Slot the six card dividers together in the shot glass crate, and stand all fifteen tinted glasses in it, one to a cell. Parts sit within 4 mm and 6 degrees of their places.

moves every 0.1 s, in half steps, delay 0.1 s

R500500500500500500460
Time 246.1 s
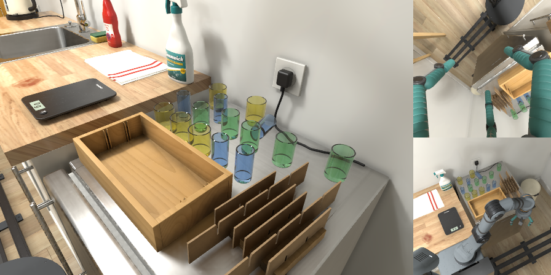C535 R420537288499600499433500574128e385439328

R503502506500500500460
R508504513500500500460
R520508538500500500460
R532514568500502500460
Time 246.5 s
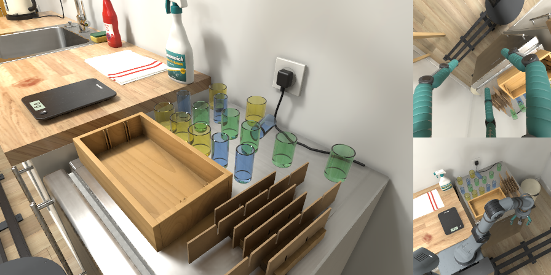C535 R422538291499600500433500574107e386439330

R543520591500502500460
R549524602500502500460
R552524606500502500460
R552524608500502500460
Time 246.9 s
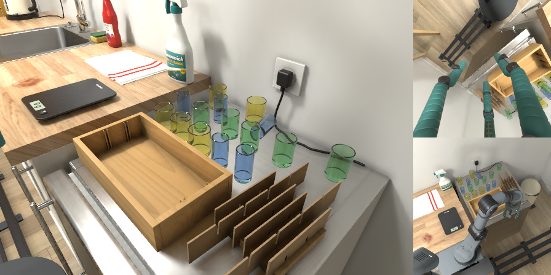C535 R433543313499600499434500575071e391439341

R552524608502502500460
R552524608502502500460
R554524605500502500463
R552524606
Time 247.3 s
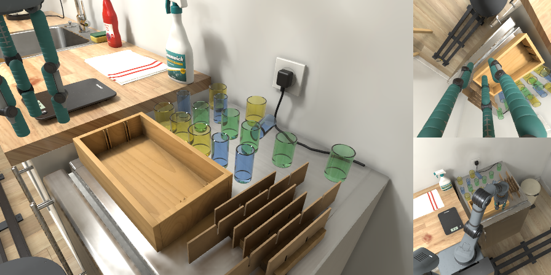C535 R444549336499600499435500576035e400441353

R552524608502500498500
R552524606502502498500
R554524605
R554524605
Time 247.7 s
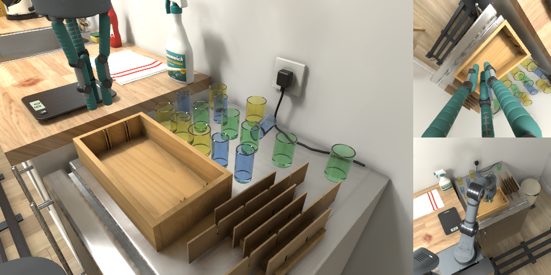C535 R456554359499600499436500577016e410445365

R552524606502502498500
R552524606
R551524600
R548522594502502498500
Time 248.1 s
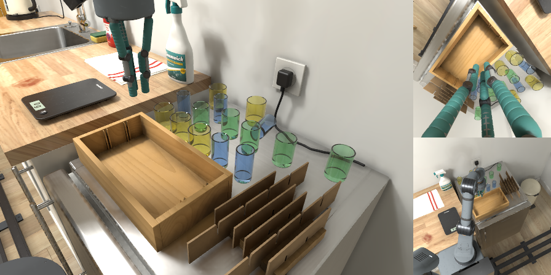C535 R467559382499600499437500578016e420453379

R537516572
R522508539
R510502515
hold
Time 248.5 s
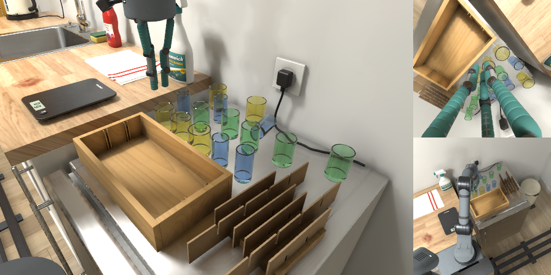C535 R473562393499600500438500578016e424458385

hold
R500500500
hold
B500499500
B500494500
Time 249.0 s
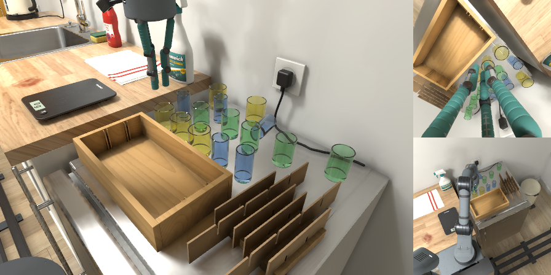C535 R473562393500600500438500578016e423457385

B500486500
B500475500
B500466500
B500458501
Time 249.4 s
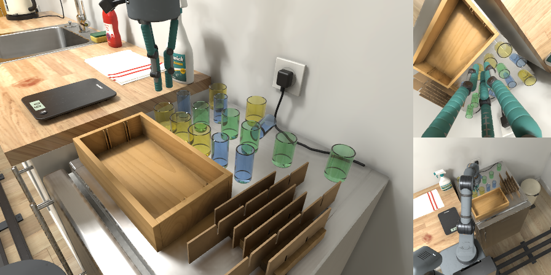C535 R478562388500600500438500578016e430457378

B500450501
B501444501
B501439500
B500435500
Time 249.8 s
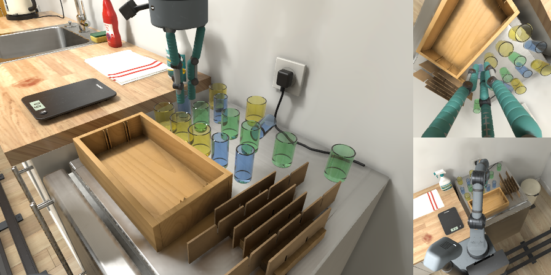C535 R493562371500600500438500578016e446457360

B500432501
B500432501
B500432501
B500435500
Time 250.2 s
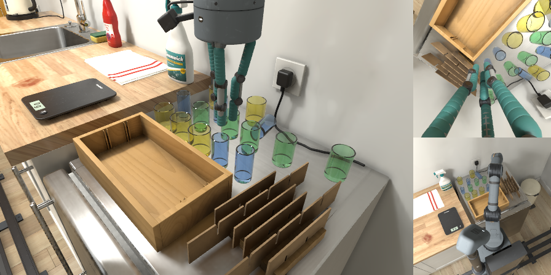C535 R513562349500600500437500578016e466457338

B500439500
B500443501
B500450501
B500457500
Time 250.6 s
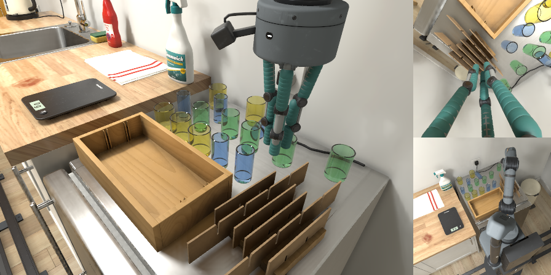C535 R531562330500600500437500578016e483457320

B500465500
B500474501
B500484500
B500493500
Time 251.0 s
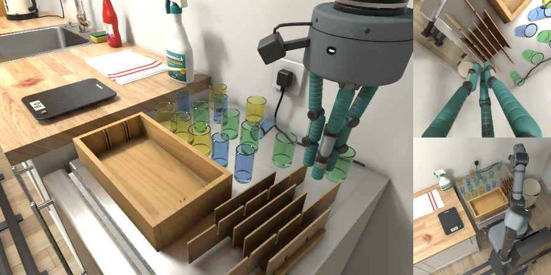C535 R541562320500600500437500578016e492457311

hold
hold
hold
hold
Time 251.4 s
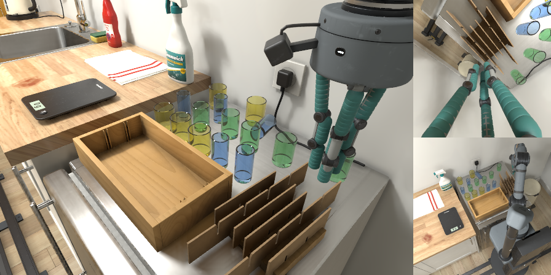C535 R541562320500600500437500578016e492457311

hold
hold
hold
R500504500
R500516500e500516500
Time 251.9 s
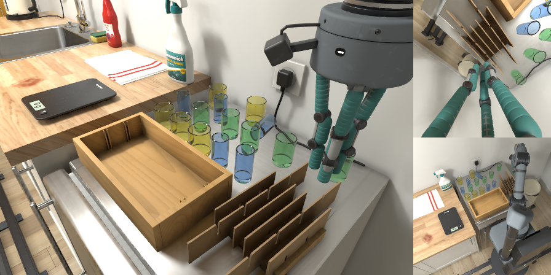C535 R541562320500600500437500578016e492457311

R500532500e498532500
R500544500e500542500
R500550500e504544501
R500548500e504542499
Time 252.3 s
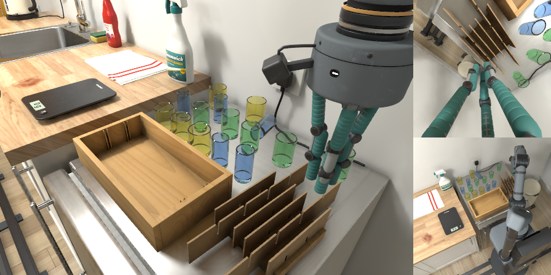C535 R541570320500600500437500578016e492466311

R500540500e500540500
R500538500e498540500
R500532500e496538501
R500520500e496528499
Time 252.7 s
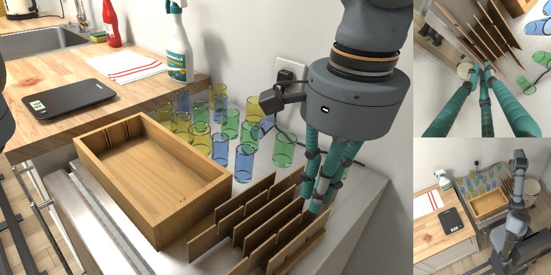C535 R541579320500600500437500578016e492475311

hold
hold
R500500500
hold
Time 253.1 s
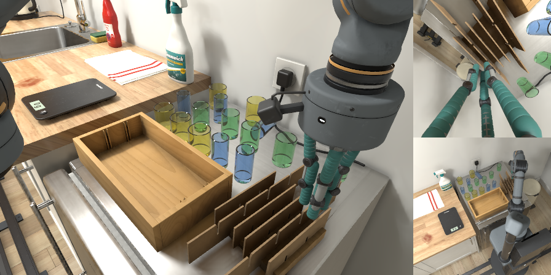C535 R541580319500600500437500578016e492476311

hold
R488506500
R471514498
R467520497500502500500
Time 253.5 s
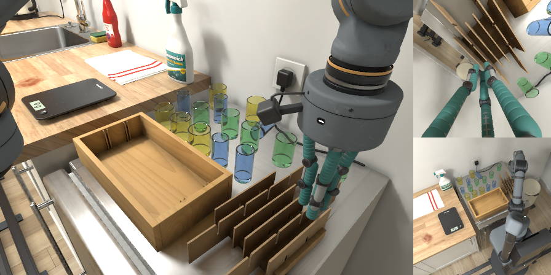C535 R540581319500600500437500578016e490475311

R477522497
R492532499
R498550500
R498550500
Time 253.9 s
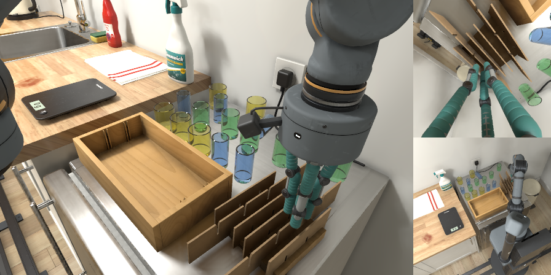C535 R536588319500600500438500578016e492477312

R500534500498500500500
R500516500
R500506500
hold
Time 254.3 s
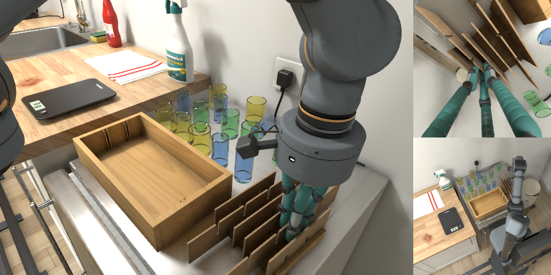C535 R535594319499600499438500578016e494479313

R500500500500500500484
R500500500
hold
hold
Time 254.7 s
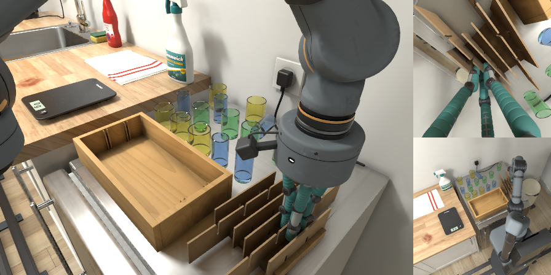C535 R535594319499600499438500578009e494479313

hold
hold
hold
hold
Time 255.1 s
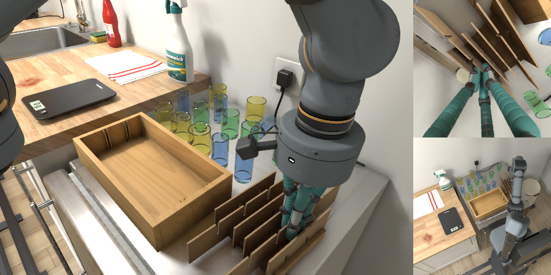C535 R535594319499600499438500578008e494479313

R500490500
R500474500
R496444503500502500500
R489420506500506500500
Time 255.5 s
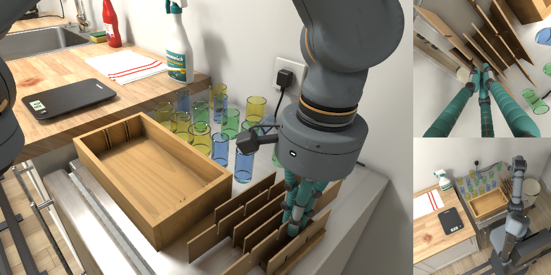C535 R535588319500600499438500579007e491476312

R468416517500518500500
R444428530500532502500
R421458542498546502500
R406486550498556502500
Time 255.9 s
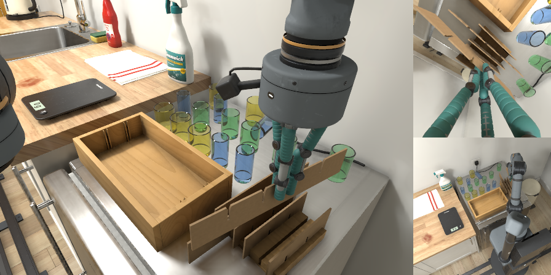C535 R524573325501600500458501591007e477465315

R400502553498558500500
R400504553498558500500
R400504551498560500500
R398506551500560500500
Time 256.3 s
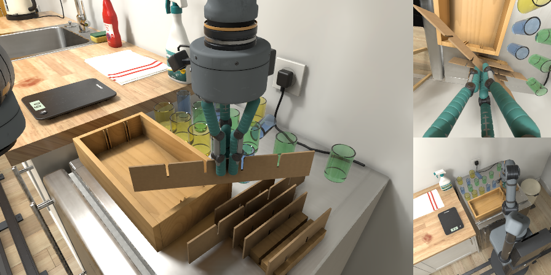C535 R503574337502600499501501600007e461460323

R400506553500560500500
R402504552500560500500
R400504553498560500500
R402506550500558500500
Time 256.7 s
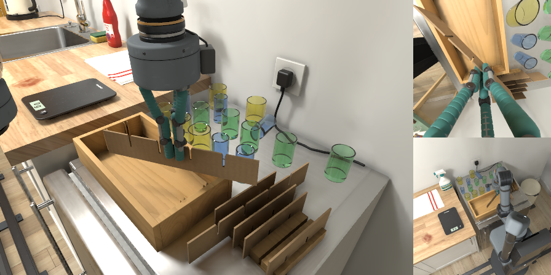C535 R481575348502600498545501589007e445457331

R412506545500554500500
R425504539500546500500
R449502527500530500500
R472502514500516500500
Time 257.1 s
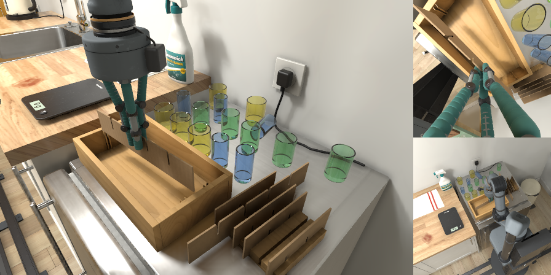C535 R465576357503600497571500570007e433456337

R491500505
R500500500500502502500
hold
hold
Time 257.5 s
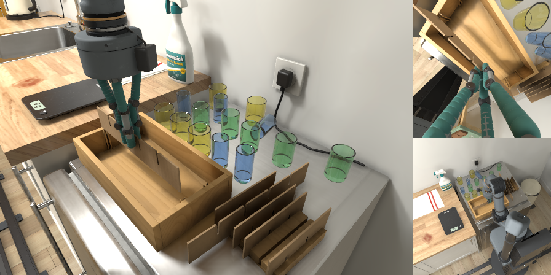C535 R464576357502600497574501568007e433456337

hold
R504500501500500498500
R508502501
R508504501
R504506499
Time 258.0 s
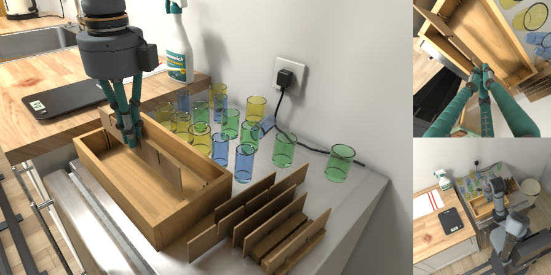C535 R465576357503600497574500568007e434456338

R500508500
R498510500
R498512500
R500512502
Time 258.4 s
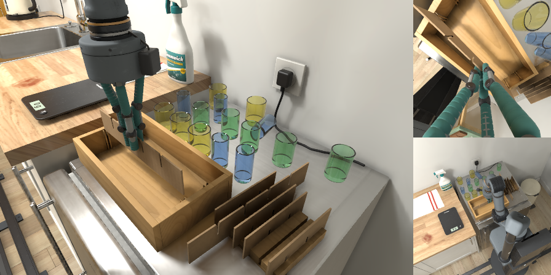C535 R465578358503600497574500568007e435457339

R500510500502500502500
R500510500
R500512498
R500512500
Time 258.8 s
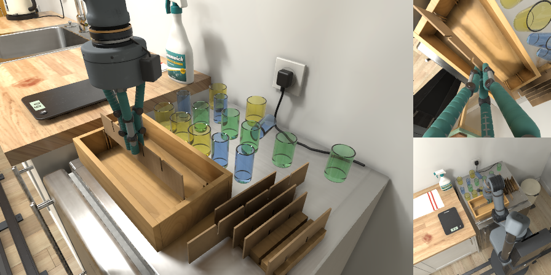C535 R465581358502600498573500568007e438458340

R500510500502500502500
R502510500
R502512498
R502512500
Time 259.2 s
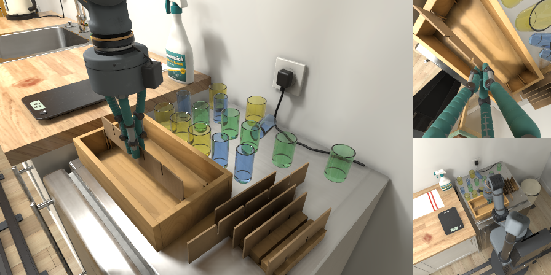C535 R465583357501600499573500568007e440459341

R500510500
R500510500
R500510500
R500512500500500502500
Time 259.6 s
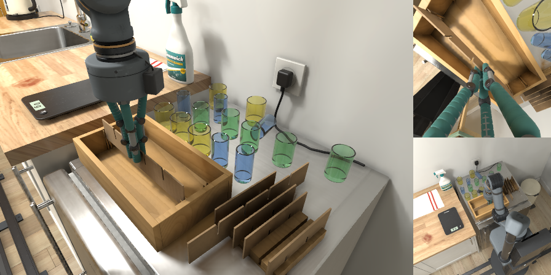C535 R465586357501600499573500568007e442460342

R500512500e507508509
R502512500e503508508
R500510500e505506507
R500510500e507504507
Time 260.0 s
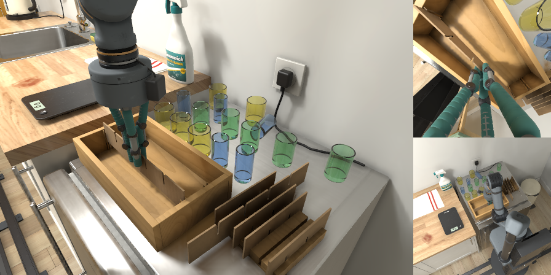C535 R465588357500600499573501568007e444461344

R502512500502500500500e507506505
R500512500
R500510500
R500510500
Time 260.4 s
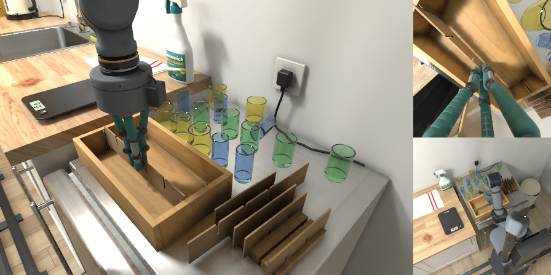C535 R465591357500600500573500568007e445463345

R502512500
R500512500
R500510500e501510506
R502508500e499508504
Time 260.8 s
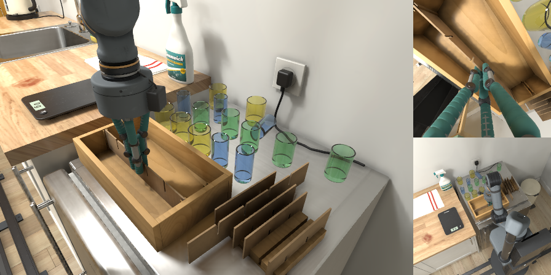C535 R465593357500600500573500568007e447465347

R500504500
hold
hold
hold
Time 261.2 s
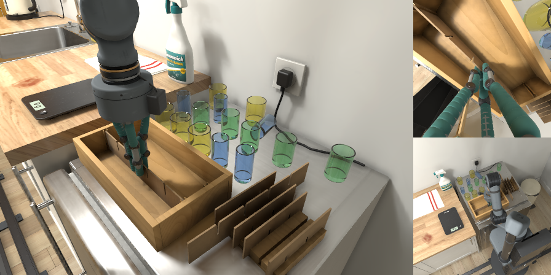C535 R465594357500600500573500568007e447465347

R500500500500500500510
R500500500500500500509
hold
hold
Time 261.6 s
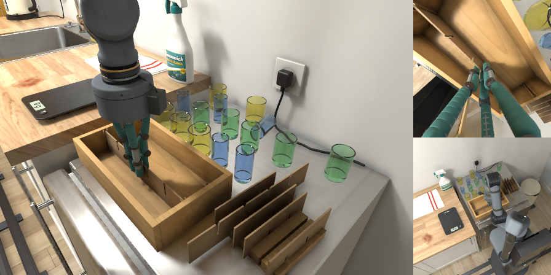C535 R465594357500600500573500568017e447465347

R500500500
hold
hold
R500486500
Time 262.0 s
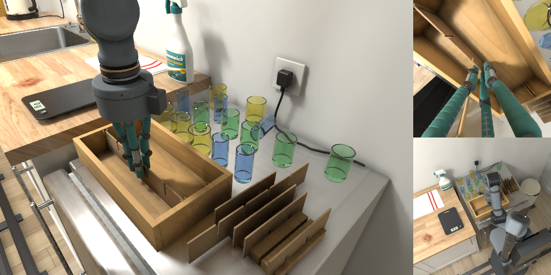C535 R465594357500600500573500568016e447465347

R500468500e465484485
R502442500500498500500e442476474
R508426497500492500500
R534442487500474500500
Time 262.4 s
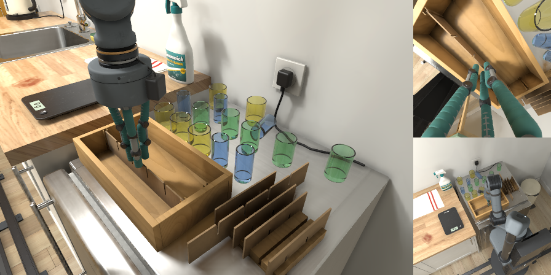C535 R466582357500600501572499570016e436460341

R565472475498456500500
R592494465498438502500
R607504458500424502500
R615504453502416500500
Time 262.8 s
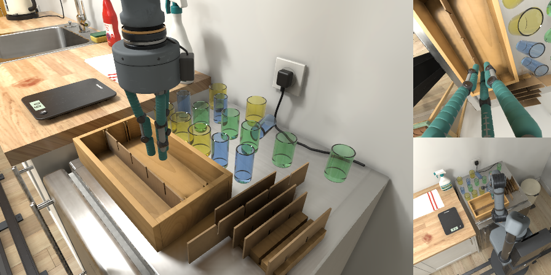C535 R484579350499600500535501594016e448461336

R615504453502416498500
R615504453502416498500
R613504456500416498500
R609504456502420498500
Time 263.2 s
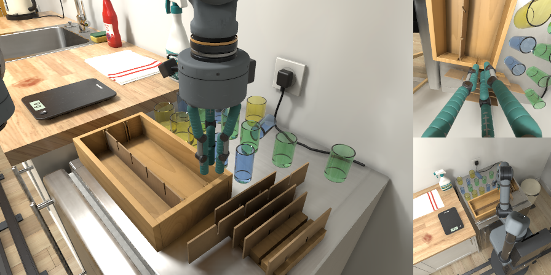C535 R509580340499600499472500596016e468466329

R596504462502430500500
R565502475502452498500
R534500487502474498500
R512500496
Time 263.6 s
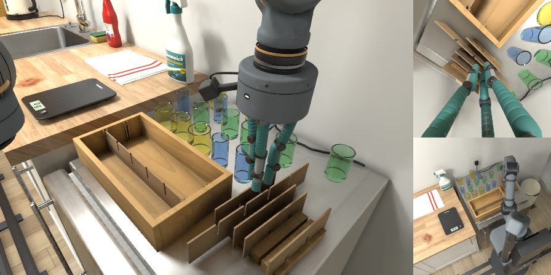C535 R524581333499600500438499579017e479470324

R502500500500498498500
hold
hold
R498510498
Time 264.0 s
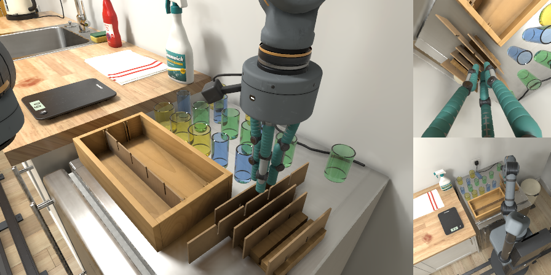C535 R524581333499600500438500578016e479470324

R495522497
R495528497
R498530498498500498500
R500540498
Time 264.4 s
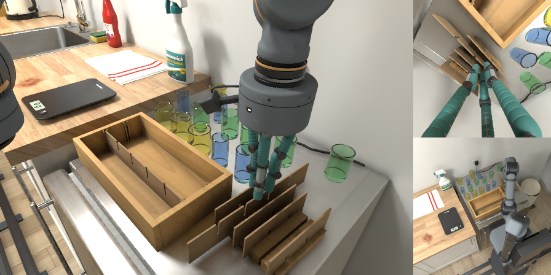C535 R523586333500600500438500578016e481472324

R500546500
R500538500
R500522500
R500508500
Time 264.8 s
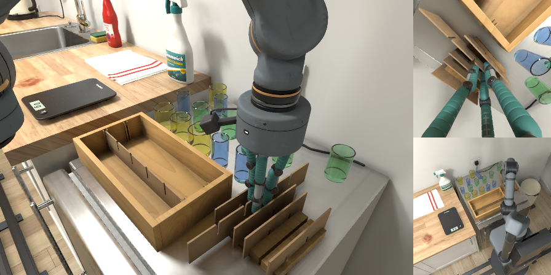C535 R523594333500600499438501578016e485476326

hold
hold
R500500500500500500484
hold
hold
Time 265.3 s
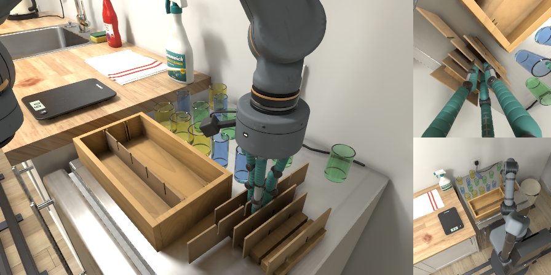C535 R523594333500600499438501578012e485476326

hold
hold
hold
hold
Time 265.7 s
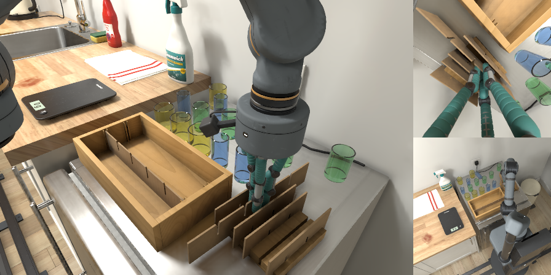C535 R523594333500600499438501578008e485476326

hold
hold
hold
R500488500
R500472500
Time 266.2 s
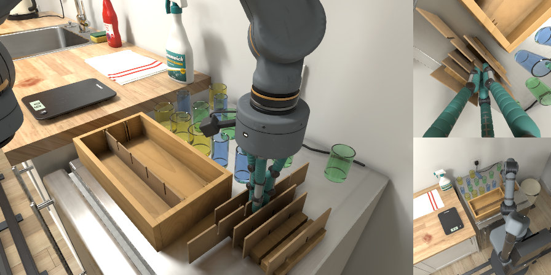C535 R523592333500600499438501578007e484476325

R496442503500504500500
R489416508500510500500
R465414523500528500500
R441432541500548500500
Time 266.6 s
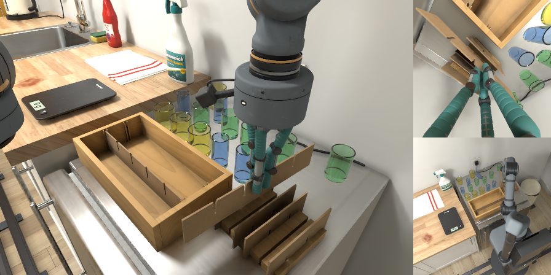C535 R520578335501600500446501584007e474467325

R421464556498568500500
R410490565498578500500
R405504568498582500500
R404506566498582500500
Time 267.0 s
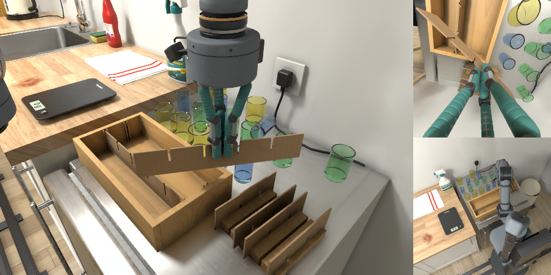C535 R502574348502600498499502600007e458462334

R404506564500582498500
R406506564500582498500
R414506561500576498500
R425506553500566498500
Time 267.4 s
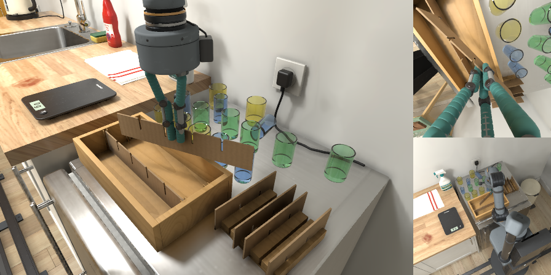C535 R482575362503600497556501583007e443461343

R449504536500546500500
R472502518500524500500
R491502505502510500500
hold
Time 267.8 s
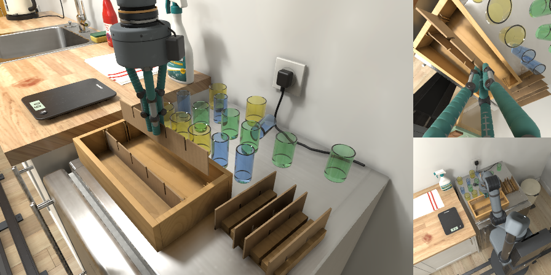C535 R474576367503600497573500568007e437461346

hold
R500504500
R500510500
R498518500
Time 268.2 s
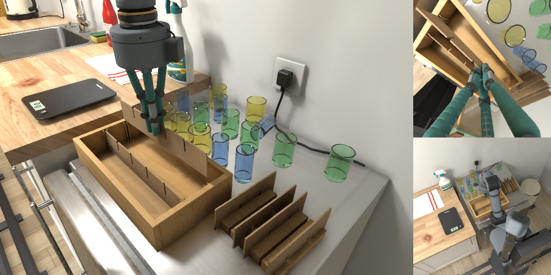C535 R474577367503600497573500568007e438461346

R498524500
R500530500502502502500
R502536500505500503500
R502544500
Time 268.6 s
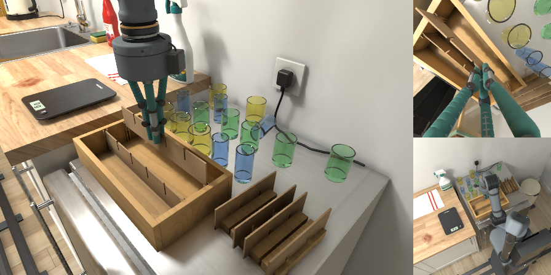C535 R474583367501600498573500568007e442464348

R502546500502500502500
R500540500
R502532498
R500522498
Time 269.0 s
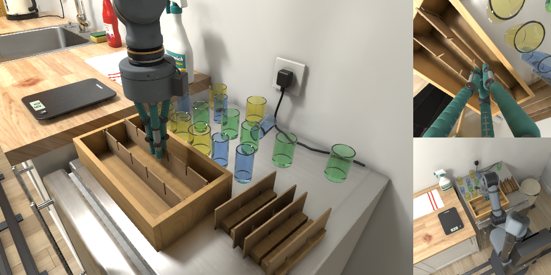C535 R474593367500600499573500568007e448468351

R500512500
hold
R500502500
hold
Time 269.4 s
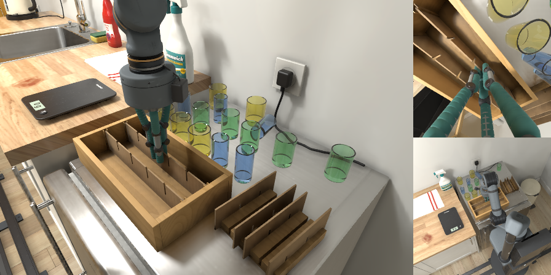C535 R474594367501600499573500568007e449469352

hold
R500502500500500500510
R500502500500500500509
hold
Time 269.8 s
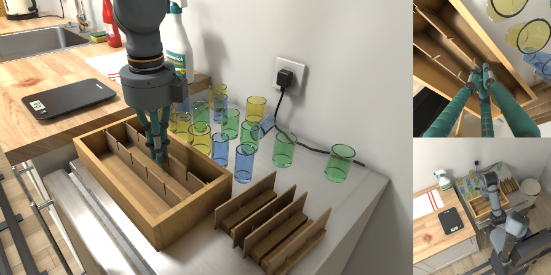C535 R474594367501600499573500568014e449469352

hold
hold
hold
R500484500
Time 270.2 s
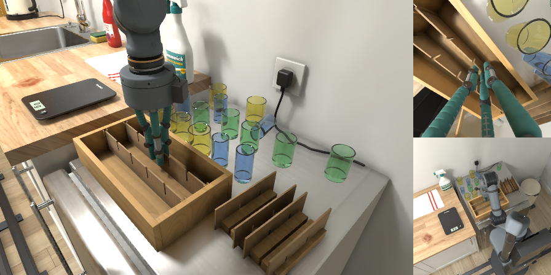C535 R474594367501600499573500568016e449469352

R500466500
R502442500500502502500
R507426495500508502500
R529442478500526500500
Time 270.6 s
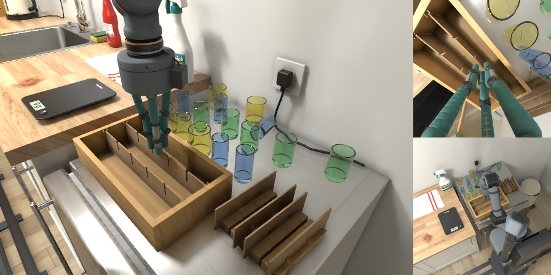C535 R475582367500600500575500566016e443463347

R553472460500550500500
R579494442500572502500
R595502430500586502500
R598504423500590500500
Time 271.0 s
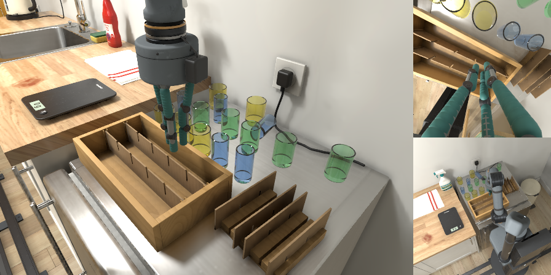C535 R490579355500600500598500522016e451464340

R596504424500590500500
R598504425500592500500
R598504425498590498500
R593504430498584498500
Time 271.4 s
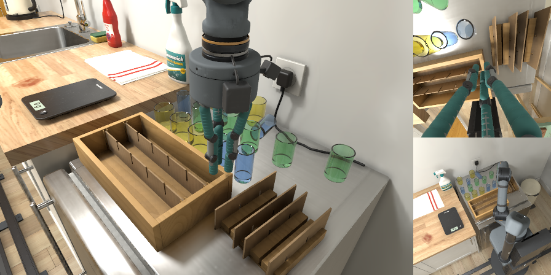C535 R512580338499600500589501454016e466469331

R580504438500576498500
R557502458500552498500
R529500478500528498500
R511500492
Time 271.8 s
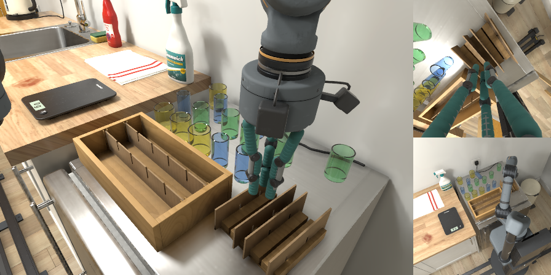C535 R524580328499600500563501422016e476474325

R502500500500502498500
hold
hold
R500506500
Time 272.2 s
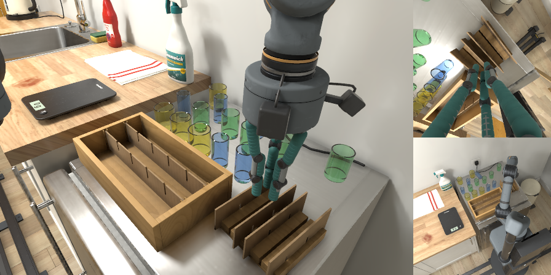C535 R525580328500600500562500422016e476474325

R500514500
R500528500
R500542500
R500550500
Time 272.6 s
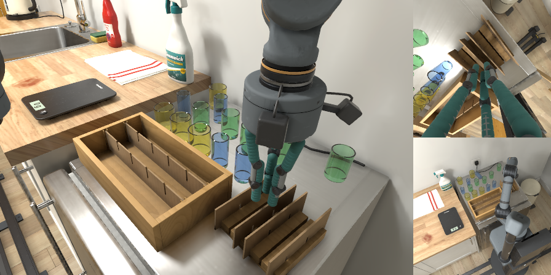C535 R525586328500600500562500422017e478477326

R500548500
R498534500
R498518500
hold
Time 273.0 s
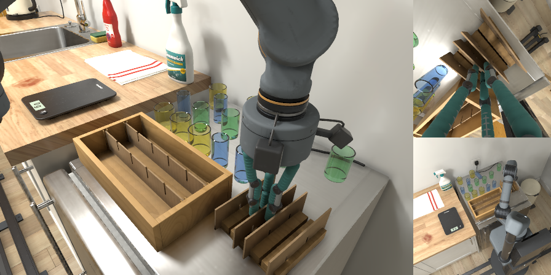C535 R524594328500600500562500422016e481481326

hold
hold
R502500500500500500484
hold
hold
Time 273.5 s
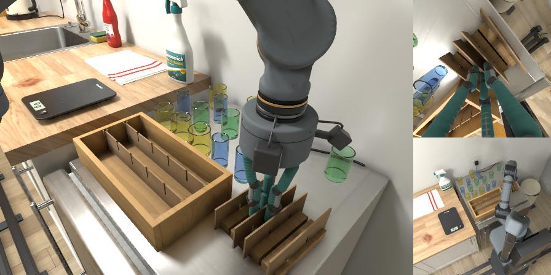C535 R525594328500600500562500422010e481481326

hold
hold
hold
hold
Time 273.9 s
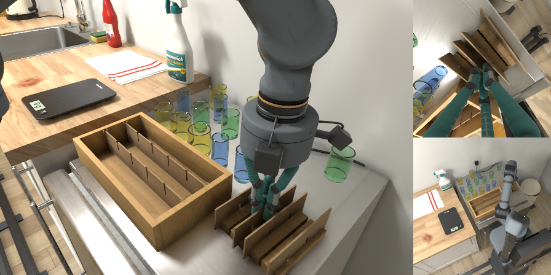C535 R525594328500600500562500422008e481481326

hold
R498488500
R498472500
R496440501500496500500
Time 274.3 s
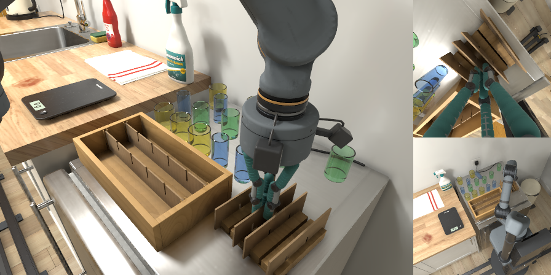C535 R524591328500600500562500422007e479479326

R493414505500488500500
R478412515500466500500
R461432526500440500500
R449462536500420500500
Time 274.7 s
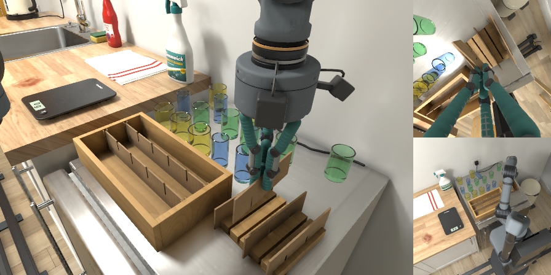C535 R520574331501600500580499440007e469469327

R441488541500410500500
R437502541500406500500
R437504539500404500500
R437504541500404498500
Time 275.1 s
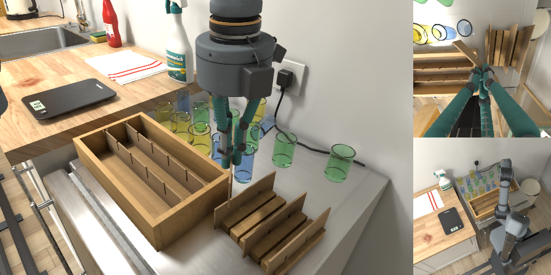C535 R505573341502600501599498516007e459464330

R437504541500404498500
R439504541500404498500
R439504541500406498500
R439504541500406498500
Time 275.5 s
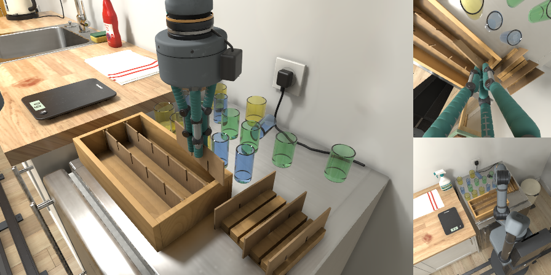C535 R491574350503600502563497577007e450460334

R437502539498404498500
R437502539498404498500e458492518
R439504541499406496500
R439504541499406496500
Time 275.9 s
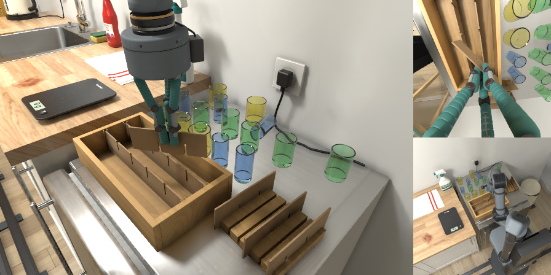C535 R479575358504600503505497600007e440458338

R439504539497406496500
R443504537498412498500
R450502533498422498500
R465502523498446498500
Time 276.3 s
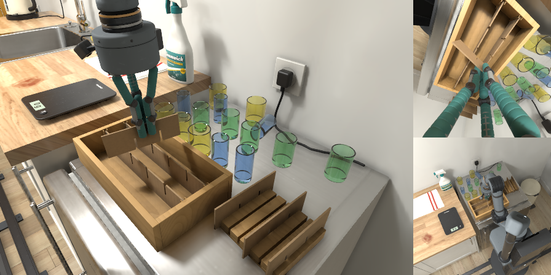C535 R466575367505600503438501578007e434457340

R481502511500472500500
R495500505
hold
R502500500500500500500
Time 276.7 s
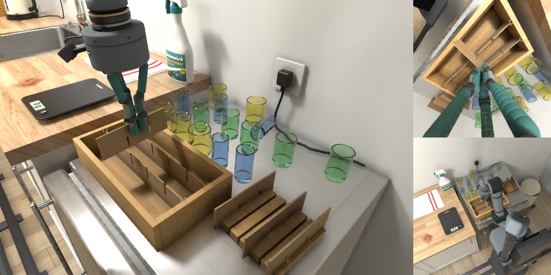C535 R465575368504600504432500574007e433457340

hold
hold
R500504500
R500510500
R498518498498500502500
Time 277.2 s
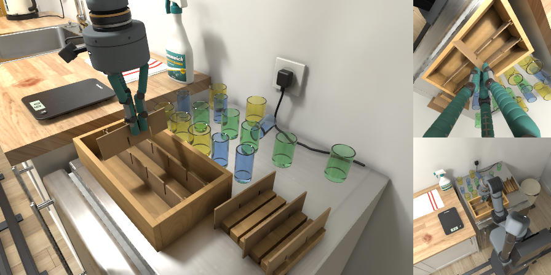C535 R465576368505600504432501573007e433457341

R498524498
R500530500496500503500
R500536502495500505500
R502544502497500505500
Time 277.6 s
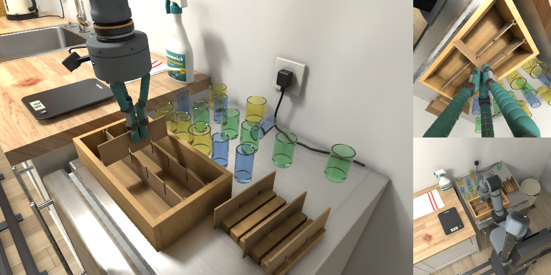C535 R465582368502600501432501573007e439460346

R502548502498500502500
R502540500
R500532500500500500500
R500522500
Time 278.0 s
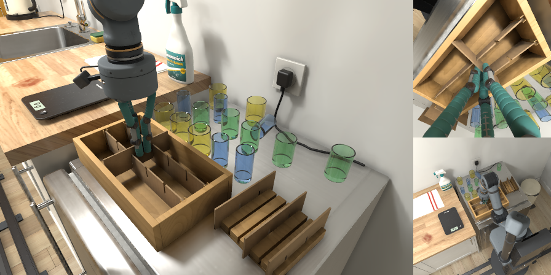C535 R465591368500600499432501573007e446465352

R500512500
R500504500
hold
hold
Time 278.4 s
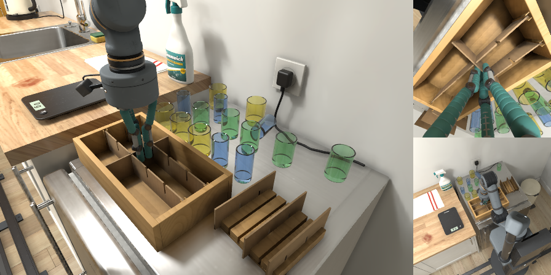C535 R465594368500600500432500573007e447466353

hold
R500502500500500500510
R500502500500500500509
hold
R500500500
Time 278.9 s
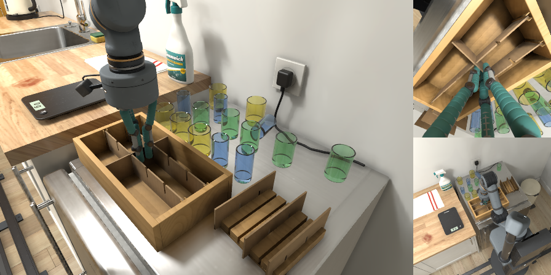C535 R465594368500600500432500573017e447466353

hold
hold
hold
R500488500
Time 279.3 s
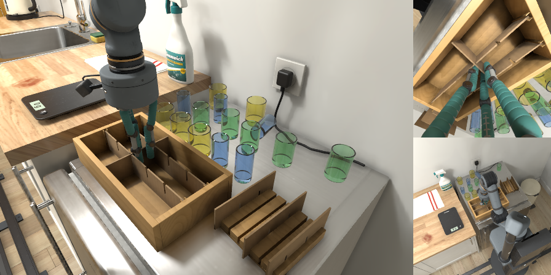C535 R465594368500600500432500573017e447466353

R502470500
R508444497
R519430489
R545444475500502502500
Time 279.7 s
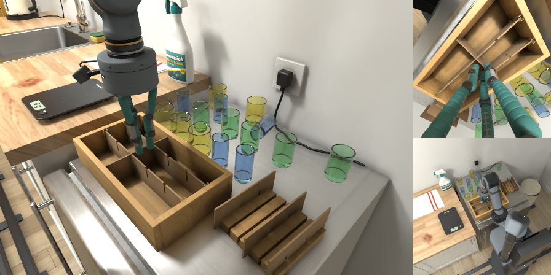C535 R467583367501600500432501573017e441460346

R574470463
R594490454500504500500
R602500447500504500500
R603504445500504500500
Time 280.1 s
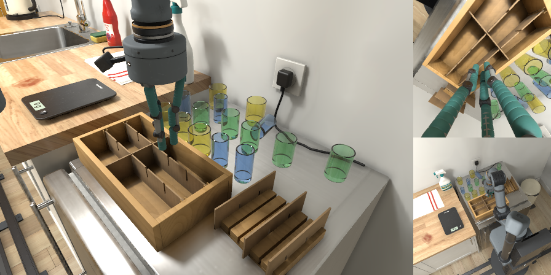C535 R485579357500600500434500575017e452461338

R603504447500504500500
R603504447500504498500
R602504447500504498500
R596504450500504498500
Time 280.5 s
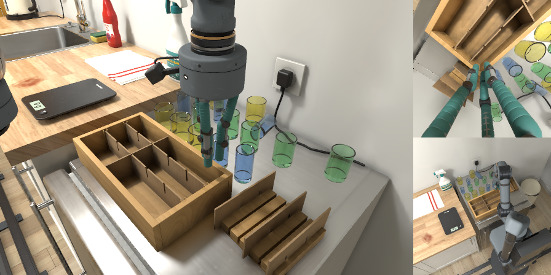C535 R508580346499600500436500577017e468466331

R583504458500504498500
R555502472
R528500486
R510500497
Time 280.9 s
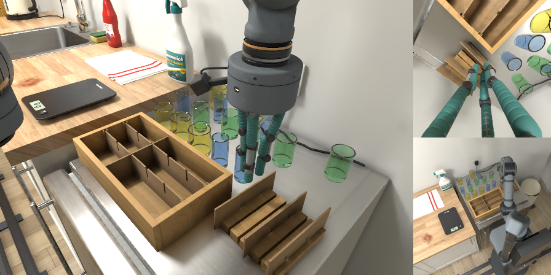C535 R521580339499600500438500578017e477470327

hold
R500500500
hold
hold
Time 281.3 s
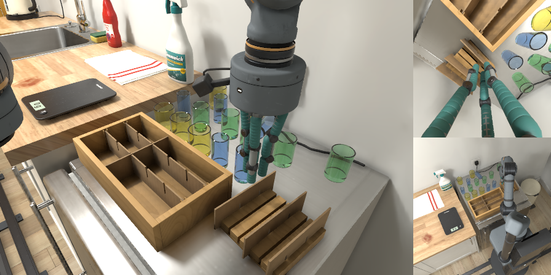C535 R521580339500600500438500578017e477470327

R500504500
R502514502
R502530502
R500542500
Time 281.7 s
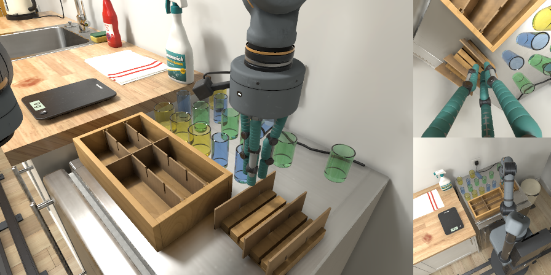C535 R521584339500600500438500578017e478471328

R500550498
R500548500
R500532500
R500518500
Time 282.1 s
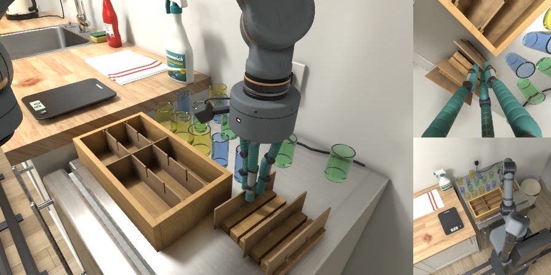C535 R521593339500600500438500578017e483476329

hold
hold
hold
R500500500500500500484
hold
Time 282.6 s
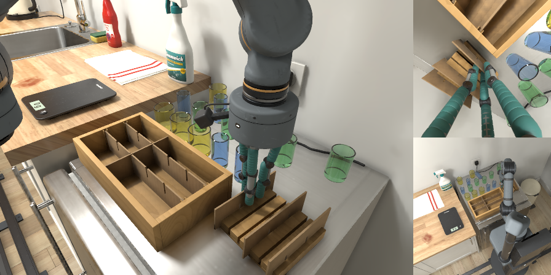C535 R521594339500600500438500578017e483476329

hold
hold
hold
hold
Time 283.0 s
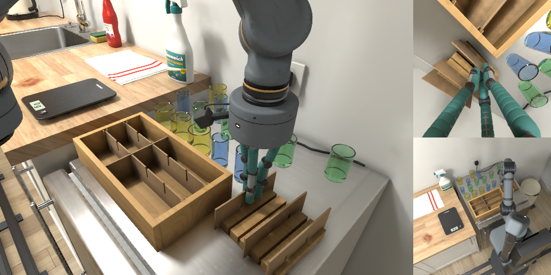C535 R521594339500600500438500578008e483476329

hold
hold
hold
hold
R500488500
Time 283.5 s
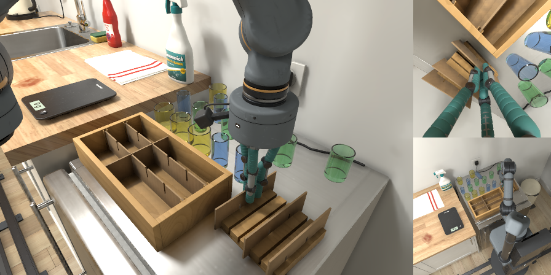C535 R521594339500600500438500578008e483476329

R498472500
R494440501
R484416504
R457416508500498500500
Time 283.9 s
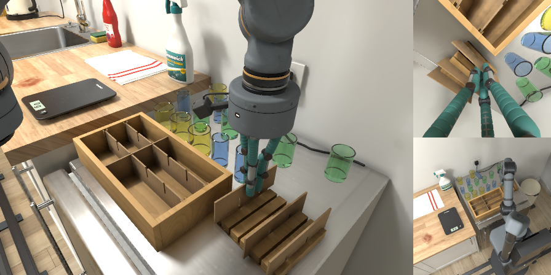C535 R521585339501600500438500578007e476469327

R429436512502494500500
R404468518502494498500
R390494520502494498500
R394508519502494500500
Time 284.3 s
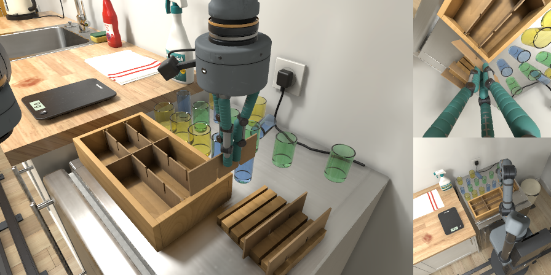C535 R504574342503600502435501576007e457460327

R407510515502494500500
R437506509
R466502505
R488502502500498502500
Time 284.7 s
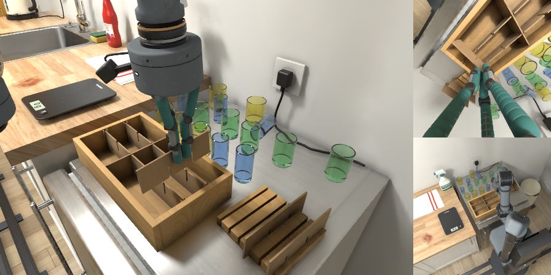C535 R487575345505600503432501574007e447457328

hold
hold
hold
R498506500
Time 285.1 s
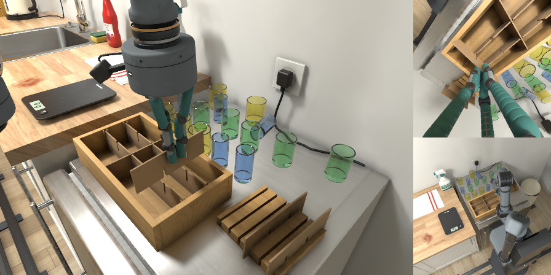C535 R486575345504600504432500573007e447457328

R498512500
R498518498
R498524498498500502500
R498530500496500503500
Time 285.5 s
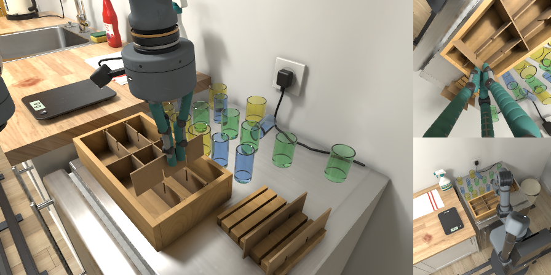C535 R485578345504600503432500573007e451458330

R502536502495500505500
R502544502
R502548500498500502500
R502540500
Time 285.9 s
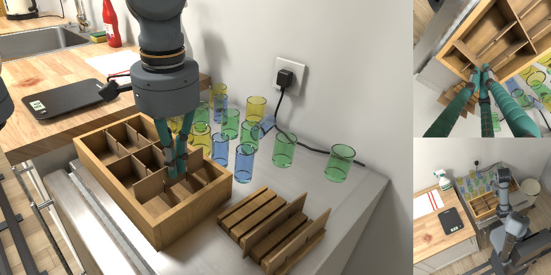C535 R486587345501600500432500573007e460463334

R500532500
R500522500500500500500
R500512500
hold
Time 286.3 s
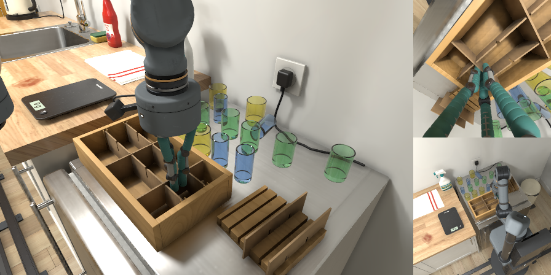C535 R486594345500600500432500573007e464466336

hold
R500502500500500500510
R500502500500500500509
hold
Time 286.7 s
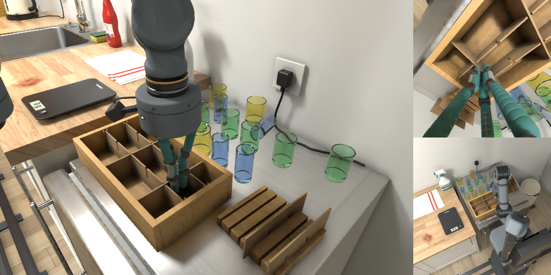C535 R486594345500600500432500573009e464466337

R500500500
hold
hold
hold
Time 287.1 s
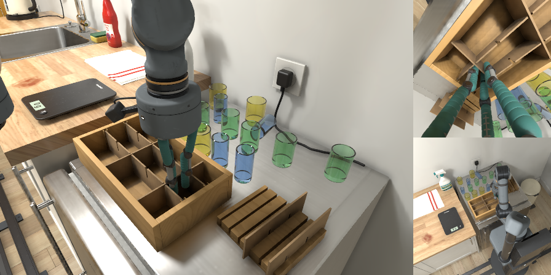C535 R486594345500600500432500573017e464466336

R500488500
R502470500
R508444497
R519430491500502500500
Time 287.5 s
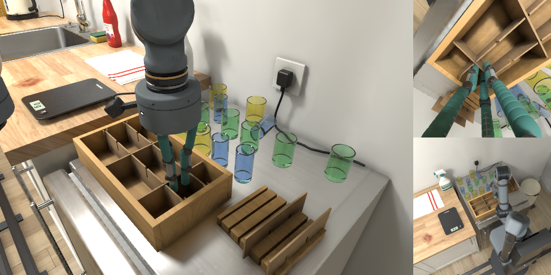C535 R486589345500600500432500573017e459462334

R548444479
R576470467498504502500
R597492460498504502500
R607502454500504500500
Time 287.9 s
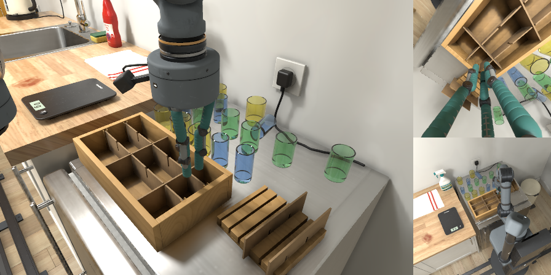C535 R498579340500600500434500575017e463462327

R606506452500506500500
R607504454
R601504457500504498500
R586506463502504498500
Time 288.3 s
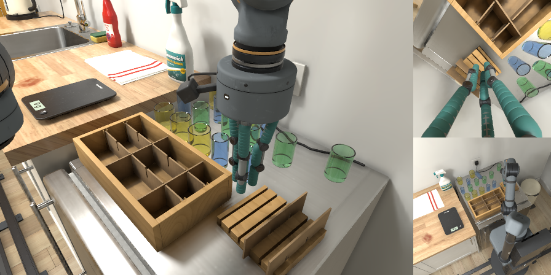C535 R521580330499600499436500577017e480469321

R557504474
R530500486500502498500
R512500496
hold
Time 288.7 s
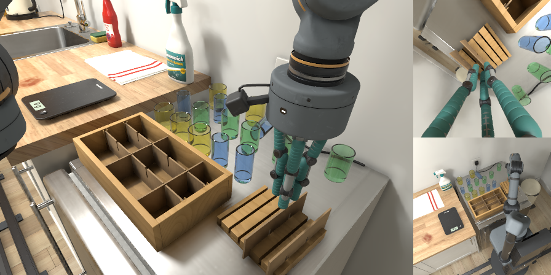C535 R532580324499600499438500578017e485473318

hold
hold
R500504500
R500512500
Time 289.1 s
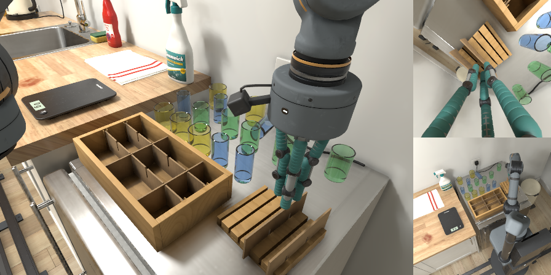C535 R532581324500600499438500578017e485473318

R500528498
R500542498
R500550500
R500548500
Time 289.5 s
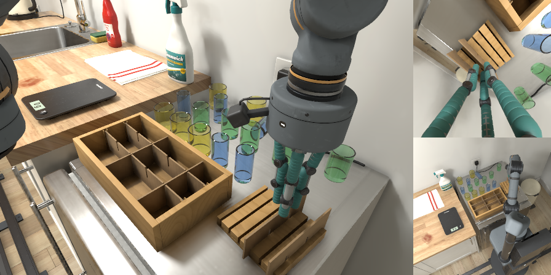C535 R532589324499600499438500578017e489477318

R500534500502500498500
R500518500
hold
hold
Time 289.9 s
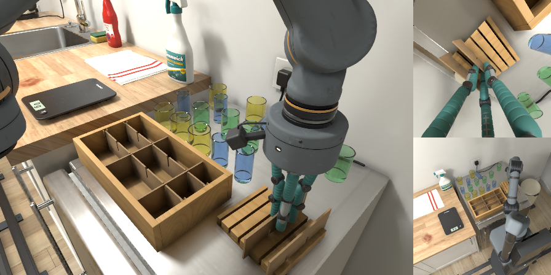C535 R532594324500600500438500578017e491479319

hold
R500500500500500500484
hold
hold
hold
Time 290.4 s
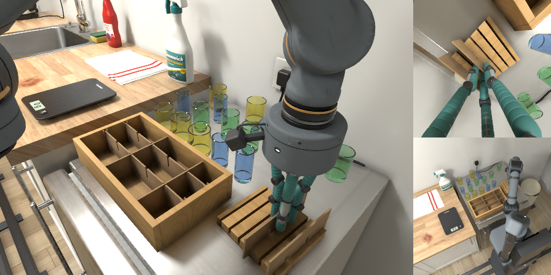C535 R532594324500600500438500578010e491479319

hold
hold
hold
hold
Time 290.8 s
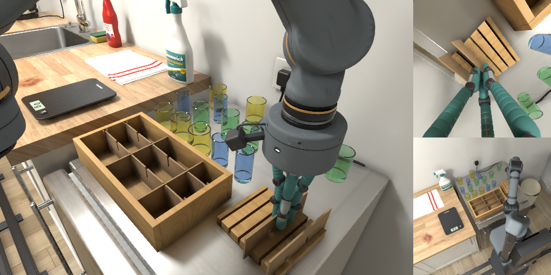C535 R532594324500600500438500578008e491479319

hold
hold
R500488500
R498470500
R492436503
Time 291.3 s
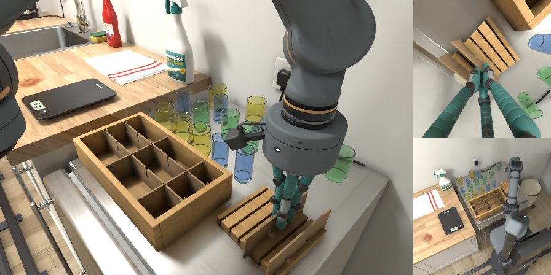C535 R532592324500600500438500578007e489477318

R483410508
R457414524500498500500e431452514
R429436540
R407468554500496500500
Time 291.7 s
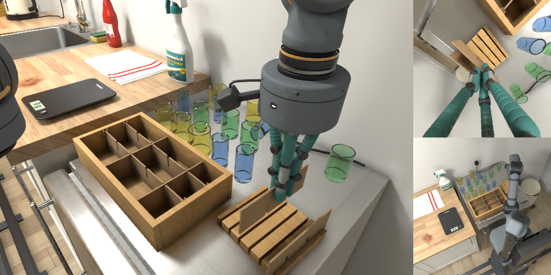C535 R526575328502600501437500578007e475466320

R397494557500496500500
R393506558502496500500
R391506558
R391506558502496500500
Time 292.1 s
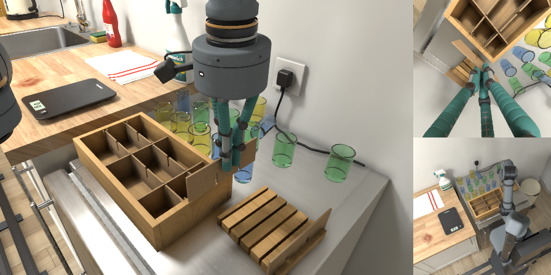C535 R501574342503600502435501576007e457460327

R393506558
R401506555502496500500
R412506549
R440504533500498502500
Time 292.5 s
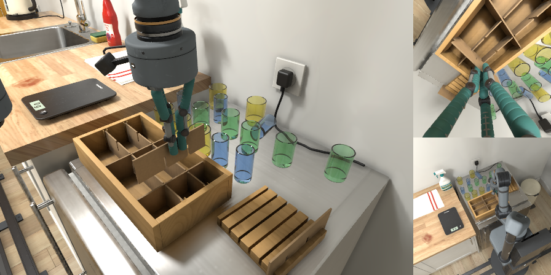C535 R481575353505600503433501574007e442457333

R468502517500498502500
R489502506
hold
hold
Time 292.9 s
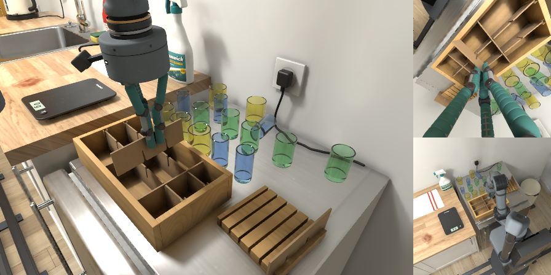C535 R475576356504600503432500573007e439457334

R502504502
R502510502
R500518500
R498524498
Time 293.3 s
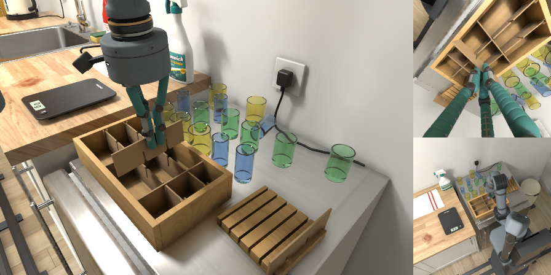C535 R475577357504600503432500573007e441457335

R500530500496500503500
R502536502495500505500
R502544502497500505500
R502548500498500502500
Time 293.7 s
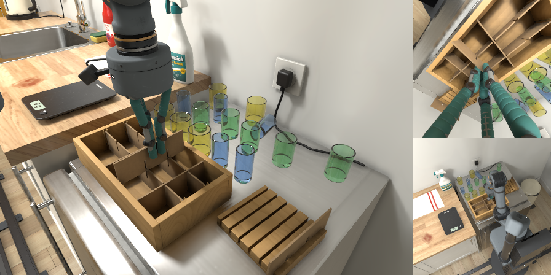C535 R475584357501600501432500573007e449461341

R502540498
R500532500500500500500
R500520500
R500512500
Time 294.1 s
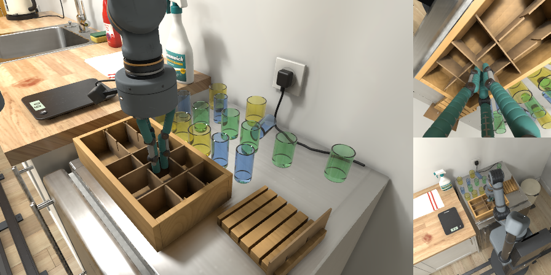C535 R475593357500600500432500573007e455465345

hold
hold
hold
R500502500500500500510
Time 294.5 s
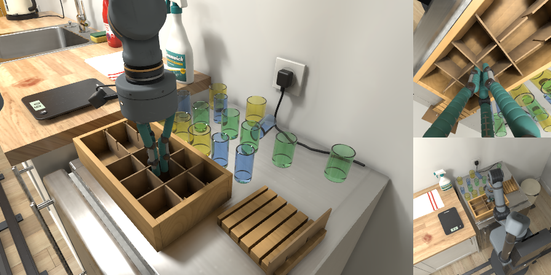C535 R475594357500600500432500573007e455466345

R500502500500500500509
hold
hold
hold
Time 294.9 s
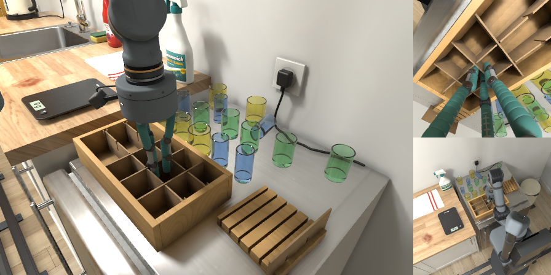C535 R475594357500600500432500573017e455466345

hold
R500486502
R502470500
R506446497500506500500
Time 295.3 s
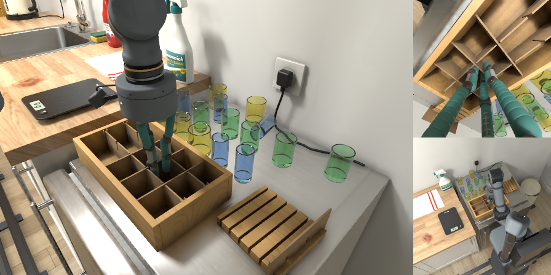C535 R475592357500600500432500573017e453464343

R511430492500518500500
R525442480500542500500
R542466470500566502500
R557488463500582502500
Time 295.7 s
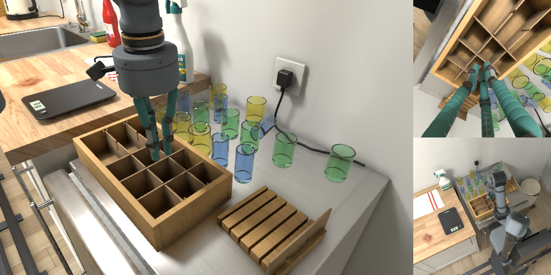C535 R479579354501600500450500587017e447459336

R563500459498592502500
R560504457498594500500
R562502455500594500500
R562502455500594500500
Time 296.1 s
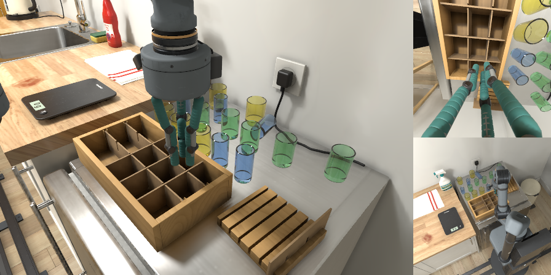C535 R492579345500600500517500599017e456462332

R562502457500594500500
R560502457500594498500
R560502457498594498500
R562502457498594500500
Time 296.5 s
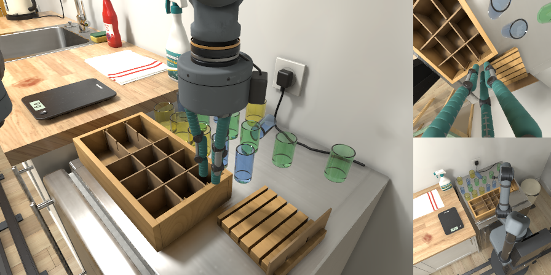C535 R506579335500600500578500562017e465466327

R563502459500592500500
R562502457500594498500
R562502457500594498500
R560502457500594498500
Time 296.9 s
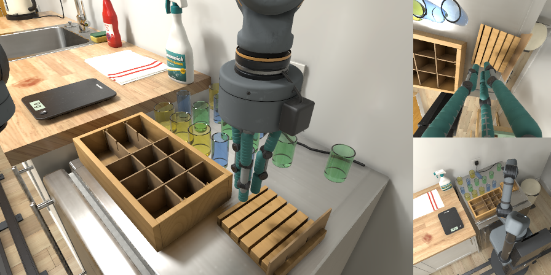C535 R520580325499600500600501496017e474471322

R560502457498592500500
R557502460500586500500
R550502467500576498500
R533502477500552498500
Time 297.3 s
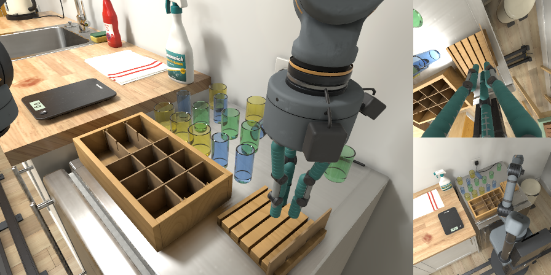C535 R533580315499600500571501430017e483477317

R519500489500526498500
R506500497500510498500
hold
hold
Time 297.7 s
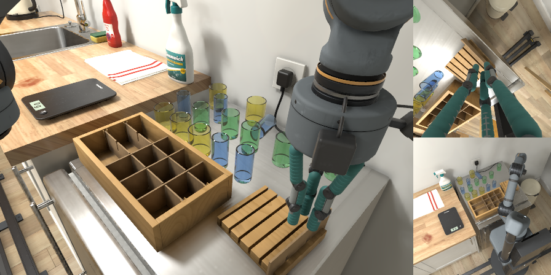C535 R536581314500600500562500421017e484478316

hold
R500506500
R500514500498498500500
R500528500
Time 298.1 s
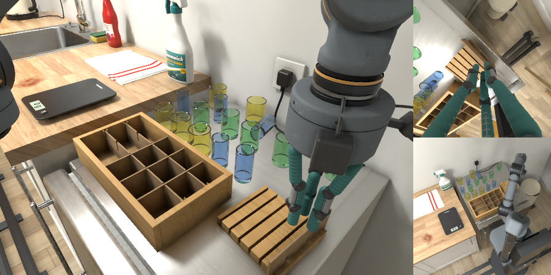C535 R536581314500600500562500422017e485479316

R500542500
R500550500
R500548500
R500534500
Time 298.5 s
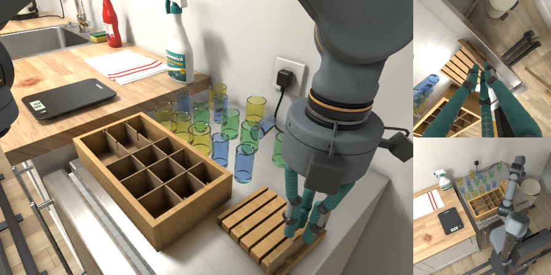C535 R536592314500600499563500422017e488484317

R500518500
R500506500
R500502500
hold
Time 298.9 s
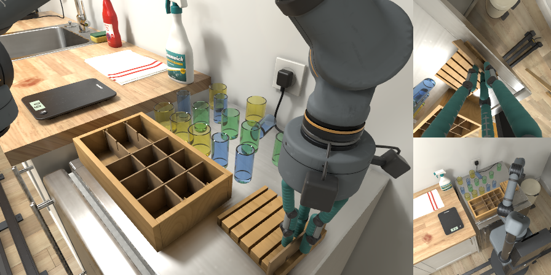C535 R536594314500600499563500422017e489485317

R500500500500500500484
hold
hold
hold
hold
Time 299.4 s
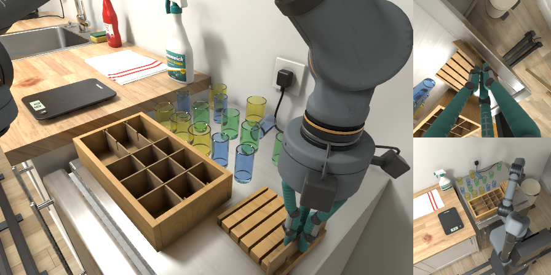C535 R536594314500600499563500422009e489485317

hold
hold
hold
R500488500
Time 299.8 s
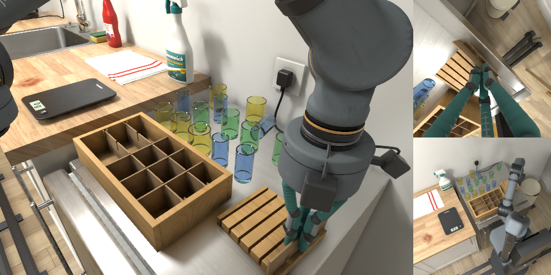C535 R536594314500600499563499422008e489485317

R500472500
R496440503500496500500
R489414510500488500500
R467412525500466500500
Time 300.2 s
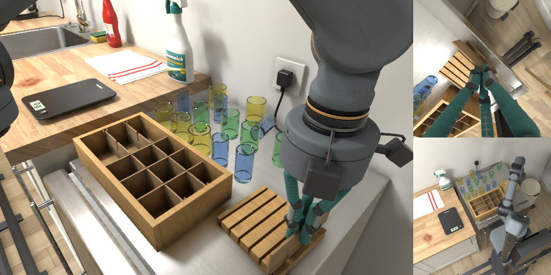C535 R535585314501600499564499424007e483478317

R445430542500442502500
R430462559500422500500
R419490566500408500500
R415502567500404500500
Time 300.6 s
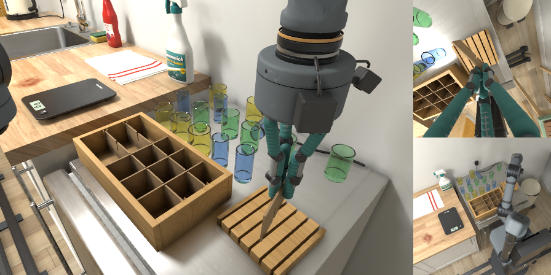C535 R523573324502600500592498462007e469467323

R415504567500404500500
R415504567500404500500
R413504569500404500500
R415502567500406500500
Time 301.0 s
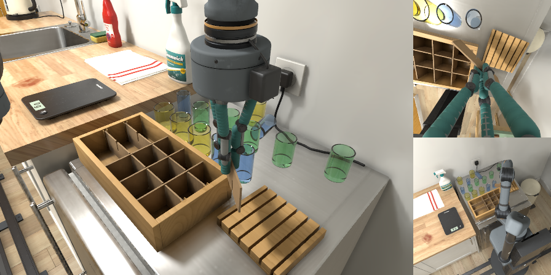C535 R504573339503600501594497534007e456462330

R415502567500406498500
R417504567500406498500
R417504567498406498500
R417504567498406498500
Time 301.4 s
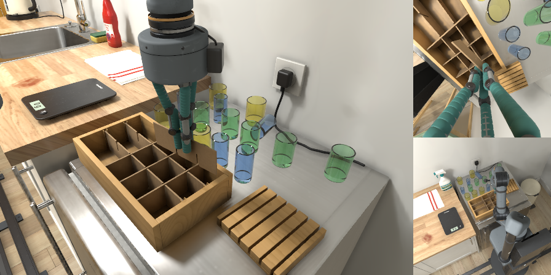C535 R486574354503600502548497588007e443459337

R417504567500404498500
R415502567500404498500
R416502565498408498500
R422504562498414498500
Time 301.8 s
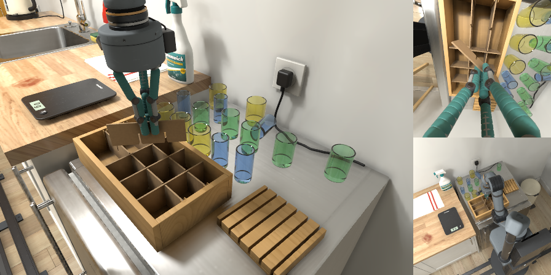C535 R467575369504600503477499597007e432458342

R431504554500424498500
R455502537500448500500
R477500520500472500500
R493500507
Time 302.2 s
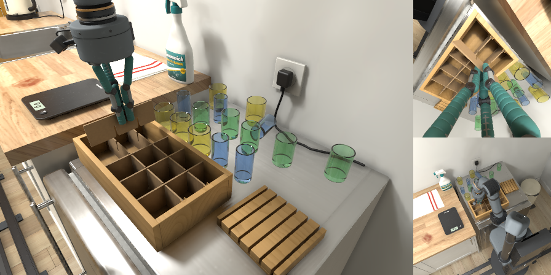C535 R455575379505600503434501575007e427458346

R498500500502498502500
R500500500
hold
R502502500
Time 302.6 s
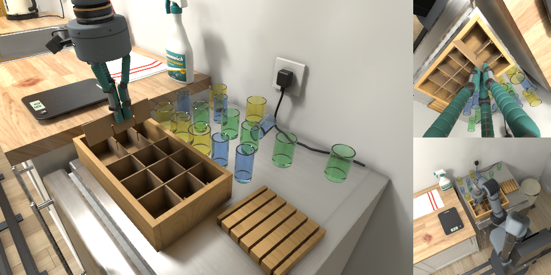C535 R454575379504600504432500573007e428458345

R502506500
R504512499
R502518500498502500500
R500522500
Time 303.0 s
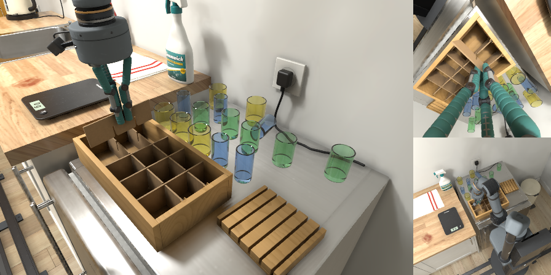C535 R455577379504600504432500573007e429458347

R500530500496500503500
R502536500495500505500
R504544501497500505500
R503548504499500504500
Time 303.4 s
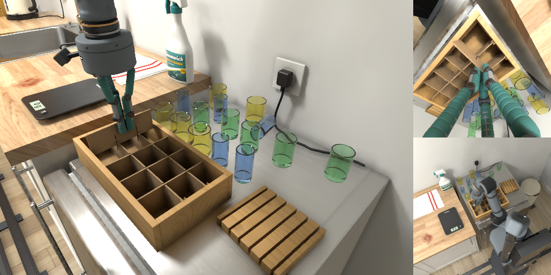C535 R455585379501600500432501574007e435462354

R500540502
R500532500
R500522500
R500512500
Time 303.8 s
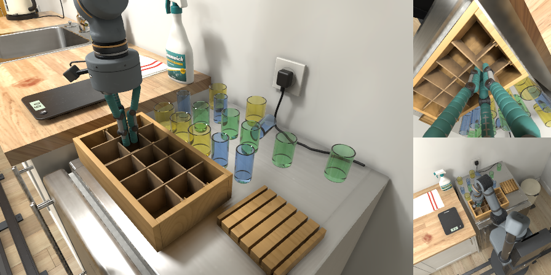C535 R455593380500600500432500574007e439467360

R500504500
hold
hold
R500502500500500500510
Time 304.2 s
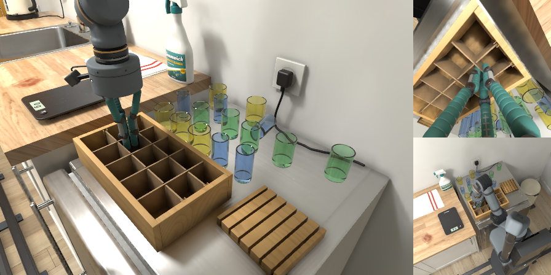C535 R455594380500600500432500574007e439467360

R500502500500500500509
hold
hold
hold
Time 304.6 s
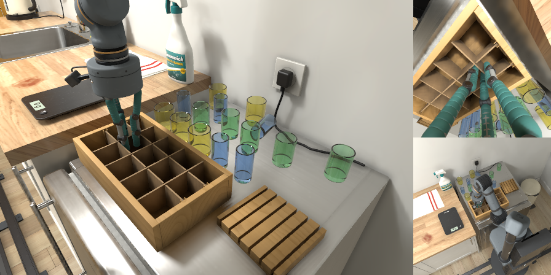C535 R455594380500600500432500574017e439467360

hold
hold
R500488500
R500474500
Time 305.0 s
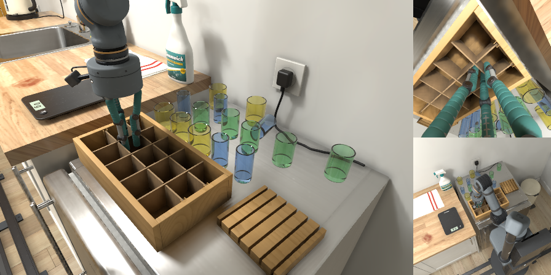C535 R455594380500600500432500574017e439466359

R505450503500496500500
R516432510500492500500
R536442525500480500500
R561464542498468500540
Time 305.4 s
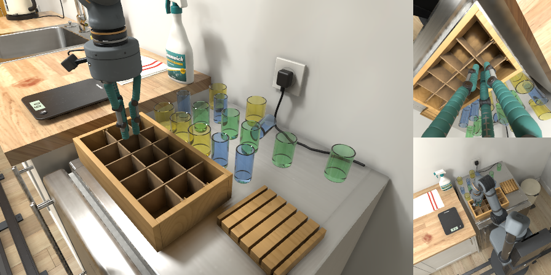C535 R459581382500600500427500568017e436462353

R579488555498460500540
R587504560500456500540
R583508557502456500540
R572504548502462500538
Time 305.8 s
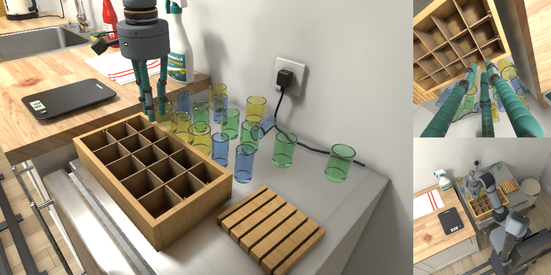C535 R474580393500600499411500546035e448469359

R549502533502474500500
R527502518502486500500
R509502507
R502500502
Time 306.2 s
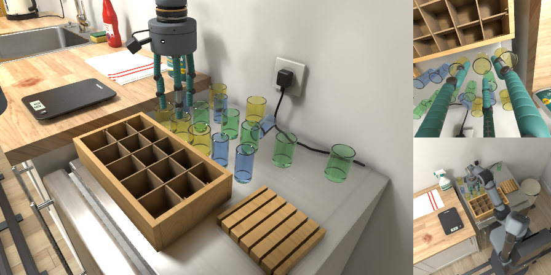C535 R483580399499600499405500530068e453473362

hold
hold
R498500500501496504500
R494498501502488512500
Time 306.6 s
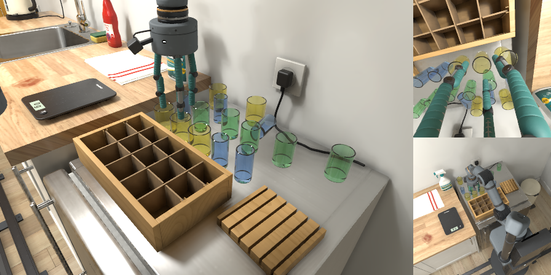C535 R483580399499600500405500530068e454473362

R488496502503480524500
R482496505507474531511
R486496504508476527500
R490496503507484519500
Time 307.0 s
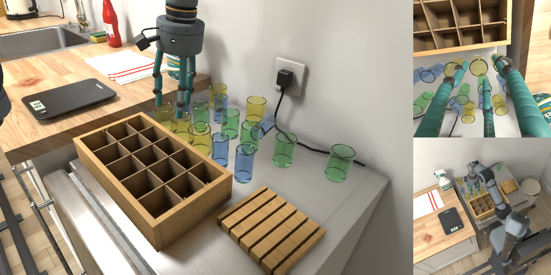C535 R481580399482598501403482515071e461477361

hold
hold
hold
R500500500
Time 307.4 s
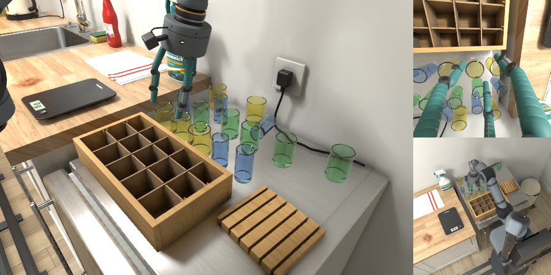C535 R480579400476597502403476510079e463478361

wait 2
R500506500
R500514498
R500526498
R500534500
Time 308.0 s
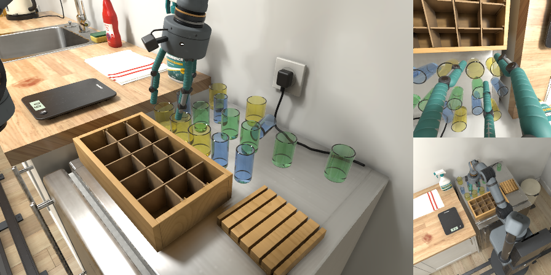C535 R480582399476597502403476510079e464479361

R500530500
R500518500500500500500
hold
hold
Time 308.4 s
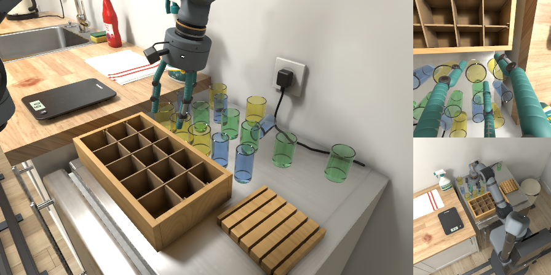C535 R480587399476597502403476510079e465481363

R500500500500500500484
hold
hold
hold
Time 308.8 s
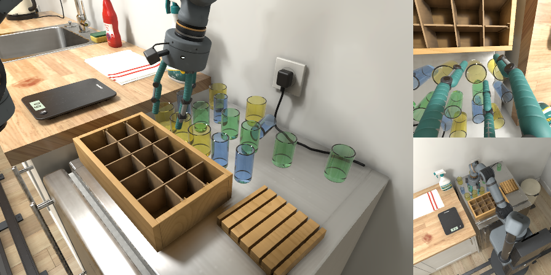C535 R480587399476597502403476510065e465481363

hold
hold
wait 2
R500488500
R500470500
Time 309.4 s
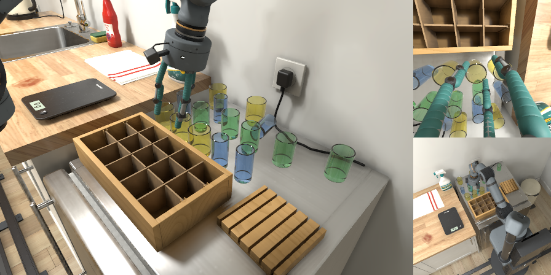C535 R480586399476597502403476510065e465481362

R495434497
R485408492
R459408480500498500500
R430426466500496500500e434438461
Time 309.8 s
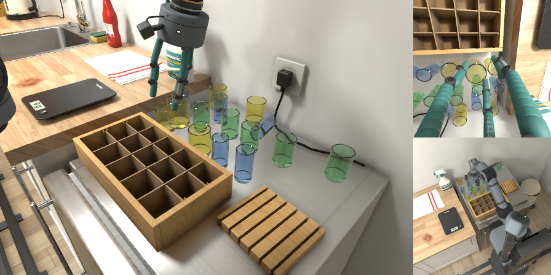C535 R476569397476597502403476509065e458472356

R406458453e422442461
R393486447498496502500
R389502443498494502500
R393504445498494500500
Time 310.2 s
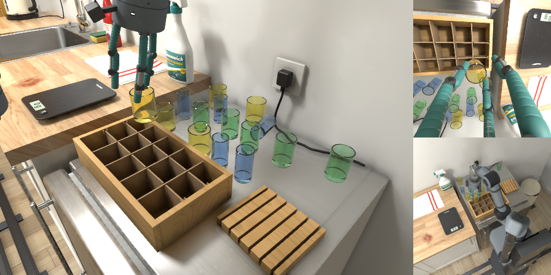C535 R454564387476597502403476506065e441460346

R400504448496494501500
R408504453496496503500
R439502468
R469500482498498502500
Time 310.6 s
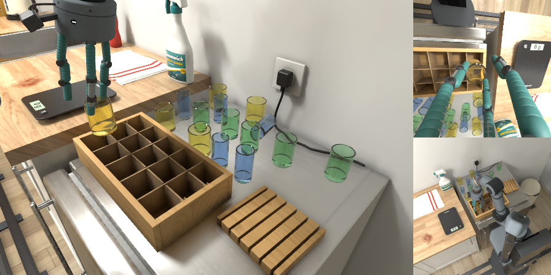C535 R435565377476597501403476503065e429456338

R489500494
hold
hold
hold
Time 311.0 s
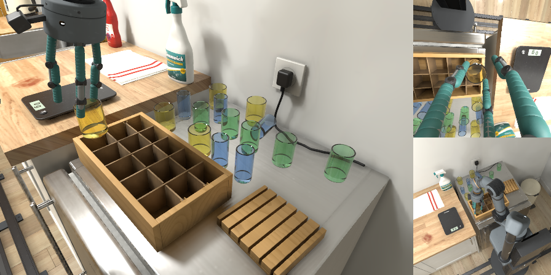C535 R434565376476597500403476503065e428455338

R502506500
R504518499
R502540500
R502560500
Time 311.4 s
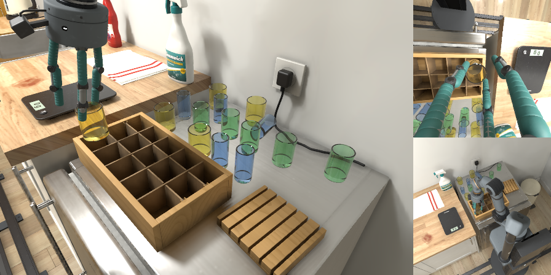C535 R434570376475597500403475503065e430456341

R500570500
R502566500
R502546500
R500524498
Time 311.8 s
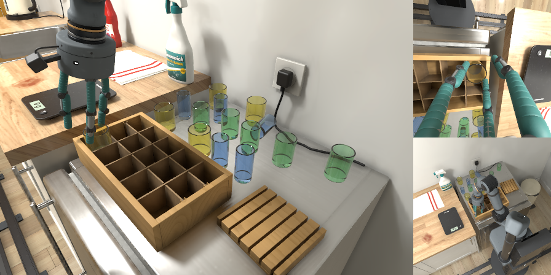C535 R434584376475597500403475502065e436461352

R500508498
hold
hold
R500500502500500498508
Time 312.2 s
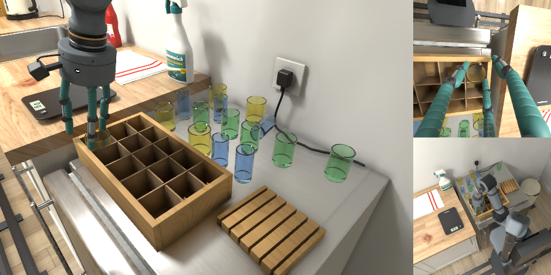C535 R434585376475597500403475503065e437461352

hold
R500500500500500500500
hold
hold
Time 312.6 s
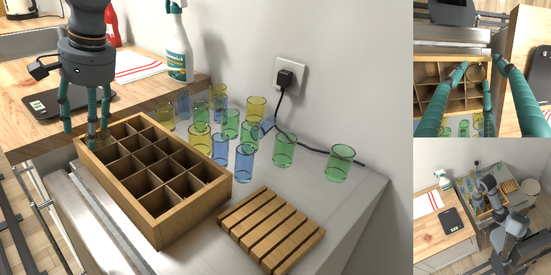C535 R434585376476597500403476503073e437461352

hold
R500486500
R502474502
R510466511500500498500
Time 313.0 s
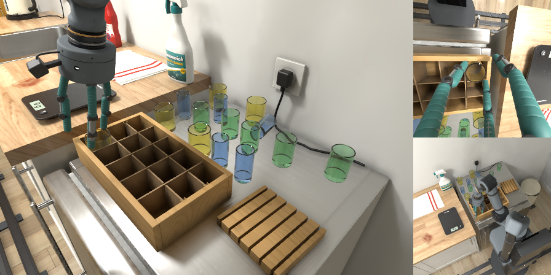C535 R435582376476597500403476503073e435460350

R522468523499502496495
R543484544499502492500
R564500564498504488500
R576508576498504486500
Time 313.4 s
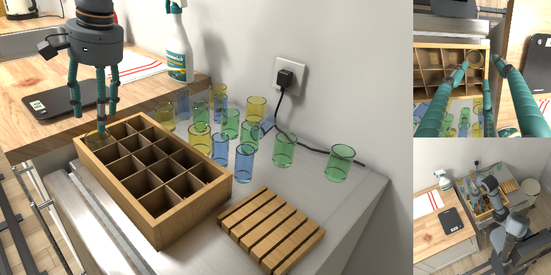C535 R444578385482598500402482505068e436461352

R578510578500504484500
R580508579500504484500
R580506577502504484500
R575508574502504484500
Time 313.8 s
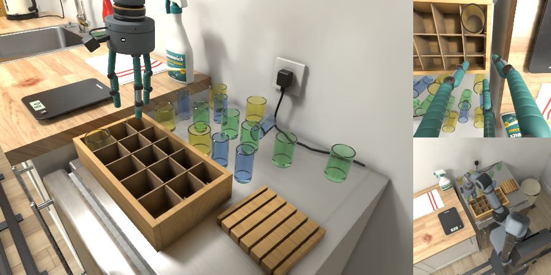C535 R461579402492600499401493508068e442469363

R564508564502504486500
R540504543
R521502521501500494500
R509500507501500496500
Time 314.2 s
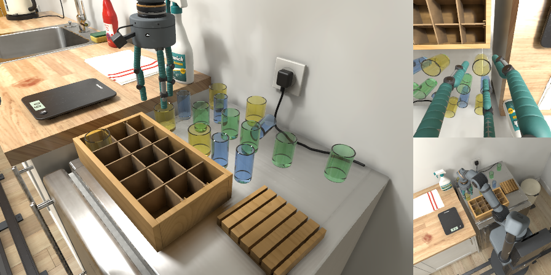C535 R471580412499600499400499510068e446476370

hold
hold
hold
R505512503
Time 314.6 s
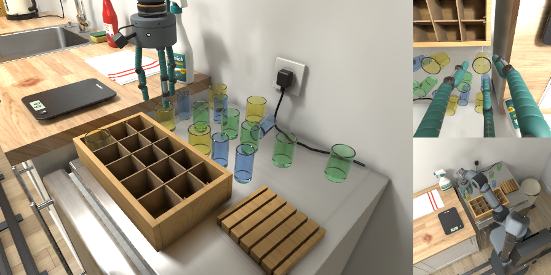C535 R471580412500600499400500510068e446475370

R507522505
R507528503
R502528502
R500522500
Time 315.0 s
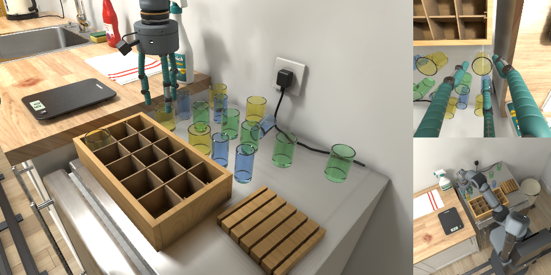C535 R472586413500600499400500510068e447478372

R500516500
R500510500
hold
hold
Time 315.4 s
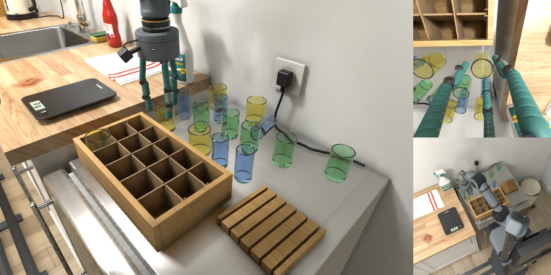C535 R472588413500600499400500510068e448479373

R500500500502500500484
hold
R500500500500500500500
hold
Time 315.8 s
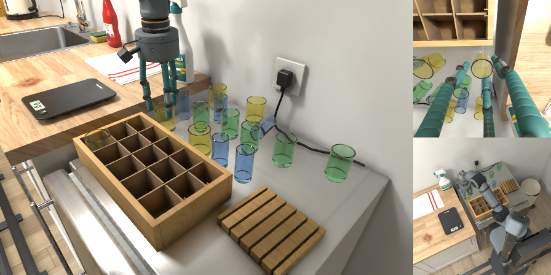C535 R472588413500600500400500510056e448479372

R500500500
hold
hold
R500500500500500500497
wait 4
R500488500
R500468500
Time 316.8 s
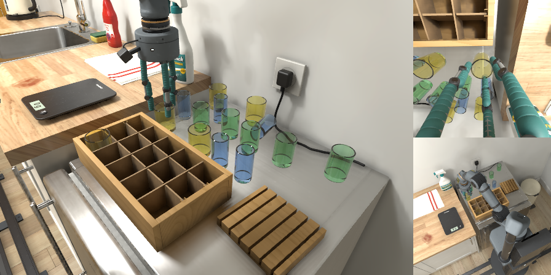C535 R472588413500600500400500510054e447479372

R497432494
R492404483
R480406456500504500500
R465428426
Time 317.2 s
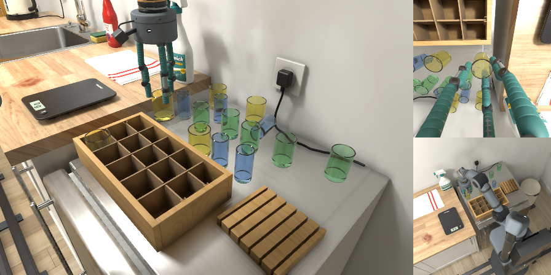C535 R470570408500600500401500511054e443469363

R454460404498506500500
R448488392498508502500
R445502387498508502500e449462425
R447506386496508501500
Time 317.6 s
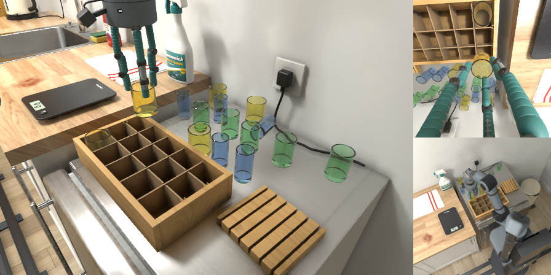C535 R461565389500600501401500515054e432458345

R448504394496506501500
R454504406496506503500
R470504434
R485502464
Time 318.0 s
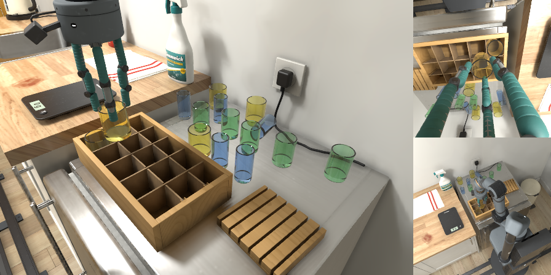C535 R450566368500600501402500519054e423454331

R494502487498502500500
R497500496498502500500
hold
hold
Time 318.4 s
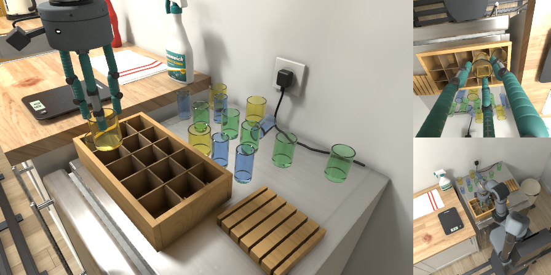C535 R449567365500600500402500520054e422454330

R500508500
R500518498
R500540498
R502560500e526508553
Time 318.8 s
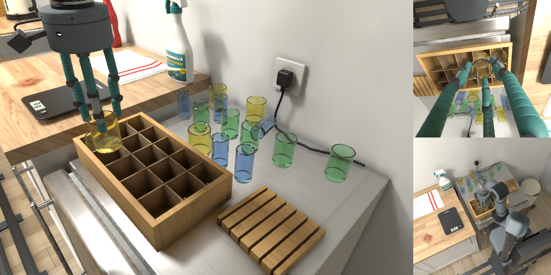C535 R449570365500600500402500520054e425454333

R502564500e520516566
R500560500e517522560
R498546498e516520542
R500528498e509514523
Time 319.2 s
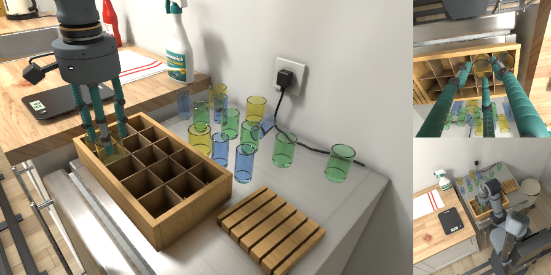C535 R449584365499600500402499520054e430458346

R502512498
hold
hold
R500500500500500500507
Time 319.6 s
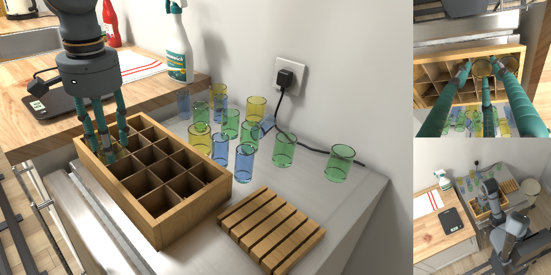C535 R449586364499600500402499520054e430459347

hold
hold
hold
hold
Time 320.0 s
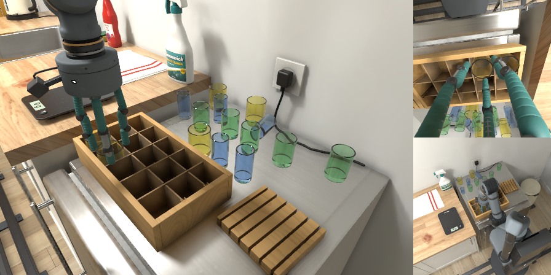C535 R449586364499600500402499520061e430459347

hold
R500488500
R502474502e474492486
R513464506e471492484
R526464512500500500507e486496490
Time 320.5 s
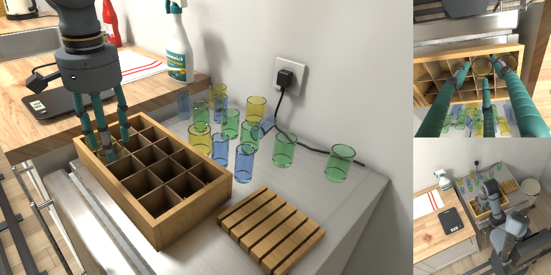C535 R450582365499600500402499520061e426458344

R556482524
R582498537500502500500
R599506544
R602506546500502500500
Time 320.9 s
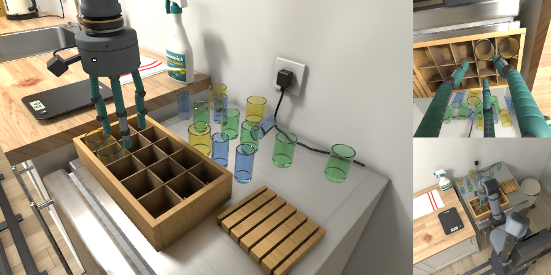C535 R464579371499600500402499521068e436461348

R601506544
R601504544502502498500
R593504541502504498500
R580504535
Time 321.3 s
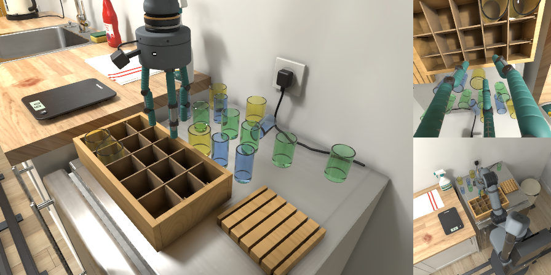C535 R486580380499600499403499523068e452470354

R554504525
R526502512
R509500505
R502498502
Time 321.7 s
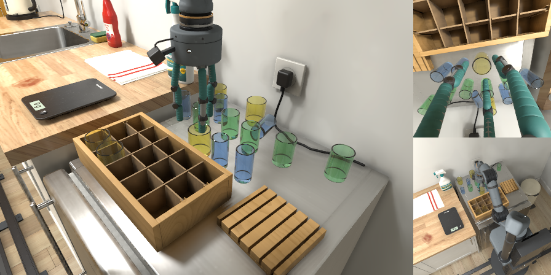C535 R496581384499600499403499523068e457473356

hold
hold
R502512502
R504524501
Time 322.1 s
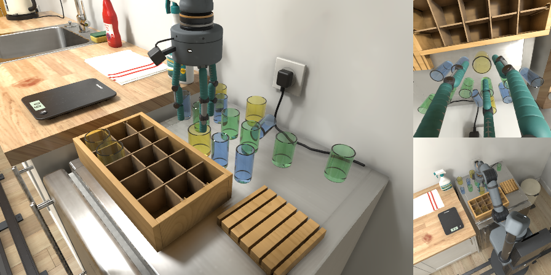C535 R496581385500600500403500523068e458474356

R504528501
R502526500
R500522500
R500518500
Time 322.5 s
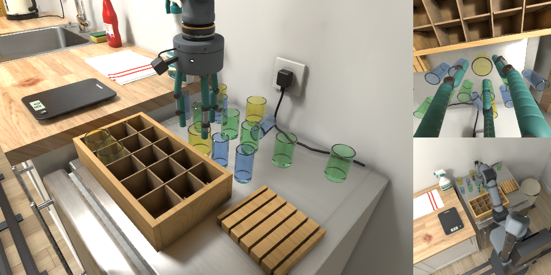C535 R496587385499600499403500523068e460476358

R500510500
hold
hold
R500500500500500500483
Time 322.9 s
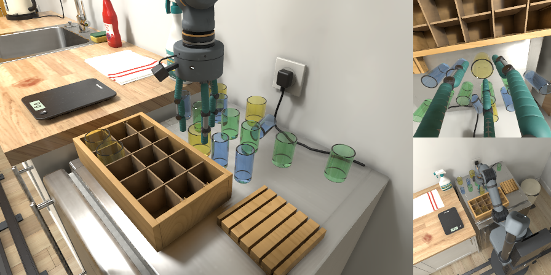C535 R497588385500600500403500523068e460477358

hold
R500500500
hold
hold
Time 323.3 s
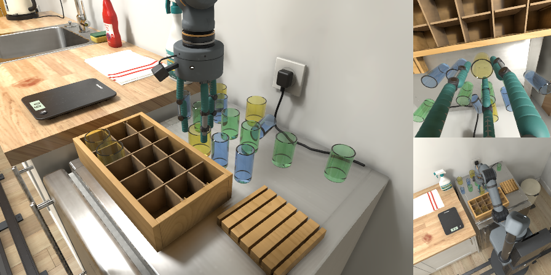C535 R496588385499600500403500523056e460477358

hold
R500500500500500500495
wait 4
R500488500
R500472500
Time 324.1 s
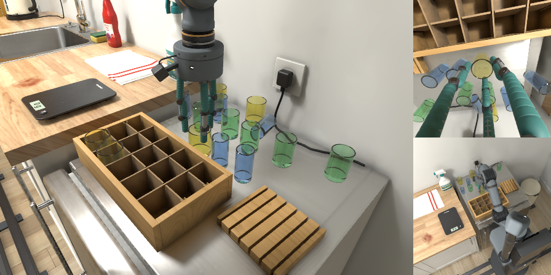C535 R496588385500600500403500523056e460477358

R495438497
R489410492
R470408472
R447424453500498500500
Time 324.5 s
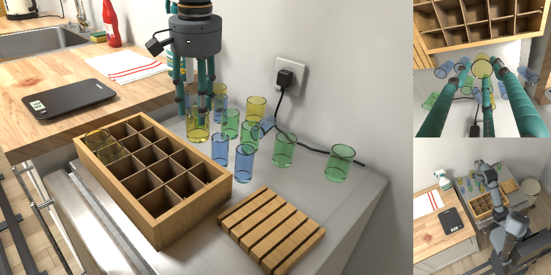C535 R493571382500600500403500524056e453468352

R426454438
R415482425498498502500
R410500422496498503500
R412504424496498503500e424476460
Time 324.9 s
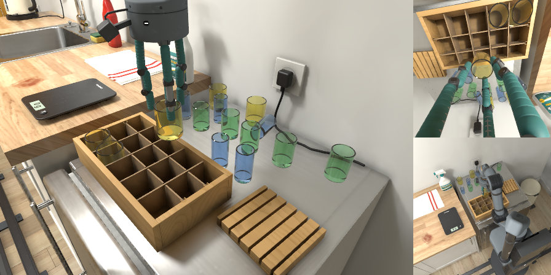C535 R476566367501600501402501522056e436458340

R415506427
R424504436496498503500
R451502456
R475502477
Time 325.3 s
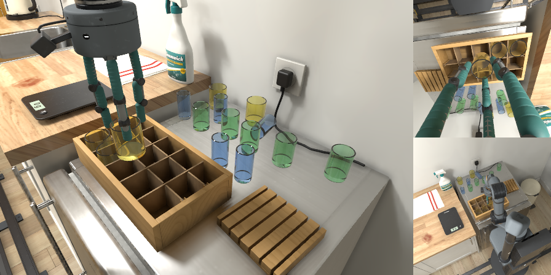C535 R461566354500600500402500520056e422454332

R491502491
R497500496500500500500
hold
R500500500
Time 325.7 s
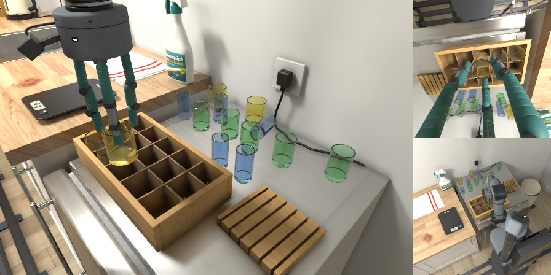C535 R459567353500600500402500520056e421454331

hold
R500506500
R500516498
R499540496e522508525
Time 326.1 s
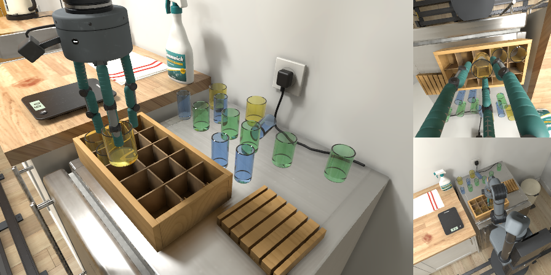C535 R460568353500600500402500520056e422454332

R500562498e536516539
R498570500e544524538
R498566500e541528532
R500548498e527524522
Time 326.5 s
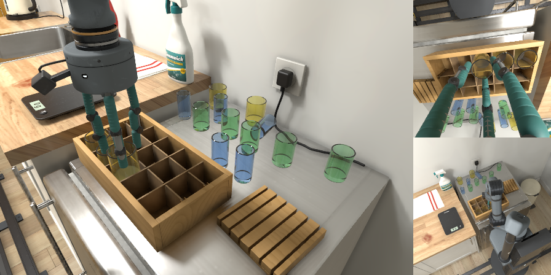C535 R459583353499600500402499520056e431459340

R500524498e512516510
R500508500
hold
hold
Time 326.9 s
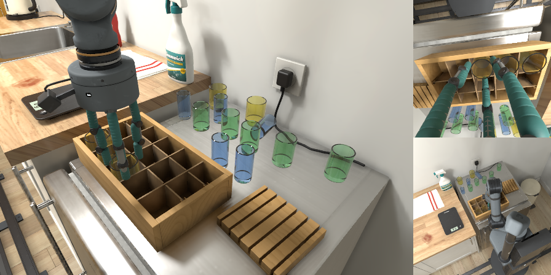C535 R459586353500600500402500520056e433461341

hold
R500500500500500500510
R500500500500500500506
hold
hold
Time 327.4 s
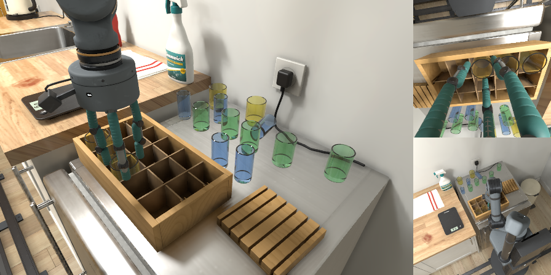C535 R460586353500600500402500520062e433461342

hold
hold
R498486500
R500470502
R514462512500496498500e473492494
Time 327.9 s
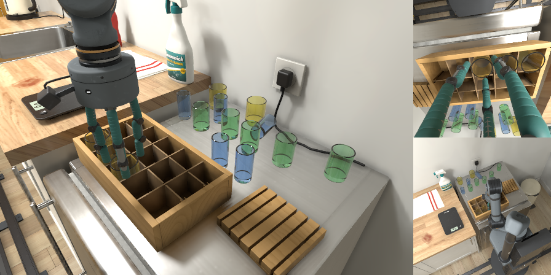C535 R459583353500600500402500520062e430459340

R530466528500492498518e484498502
R554478553501488494500
R575494572503484492500
R584500581503482490500
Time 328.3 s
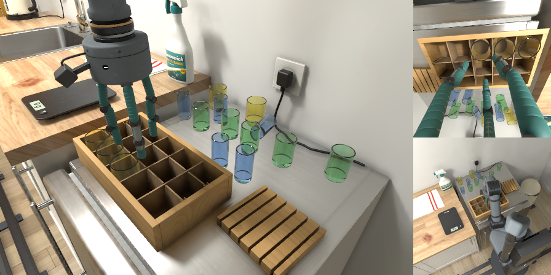C535 R471578363504600501401504512076e432461344

R587500583503482490500
R587500585504482487500
R587500585504482487500
R589500586504480487500
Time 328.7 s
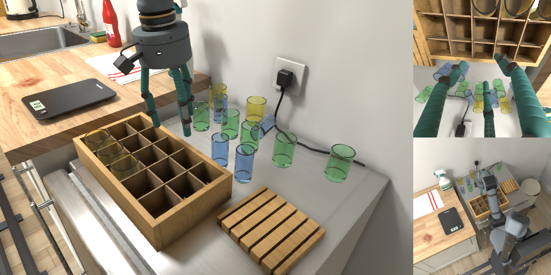C535 R489578381512599502401512498080e443468353

R589500586504480487500
R589500586504480485500
R589498586502482486500
R589498586502482486500
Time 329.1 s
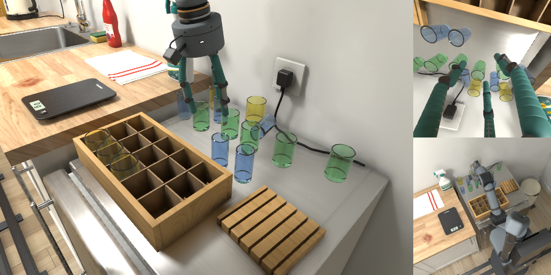C535 R509577400520598505403520484080e454478363

R589500584502480486500
R584500579502482488500
R575500570502484488500
R552502549503488490500
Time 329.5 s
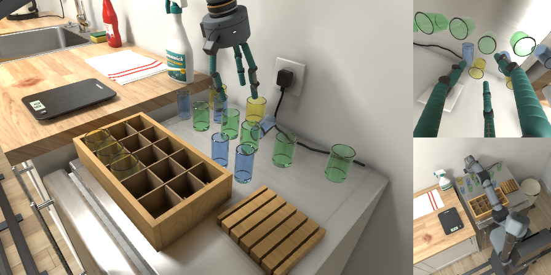C535 R526577416527596507408528472080e465493370

R528500528
hold
R505500503
hold
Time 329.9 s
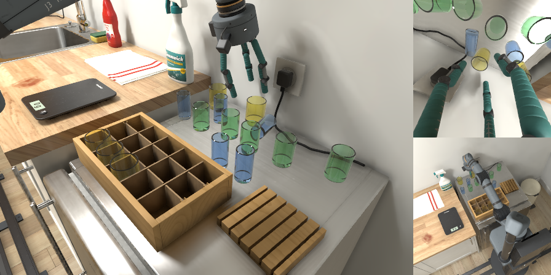C535 R530577420529595509409530470080e468498372

hold
hold
hold
R506510499
R510522499
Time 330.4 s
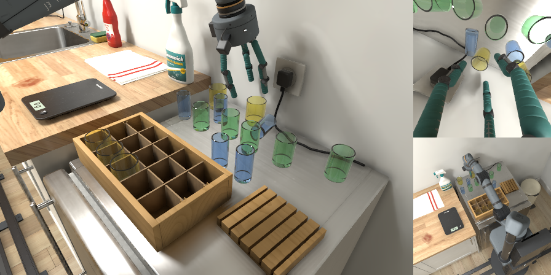C535 R530577420529595509410531470080e468498372

R508530499
R502532502
R498542500
R498548500
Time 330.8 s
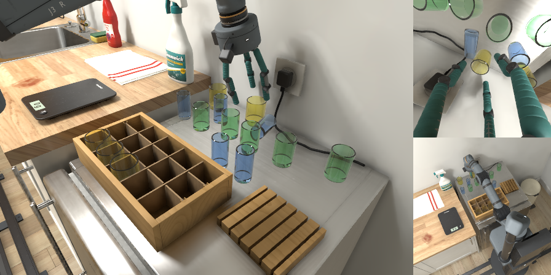C535 R531584420529595509410530470080e469502373

R502538500
R502524500e496514503
R500510500e494508503
hold
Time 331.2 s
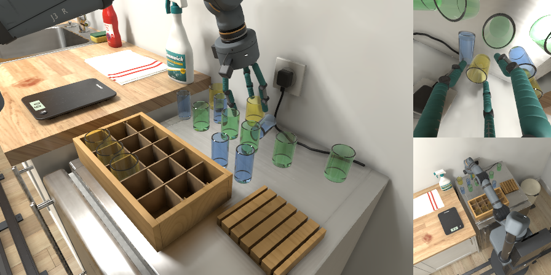C535 R532592420529595509409530470080e469505374

hold
R500500500500500500483
hold
hold
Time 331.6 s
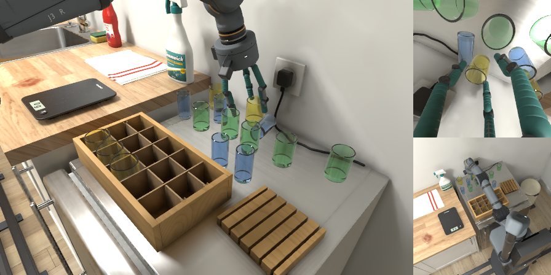C535 R531592420529595509410530470076e469505374

hold
hold
hold
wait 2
R502490500
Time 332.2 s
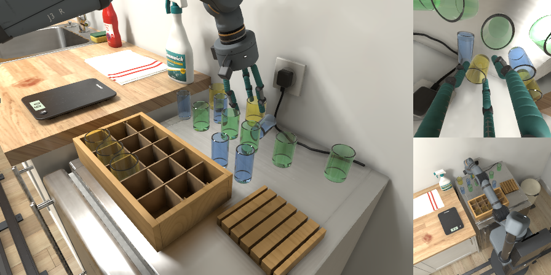C535 R531592420529595509410530470064e469505374

R500476500
R498444498
R491418495500502500500
R475408481500512500500
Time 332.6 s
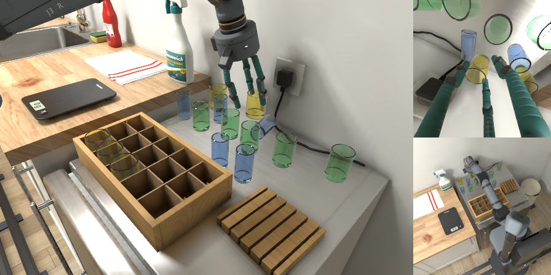C535 R531581419529595509409531471064e468499372

R455418466500522502500
R432444451498530502500
R418472437498538502500
R409494432498542500500
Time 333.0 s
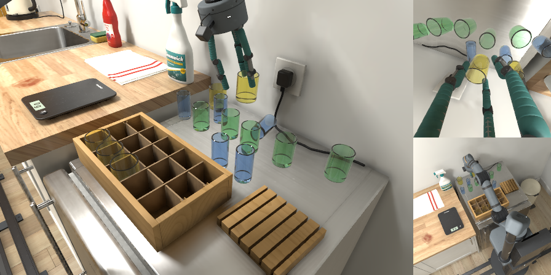C535 R518568410530595504405530491064e455482367

R409508430496544501500e421460485
R411532432496544501500
R419556439496540501500
R437574453498530500500
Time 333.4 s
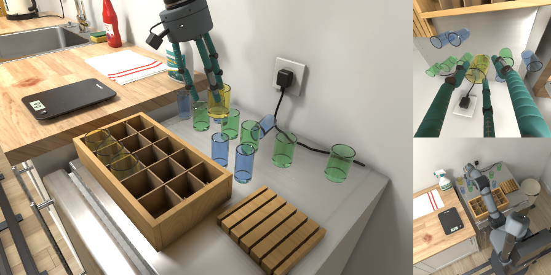C535 R499574396530595494407530520064e440475365

R457576466498520500500
R477556481498510500500
R493530493498504500500
R498512498
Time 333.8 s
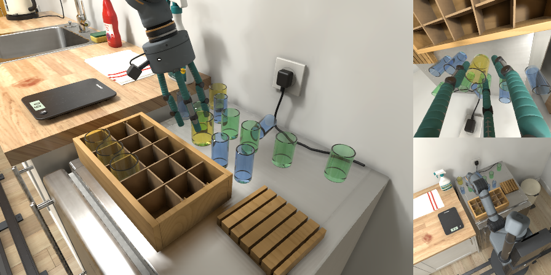C535 R493587391529595491409531529064e438479367

hold
hold
R500498500
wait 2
R500504500
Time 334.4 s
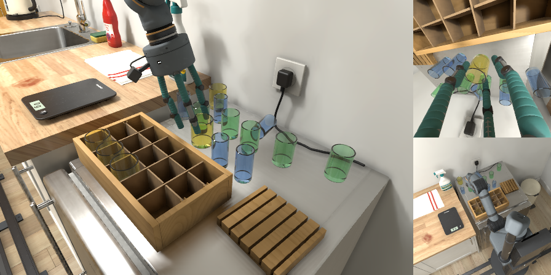C535 R493587391529595490409531529064e439479367

R500508500
R500516500
R500522500500500502500
R500520498
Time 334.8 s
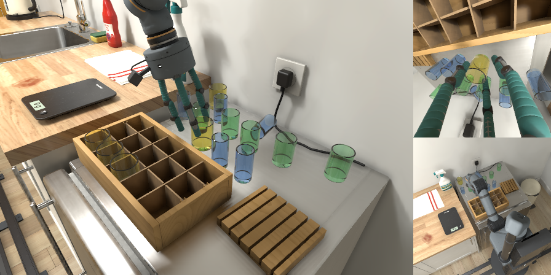C535 R493591391528595490409530529064e440481368

R502512500
hold
hold
R500500502
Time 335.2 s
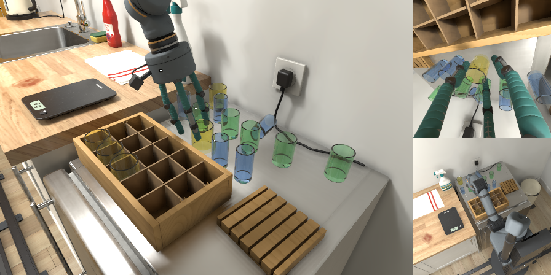C535 R493592391529595491409530529065e440482368

hold
hold
hold
R500502500500500500515
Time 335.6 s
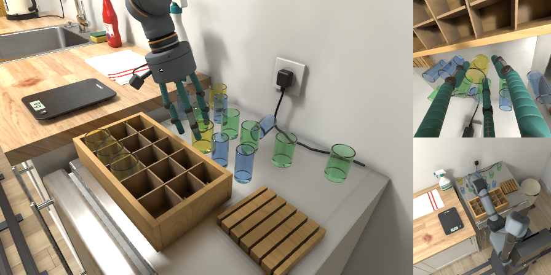C535 R493592391528595491409530529064e440482368

hold
R500500500
hold
hold
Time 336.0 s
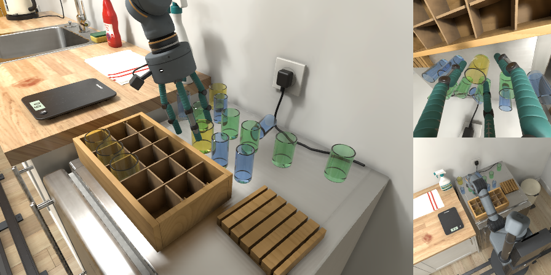C535 R493592391528595491409530529080e440482368

hold
R504500497501498506500
R509496495504496516500
R519486493508494529500
R523478493512492539500
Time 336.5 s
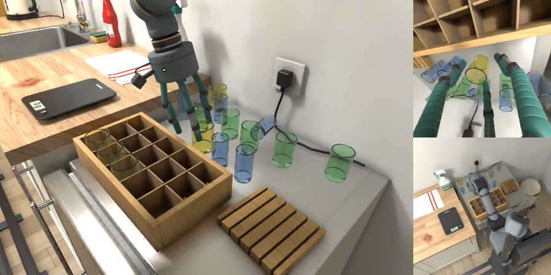C535 R494591390521597492406522527080e447481366

R520482495511492533500
R512488498509494523500
R502494502
hold
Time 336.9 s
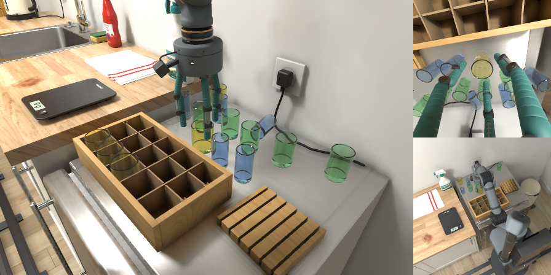C535 R498588389501600499403501524080e458481361

hold
hold
hold
R500502500
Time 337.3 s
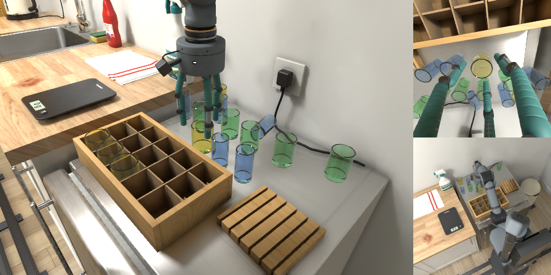C535 R498588389500600500403500524080e458481361

R502504500500500502472
R502504500
hold
hold
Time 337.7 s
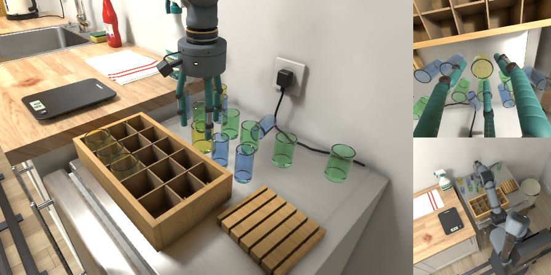C535 R498588389499600500403499524073e459481361

hold
hold
hold
hold
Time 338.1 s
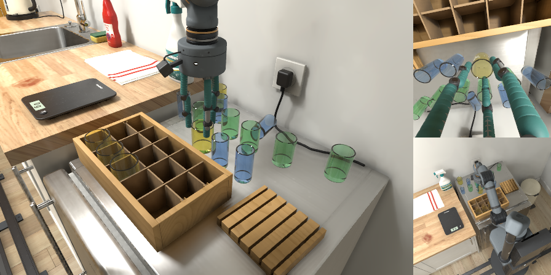C535 R498588389499600500403499524054e459481361

R500490500500500500497
R500476500
R498446498
R495418491
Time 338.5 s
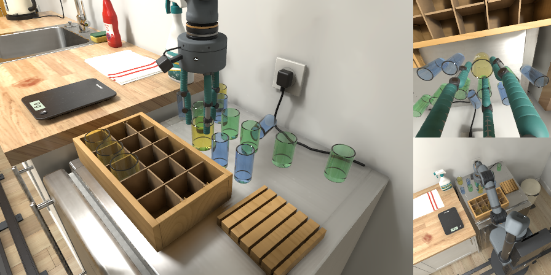C535 R498582389499600500403499524054e457478360

R484408472
R471418450500498500500
R457448427
R447478411498498500500
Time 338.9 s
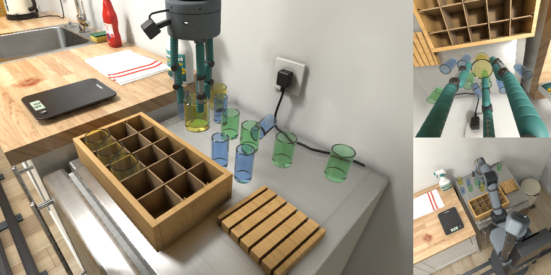C535 R492566379500600501403500523054e448466350

R444496403
R444502403498498502500
R444504403
R444504405
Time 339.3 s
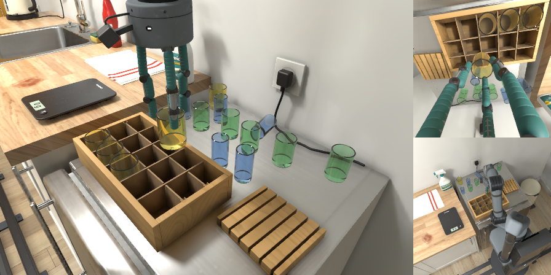C535 R478566356500600501402500521054e435458338

R449504410496498501500
R457504423
R471504450
R484502474
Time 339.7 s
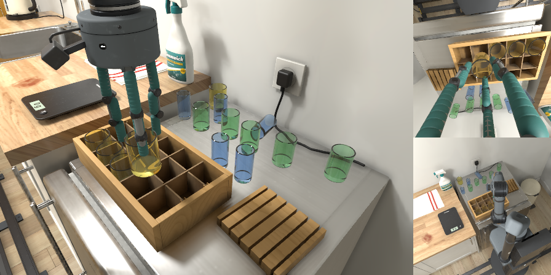C535 R471566343501600500402501520054e426455331

R494500489
R497500496498500502500
hold
hold
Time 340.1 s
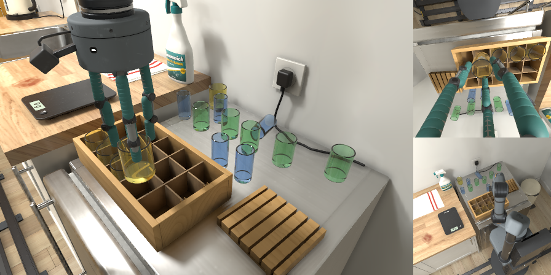C535 R470567342500600500402500520054e426455330

R500506498
R500518498500500502500
R500540498
R502560498e543516518
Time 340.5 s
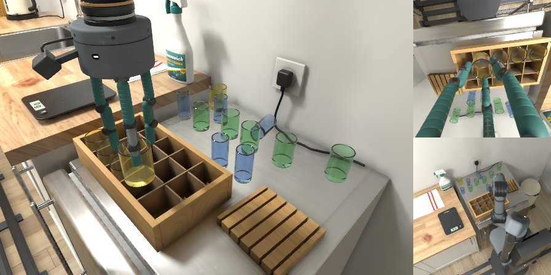C535 R470571341499600500402499520054e430456331

R500570500e546526522
R498566500e545528518
R498546498e532524512
R500524498e513510504
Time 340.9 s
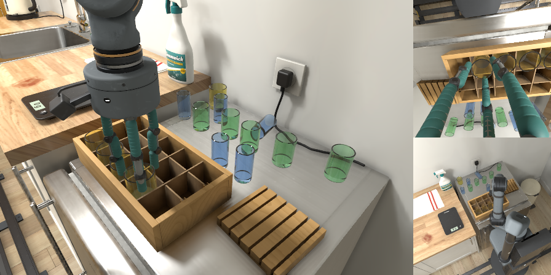C535 R470585341498600500402498520054e440461335

R500508500e502504502
hold
hold
hold
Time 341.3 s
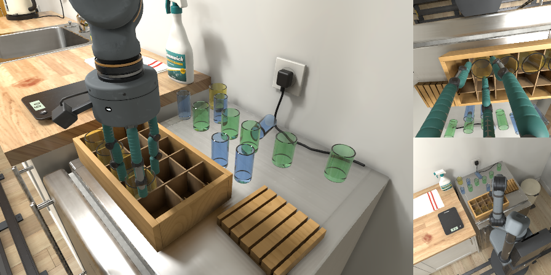C535 R470586341499600500402499520054e440462335

hold
R500500500500500500507
hold
hold
hold
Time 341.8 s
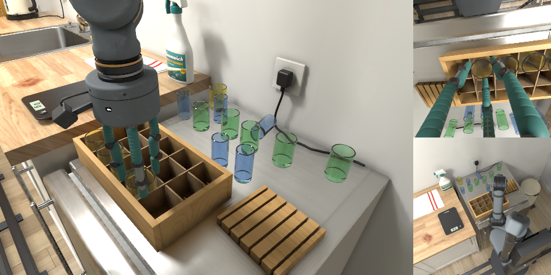C535 R470586341499600500402499520061e440462335

hold
hold
R500486500
R501470504
R507462519502506500500
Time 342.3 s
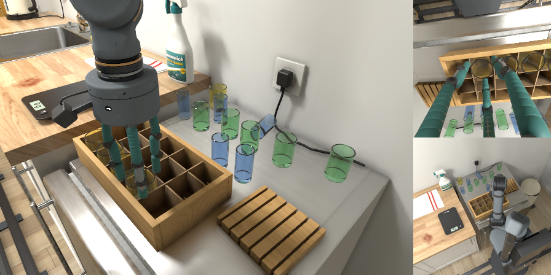C535 R470584341499600500402499520061e438460335

R514466542506516501518
R527480575510526503500
R537494600513534504500
R541502613515538504500
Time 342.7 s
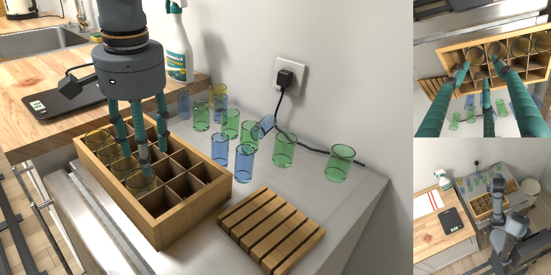C535 R474578353498600505406497534070e438461339

R541502617517540504500
R539500618519540505500
R541500619519540507500
R543500619520540509500
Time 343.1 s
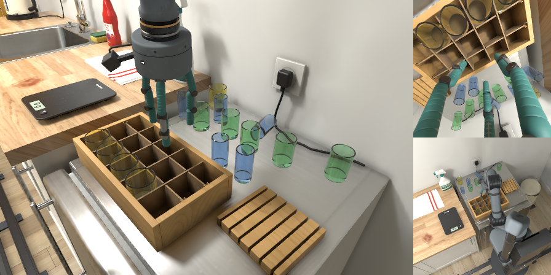C535 R483578378497599516421488560079e446468348

R543500617520540509500
R543498619520540509500
R541498619518540512500
R543500619518538514500
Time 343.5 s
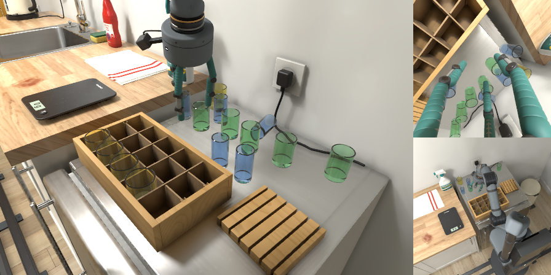C535 R492578404496596528443475578079e454476357

R545500619518538514500
R545500617518538514500
R541500617518538516500
R540500611518536516500
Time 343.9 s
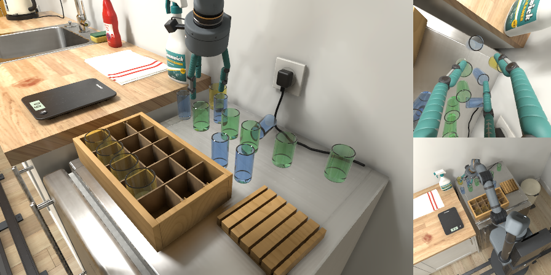C535 R501578429495592540471461587079e463490367

R538500598516530514500
R528498567514520510500
R516498538509512505500
R508498515506506501500
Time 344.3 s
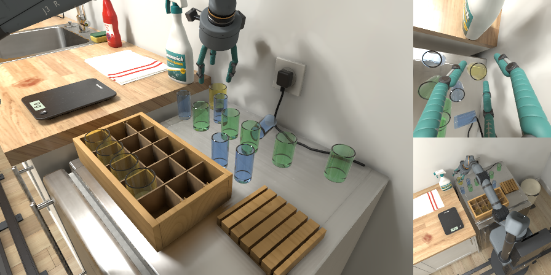C535 R508578447495588548492452587079e469502372

R503500506
hold
hold
R506512501
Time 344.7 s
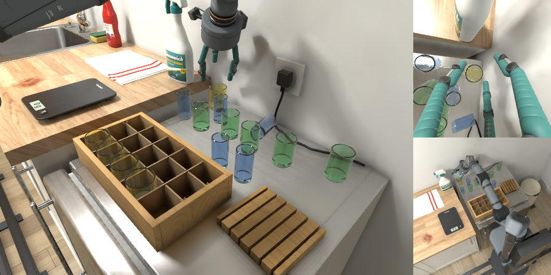C535 R508578448495587550493450586079e469503372

R508524501
R508530501
R504526499
R500522500
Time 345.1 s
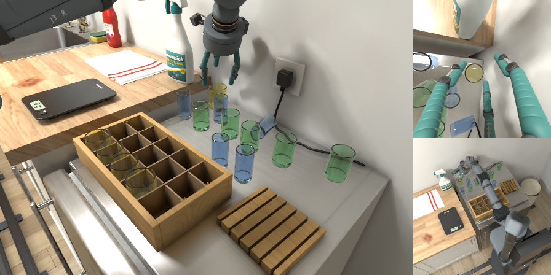C535 R510583449495587550493450586079e471506373

R500518500
R500510500
hold
R500500500
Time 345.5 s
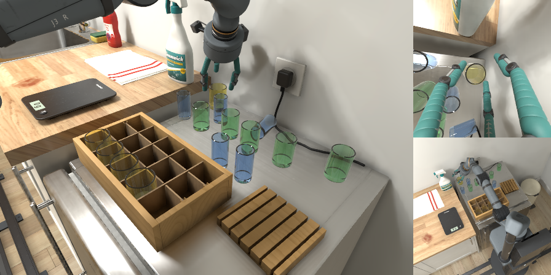C535 R510586448495587550493450586079e471507373

R500500500500500500484
hold
hold
hold
hold
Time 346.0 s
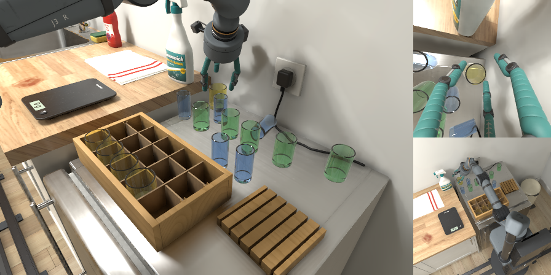C535 R510586448495587550493450586079e471508373

hold
hold
hold
hold
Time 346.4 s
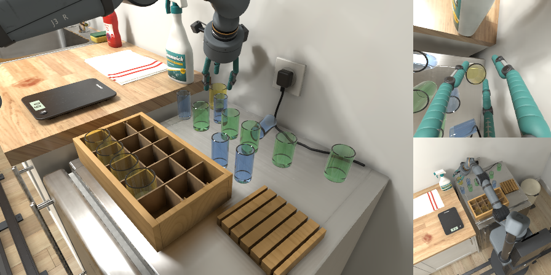C535 R510586448495587550493450586066e471508373

hold
R500488500
R500470500500500500507
R497434494
R495406482
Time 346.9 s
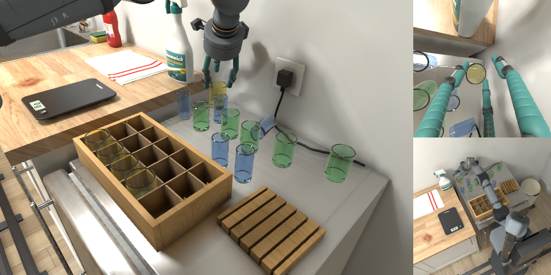C535 R510581448495587550493450586066e470503372

R489404453500502500500e473420469
R481424424500504500500
R474456401498504500500
R470486387496502501500
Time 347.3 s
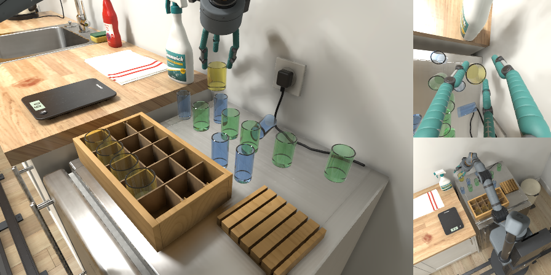C535 R507563437498586551495449586066e462484362

R471500379496502503500
R471504379496504503500
R471504379
R469504379496502501500
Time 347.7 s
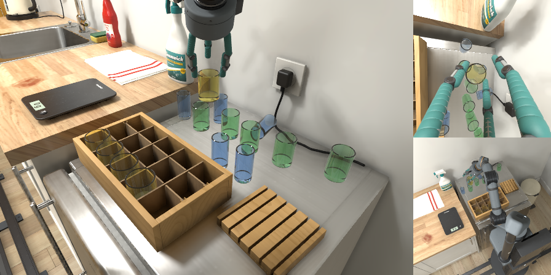C535 R500563411499586551497449586066e453471348

R471504379498504502500
R471504379498504502500
R471504379496504503500
R469504379
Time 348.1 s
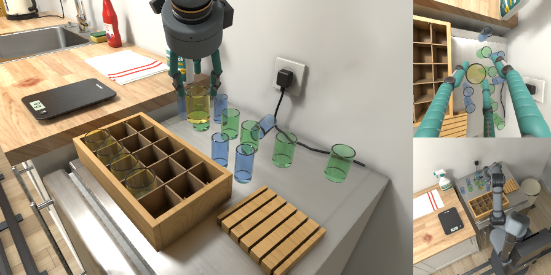C535 R494563385501586551500449586066e446464335

R469504381498502502500
R471504379498504502500
R470504377498504502500
R471504379498504502500
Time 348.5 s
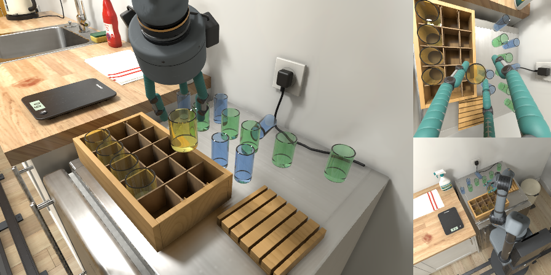C535 R487563359503586551503449586066e441459324

R472504387e492494459
R476504400496502503500e495498464
R482502432e499498476
R491502463e504500485
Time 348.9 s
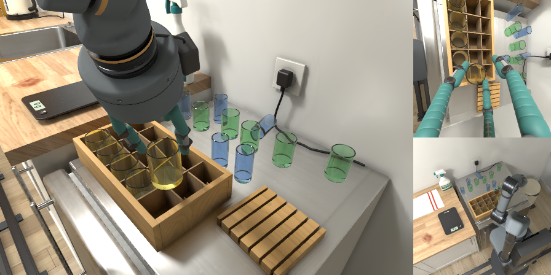C535 R481564337504586550505450586066e440458316

R496502484e503502493
hold
hold
hold
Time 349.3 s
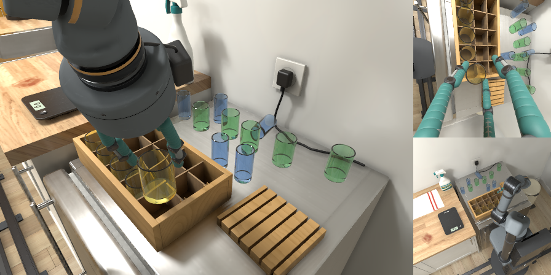C535 R480564334503587550505450587066e440459315

R498508498
R496518499
R496540501
R498560500
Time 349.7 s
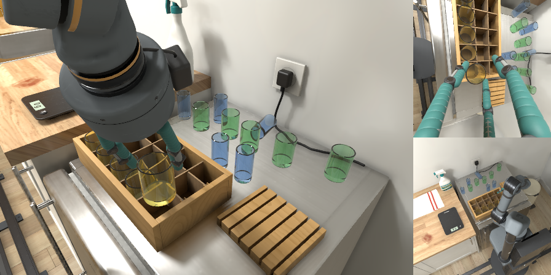C535 R480567334503587550505450587066e443460314

R500570498500502500500
R500566498
R498546498
R498524498
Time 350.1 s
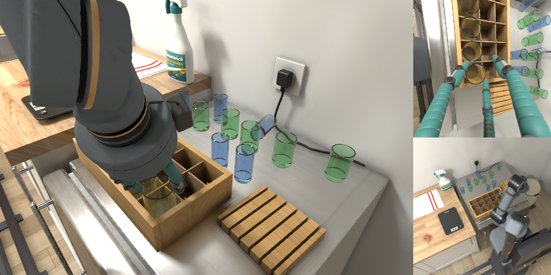C535 R479582334503586551506449586066e452467309

R500510498
R500504500
hold
hold
R500500500500500500500
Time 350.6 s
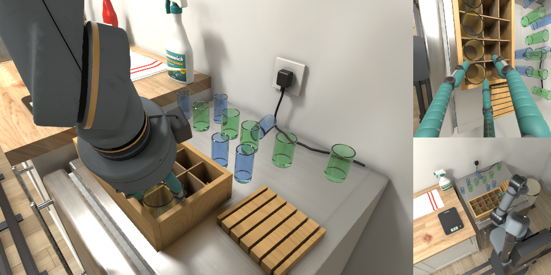C535 R479583334504587550506450586066e452467309

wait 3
R502500500500500500510
R502500500500500500506
hold
hold
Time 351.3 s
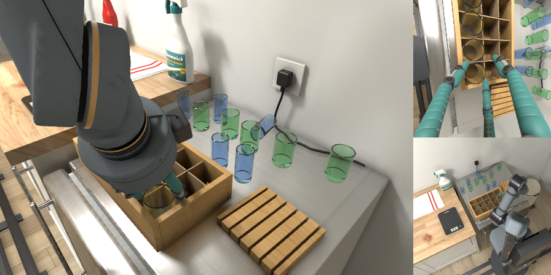C535 R480583334504587550506450586072e452467309

hold
hold
R498488500
R499474504498498500500
R503468520496500503500
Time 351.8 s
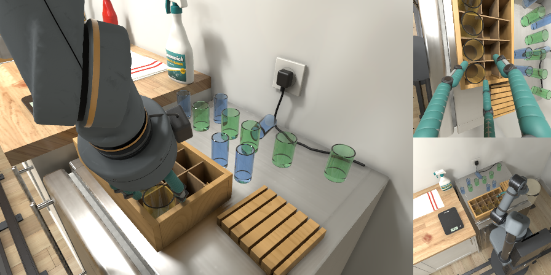C535 R479581334504587550506450587072e450465311

R508470541492504503488
R514486571488506504500
R518500598483508507500
R520506614481510507500
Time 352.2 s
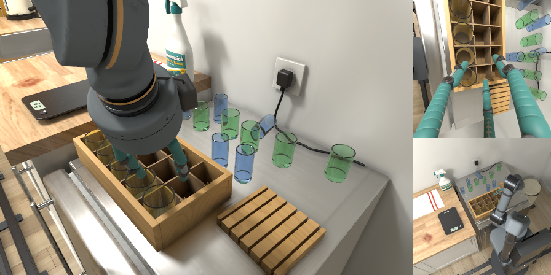C535 R482577345502590543510457590063e446463323

R523506616480510505500
R523506616480512503500
R523506616480512503500
R521506618480512503500
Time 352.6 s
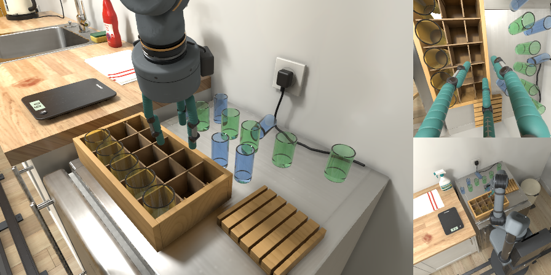C535 R487578370501596527519473594060e447466341

R521506618480512503500
R523506618480510503500
R522508614480510501500
R521508604482512501500
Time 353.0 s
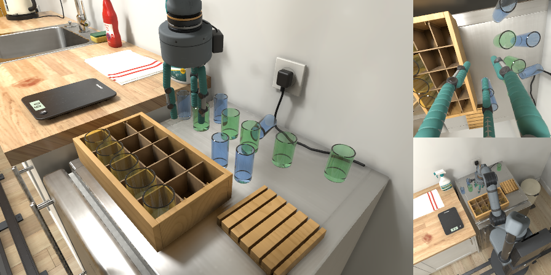C535 R492579395500599510527490596060e453477361

R520506594486510500500
R515504562492506499500
R509502533496502499500
R504500514
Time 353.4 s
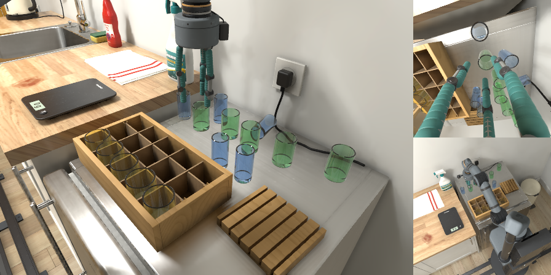C535 R496580413500600499533501594060e457489373

hold
hold
hold
R506512499
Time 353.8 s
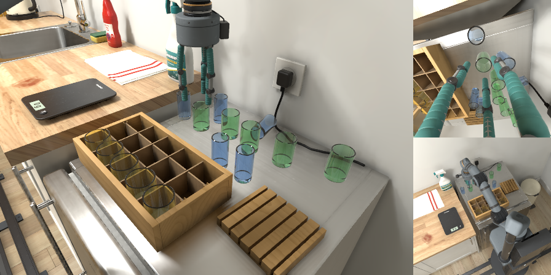C535 R496580414500600499533501594060e457490373

R508522501502502500500
R508528501
R502528500500500500500
R500524500
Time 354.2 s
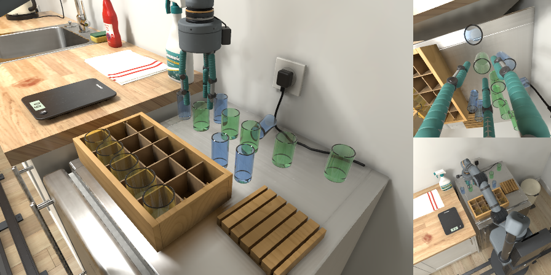C535 R497586414500600500534500594060e459492373

R500518500
R502510500
hold
hold
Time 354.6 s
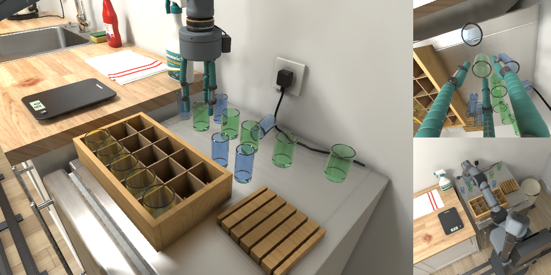C535 R497588414500600500534500594060e459494374

R500500500500500500483
R500500500
hold
hold
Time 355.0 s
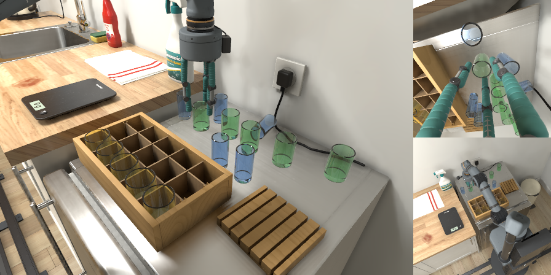C535 R497588414500600500534500594049e459494374

hold
hold
R500500500500500500495
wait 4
R500490500
R500474500
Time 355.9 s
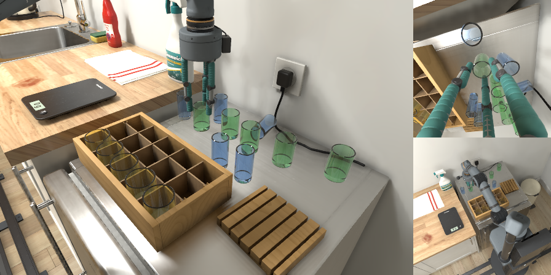C535 R497588414500600500534500594047e459493374

R498442498
R491416495
R469410482500502500500
R445420469500504502500
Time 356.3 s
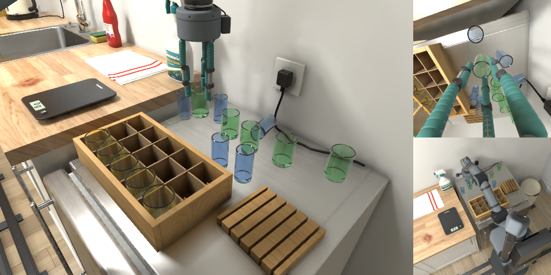C535 R493570411500600501535499594047e455484370

R423448458498506502500
R408478449496508501500e419440467
R401498443496508501500e412448466
R399502444498508500500
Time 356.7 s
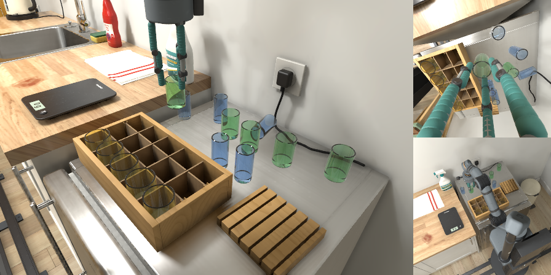C535 R476566402500600501539499592047e438470361

R401504443498508502500
R403504441496508503500
R409504446496508503500
R423504456496506501500
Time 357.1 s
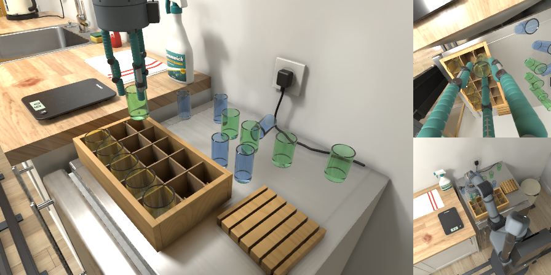C535 R455566390500600501544499590047e421461352

R449502471498504500500
R473500484
R491500493498502502500
hold
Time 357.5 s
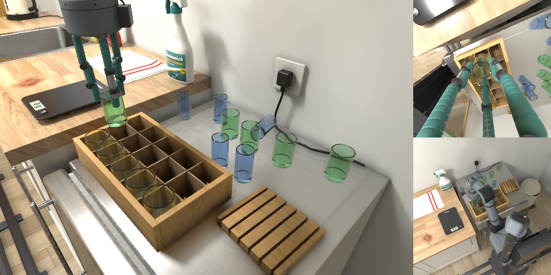C535 R448567385500600500547500589047e416459349

hold
hold
R506500501
R512502502
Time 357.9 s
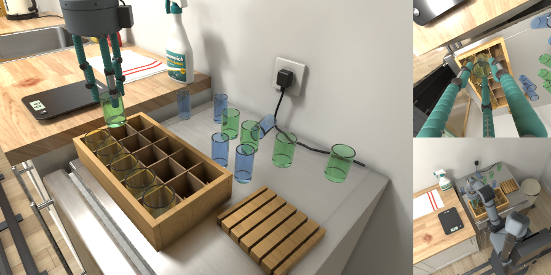C535 R448567386500600500547500588047e416459349

R508514501
R502528500
R500548500
R500562500
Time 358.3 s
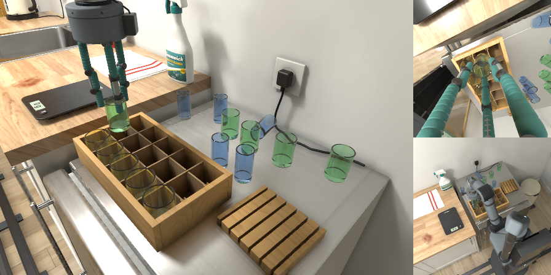C535 R449573386500600500547501588047e419462353

R502564500
R502558500
R500538500
R498518498
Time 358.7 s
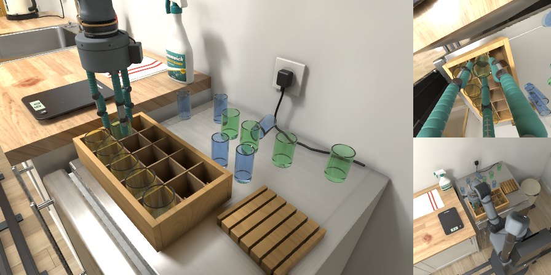C535 R450586386499600500547501589047e424466358

R498506498
hold
hold
R500500500500500500510
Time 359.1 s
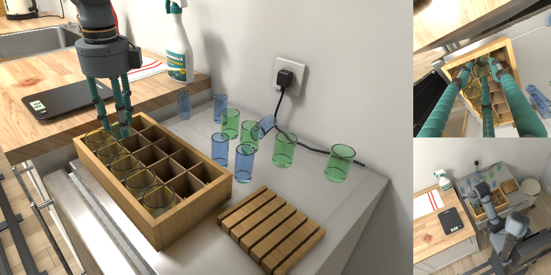C535 R449586386500600500546500589047e424467359

R500500500500500500506
hold
hold
hold
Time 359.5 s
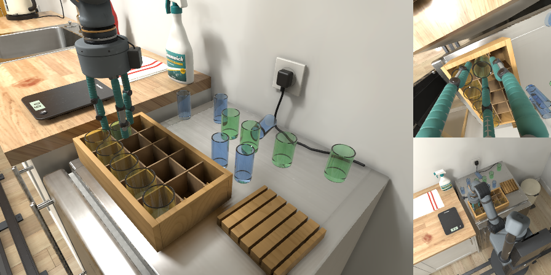C535 R449586386500600500546500589053e424467359

hold
R502486500
R504472501
R517462506
R536464511500502500507
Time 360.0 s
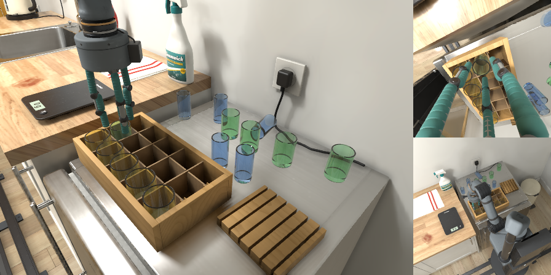C535 R451581386500600500547500588053e423465356

R567480519500504500500
R594496525498506500500
R609504531500506502500
R614506532502506502500
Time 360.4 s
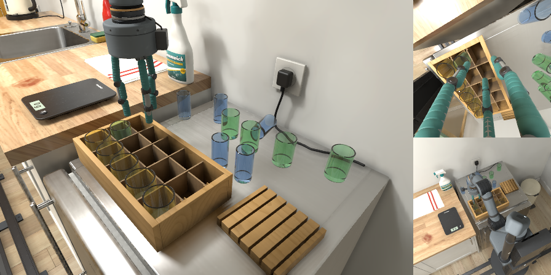C535 R470579391499600499550501587060e436469360

R613504530502506500500
R614504532502508498500
R614504532502508498500
R614504532502506500500
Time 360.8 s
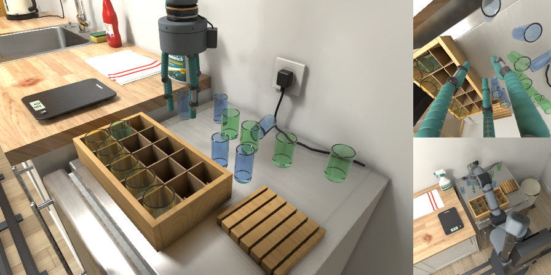C535 R498579399499600499555502583060e455480364

R607504529502506500500
R593506525504506497500
R561504517
R532500512
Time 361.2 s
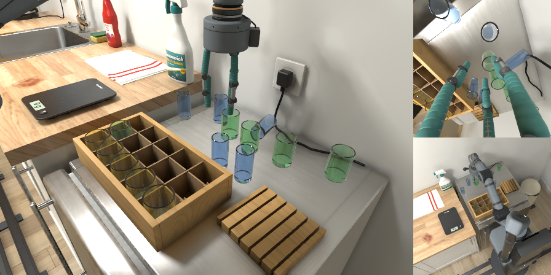C535 R514580403499600499558501581060e470493366

R513498506
R505500503
hold
R500500502500500500500
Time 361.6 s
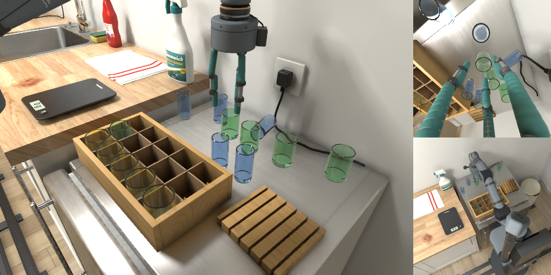C535 R516580403500600500558500581060e471495366

hold
R500500500
R500502500
R504512499
R508522499
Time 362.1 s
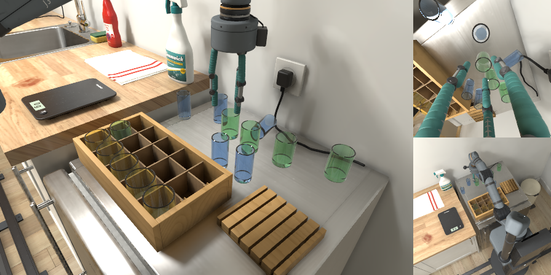C535 R516581403500600500558500581060e472495366

R506528499
R502528500
R500524500
R500520500
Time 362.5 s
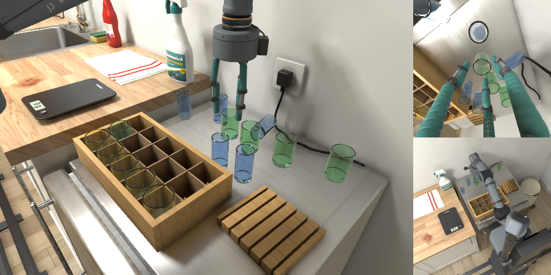C535 R517586403500600500558500581060e473498367

R500512500
hold
hold
R500498500500500500483
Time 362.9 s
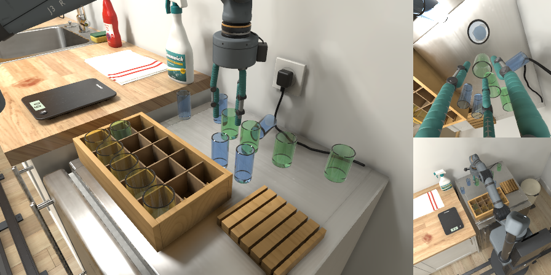C535 R517589403500600500558500581061e473499367

hold
hold
hold
hold
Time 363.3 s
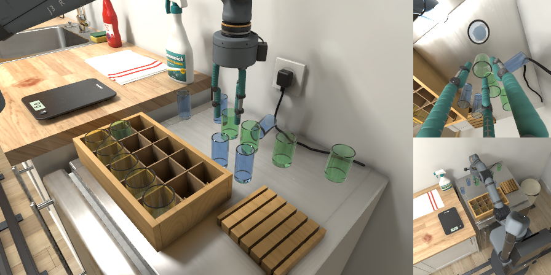C535 R517589403500600500558500581047e473499367

hold
hold
hold
R500488500
R500470500
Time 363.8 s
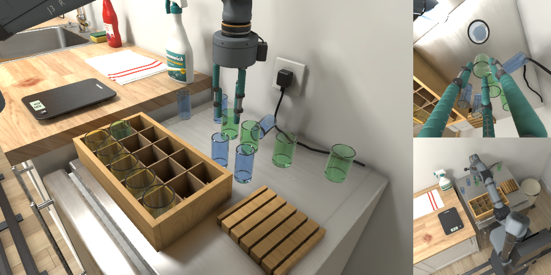C535 R517588403500600500558500581046e473499367

R496436499
R487408492
R461406479
R432424465
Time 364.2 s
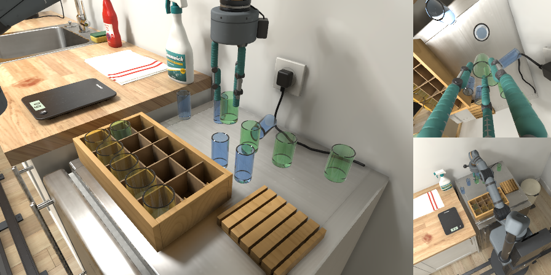C535 R513571401500600500558500581046e468487364

R409456455e413418472
R396486448
R389500445
R391502443
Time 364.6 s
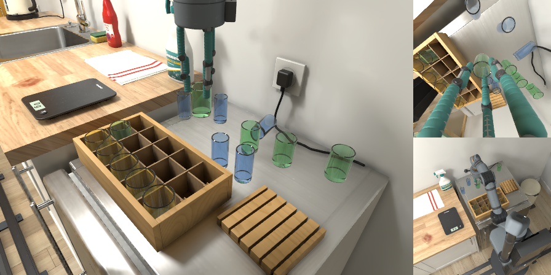C535 R489566389500600501558499582046e448470356

R393504443
R393504443
R397504446
R410504452
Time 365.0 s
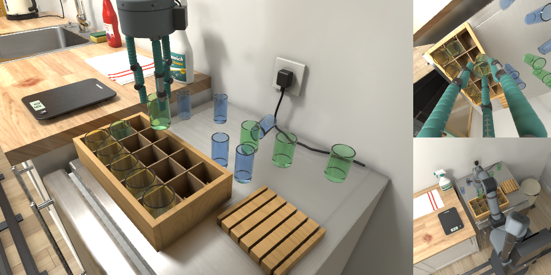C535 R469566379501600501558499582046e429461348

R439502468
R467502484
R487502494
R498500498498502500500
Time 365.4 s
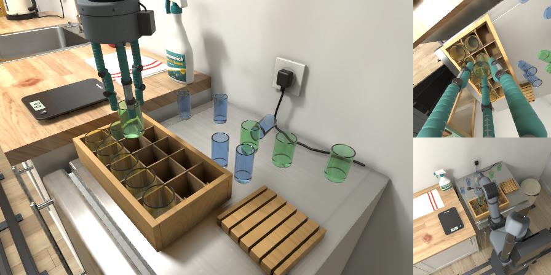C535 R460567375500600500558500582046e422458345

hold
hold
R500508498
R499518496
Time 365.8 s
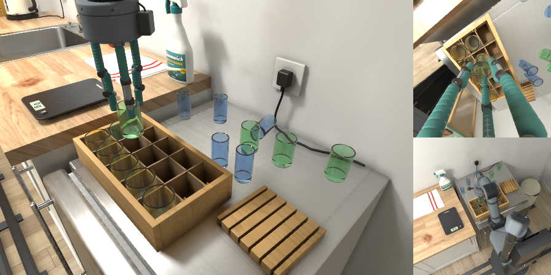C535 R460568374500600500559500581046e423459345

R500540498
R500560500
R500570500
R500568500500500500500
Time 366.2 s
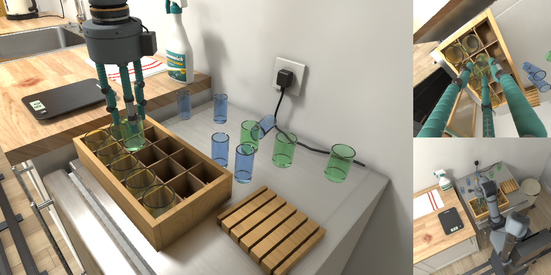C535 R460581374500600500558501581046e428462350

R500546498
R500524498
R500508500
hold
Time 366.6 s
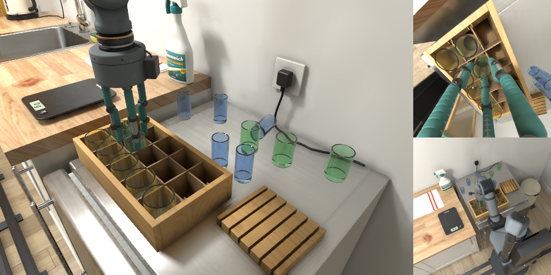C535 R460587374500600500558500581046e432465353

hold
R500500500500500500509
hold
hold
hold
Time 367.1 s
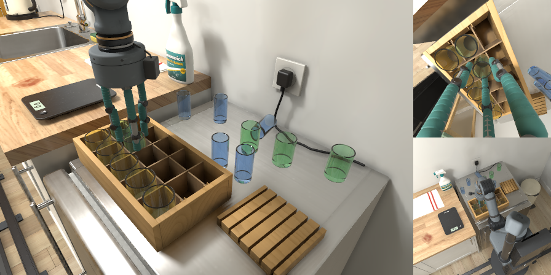C535 R460587374500600500558500581055e432465353

hold
hold
R500486500
R502472502
R517462504
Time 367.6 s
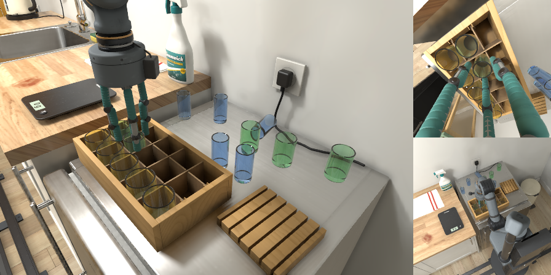C535 R460584374500600500558500581055e430464351

R536462509500500500505
R569478514
R596498521
R613506524
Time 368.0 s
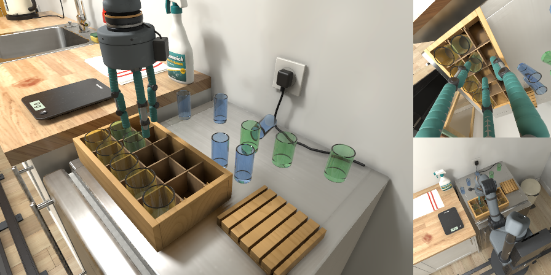C535 R471578376500600500558500581060e438465352

R617506524
R617504524
R615504524
R617504526
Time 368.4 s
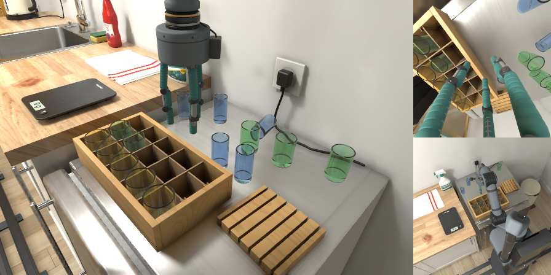C535 R496579381499600499559501581060e457475355

R615504526502498500500
R608504523
R594504519
R563502513
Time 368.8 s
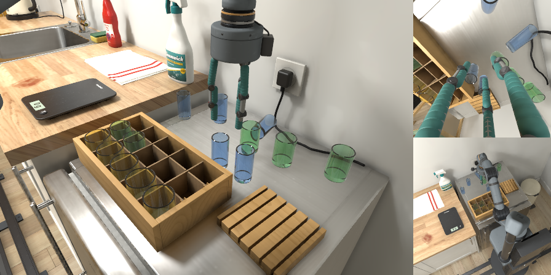C535 R520580386498600498558502581060e476489357

R534502509
R513500506
hold
hold
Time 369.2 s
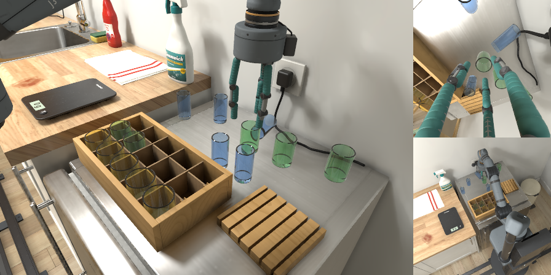C535 R527580388499600499558501581060e479493357

hold
R504512499
R506522499
R506528499
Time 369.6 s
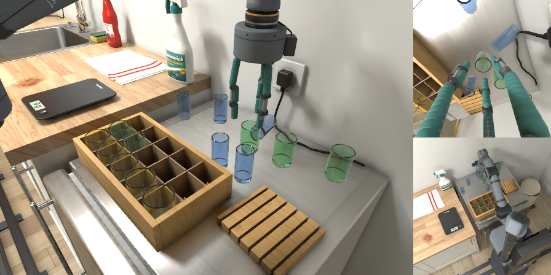C535 R527582388499600499558501581060e480494357

R504528499
R500524500
R498520500
R500512500
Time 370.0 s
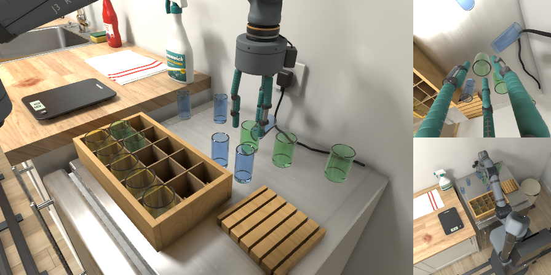C535 R528588388499600499558501581060e481497358

hold
hold
R500498500502500498483
hold
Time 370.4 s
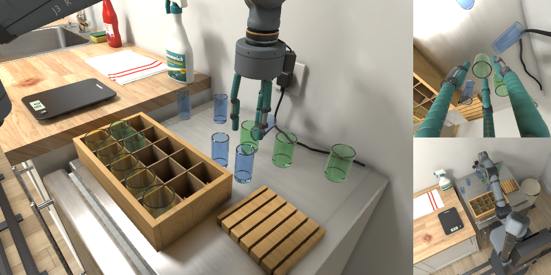C535 R528589387500600500558501581060e480496358

hold
hold
hold
hold
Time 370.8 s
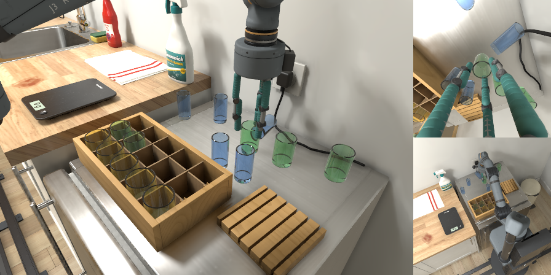C535 R528588388500600500558500581048e480496358

R500502500500500500495
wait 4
R500490500
R500472500
R496436499
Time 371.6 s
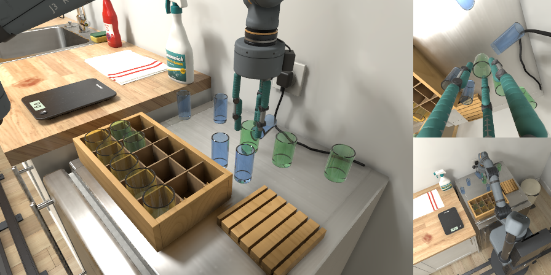C535 R528587388500600500558500581047e480495357

R487408494
R461406481
R433424471498500502500
R407454461
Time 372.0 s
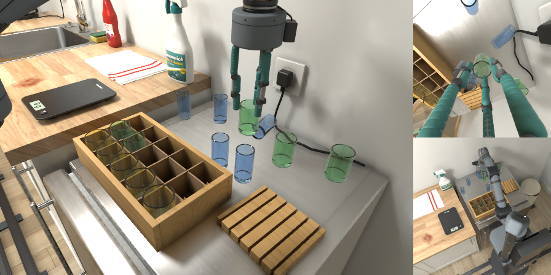C535 R522569385501600501558499581047e471480353

R394484455
R388500451
R388504451
R388504451e408460477
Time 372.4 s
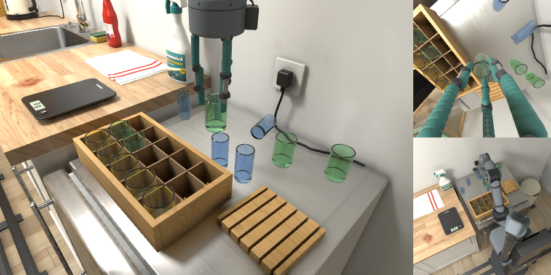C535 R500566376501600501558499581047e451466347

R390504451
R394502455
R409502460
R439502472
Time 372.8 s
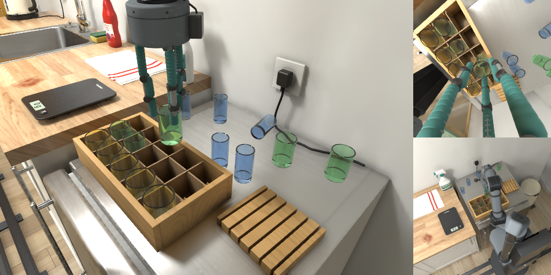C535 R477566366501600501558499582047e432459341

R467502484
R487502494
hold
hold
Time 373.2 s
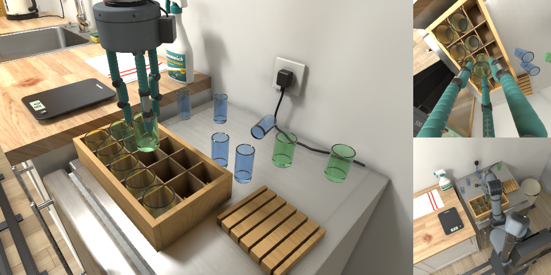C535 R470567363500600500558500582047e429458340

hold
R500506500500502498500
R500518500
R500540500
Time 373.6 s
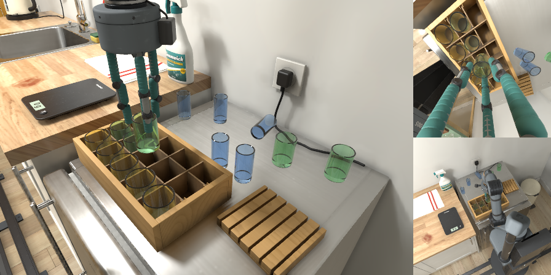C535 R470570363500600500559500581047e430458340

R500560500
R500570498
R500566498
R500546500
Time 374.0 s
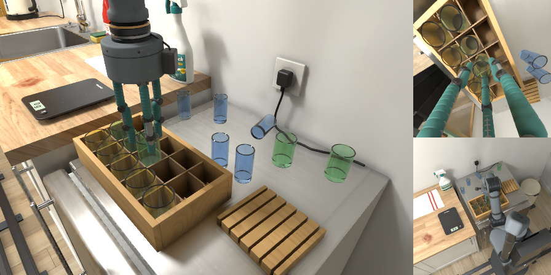C535 R470585363500600500559500581047e438463345

R500524500
R500508500
hold
hold
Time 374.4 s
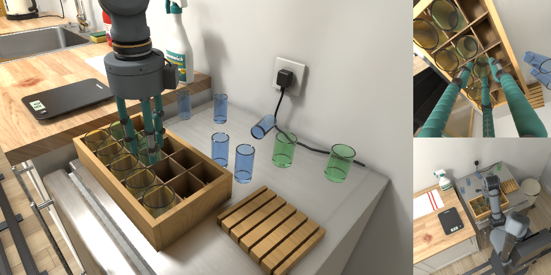C535 R470586363500600500558500581047e440464347

R500500500500500500510
R500500500500500500508
hold
hold
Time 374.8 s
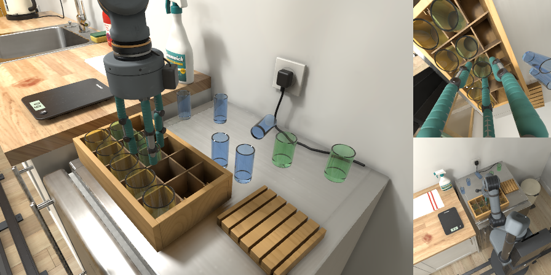C535 R470586363500600500558500581055e440464347

hold
hold
R500488500
R502472500
R514462502502500500500
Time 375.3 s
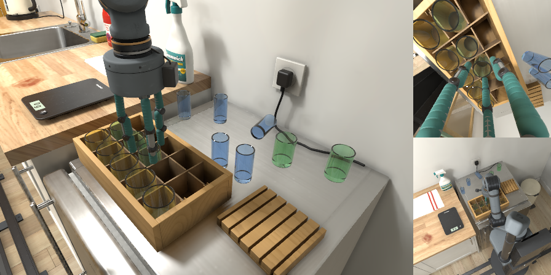C535 R470583363500600500559500581055e438463345

R533462507504498497515
R565478515506498497500
R592494519506498497500
R608502523508498497500
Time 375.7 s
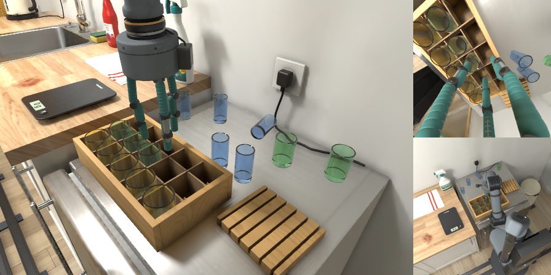C535 R483578365503600503557496582066e443464344

R615502524509496495500
R615502524511496492500
R615502524511498492500
R615502524511498492500
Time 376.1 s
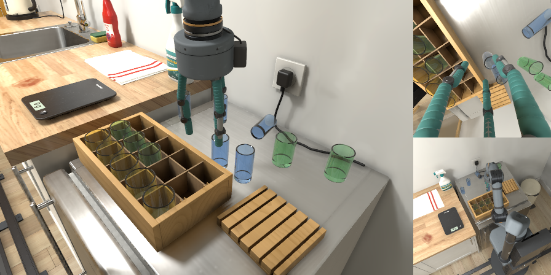C535 R508579370506599509555489583070e460471345

R615502524511496492500
R615500526511496492500
R615500526511498492500
R606502523509498493500
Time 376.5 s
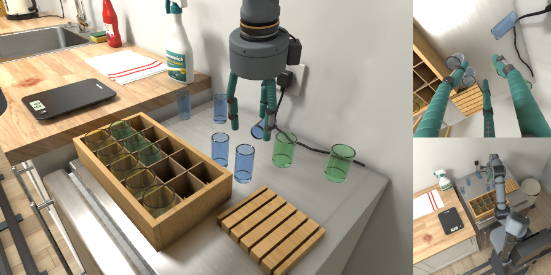C535 R533579376509598516553482583070e477481344

R592502519509498493500
R563500513
R531500508505498495500
R513500506
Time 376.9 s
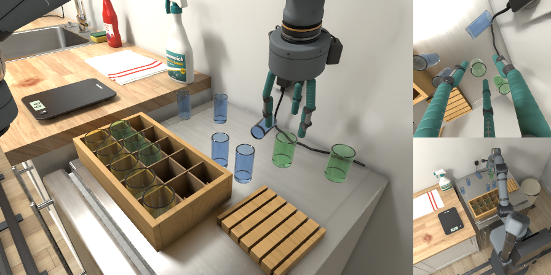C535 R547579378512597520551477583070e486489343

R505498503
hold
hold
R502506498
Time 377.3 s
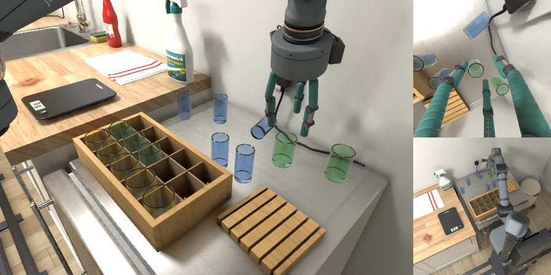C535 R548579379513597520551476583070e486489343

R504516497
R502530498
R502538500
R500532500
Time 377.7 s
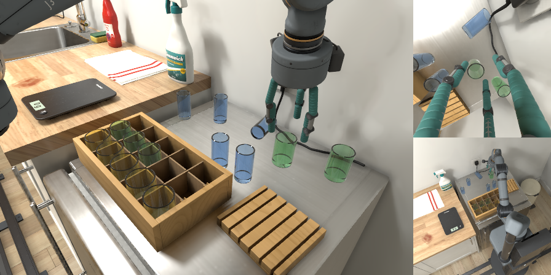C535 R548585378513597520551476583070e487492343

R500520500
R498510500500502500500
hold
hold
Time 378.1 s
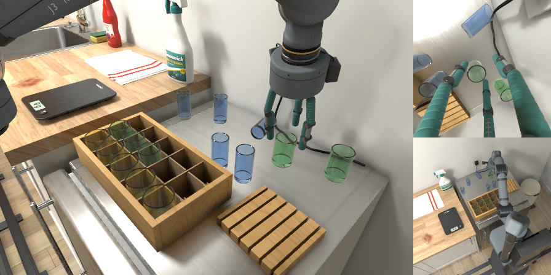C535 R548588378513597520551476582070e488493344

R502498500500500500484
hold
R500500500
hold
hold
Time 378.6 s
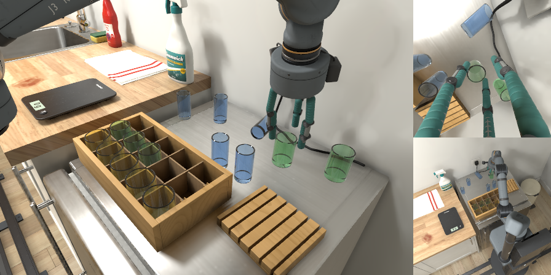C535 R548588378513597520551476582056e488493344

hold
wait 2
R500490500
R500474500
R498442498
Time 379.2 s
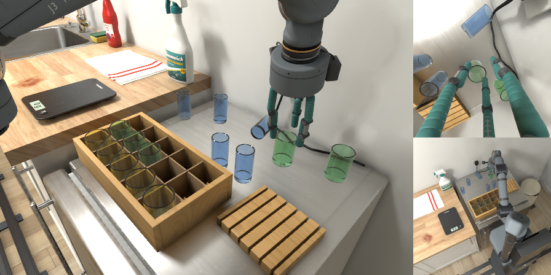C535 R548585378513597520551476582056e487492343

R489416495500498500500
R466408489500496500500
R441420480500494500500
R417448471498492500500
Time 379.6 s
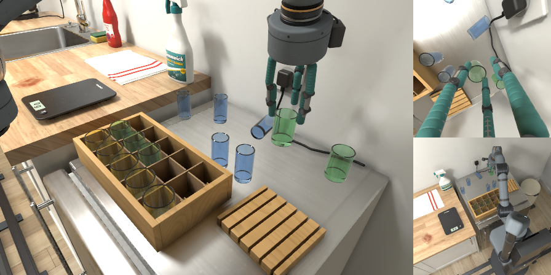C535 R541567376513597521549475584056e478479340

R400480464498492502500
R392498463498490502500
R391502461498490502500
R391504461498490502500
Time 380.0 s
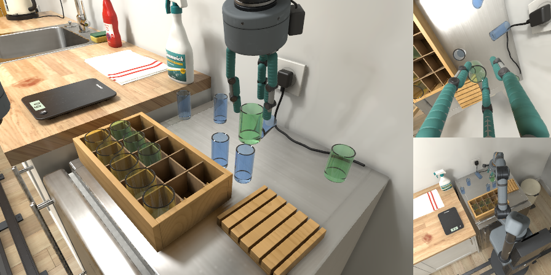C535 R519565368512597522543475587056e460465336

R391504461498490502500
R391504461499490504500
R391504461499490504500
R400504464496490503500e426480488
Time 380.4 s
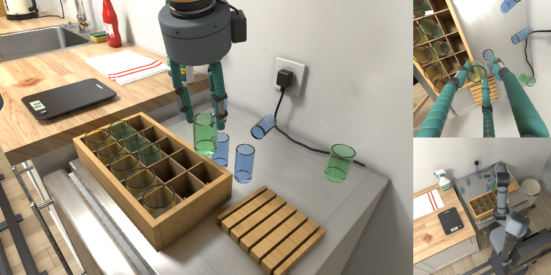C535 R495565360510597523537475590056e443458331

R415504468496492503500e434486493
R443504480
R470504490498496502500
R489502495
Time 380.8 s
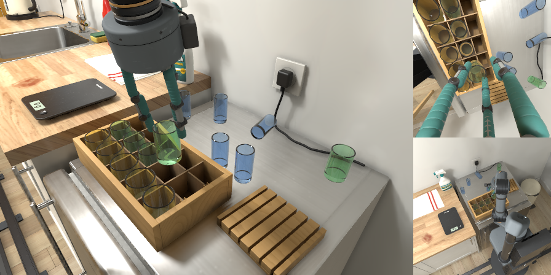C535 R482566356509597523533475591056e432455329

hold
hold
hold
hold
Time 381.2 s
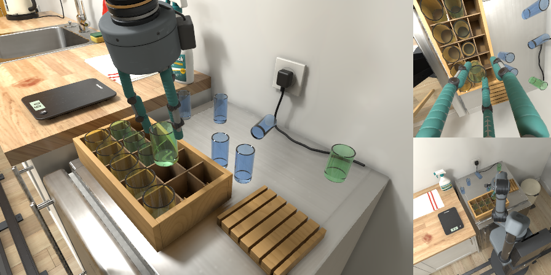C535 R482566355508597522532476592056e432455329

R500508498
R498518498
R498540498
R500560500
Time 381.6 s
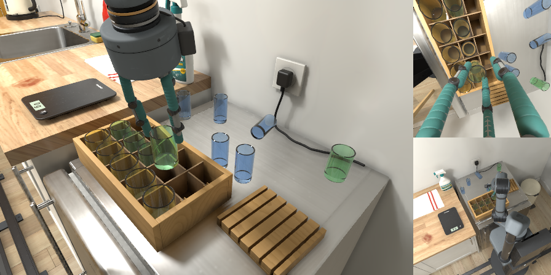C535 R482572355508597523532476592056e436456330

R500572500
R500568498e547530518
R497548496
R497526496
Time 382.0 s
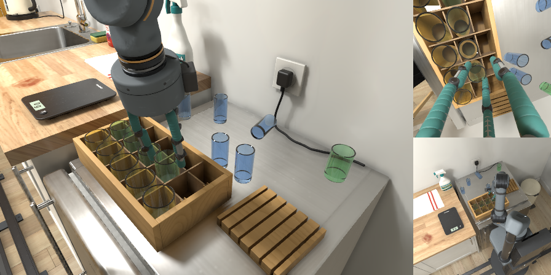C535 R481585355508597523532476592056e446462333

hold
R500502498498502500500
hold
hold
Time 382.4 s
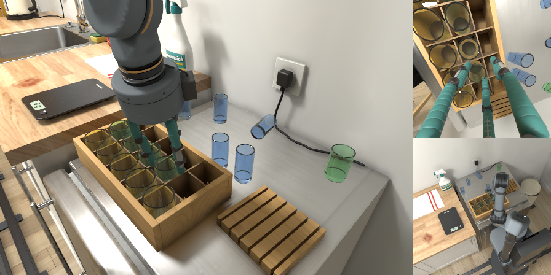C535 R482586355508597522533477591056e447462334

R500500500500500500510
hold
hold
hold
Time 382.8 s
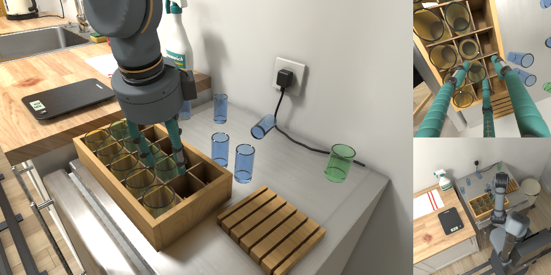C535 R482586355508597522533477591066e447463334

hold
hold
R500486502
R502472502
R516462502502500500500
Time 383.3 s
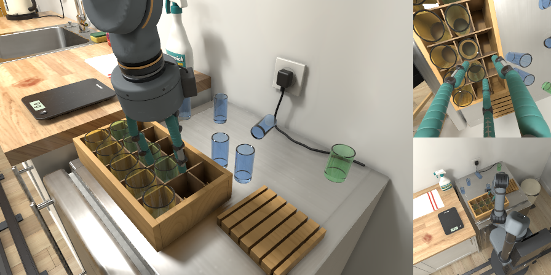C535 R482582355508597522533477591066e445461333

R535462505504500499505
R568476508504502497500
R597494512506504497500
R613502514508506497500
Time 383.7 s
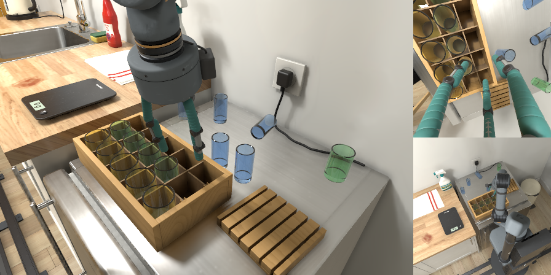C535 R495577357510597524534474590071e450462332

R617502513508506497500
R617500513508504497500
R617500515509504495500
R619502515509506495500
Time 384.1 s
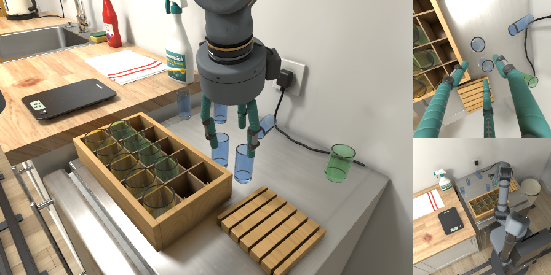C535 R521578359512595528537469588071e467469331

R619500515509506495500
R619500515511506494500
R619500515511506494500
R617502515509504495500
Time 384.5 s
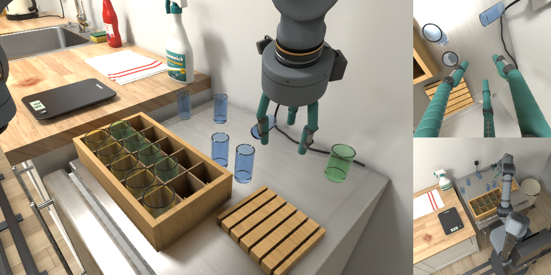C535 R546578362515593533540464584071e485480329

R617502515509504493500
R609500515509506493500
R597500514509504495500
R566500511507502495500
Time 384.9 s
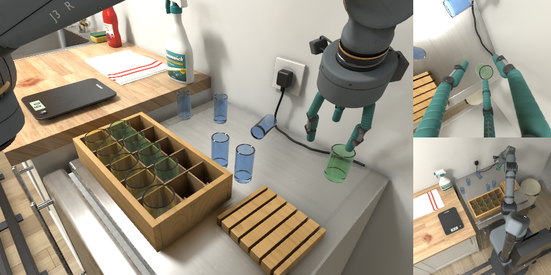C535 R570578365518591536542459581071e500497326

R535500505
R515498506
R505498503
hold
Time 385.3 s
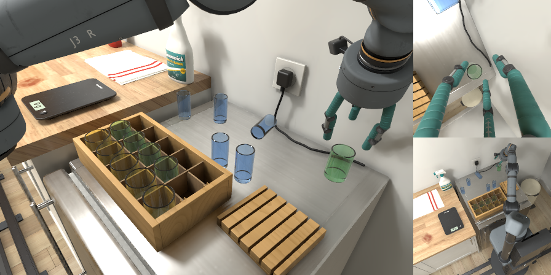C535 R574578366520590538542457580071e503501325

hold
R502506498
R502514498
R502530498
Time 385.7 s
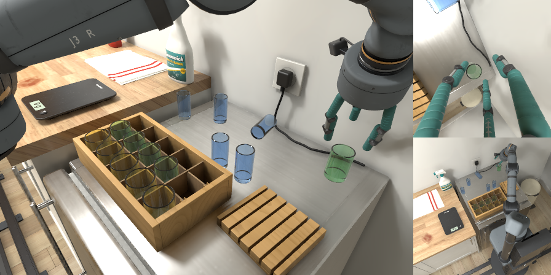C535 R574580365520590538542457580071e503502325

R500540498
R500534500
R500520500
R500508500
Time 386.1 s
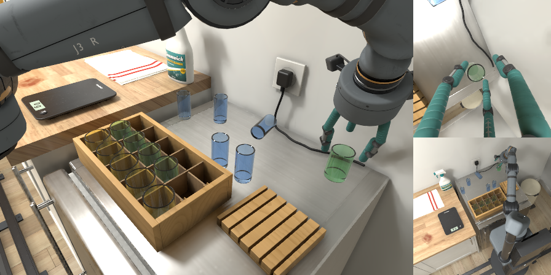C535 R575586365520590538542457580071e504505325

hold
hold
R500500500502500500483
hold
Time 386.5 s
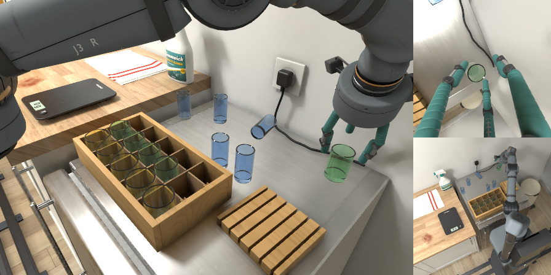C535 R574587365520590539542456580070e504505325

hold
hold
hold
hold
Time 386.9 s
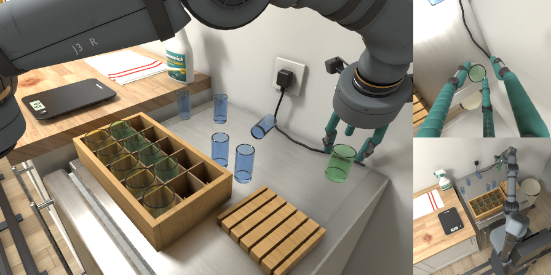C535 R574587365520590539541456580057e504505325

hold
R500500500500500500507
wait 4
R500488500
R500472500
R496438499498498500500
R485410496496492501500
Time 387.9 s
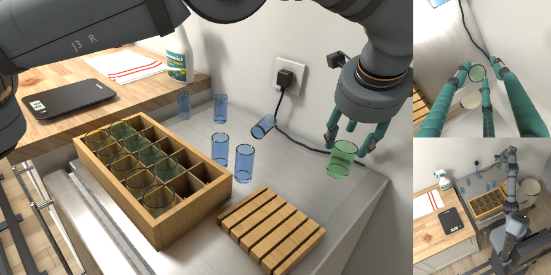C535 R574577365520590538540457581057e503501325

R458406488490476499500
R428422480486458500500
R401456474484442500500
R386484468482432503500
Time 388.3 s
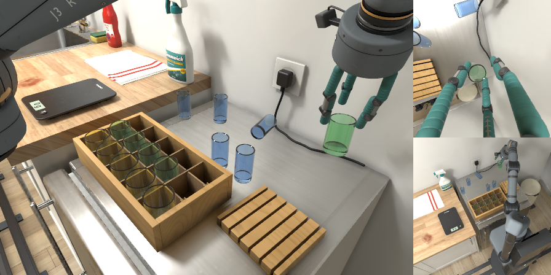C535 R561564361511593534516464592057e495486323

R380500467482426505500
R378504465485424506500
R380504465489424510500
R380502465494424511500
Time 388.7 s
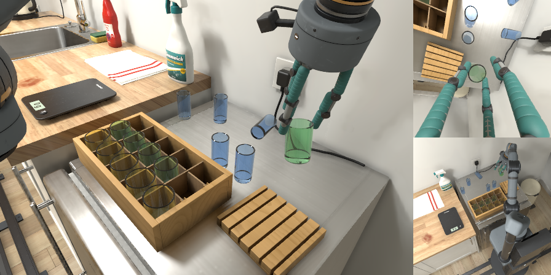C535 R532564353490596524459474587057e486475322

R378504465498424512500
R378504465500426512500
R378502465504424514500
R380502467507426517500
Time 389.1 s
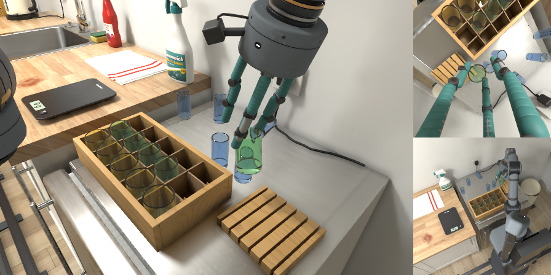C535 R509565347474595516424469557057e478467320

R390502467509432519500
R405500471510440517500
R433500481508460513500
R462500489503480508500
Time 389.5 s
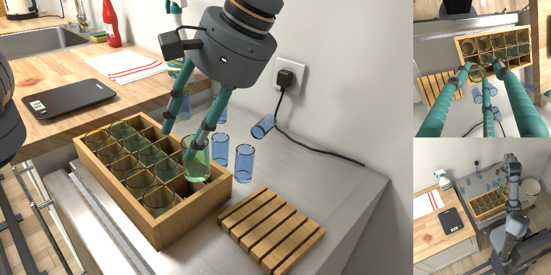C535 R488565341458590508412457518057e474465319

R483500494501490504500
R496500499
hold
hold
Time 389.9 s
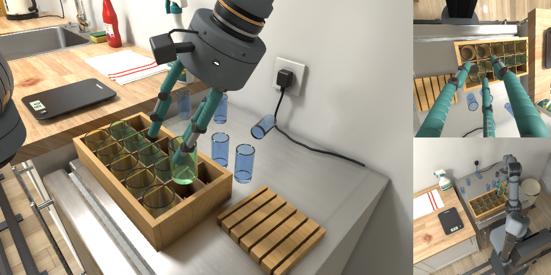C535 R487565340457590507412456516057e474465319

R502506500
R504518497
R502540498
R502562498
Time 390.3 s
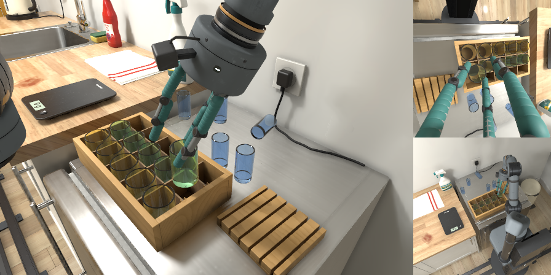C535 R488570340456590507412456516057e477466320

R500572500
R500568500
R500546500
R500524500
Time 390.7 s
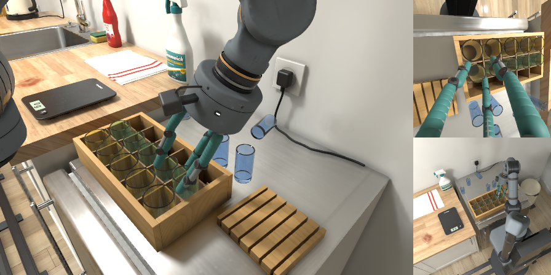C535 R487584340456590507412455516057e484472323

R500508500
hold
hold
R502500500500500500500
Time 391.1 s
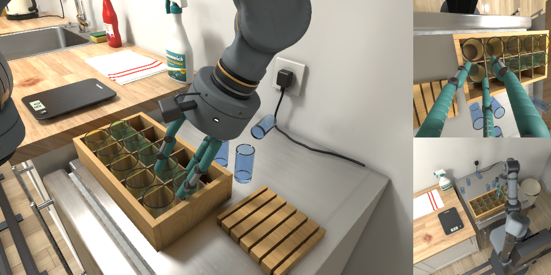C535 R487584340457590506411456516057e484473324

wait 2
R500500500
R500500500500500500510
R500500500500500500506
hold
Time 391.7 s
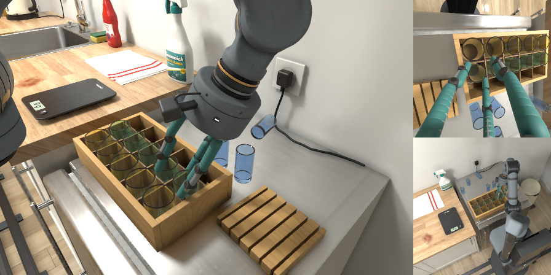C535 R488584340457590506411456516059e484473324

hold
hold
hold
R500490500502500500500
R500478502
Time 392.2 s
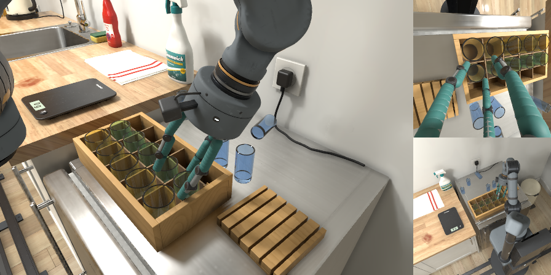C535 R488584340457590506411456516063e483472323

R506466511501500496500
R514464526499500490489
R530480552495500480500
R545500574494500473500
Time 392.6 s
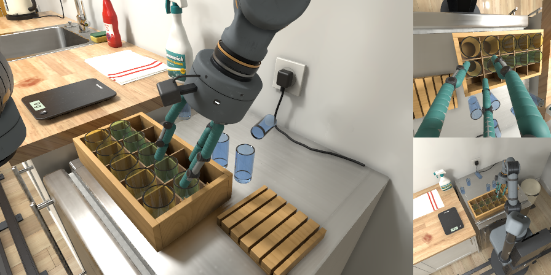C535 R490577344462592506409462516061e477468325

R553510589495500466500
R556512593495500462500
R553512585495500464500
R545510574495500468500
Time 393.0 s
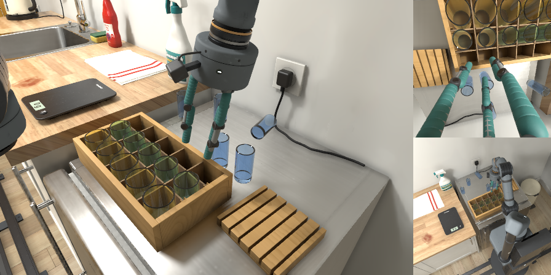C535 R502579363486599502402486517052e472470339

R531506550497500478500
R518502526498500488500
R507500509
R502500502
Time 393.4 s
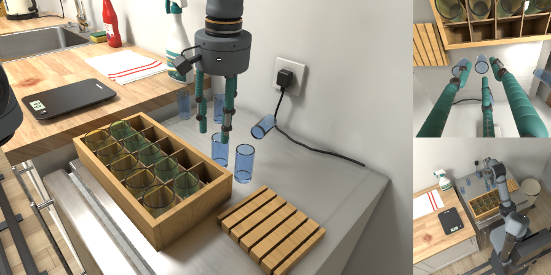C535 R508580372499600499402499517052e470472344

hold
hold
R504506499
R506514499
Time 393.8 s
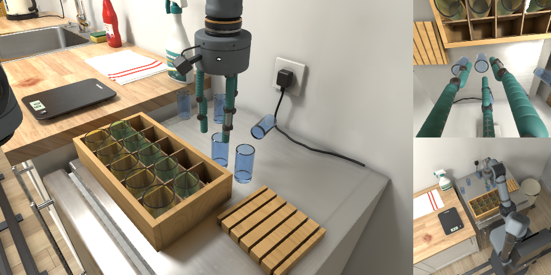C535 R508581372500600499401500517052e470472344

R504522499
R502528500
R500526500
R498518500
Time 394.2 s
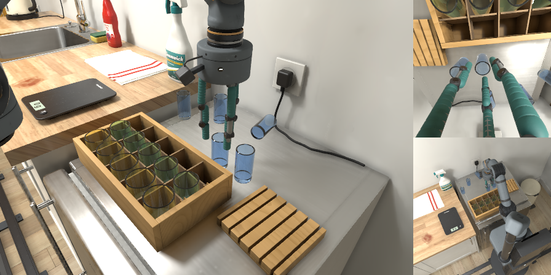C535 R508586372499600499402500517052e473474346

R500508500
R500502500
hold
R500500500500500500484
hold
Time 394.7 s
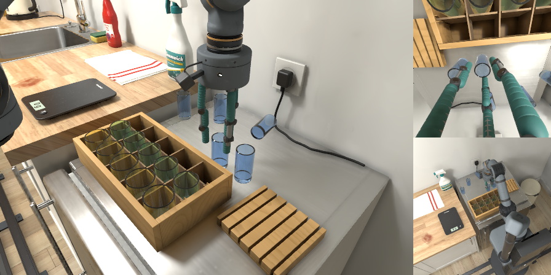C535 R508587372500600499402500517051e473475346

hold
hold
hold
hold
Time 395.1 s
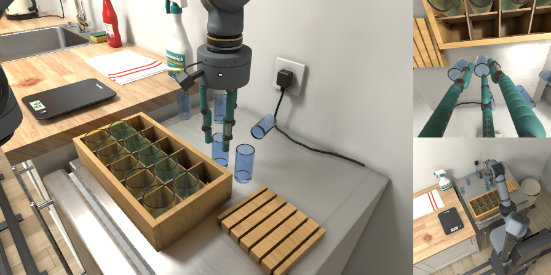C535 R508587373500600499401500517039e473475346

R500500500500500500495
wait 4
R500490500
R500476500
R496446501
R490420503500498500500
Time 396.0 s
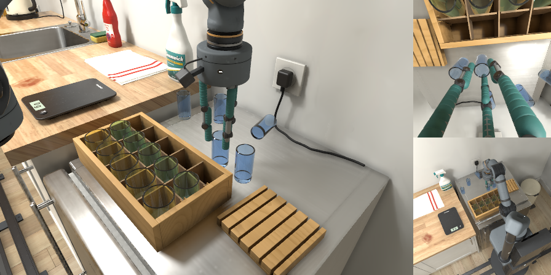C535 R508581373500600500401500517039e470472344

R471410512
R449420522500500500500
R422448533
R405478540
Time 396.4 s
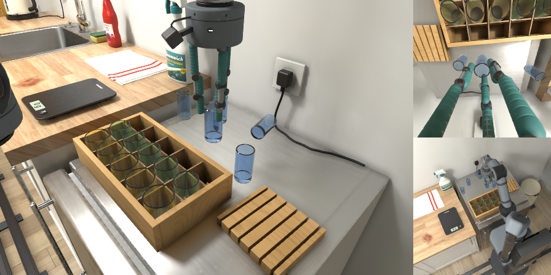C535 R501566376501600500401501517039e459464342

R397496543
R397504543
R397504543
R401504541
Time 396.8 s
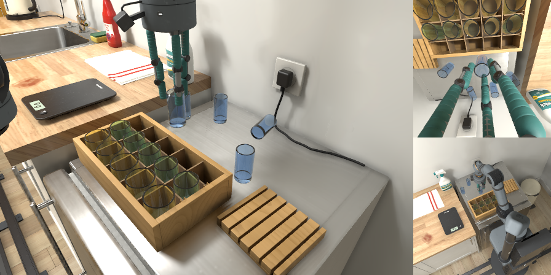C535 R476565386501600500401501517039e445461346

R408504535
R422504531
R449502522
R473500510
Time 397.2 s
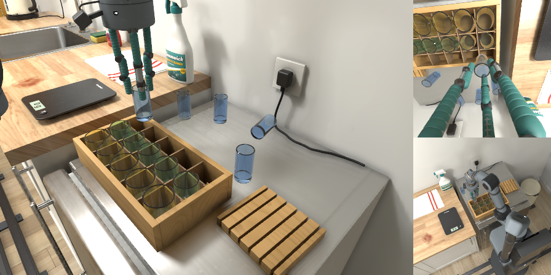C535 R460566393501600500401501517039e436460349

R490500503500500502500
hold
hold
hold
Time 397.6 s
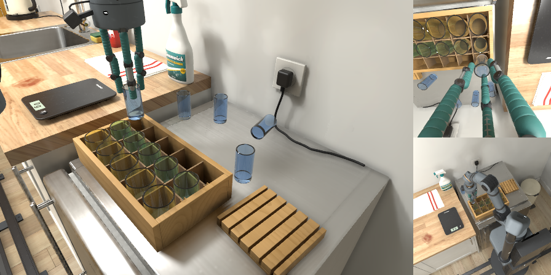C535 R458566394500600500401500517039e435460350

R506506501
R510516503
R508540503
R502560502
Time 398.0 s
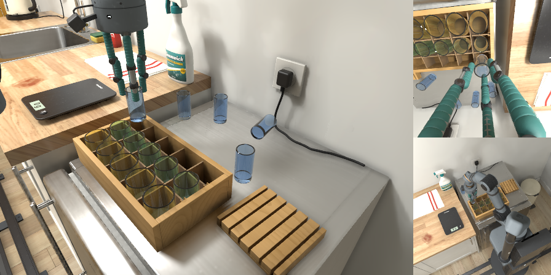C535 R459572394500600500401500517039e437462352

R500570500
R500566500
R500546498
R500522500
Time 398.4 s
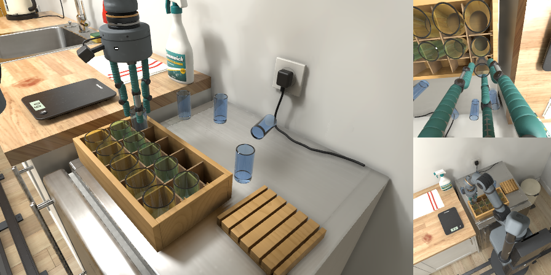C535 R459584394500600500401500517039e441466360

R500508500
hold
hold
R500500500500500500510
R500500500500500500508
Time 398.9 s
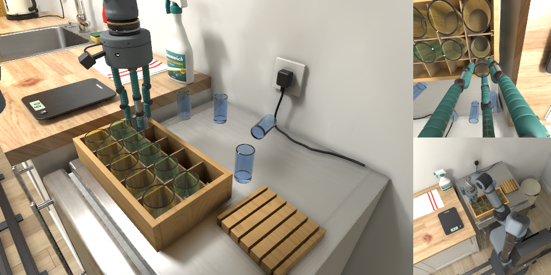C535 R459585394500600500401500517039e441467360

hold
hold
hold
hold
R500486500
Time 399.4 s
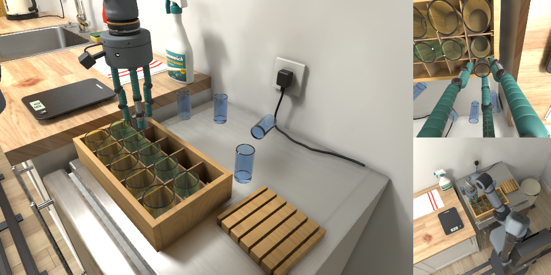C535 R459585394500600500401500517048e441467360

R500470502
R505466509
R515474522500500500505
R535490549
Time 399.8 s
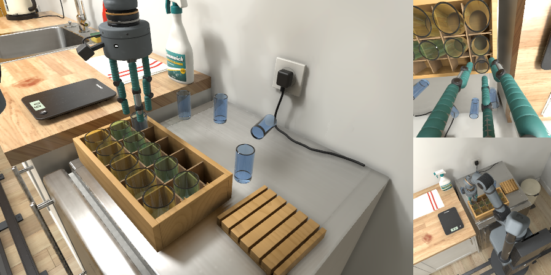C535 R460579396500600500401500517047e440465358

R553502575
R564506592
R566506596
R563506590
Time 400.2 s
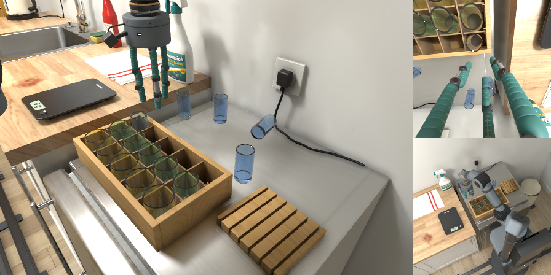C535 R472579412499600499401500517052e449478370

R556506581
R541504559
R525502535
R512500516
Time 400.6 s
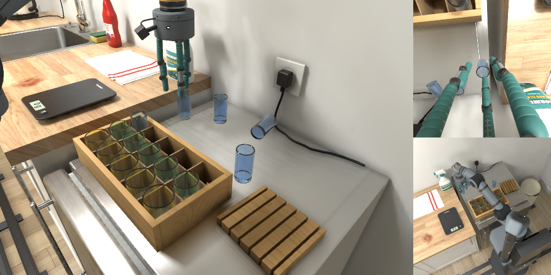C535 R482580427499600499401500517052e455492379

hold
hold
hold
R505506503500498500500
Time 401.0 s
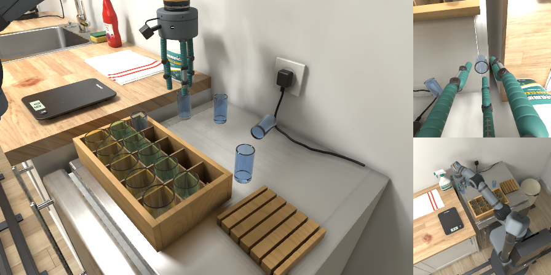C535 R483580428500600500401500517053e455493379

R511512505
R508522503
R504528499
R500526500
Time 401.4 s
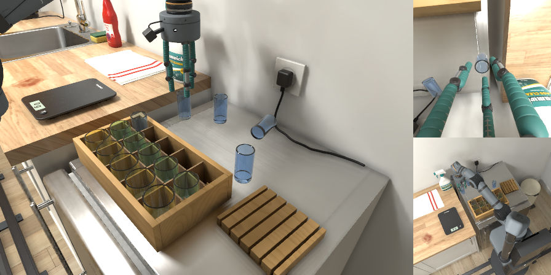C535 R485584429500600499401500516052e456496380

R500518500
R500508500
R500502500
hold
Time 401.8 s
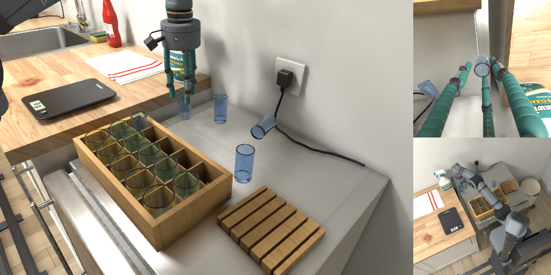C535 R485587429500600499401500516053e456497380

R500500502500500500483
hold
R500500500
hold
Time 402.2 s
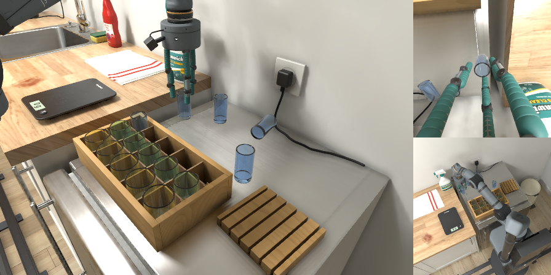C535 R485587429500600499401500516043e456497380

hold
hold
R500500500500500500495
hold
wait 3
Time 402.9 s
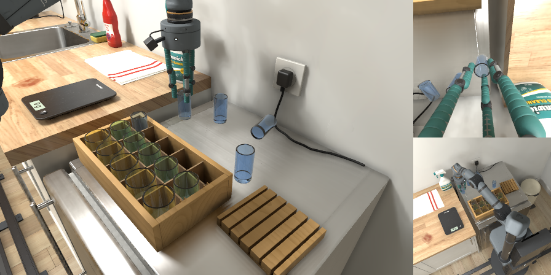C535 R485587429500600499401500516039e456497380

R500488500
R500472500
R497440496
R494412487
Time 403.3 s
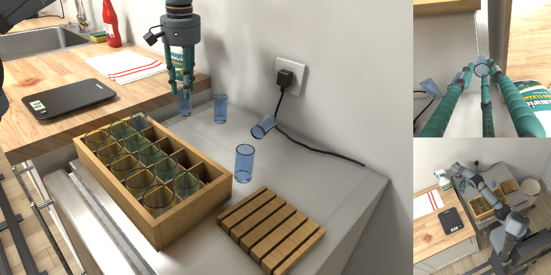C535 R485580429500600500401500516039e456494379

R488406461
R480422432
R473450409
R465478396
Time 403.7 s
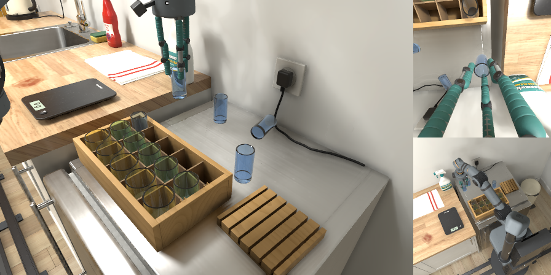C535 R481564416501600501401501516039e451475366

R462496390
R464500388
R467500394e466454432
R468500404
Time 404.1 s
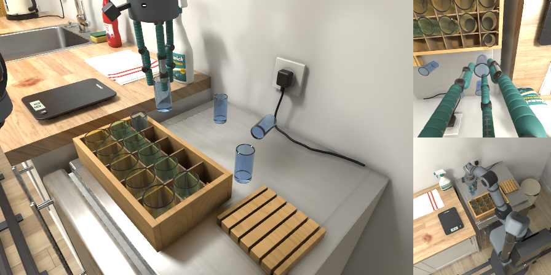C535 R473563393500600501401500516039e443462349

R474502433
R489502463
R498502486
hold
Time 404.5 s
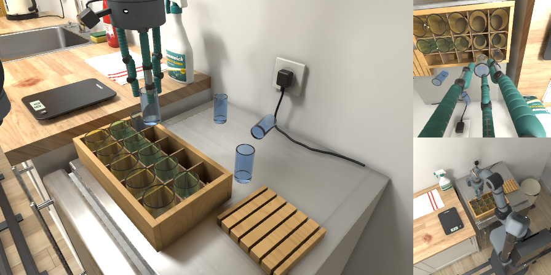C535 R470564383500600500401500516039e440459343

hold
hold
R498504498
R497512496502502500500
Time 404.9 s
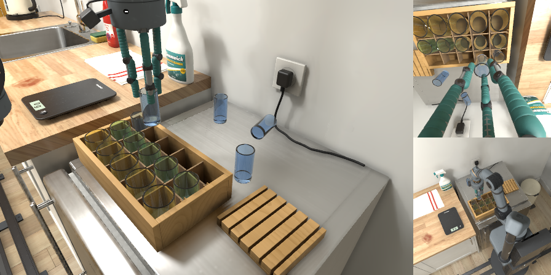C535 R469564383500600499401500516039e440459343

R497528496
R500544498
R502558500
R500564500
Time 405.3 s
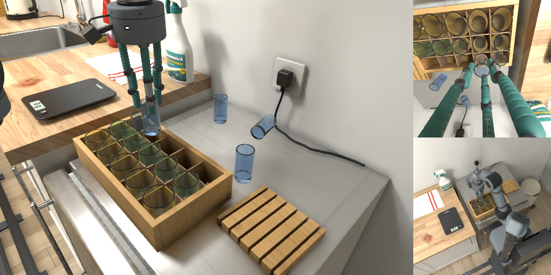C535 R469573383500600500401500517039e443461347

R500560500500500498500
R500550500
R500532500
R500516500
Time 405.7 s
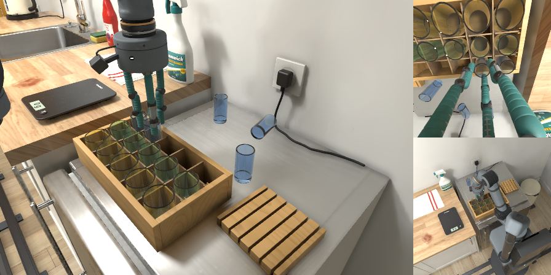C535 R469584383500600500401500517039e447465353

hold
hold
hold
R500500500
R500500500500500500510
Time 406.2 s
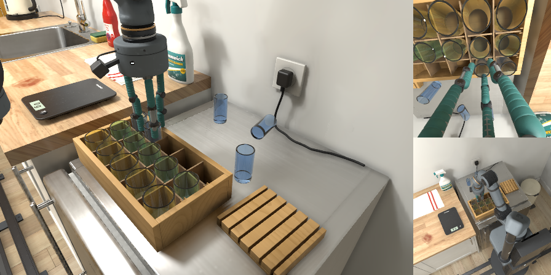C535 R469585383500600500401500517039e447465353

R500500500500500500509
hold
hold
hold
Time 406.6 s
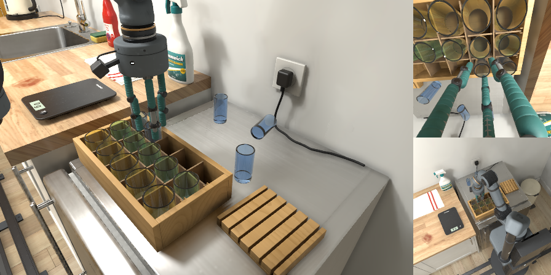C535 R469585383500600500401500517048e447465353

hold
R500488500
R500476500
R502468498
R509470495500500500505
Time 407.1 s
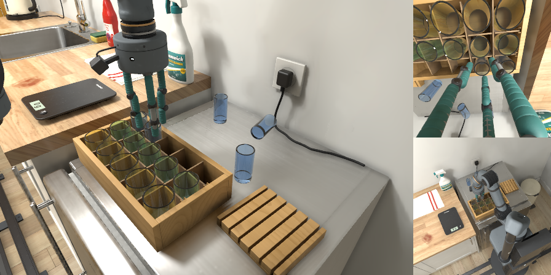C535 R469581383500600500401500517048e445463350

R531484488
R555496478
R578504469
R596504462
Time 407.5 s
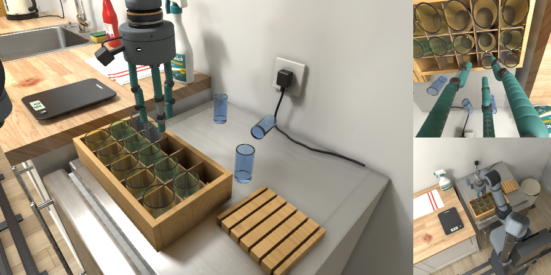C535 R478578379501600500401501517053e452463347

R601504457
R603504457500500500500
R601504459
R599504459
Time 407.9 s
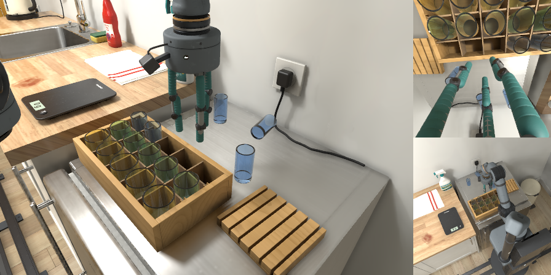C535 R500579370500600500401500517053e467468342

R592504463
R578504469
R552502480
R525500490
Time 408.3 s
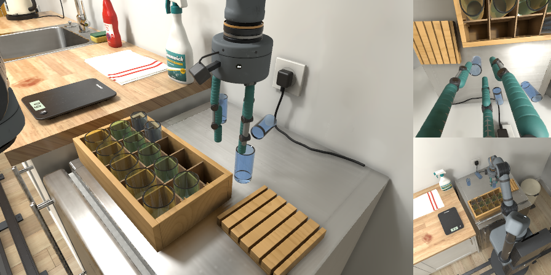C535 R518580362499600500401499517053e477473337

R508500497
R502500500
hold
hold
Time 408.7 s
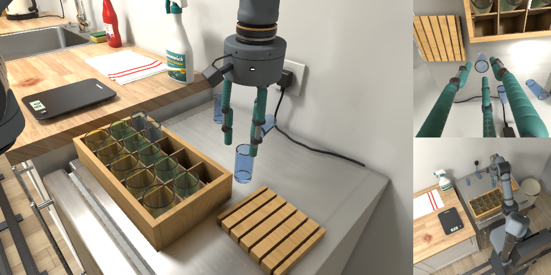C535 R520580361500600500401500517053e478473337

R502506500
R504512501
R504524501
R502532500
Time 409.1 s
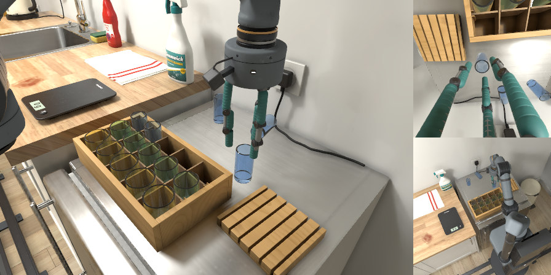C535 R521583361500600500401500517053e479475338

R500526500
R500516500
hold
hold
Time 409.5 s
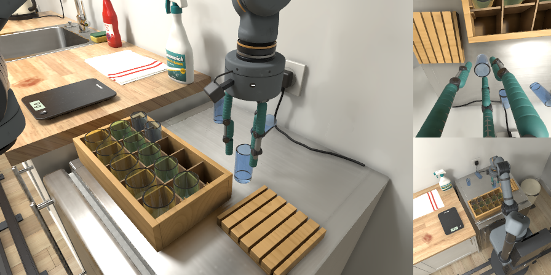C535 R521587361500600500401500517053e481477339

hold
R500500500500500500483
hold
hold
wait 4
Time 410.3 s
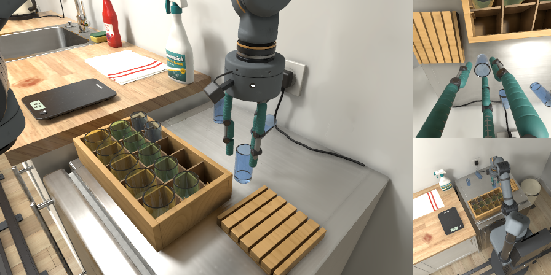C535 R521587361500600500401500517045e481477339

hold
hold
hold
R500500500500500500496
hold
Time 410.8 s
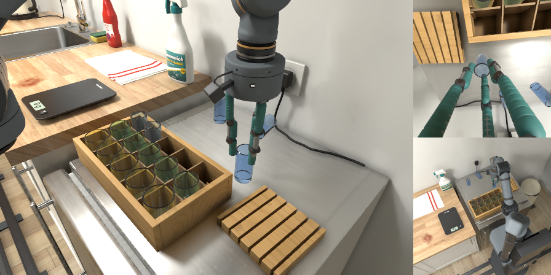C535 R521587361500600500401500517038e481477339

hold
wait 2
R500490500
R500476500
R498446500
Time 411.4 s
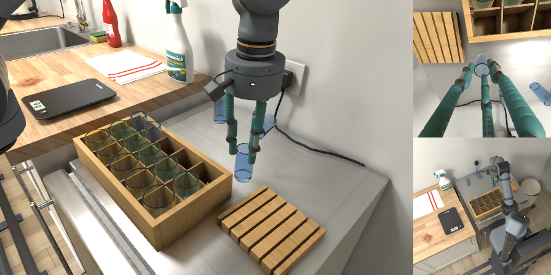C535 R521585361500600500401500517038e480475338

R490420501
R469410509
R445416514
R418444520
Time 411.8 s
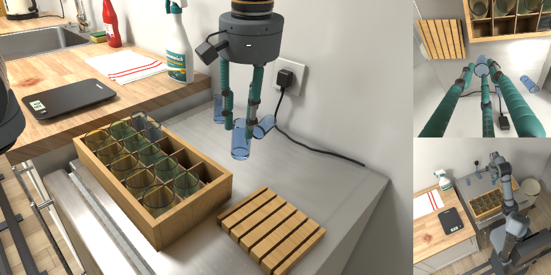C535 R515567363501600500401501517038e469467335

R400474524
R395492525
R393498526
R402500522
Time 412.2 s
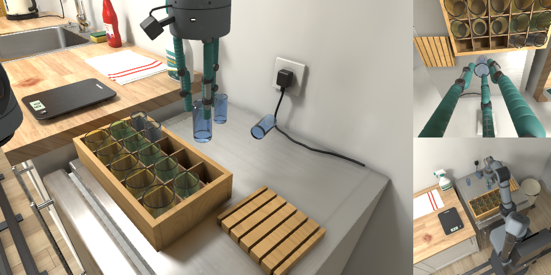C535 R493563368501600500401501517038e453460335

R418500520
R447500512
R473500506
R490500501
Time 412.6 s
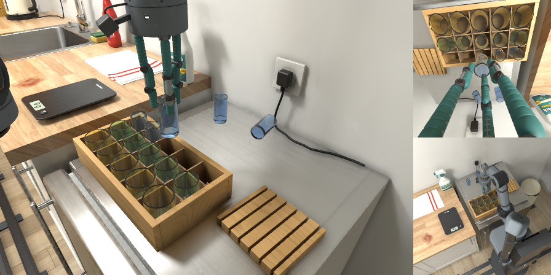C535 R480563371501600500401501517038e445458335

hold
hold
hold
R500504500
R500510500
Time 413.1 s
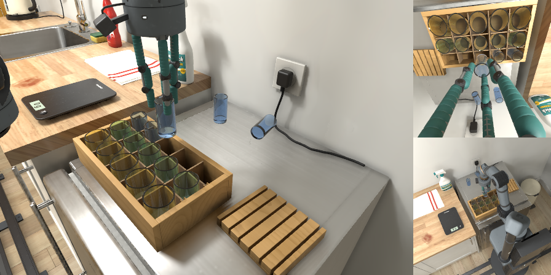C535 R480564371500600500401500517038e446458336

R500528498
R500544500
R500558500
R500564500
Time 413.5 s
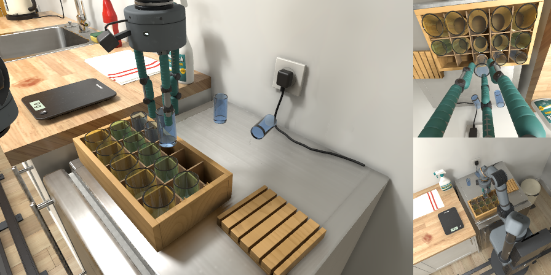C535 R480573371500600500401500517038e449460340

R500560500
R500552498
R500532498
R500514500
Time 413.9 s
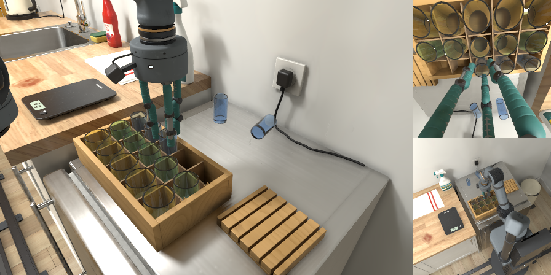C535 R479584371500600500401500517038e454464345

R500504500
hold
R500500500
hold
R500500500500500500510
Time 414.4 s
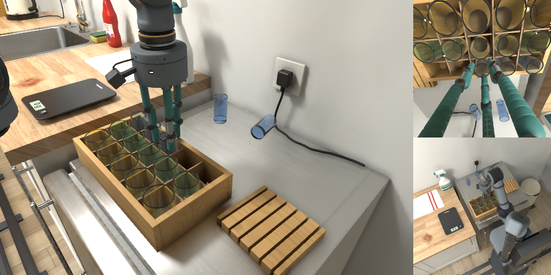C535 R479585371500600500401500517038e455464346

R500500500500500500509
hold
hold
hold
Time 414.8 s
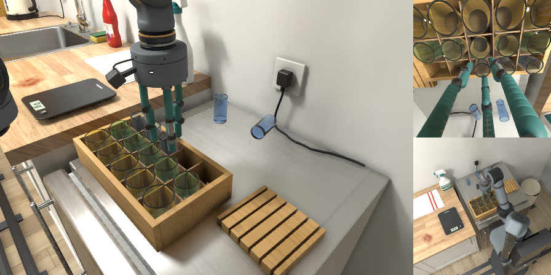C535 R479585371500600500401500517047e455464346

hold
R500486500
R500472502
R503468508500504500500
R511472519502512500514
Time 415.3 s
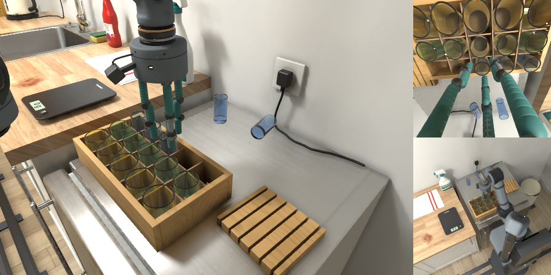C535 R480581372500600500401500517047e452462344

R525486547504530501500
R539498571508548503500
R547504590511558506500
R553502600513564506500
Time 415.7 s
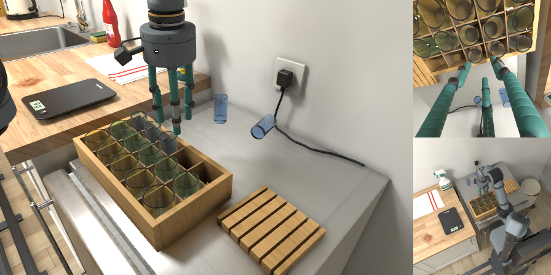C535 R486578383499600504410498543061e457467349

R555502603513566508500
R555502603513566508500
R555502603514566510500
R553502603514564510500
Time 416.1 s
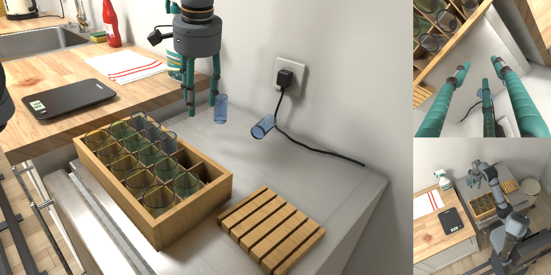C535 R498579405497599513442487580061e465479360

R552502594512560510500
R546502582512552510500
R530500556509534507500
R517500532507518503500
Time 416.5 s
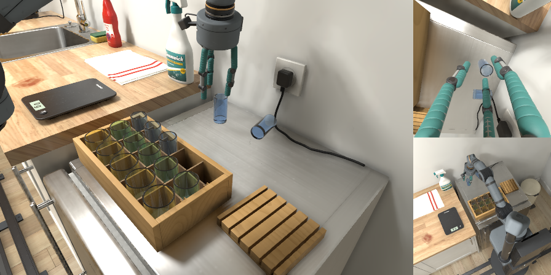C535 R508579424496598521481478596061e471494367

R508498513
R503498504504502499500
hold
hold
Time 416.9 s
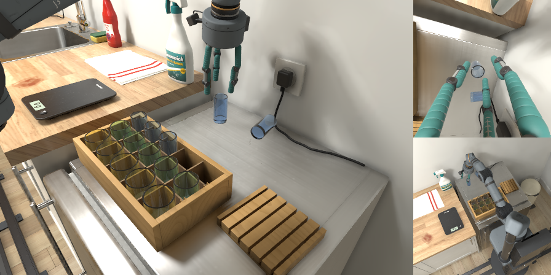C535 R509579426496597524486476596061e472495368

hold
hold
R506508499
R510516501
R510524501
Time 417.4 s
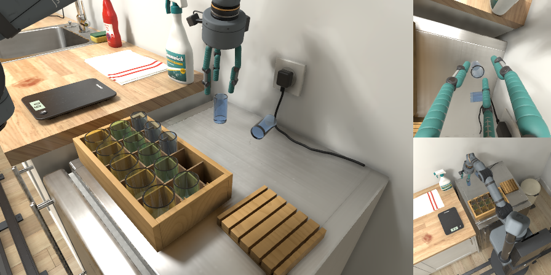C535 R510580426496597524486476596061e473496368

R504528499
R500524500
R498518500
R500510500
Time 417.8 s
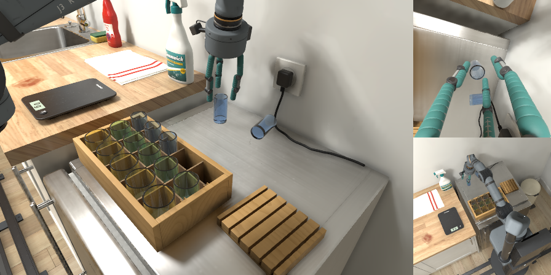C535 R511585426496597524486476596061e474498368

hold
hold
R500498500498500500483
hold
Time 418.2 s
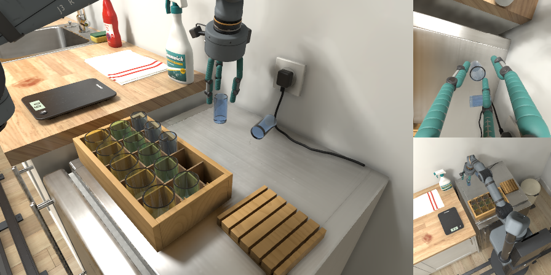C535 R511586426496597524486476596061e474499369

hold
hold
hold
hold
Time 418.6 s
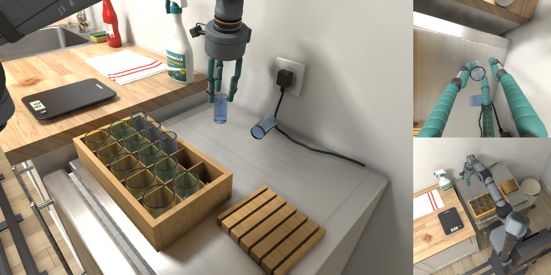C535 R511586426496597523486476596048e474499369

hold
R500500500500500500507
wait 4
R500488500
R500470500
R497434494
R493404483500502500500
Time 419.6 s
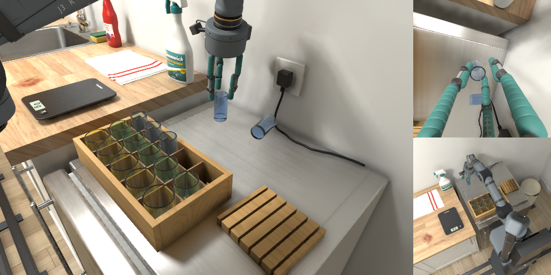C535 R511579426496597523486476596048e473496367

R485404454500508500500
R477424423500512500500
R468456402498516500500
R464482390496518503500
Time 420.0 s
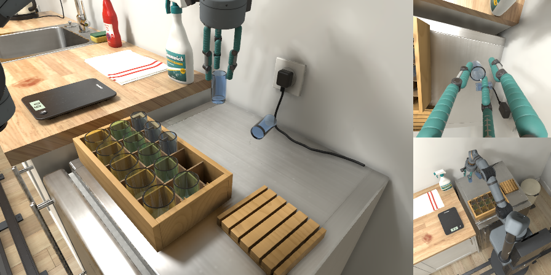C535 R507563414499597525492475596048e464475355

R463498386496518503500
R465502380496518503500
R463500380496518503500e448454437
R463500382498518502500e447462441
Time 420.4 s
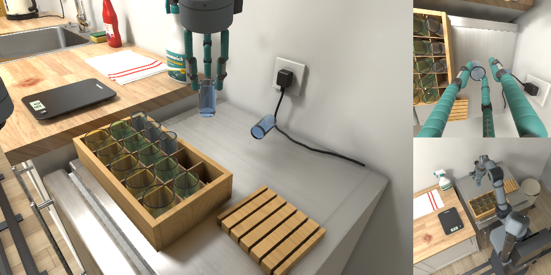C535 R498562386502597525507475597048e453462340

R464502388496518503500e451470442
R467502398496516503500e458476447
R480500428496510503500
R488500461498506502500
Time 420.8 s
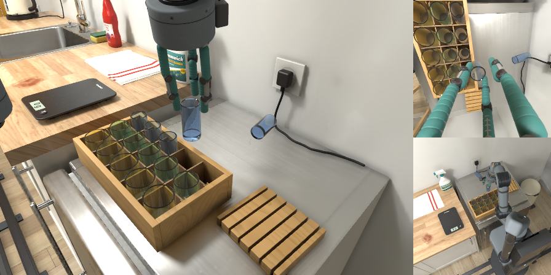C535 R492562367505597525518475595048e444456329

R496502484
hold
hold
R500500500
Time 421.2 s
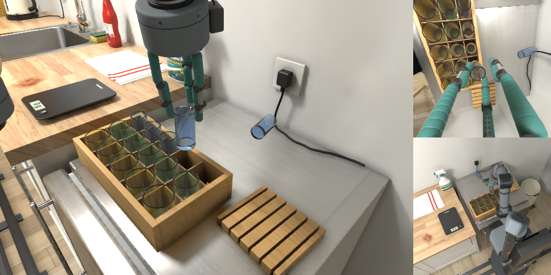C535 R491562363504597524519476595048e443456328

hold
R498504498500500498500
R495510497
R495526497
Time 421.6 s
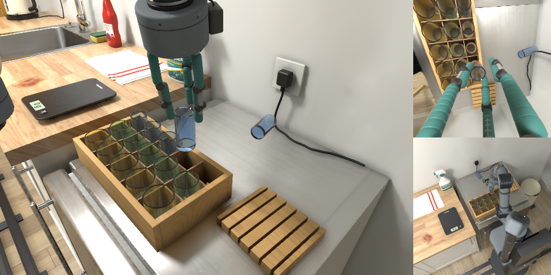C535 R490564363505597524519476595048e443456328

R500544498498500500500
R502558500
R500564502
R500560500
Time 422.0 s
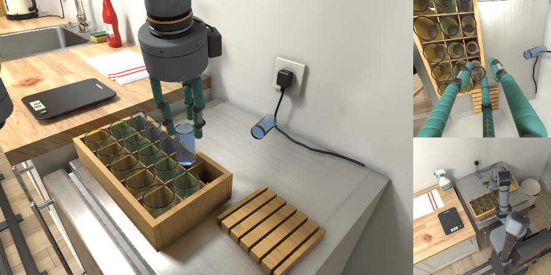C535 R490575363505597523519477595048e451459332

R500552498
R500536498
R500518498
R500506498
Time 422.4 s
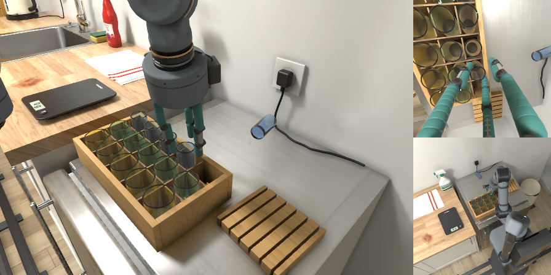C535 R490584363505597523519476595048e457462334

hold
hold
R500500500500500500510
R500500500500500500508
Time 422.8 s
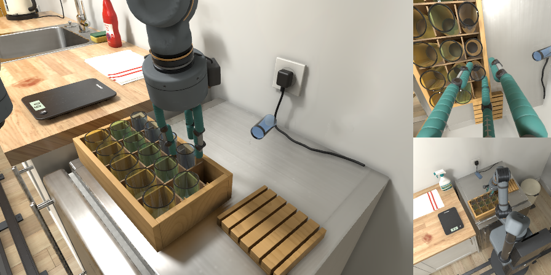C535 R490584363505597523519476595048e457462334

hold
hold
hold
hold
R500484500
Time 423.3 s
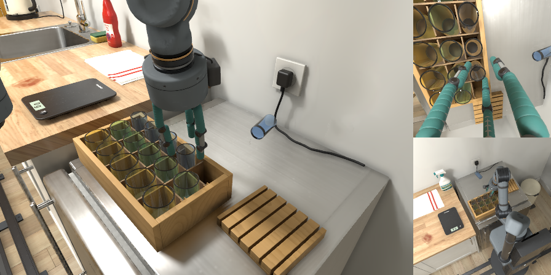C535 R490584363505597523519476595056e457462334

R500470500
R505468503497492496500
R512474512497476492505
R528488528494450487500
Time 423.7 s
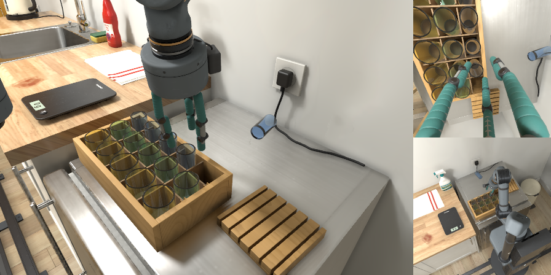C535 R491578364506597522511477597056e453460333

R544500538489426481500
R553504545487412480500
R555502549487406478500
R556502551485404478500
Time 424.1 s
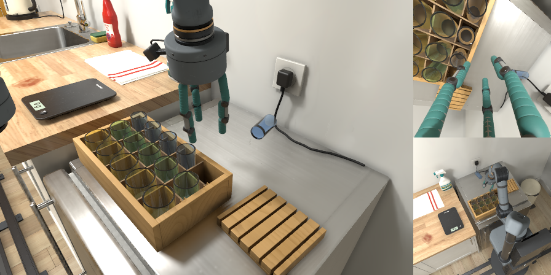C535 R502578373508598517448489585061e460464339

R555504549485404478500
R555504549485404480500
R557504548485404482500
R555504549484404484500
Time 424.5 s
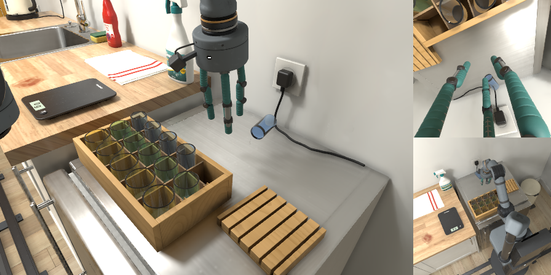C535 R515579384511599511404508527061e468472347

R555504549482404484500
R556502551482404484500
R556502551482404486500
R553502547482410488500
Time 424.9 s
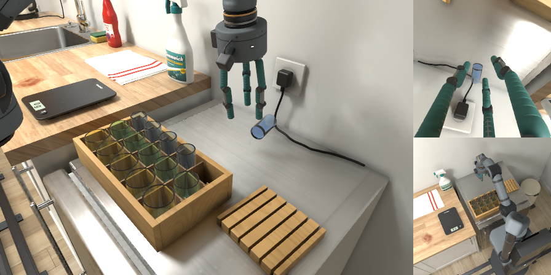C535 R528579396515599504417515447061e476483354

R548502542484418490500
R535502529489444494500
R519500518495470497500
R507498509500488498500
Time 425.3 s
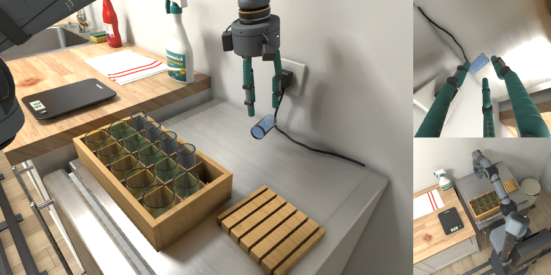C535 R534580401516599502441512420061e480495359

hold
hold
R502492500500500498500
R502486502497500496500
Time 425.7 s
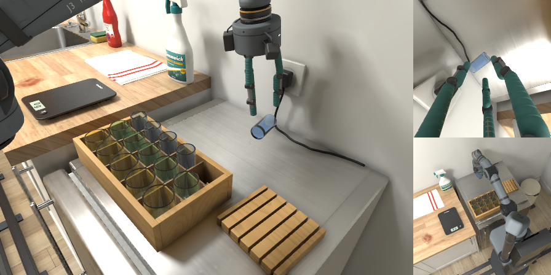C535 R535579401518598502442512419061e480495359

R507492505495500491500
R511504508490500487500
R512510510490500487500
R509508507493500491500
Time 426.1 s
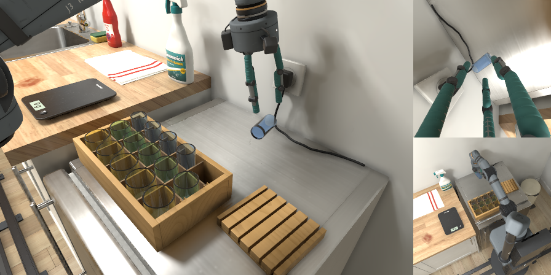C535 R537579403525597497443512419061e478497363

hold
hold
R500502500
hold
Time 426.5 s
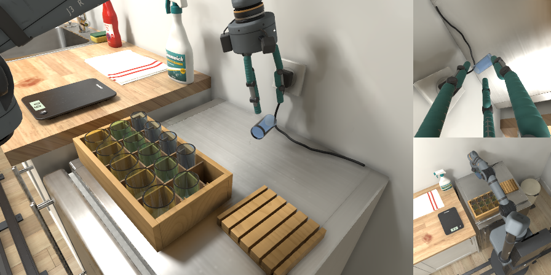C535 R537579403526596496443512419061e478498364

R498506498500502498500
R493514491
R492522489500502500500
R495524493
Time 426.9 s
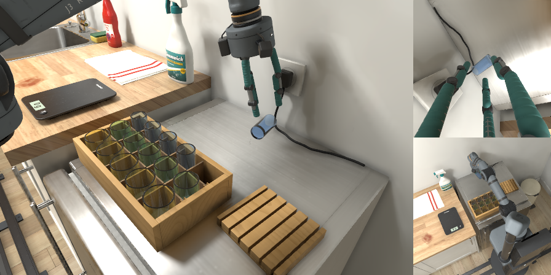C535 R536582401527596495442512419061e477496364

R497534496
R500550500
R500562500
R500564500
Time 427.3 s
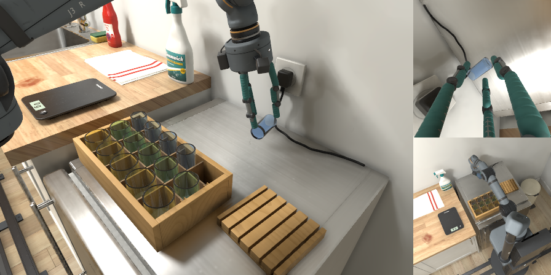C535 R536593401527596495442512419061e478500365

R500552500
R500532500
R500516500
hold
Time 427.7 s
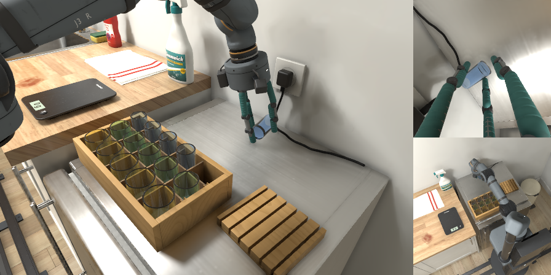C535 R536601401527596495442512419061e479505366

hold
hold
R500500500500500500484
hold
hold
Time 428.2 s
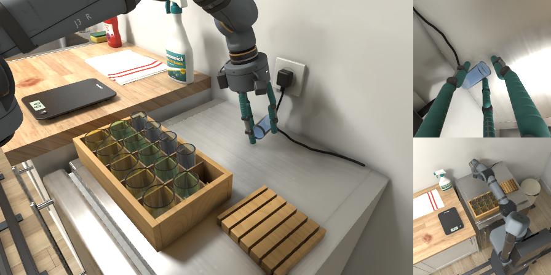C535 R536601401527596495442512419057e480505366

hold
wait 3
R500498500500500500507
hold
hold
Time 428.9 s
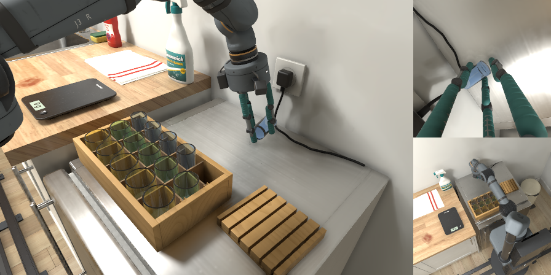C535 R536601401527596495442512419048e479505366

R500500500
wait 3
R498486500
R496472501500504500500
R480470501504516501500
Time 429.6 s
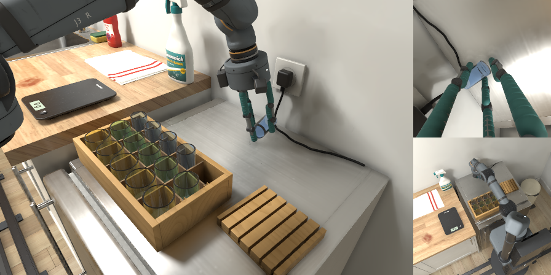C535 R536598401527596495441512420048e479503366

R458476504508534503500
R428490506513558504500
R404502506515578504500
R390508506515588506500
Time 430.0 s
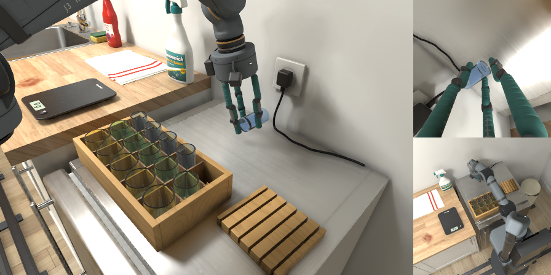C535 R521596402523597495414517452048e472494367

R388506506515592506500
R388506506515596506500
R390508506513594506500
R398508507511588506500
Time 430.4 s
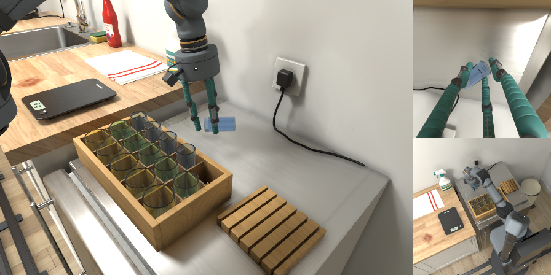C535 R497597404515599493403516521048e460487371

R410506505509576505500
R438502503505552503500
R468502501500528502500
R490506499500512502500
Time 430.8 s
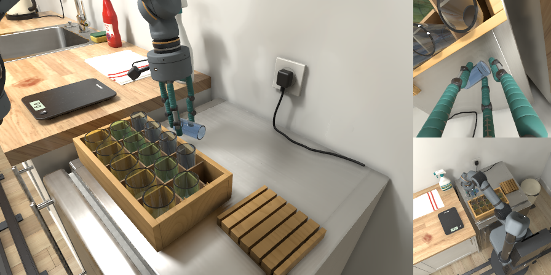C535 R482598405510599492420512559048e454484374

R500510500
R500512500
R500510500
R500506500
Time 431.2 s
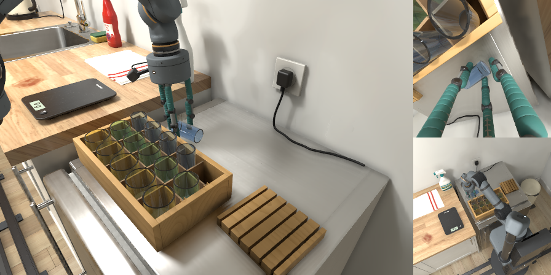C535 R482601405509599492421512560048e454486374

hold
hold
R500500500500500500513
hold
hold
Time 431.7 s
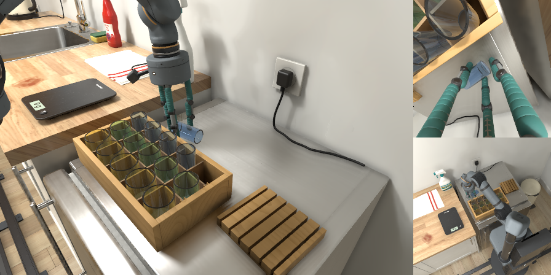C535 R482601405509599492421512560054e454486374

hold
hold
hold
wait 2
R500488500
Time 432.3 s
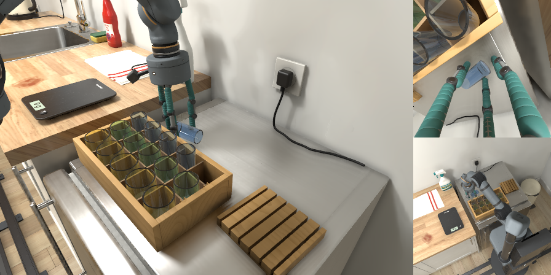C535 R482601405509599492421512560061e454486374

R500474500
R502454498503500504500
R504444497507500509500
R509460493513500518500
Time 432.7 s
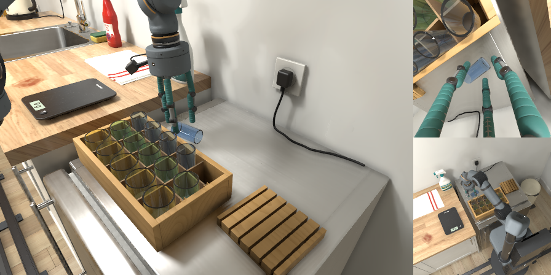C535 R482592405507600495420508560061e454480370

R515482490520500527500
R519494489525500535500
R521496489528500538500
R521498489530500540500
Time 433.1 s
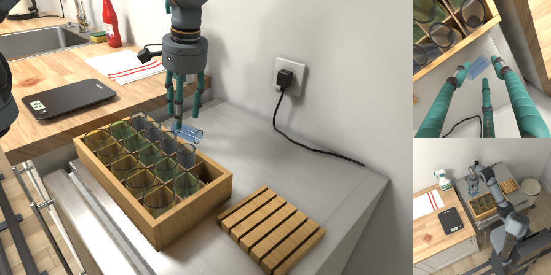C535 R486589402483598511422480559061e467480359

R520498487532500540500
R520496487532500540500
R521494489530500540500
R519496489527502536500
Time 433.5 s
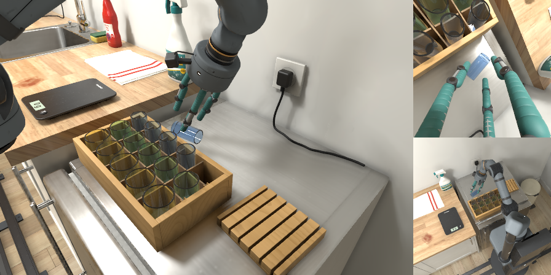C535 R490588399453582534435442549061e485489349

R517496490525502531500
R511498492517500520500
R506500497510500511500
R500500500
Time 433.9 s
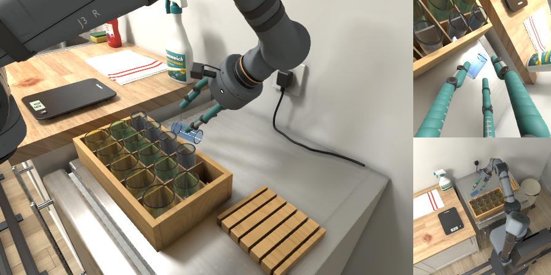C535 R492588397444571542443430543061e494498343

hold
hold
hold
R498498498500498500500
R494500499500494500500
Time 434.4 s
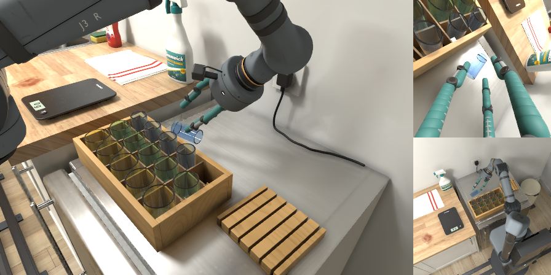C535 R492588397443571542443429542061e495499343

R496524499
R498550500
R500552500
R502536500
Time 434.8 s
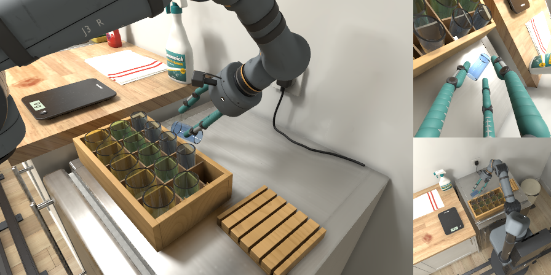C535 R491595397442571540442429541061e496505344

R500518500
hold
hold
R500500500500500500484
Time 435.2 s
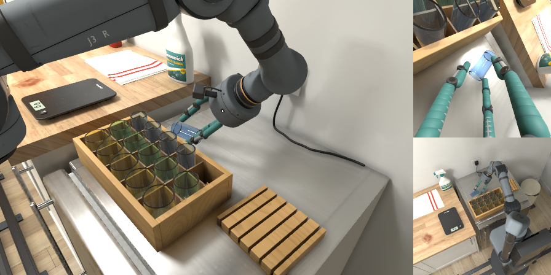C535 R491598397442571541442429541061e497506345

hold
hold
hold
hold
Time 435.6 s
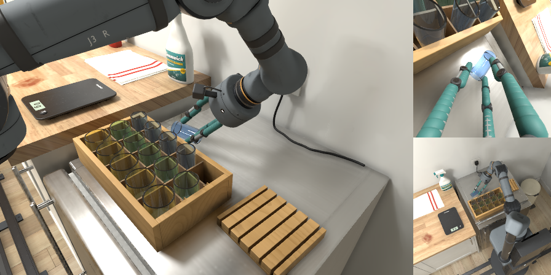C535 R491598397442571541442429541048e497506345

hold
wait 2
R500486500
R500468500
R502446498495500497507
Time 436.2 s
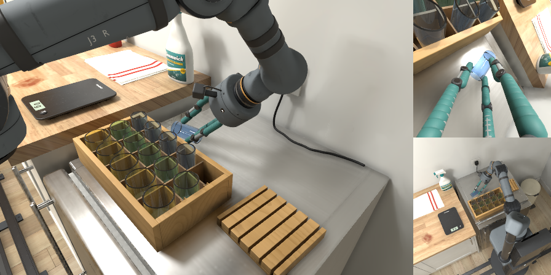C535 R491596397442571541442429541048e496504344

R503434495491500493500
R505452491481502482500
R508482487472502474500
R512498484467502468500
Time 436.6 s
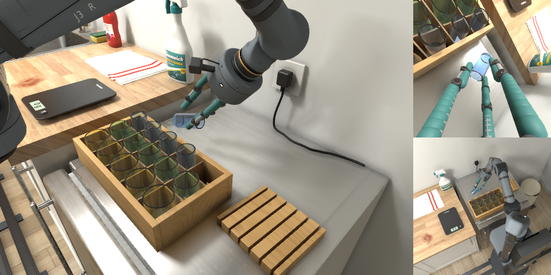C535 R493585396451580534436440549048e488490345

R514504484465502467500
R516506482463504465500
R516506482462504463500
R516506482464504461500
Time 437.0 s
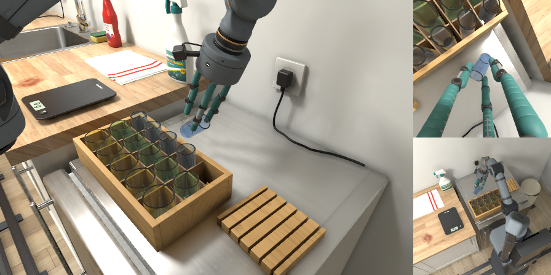C535 R496586391477597508426477563048e476482352

R516506482464504461500
R516504482464504461500
R518504481464504459500
R518502481464504459500
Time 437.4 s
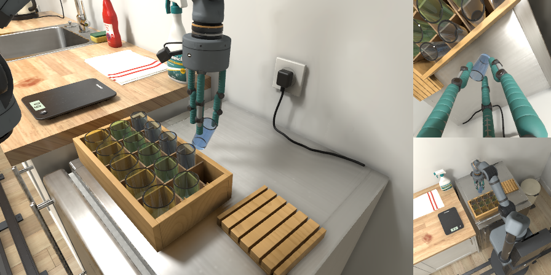C535 R499587388502599486426511567048e465481362

R516502482466504458500
R518502481466504458500
R515502480466504458500
R516500482468504460500
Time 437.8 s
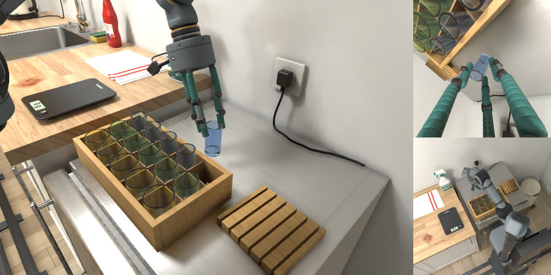C535 R503587384530588462438548562048e456487374

R512498486473502466500
R509498491482500476500
R505500495490500485500
hold
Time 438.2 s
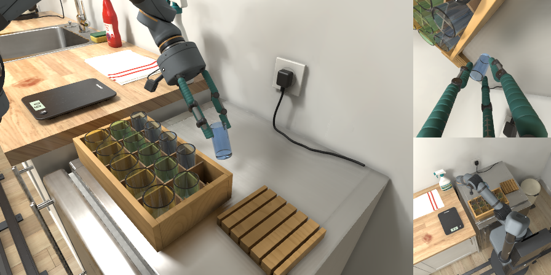C535 R505587382547572449451569553048e451494381

R500500498
hold
hold
R500502500507500507500
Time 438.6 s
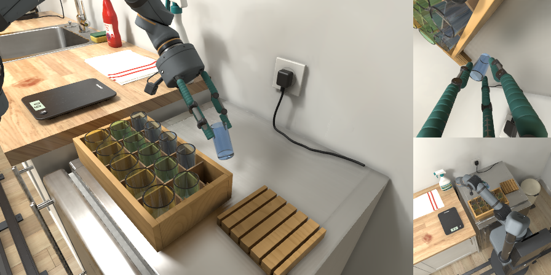C535 R506587381547571448452571552048e451494381

R498504500514500516500
R496504499524502527500
R496504501529502532500
R498504502524502525500
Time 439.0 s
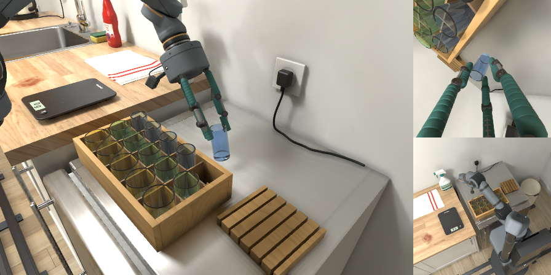C535 R505588382534585460442552562048e457486373

R500506502514502514500
R498508502
R498508500
R500506500
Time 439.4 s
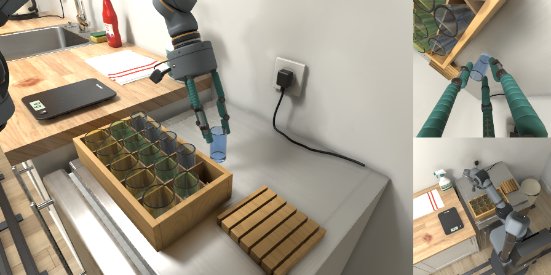C535 R505589382528589465439545566048e459485370

hold
hold
R500502500500500500513
hold
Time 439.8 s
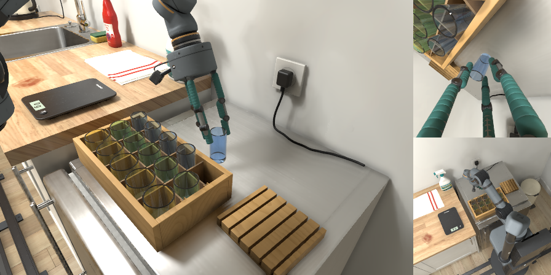C535 R505590382528589465439545566050e459485371

hold
hold
hold
hold
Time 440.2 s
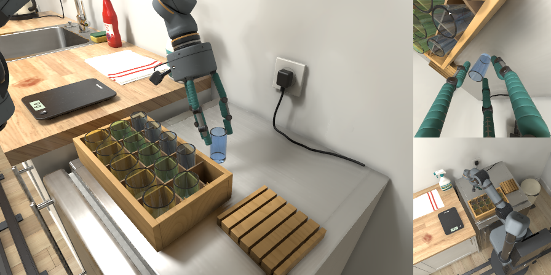C535 R505590382528589465439545566061e459485371

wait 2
R500498498505500505500
R504496497512498510500
R509494493521498519500
R510490488530498526500
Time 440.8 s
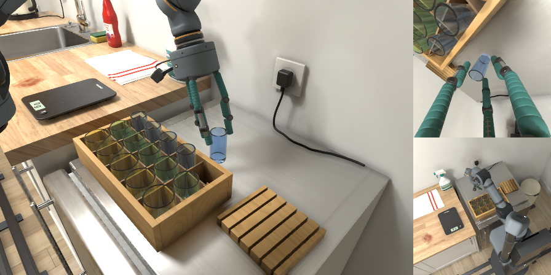C535 R505589381521594473436534568061e462482365

R514488488535498529500
R515486490537496529500
R511490492527498522500
R506494497516498514500
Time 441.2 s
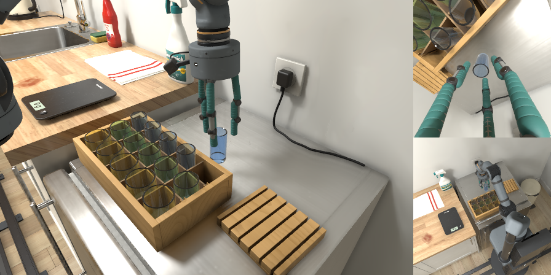C535 R508587378503600496430505572061e471476351

R500498502509500507500
hold
hold
R502500498
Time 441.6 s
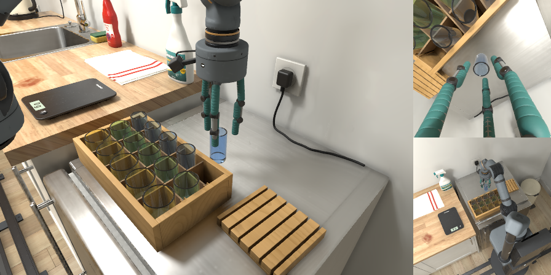C535 R508586379500600500430500572061e473476349

hold
R498502498
R496504499500498500475
hold
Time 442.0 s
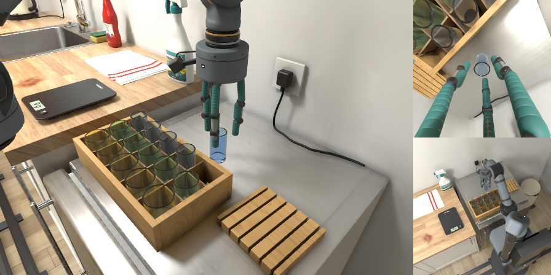C535 R508587378500600500430500571060e473476348

hold
hold
hold
hold
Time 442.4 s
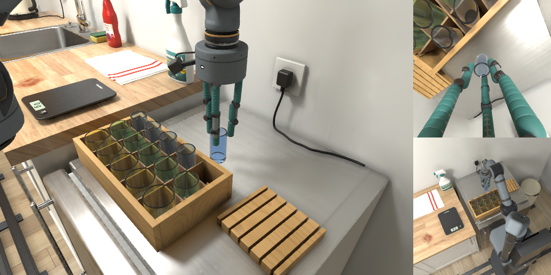C535 R508587378500600500430500571040e473476348

R500502500
hold
R500502500500500500495
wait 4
R500492500
R500478500
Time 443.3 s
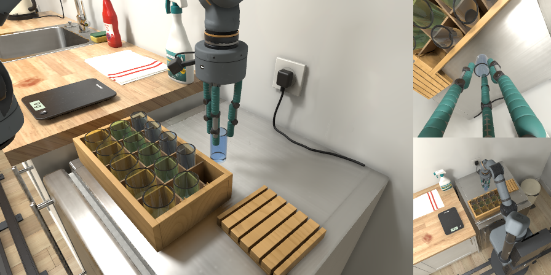C535 R508586378500600500430500571039e473476348

R500446498
R497418490500498500500e471466480
R491408469498494500500
R484418446498488500500
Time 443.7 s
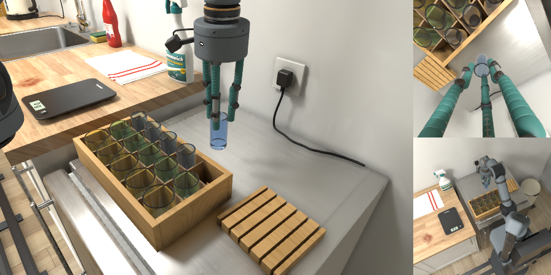C535 R507571375500600500428501570039e467469343

R480444420500482502500
R478474402498478502500
R478492404498478502500
R478498416498480502500
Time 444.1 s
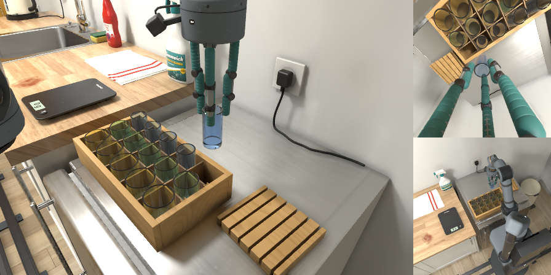C535 R502563356500600500419500558039e460460328

R484500444498486500500
R492500471498492500500
R497502490
R500502498
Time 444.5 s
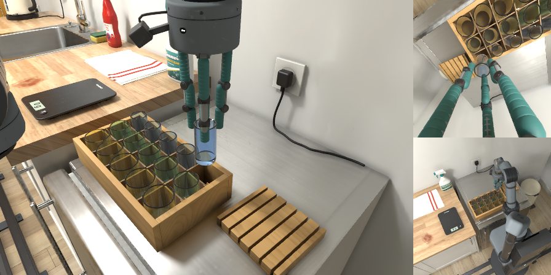C535 R500564348500600500415500552039e457458323

hold
hold
R502504498
R502512498
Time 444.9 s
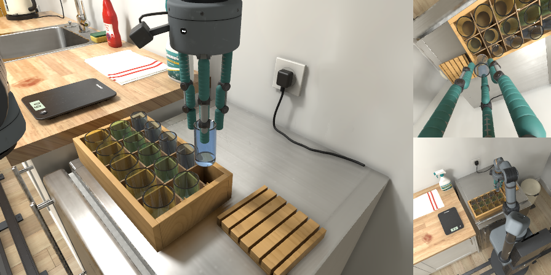C535 R500564348500600499415500552039e458458323

R502528498
R502544500
R500558500
R500564500
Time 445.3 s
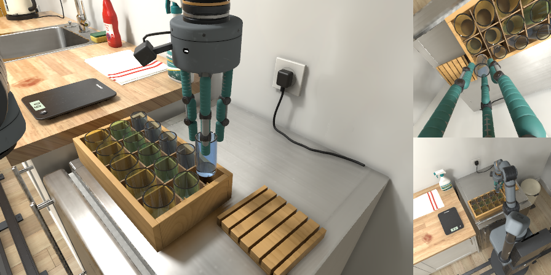C535 R500573348500600499415500552039e462460326

R500560500
R500550498
R500532498500500498500
R500516500
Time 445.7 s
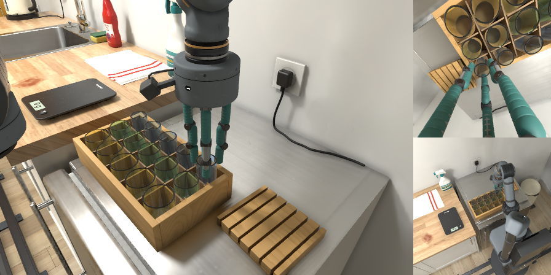C535 R500584348500600499415500552039e468464330

hold
R500500500
hold
hold
R500500500500500500510
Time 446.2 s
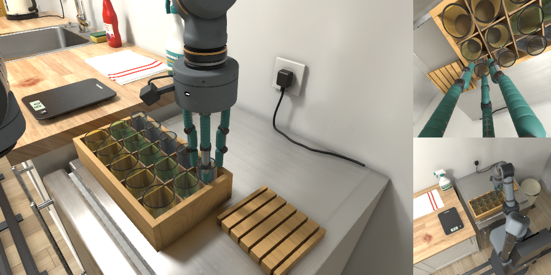C535 R500585348500600499415501552039e469465330

R500500500500500500508
hold
hold
hold
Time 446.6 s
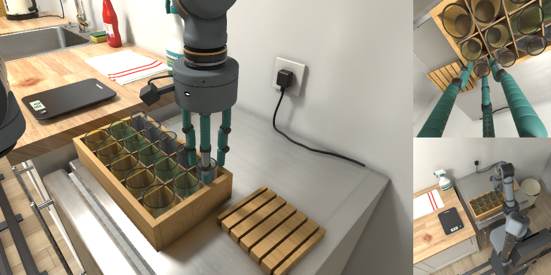C535 R500585348500600499415501552047e469465330

hold
R500488500
R498474500
R493456497
R487446492
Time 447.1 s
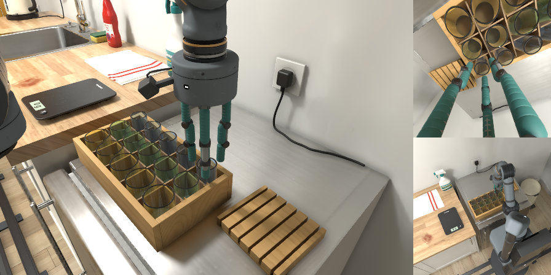C535 R499578348501600500415501552047e465462328

R467446479
R445450466
R429450458
R420448453
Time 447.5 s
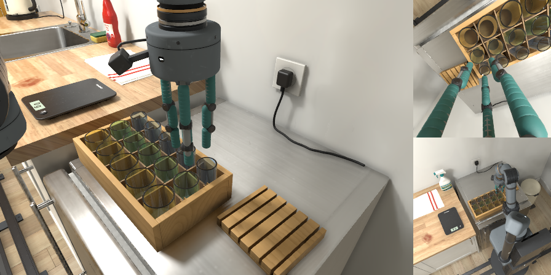C535 R489568341501600500415501552047e450455318

R425452454499500504500
R436458461499500504500
R456472474
R476486485
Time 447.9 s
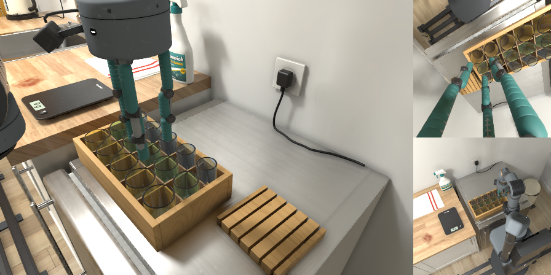C535 R476559333501600500415501552047e432454307

hold
hold
hold
R498500500
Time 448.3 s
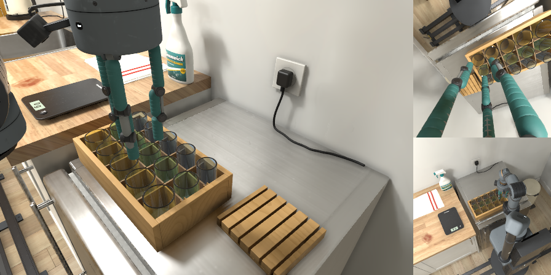C535 R475558333500600499415500552047e432454306

hold
hold
hold
hold
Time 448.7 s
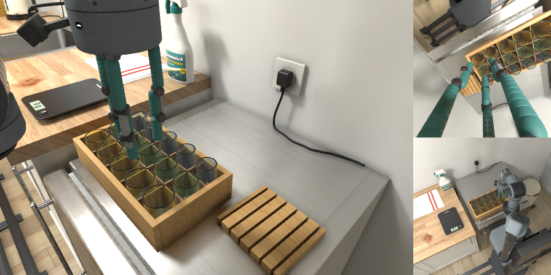C535 R475558333500600499415500552047e432454306

hold
hold
hold
hold
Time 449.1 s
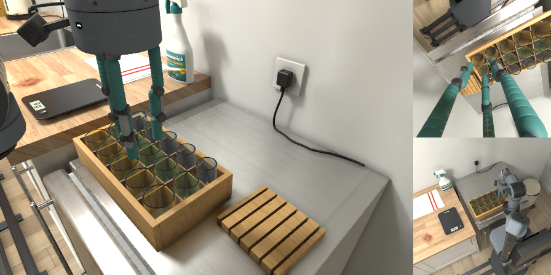C535 R475558333500600499415500552047e432454306

hold
hold
hold
hold
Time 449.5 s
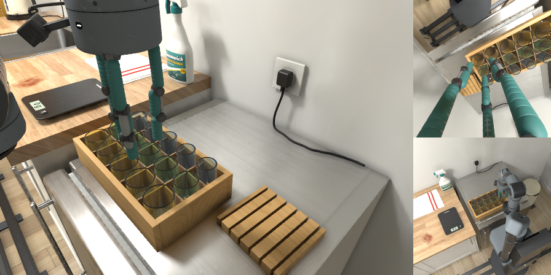C535 R475558333500600499415500552047e432454306

done
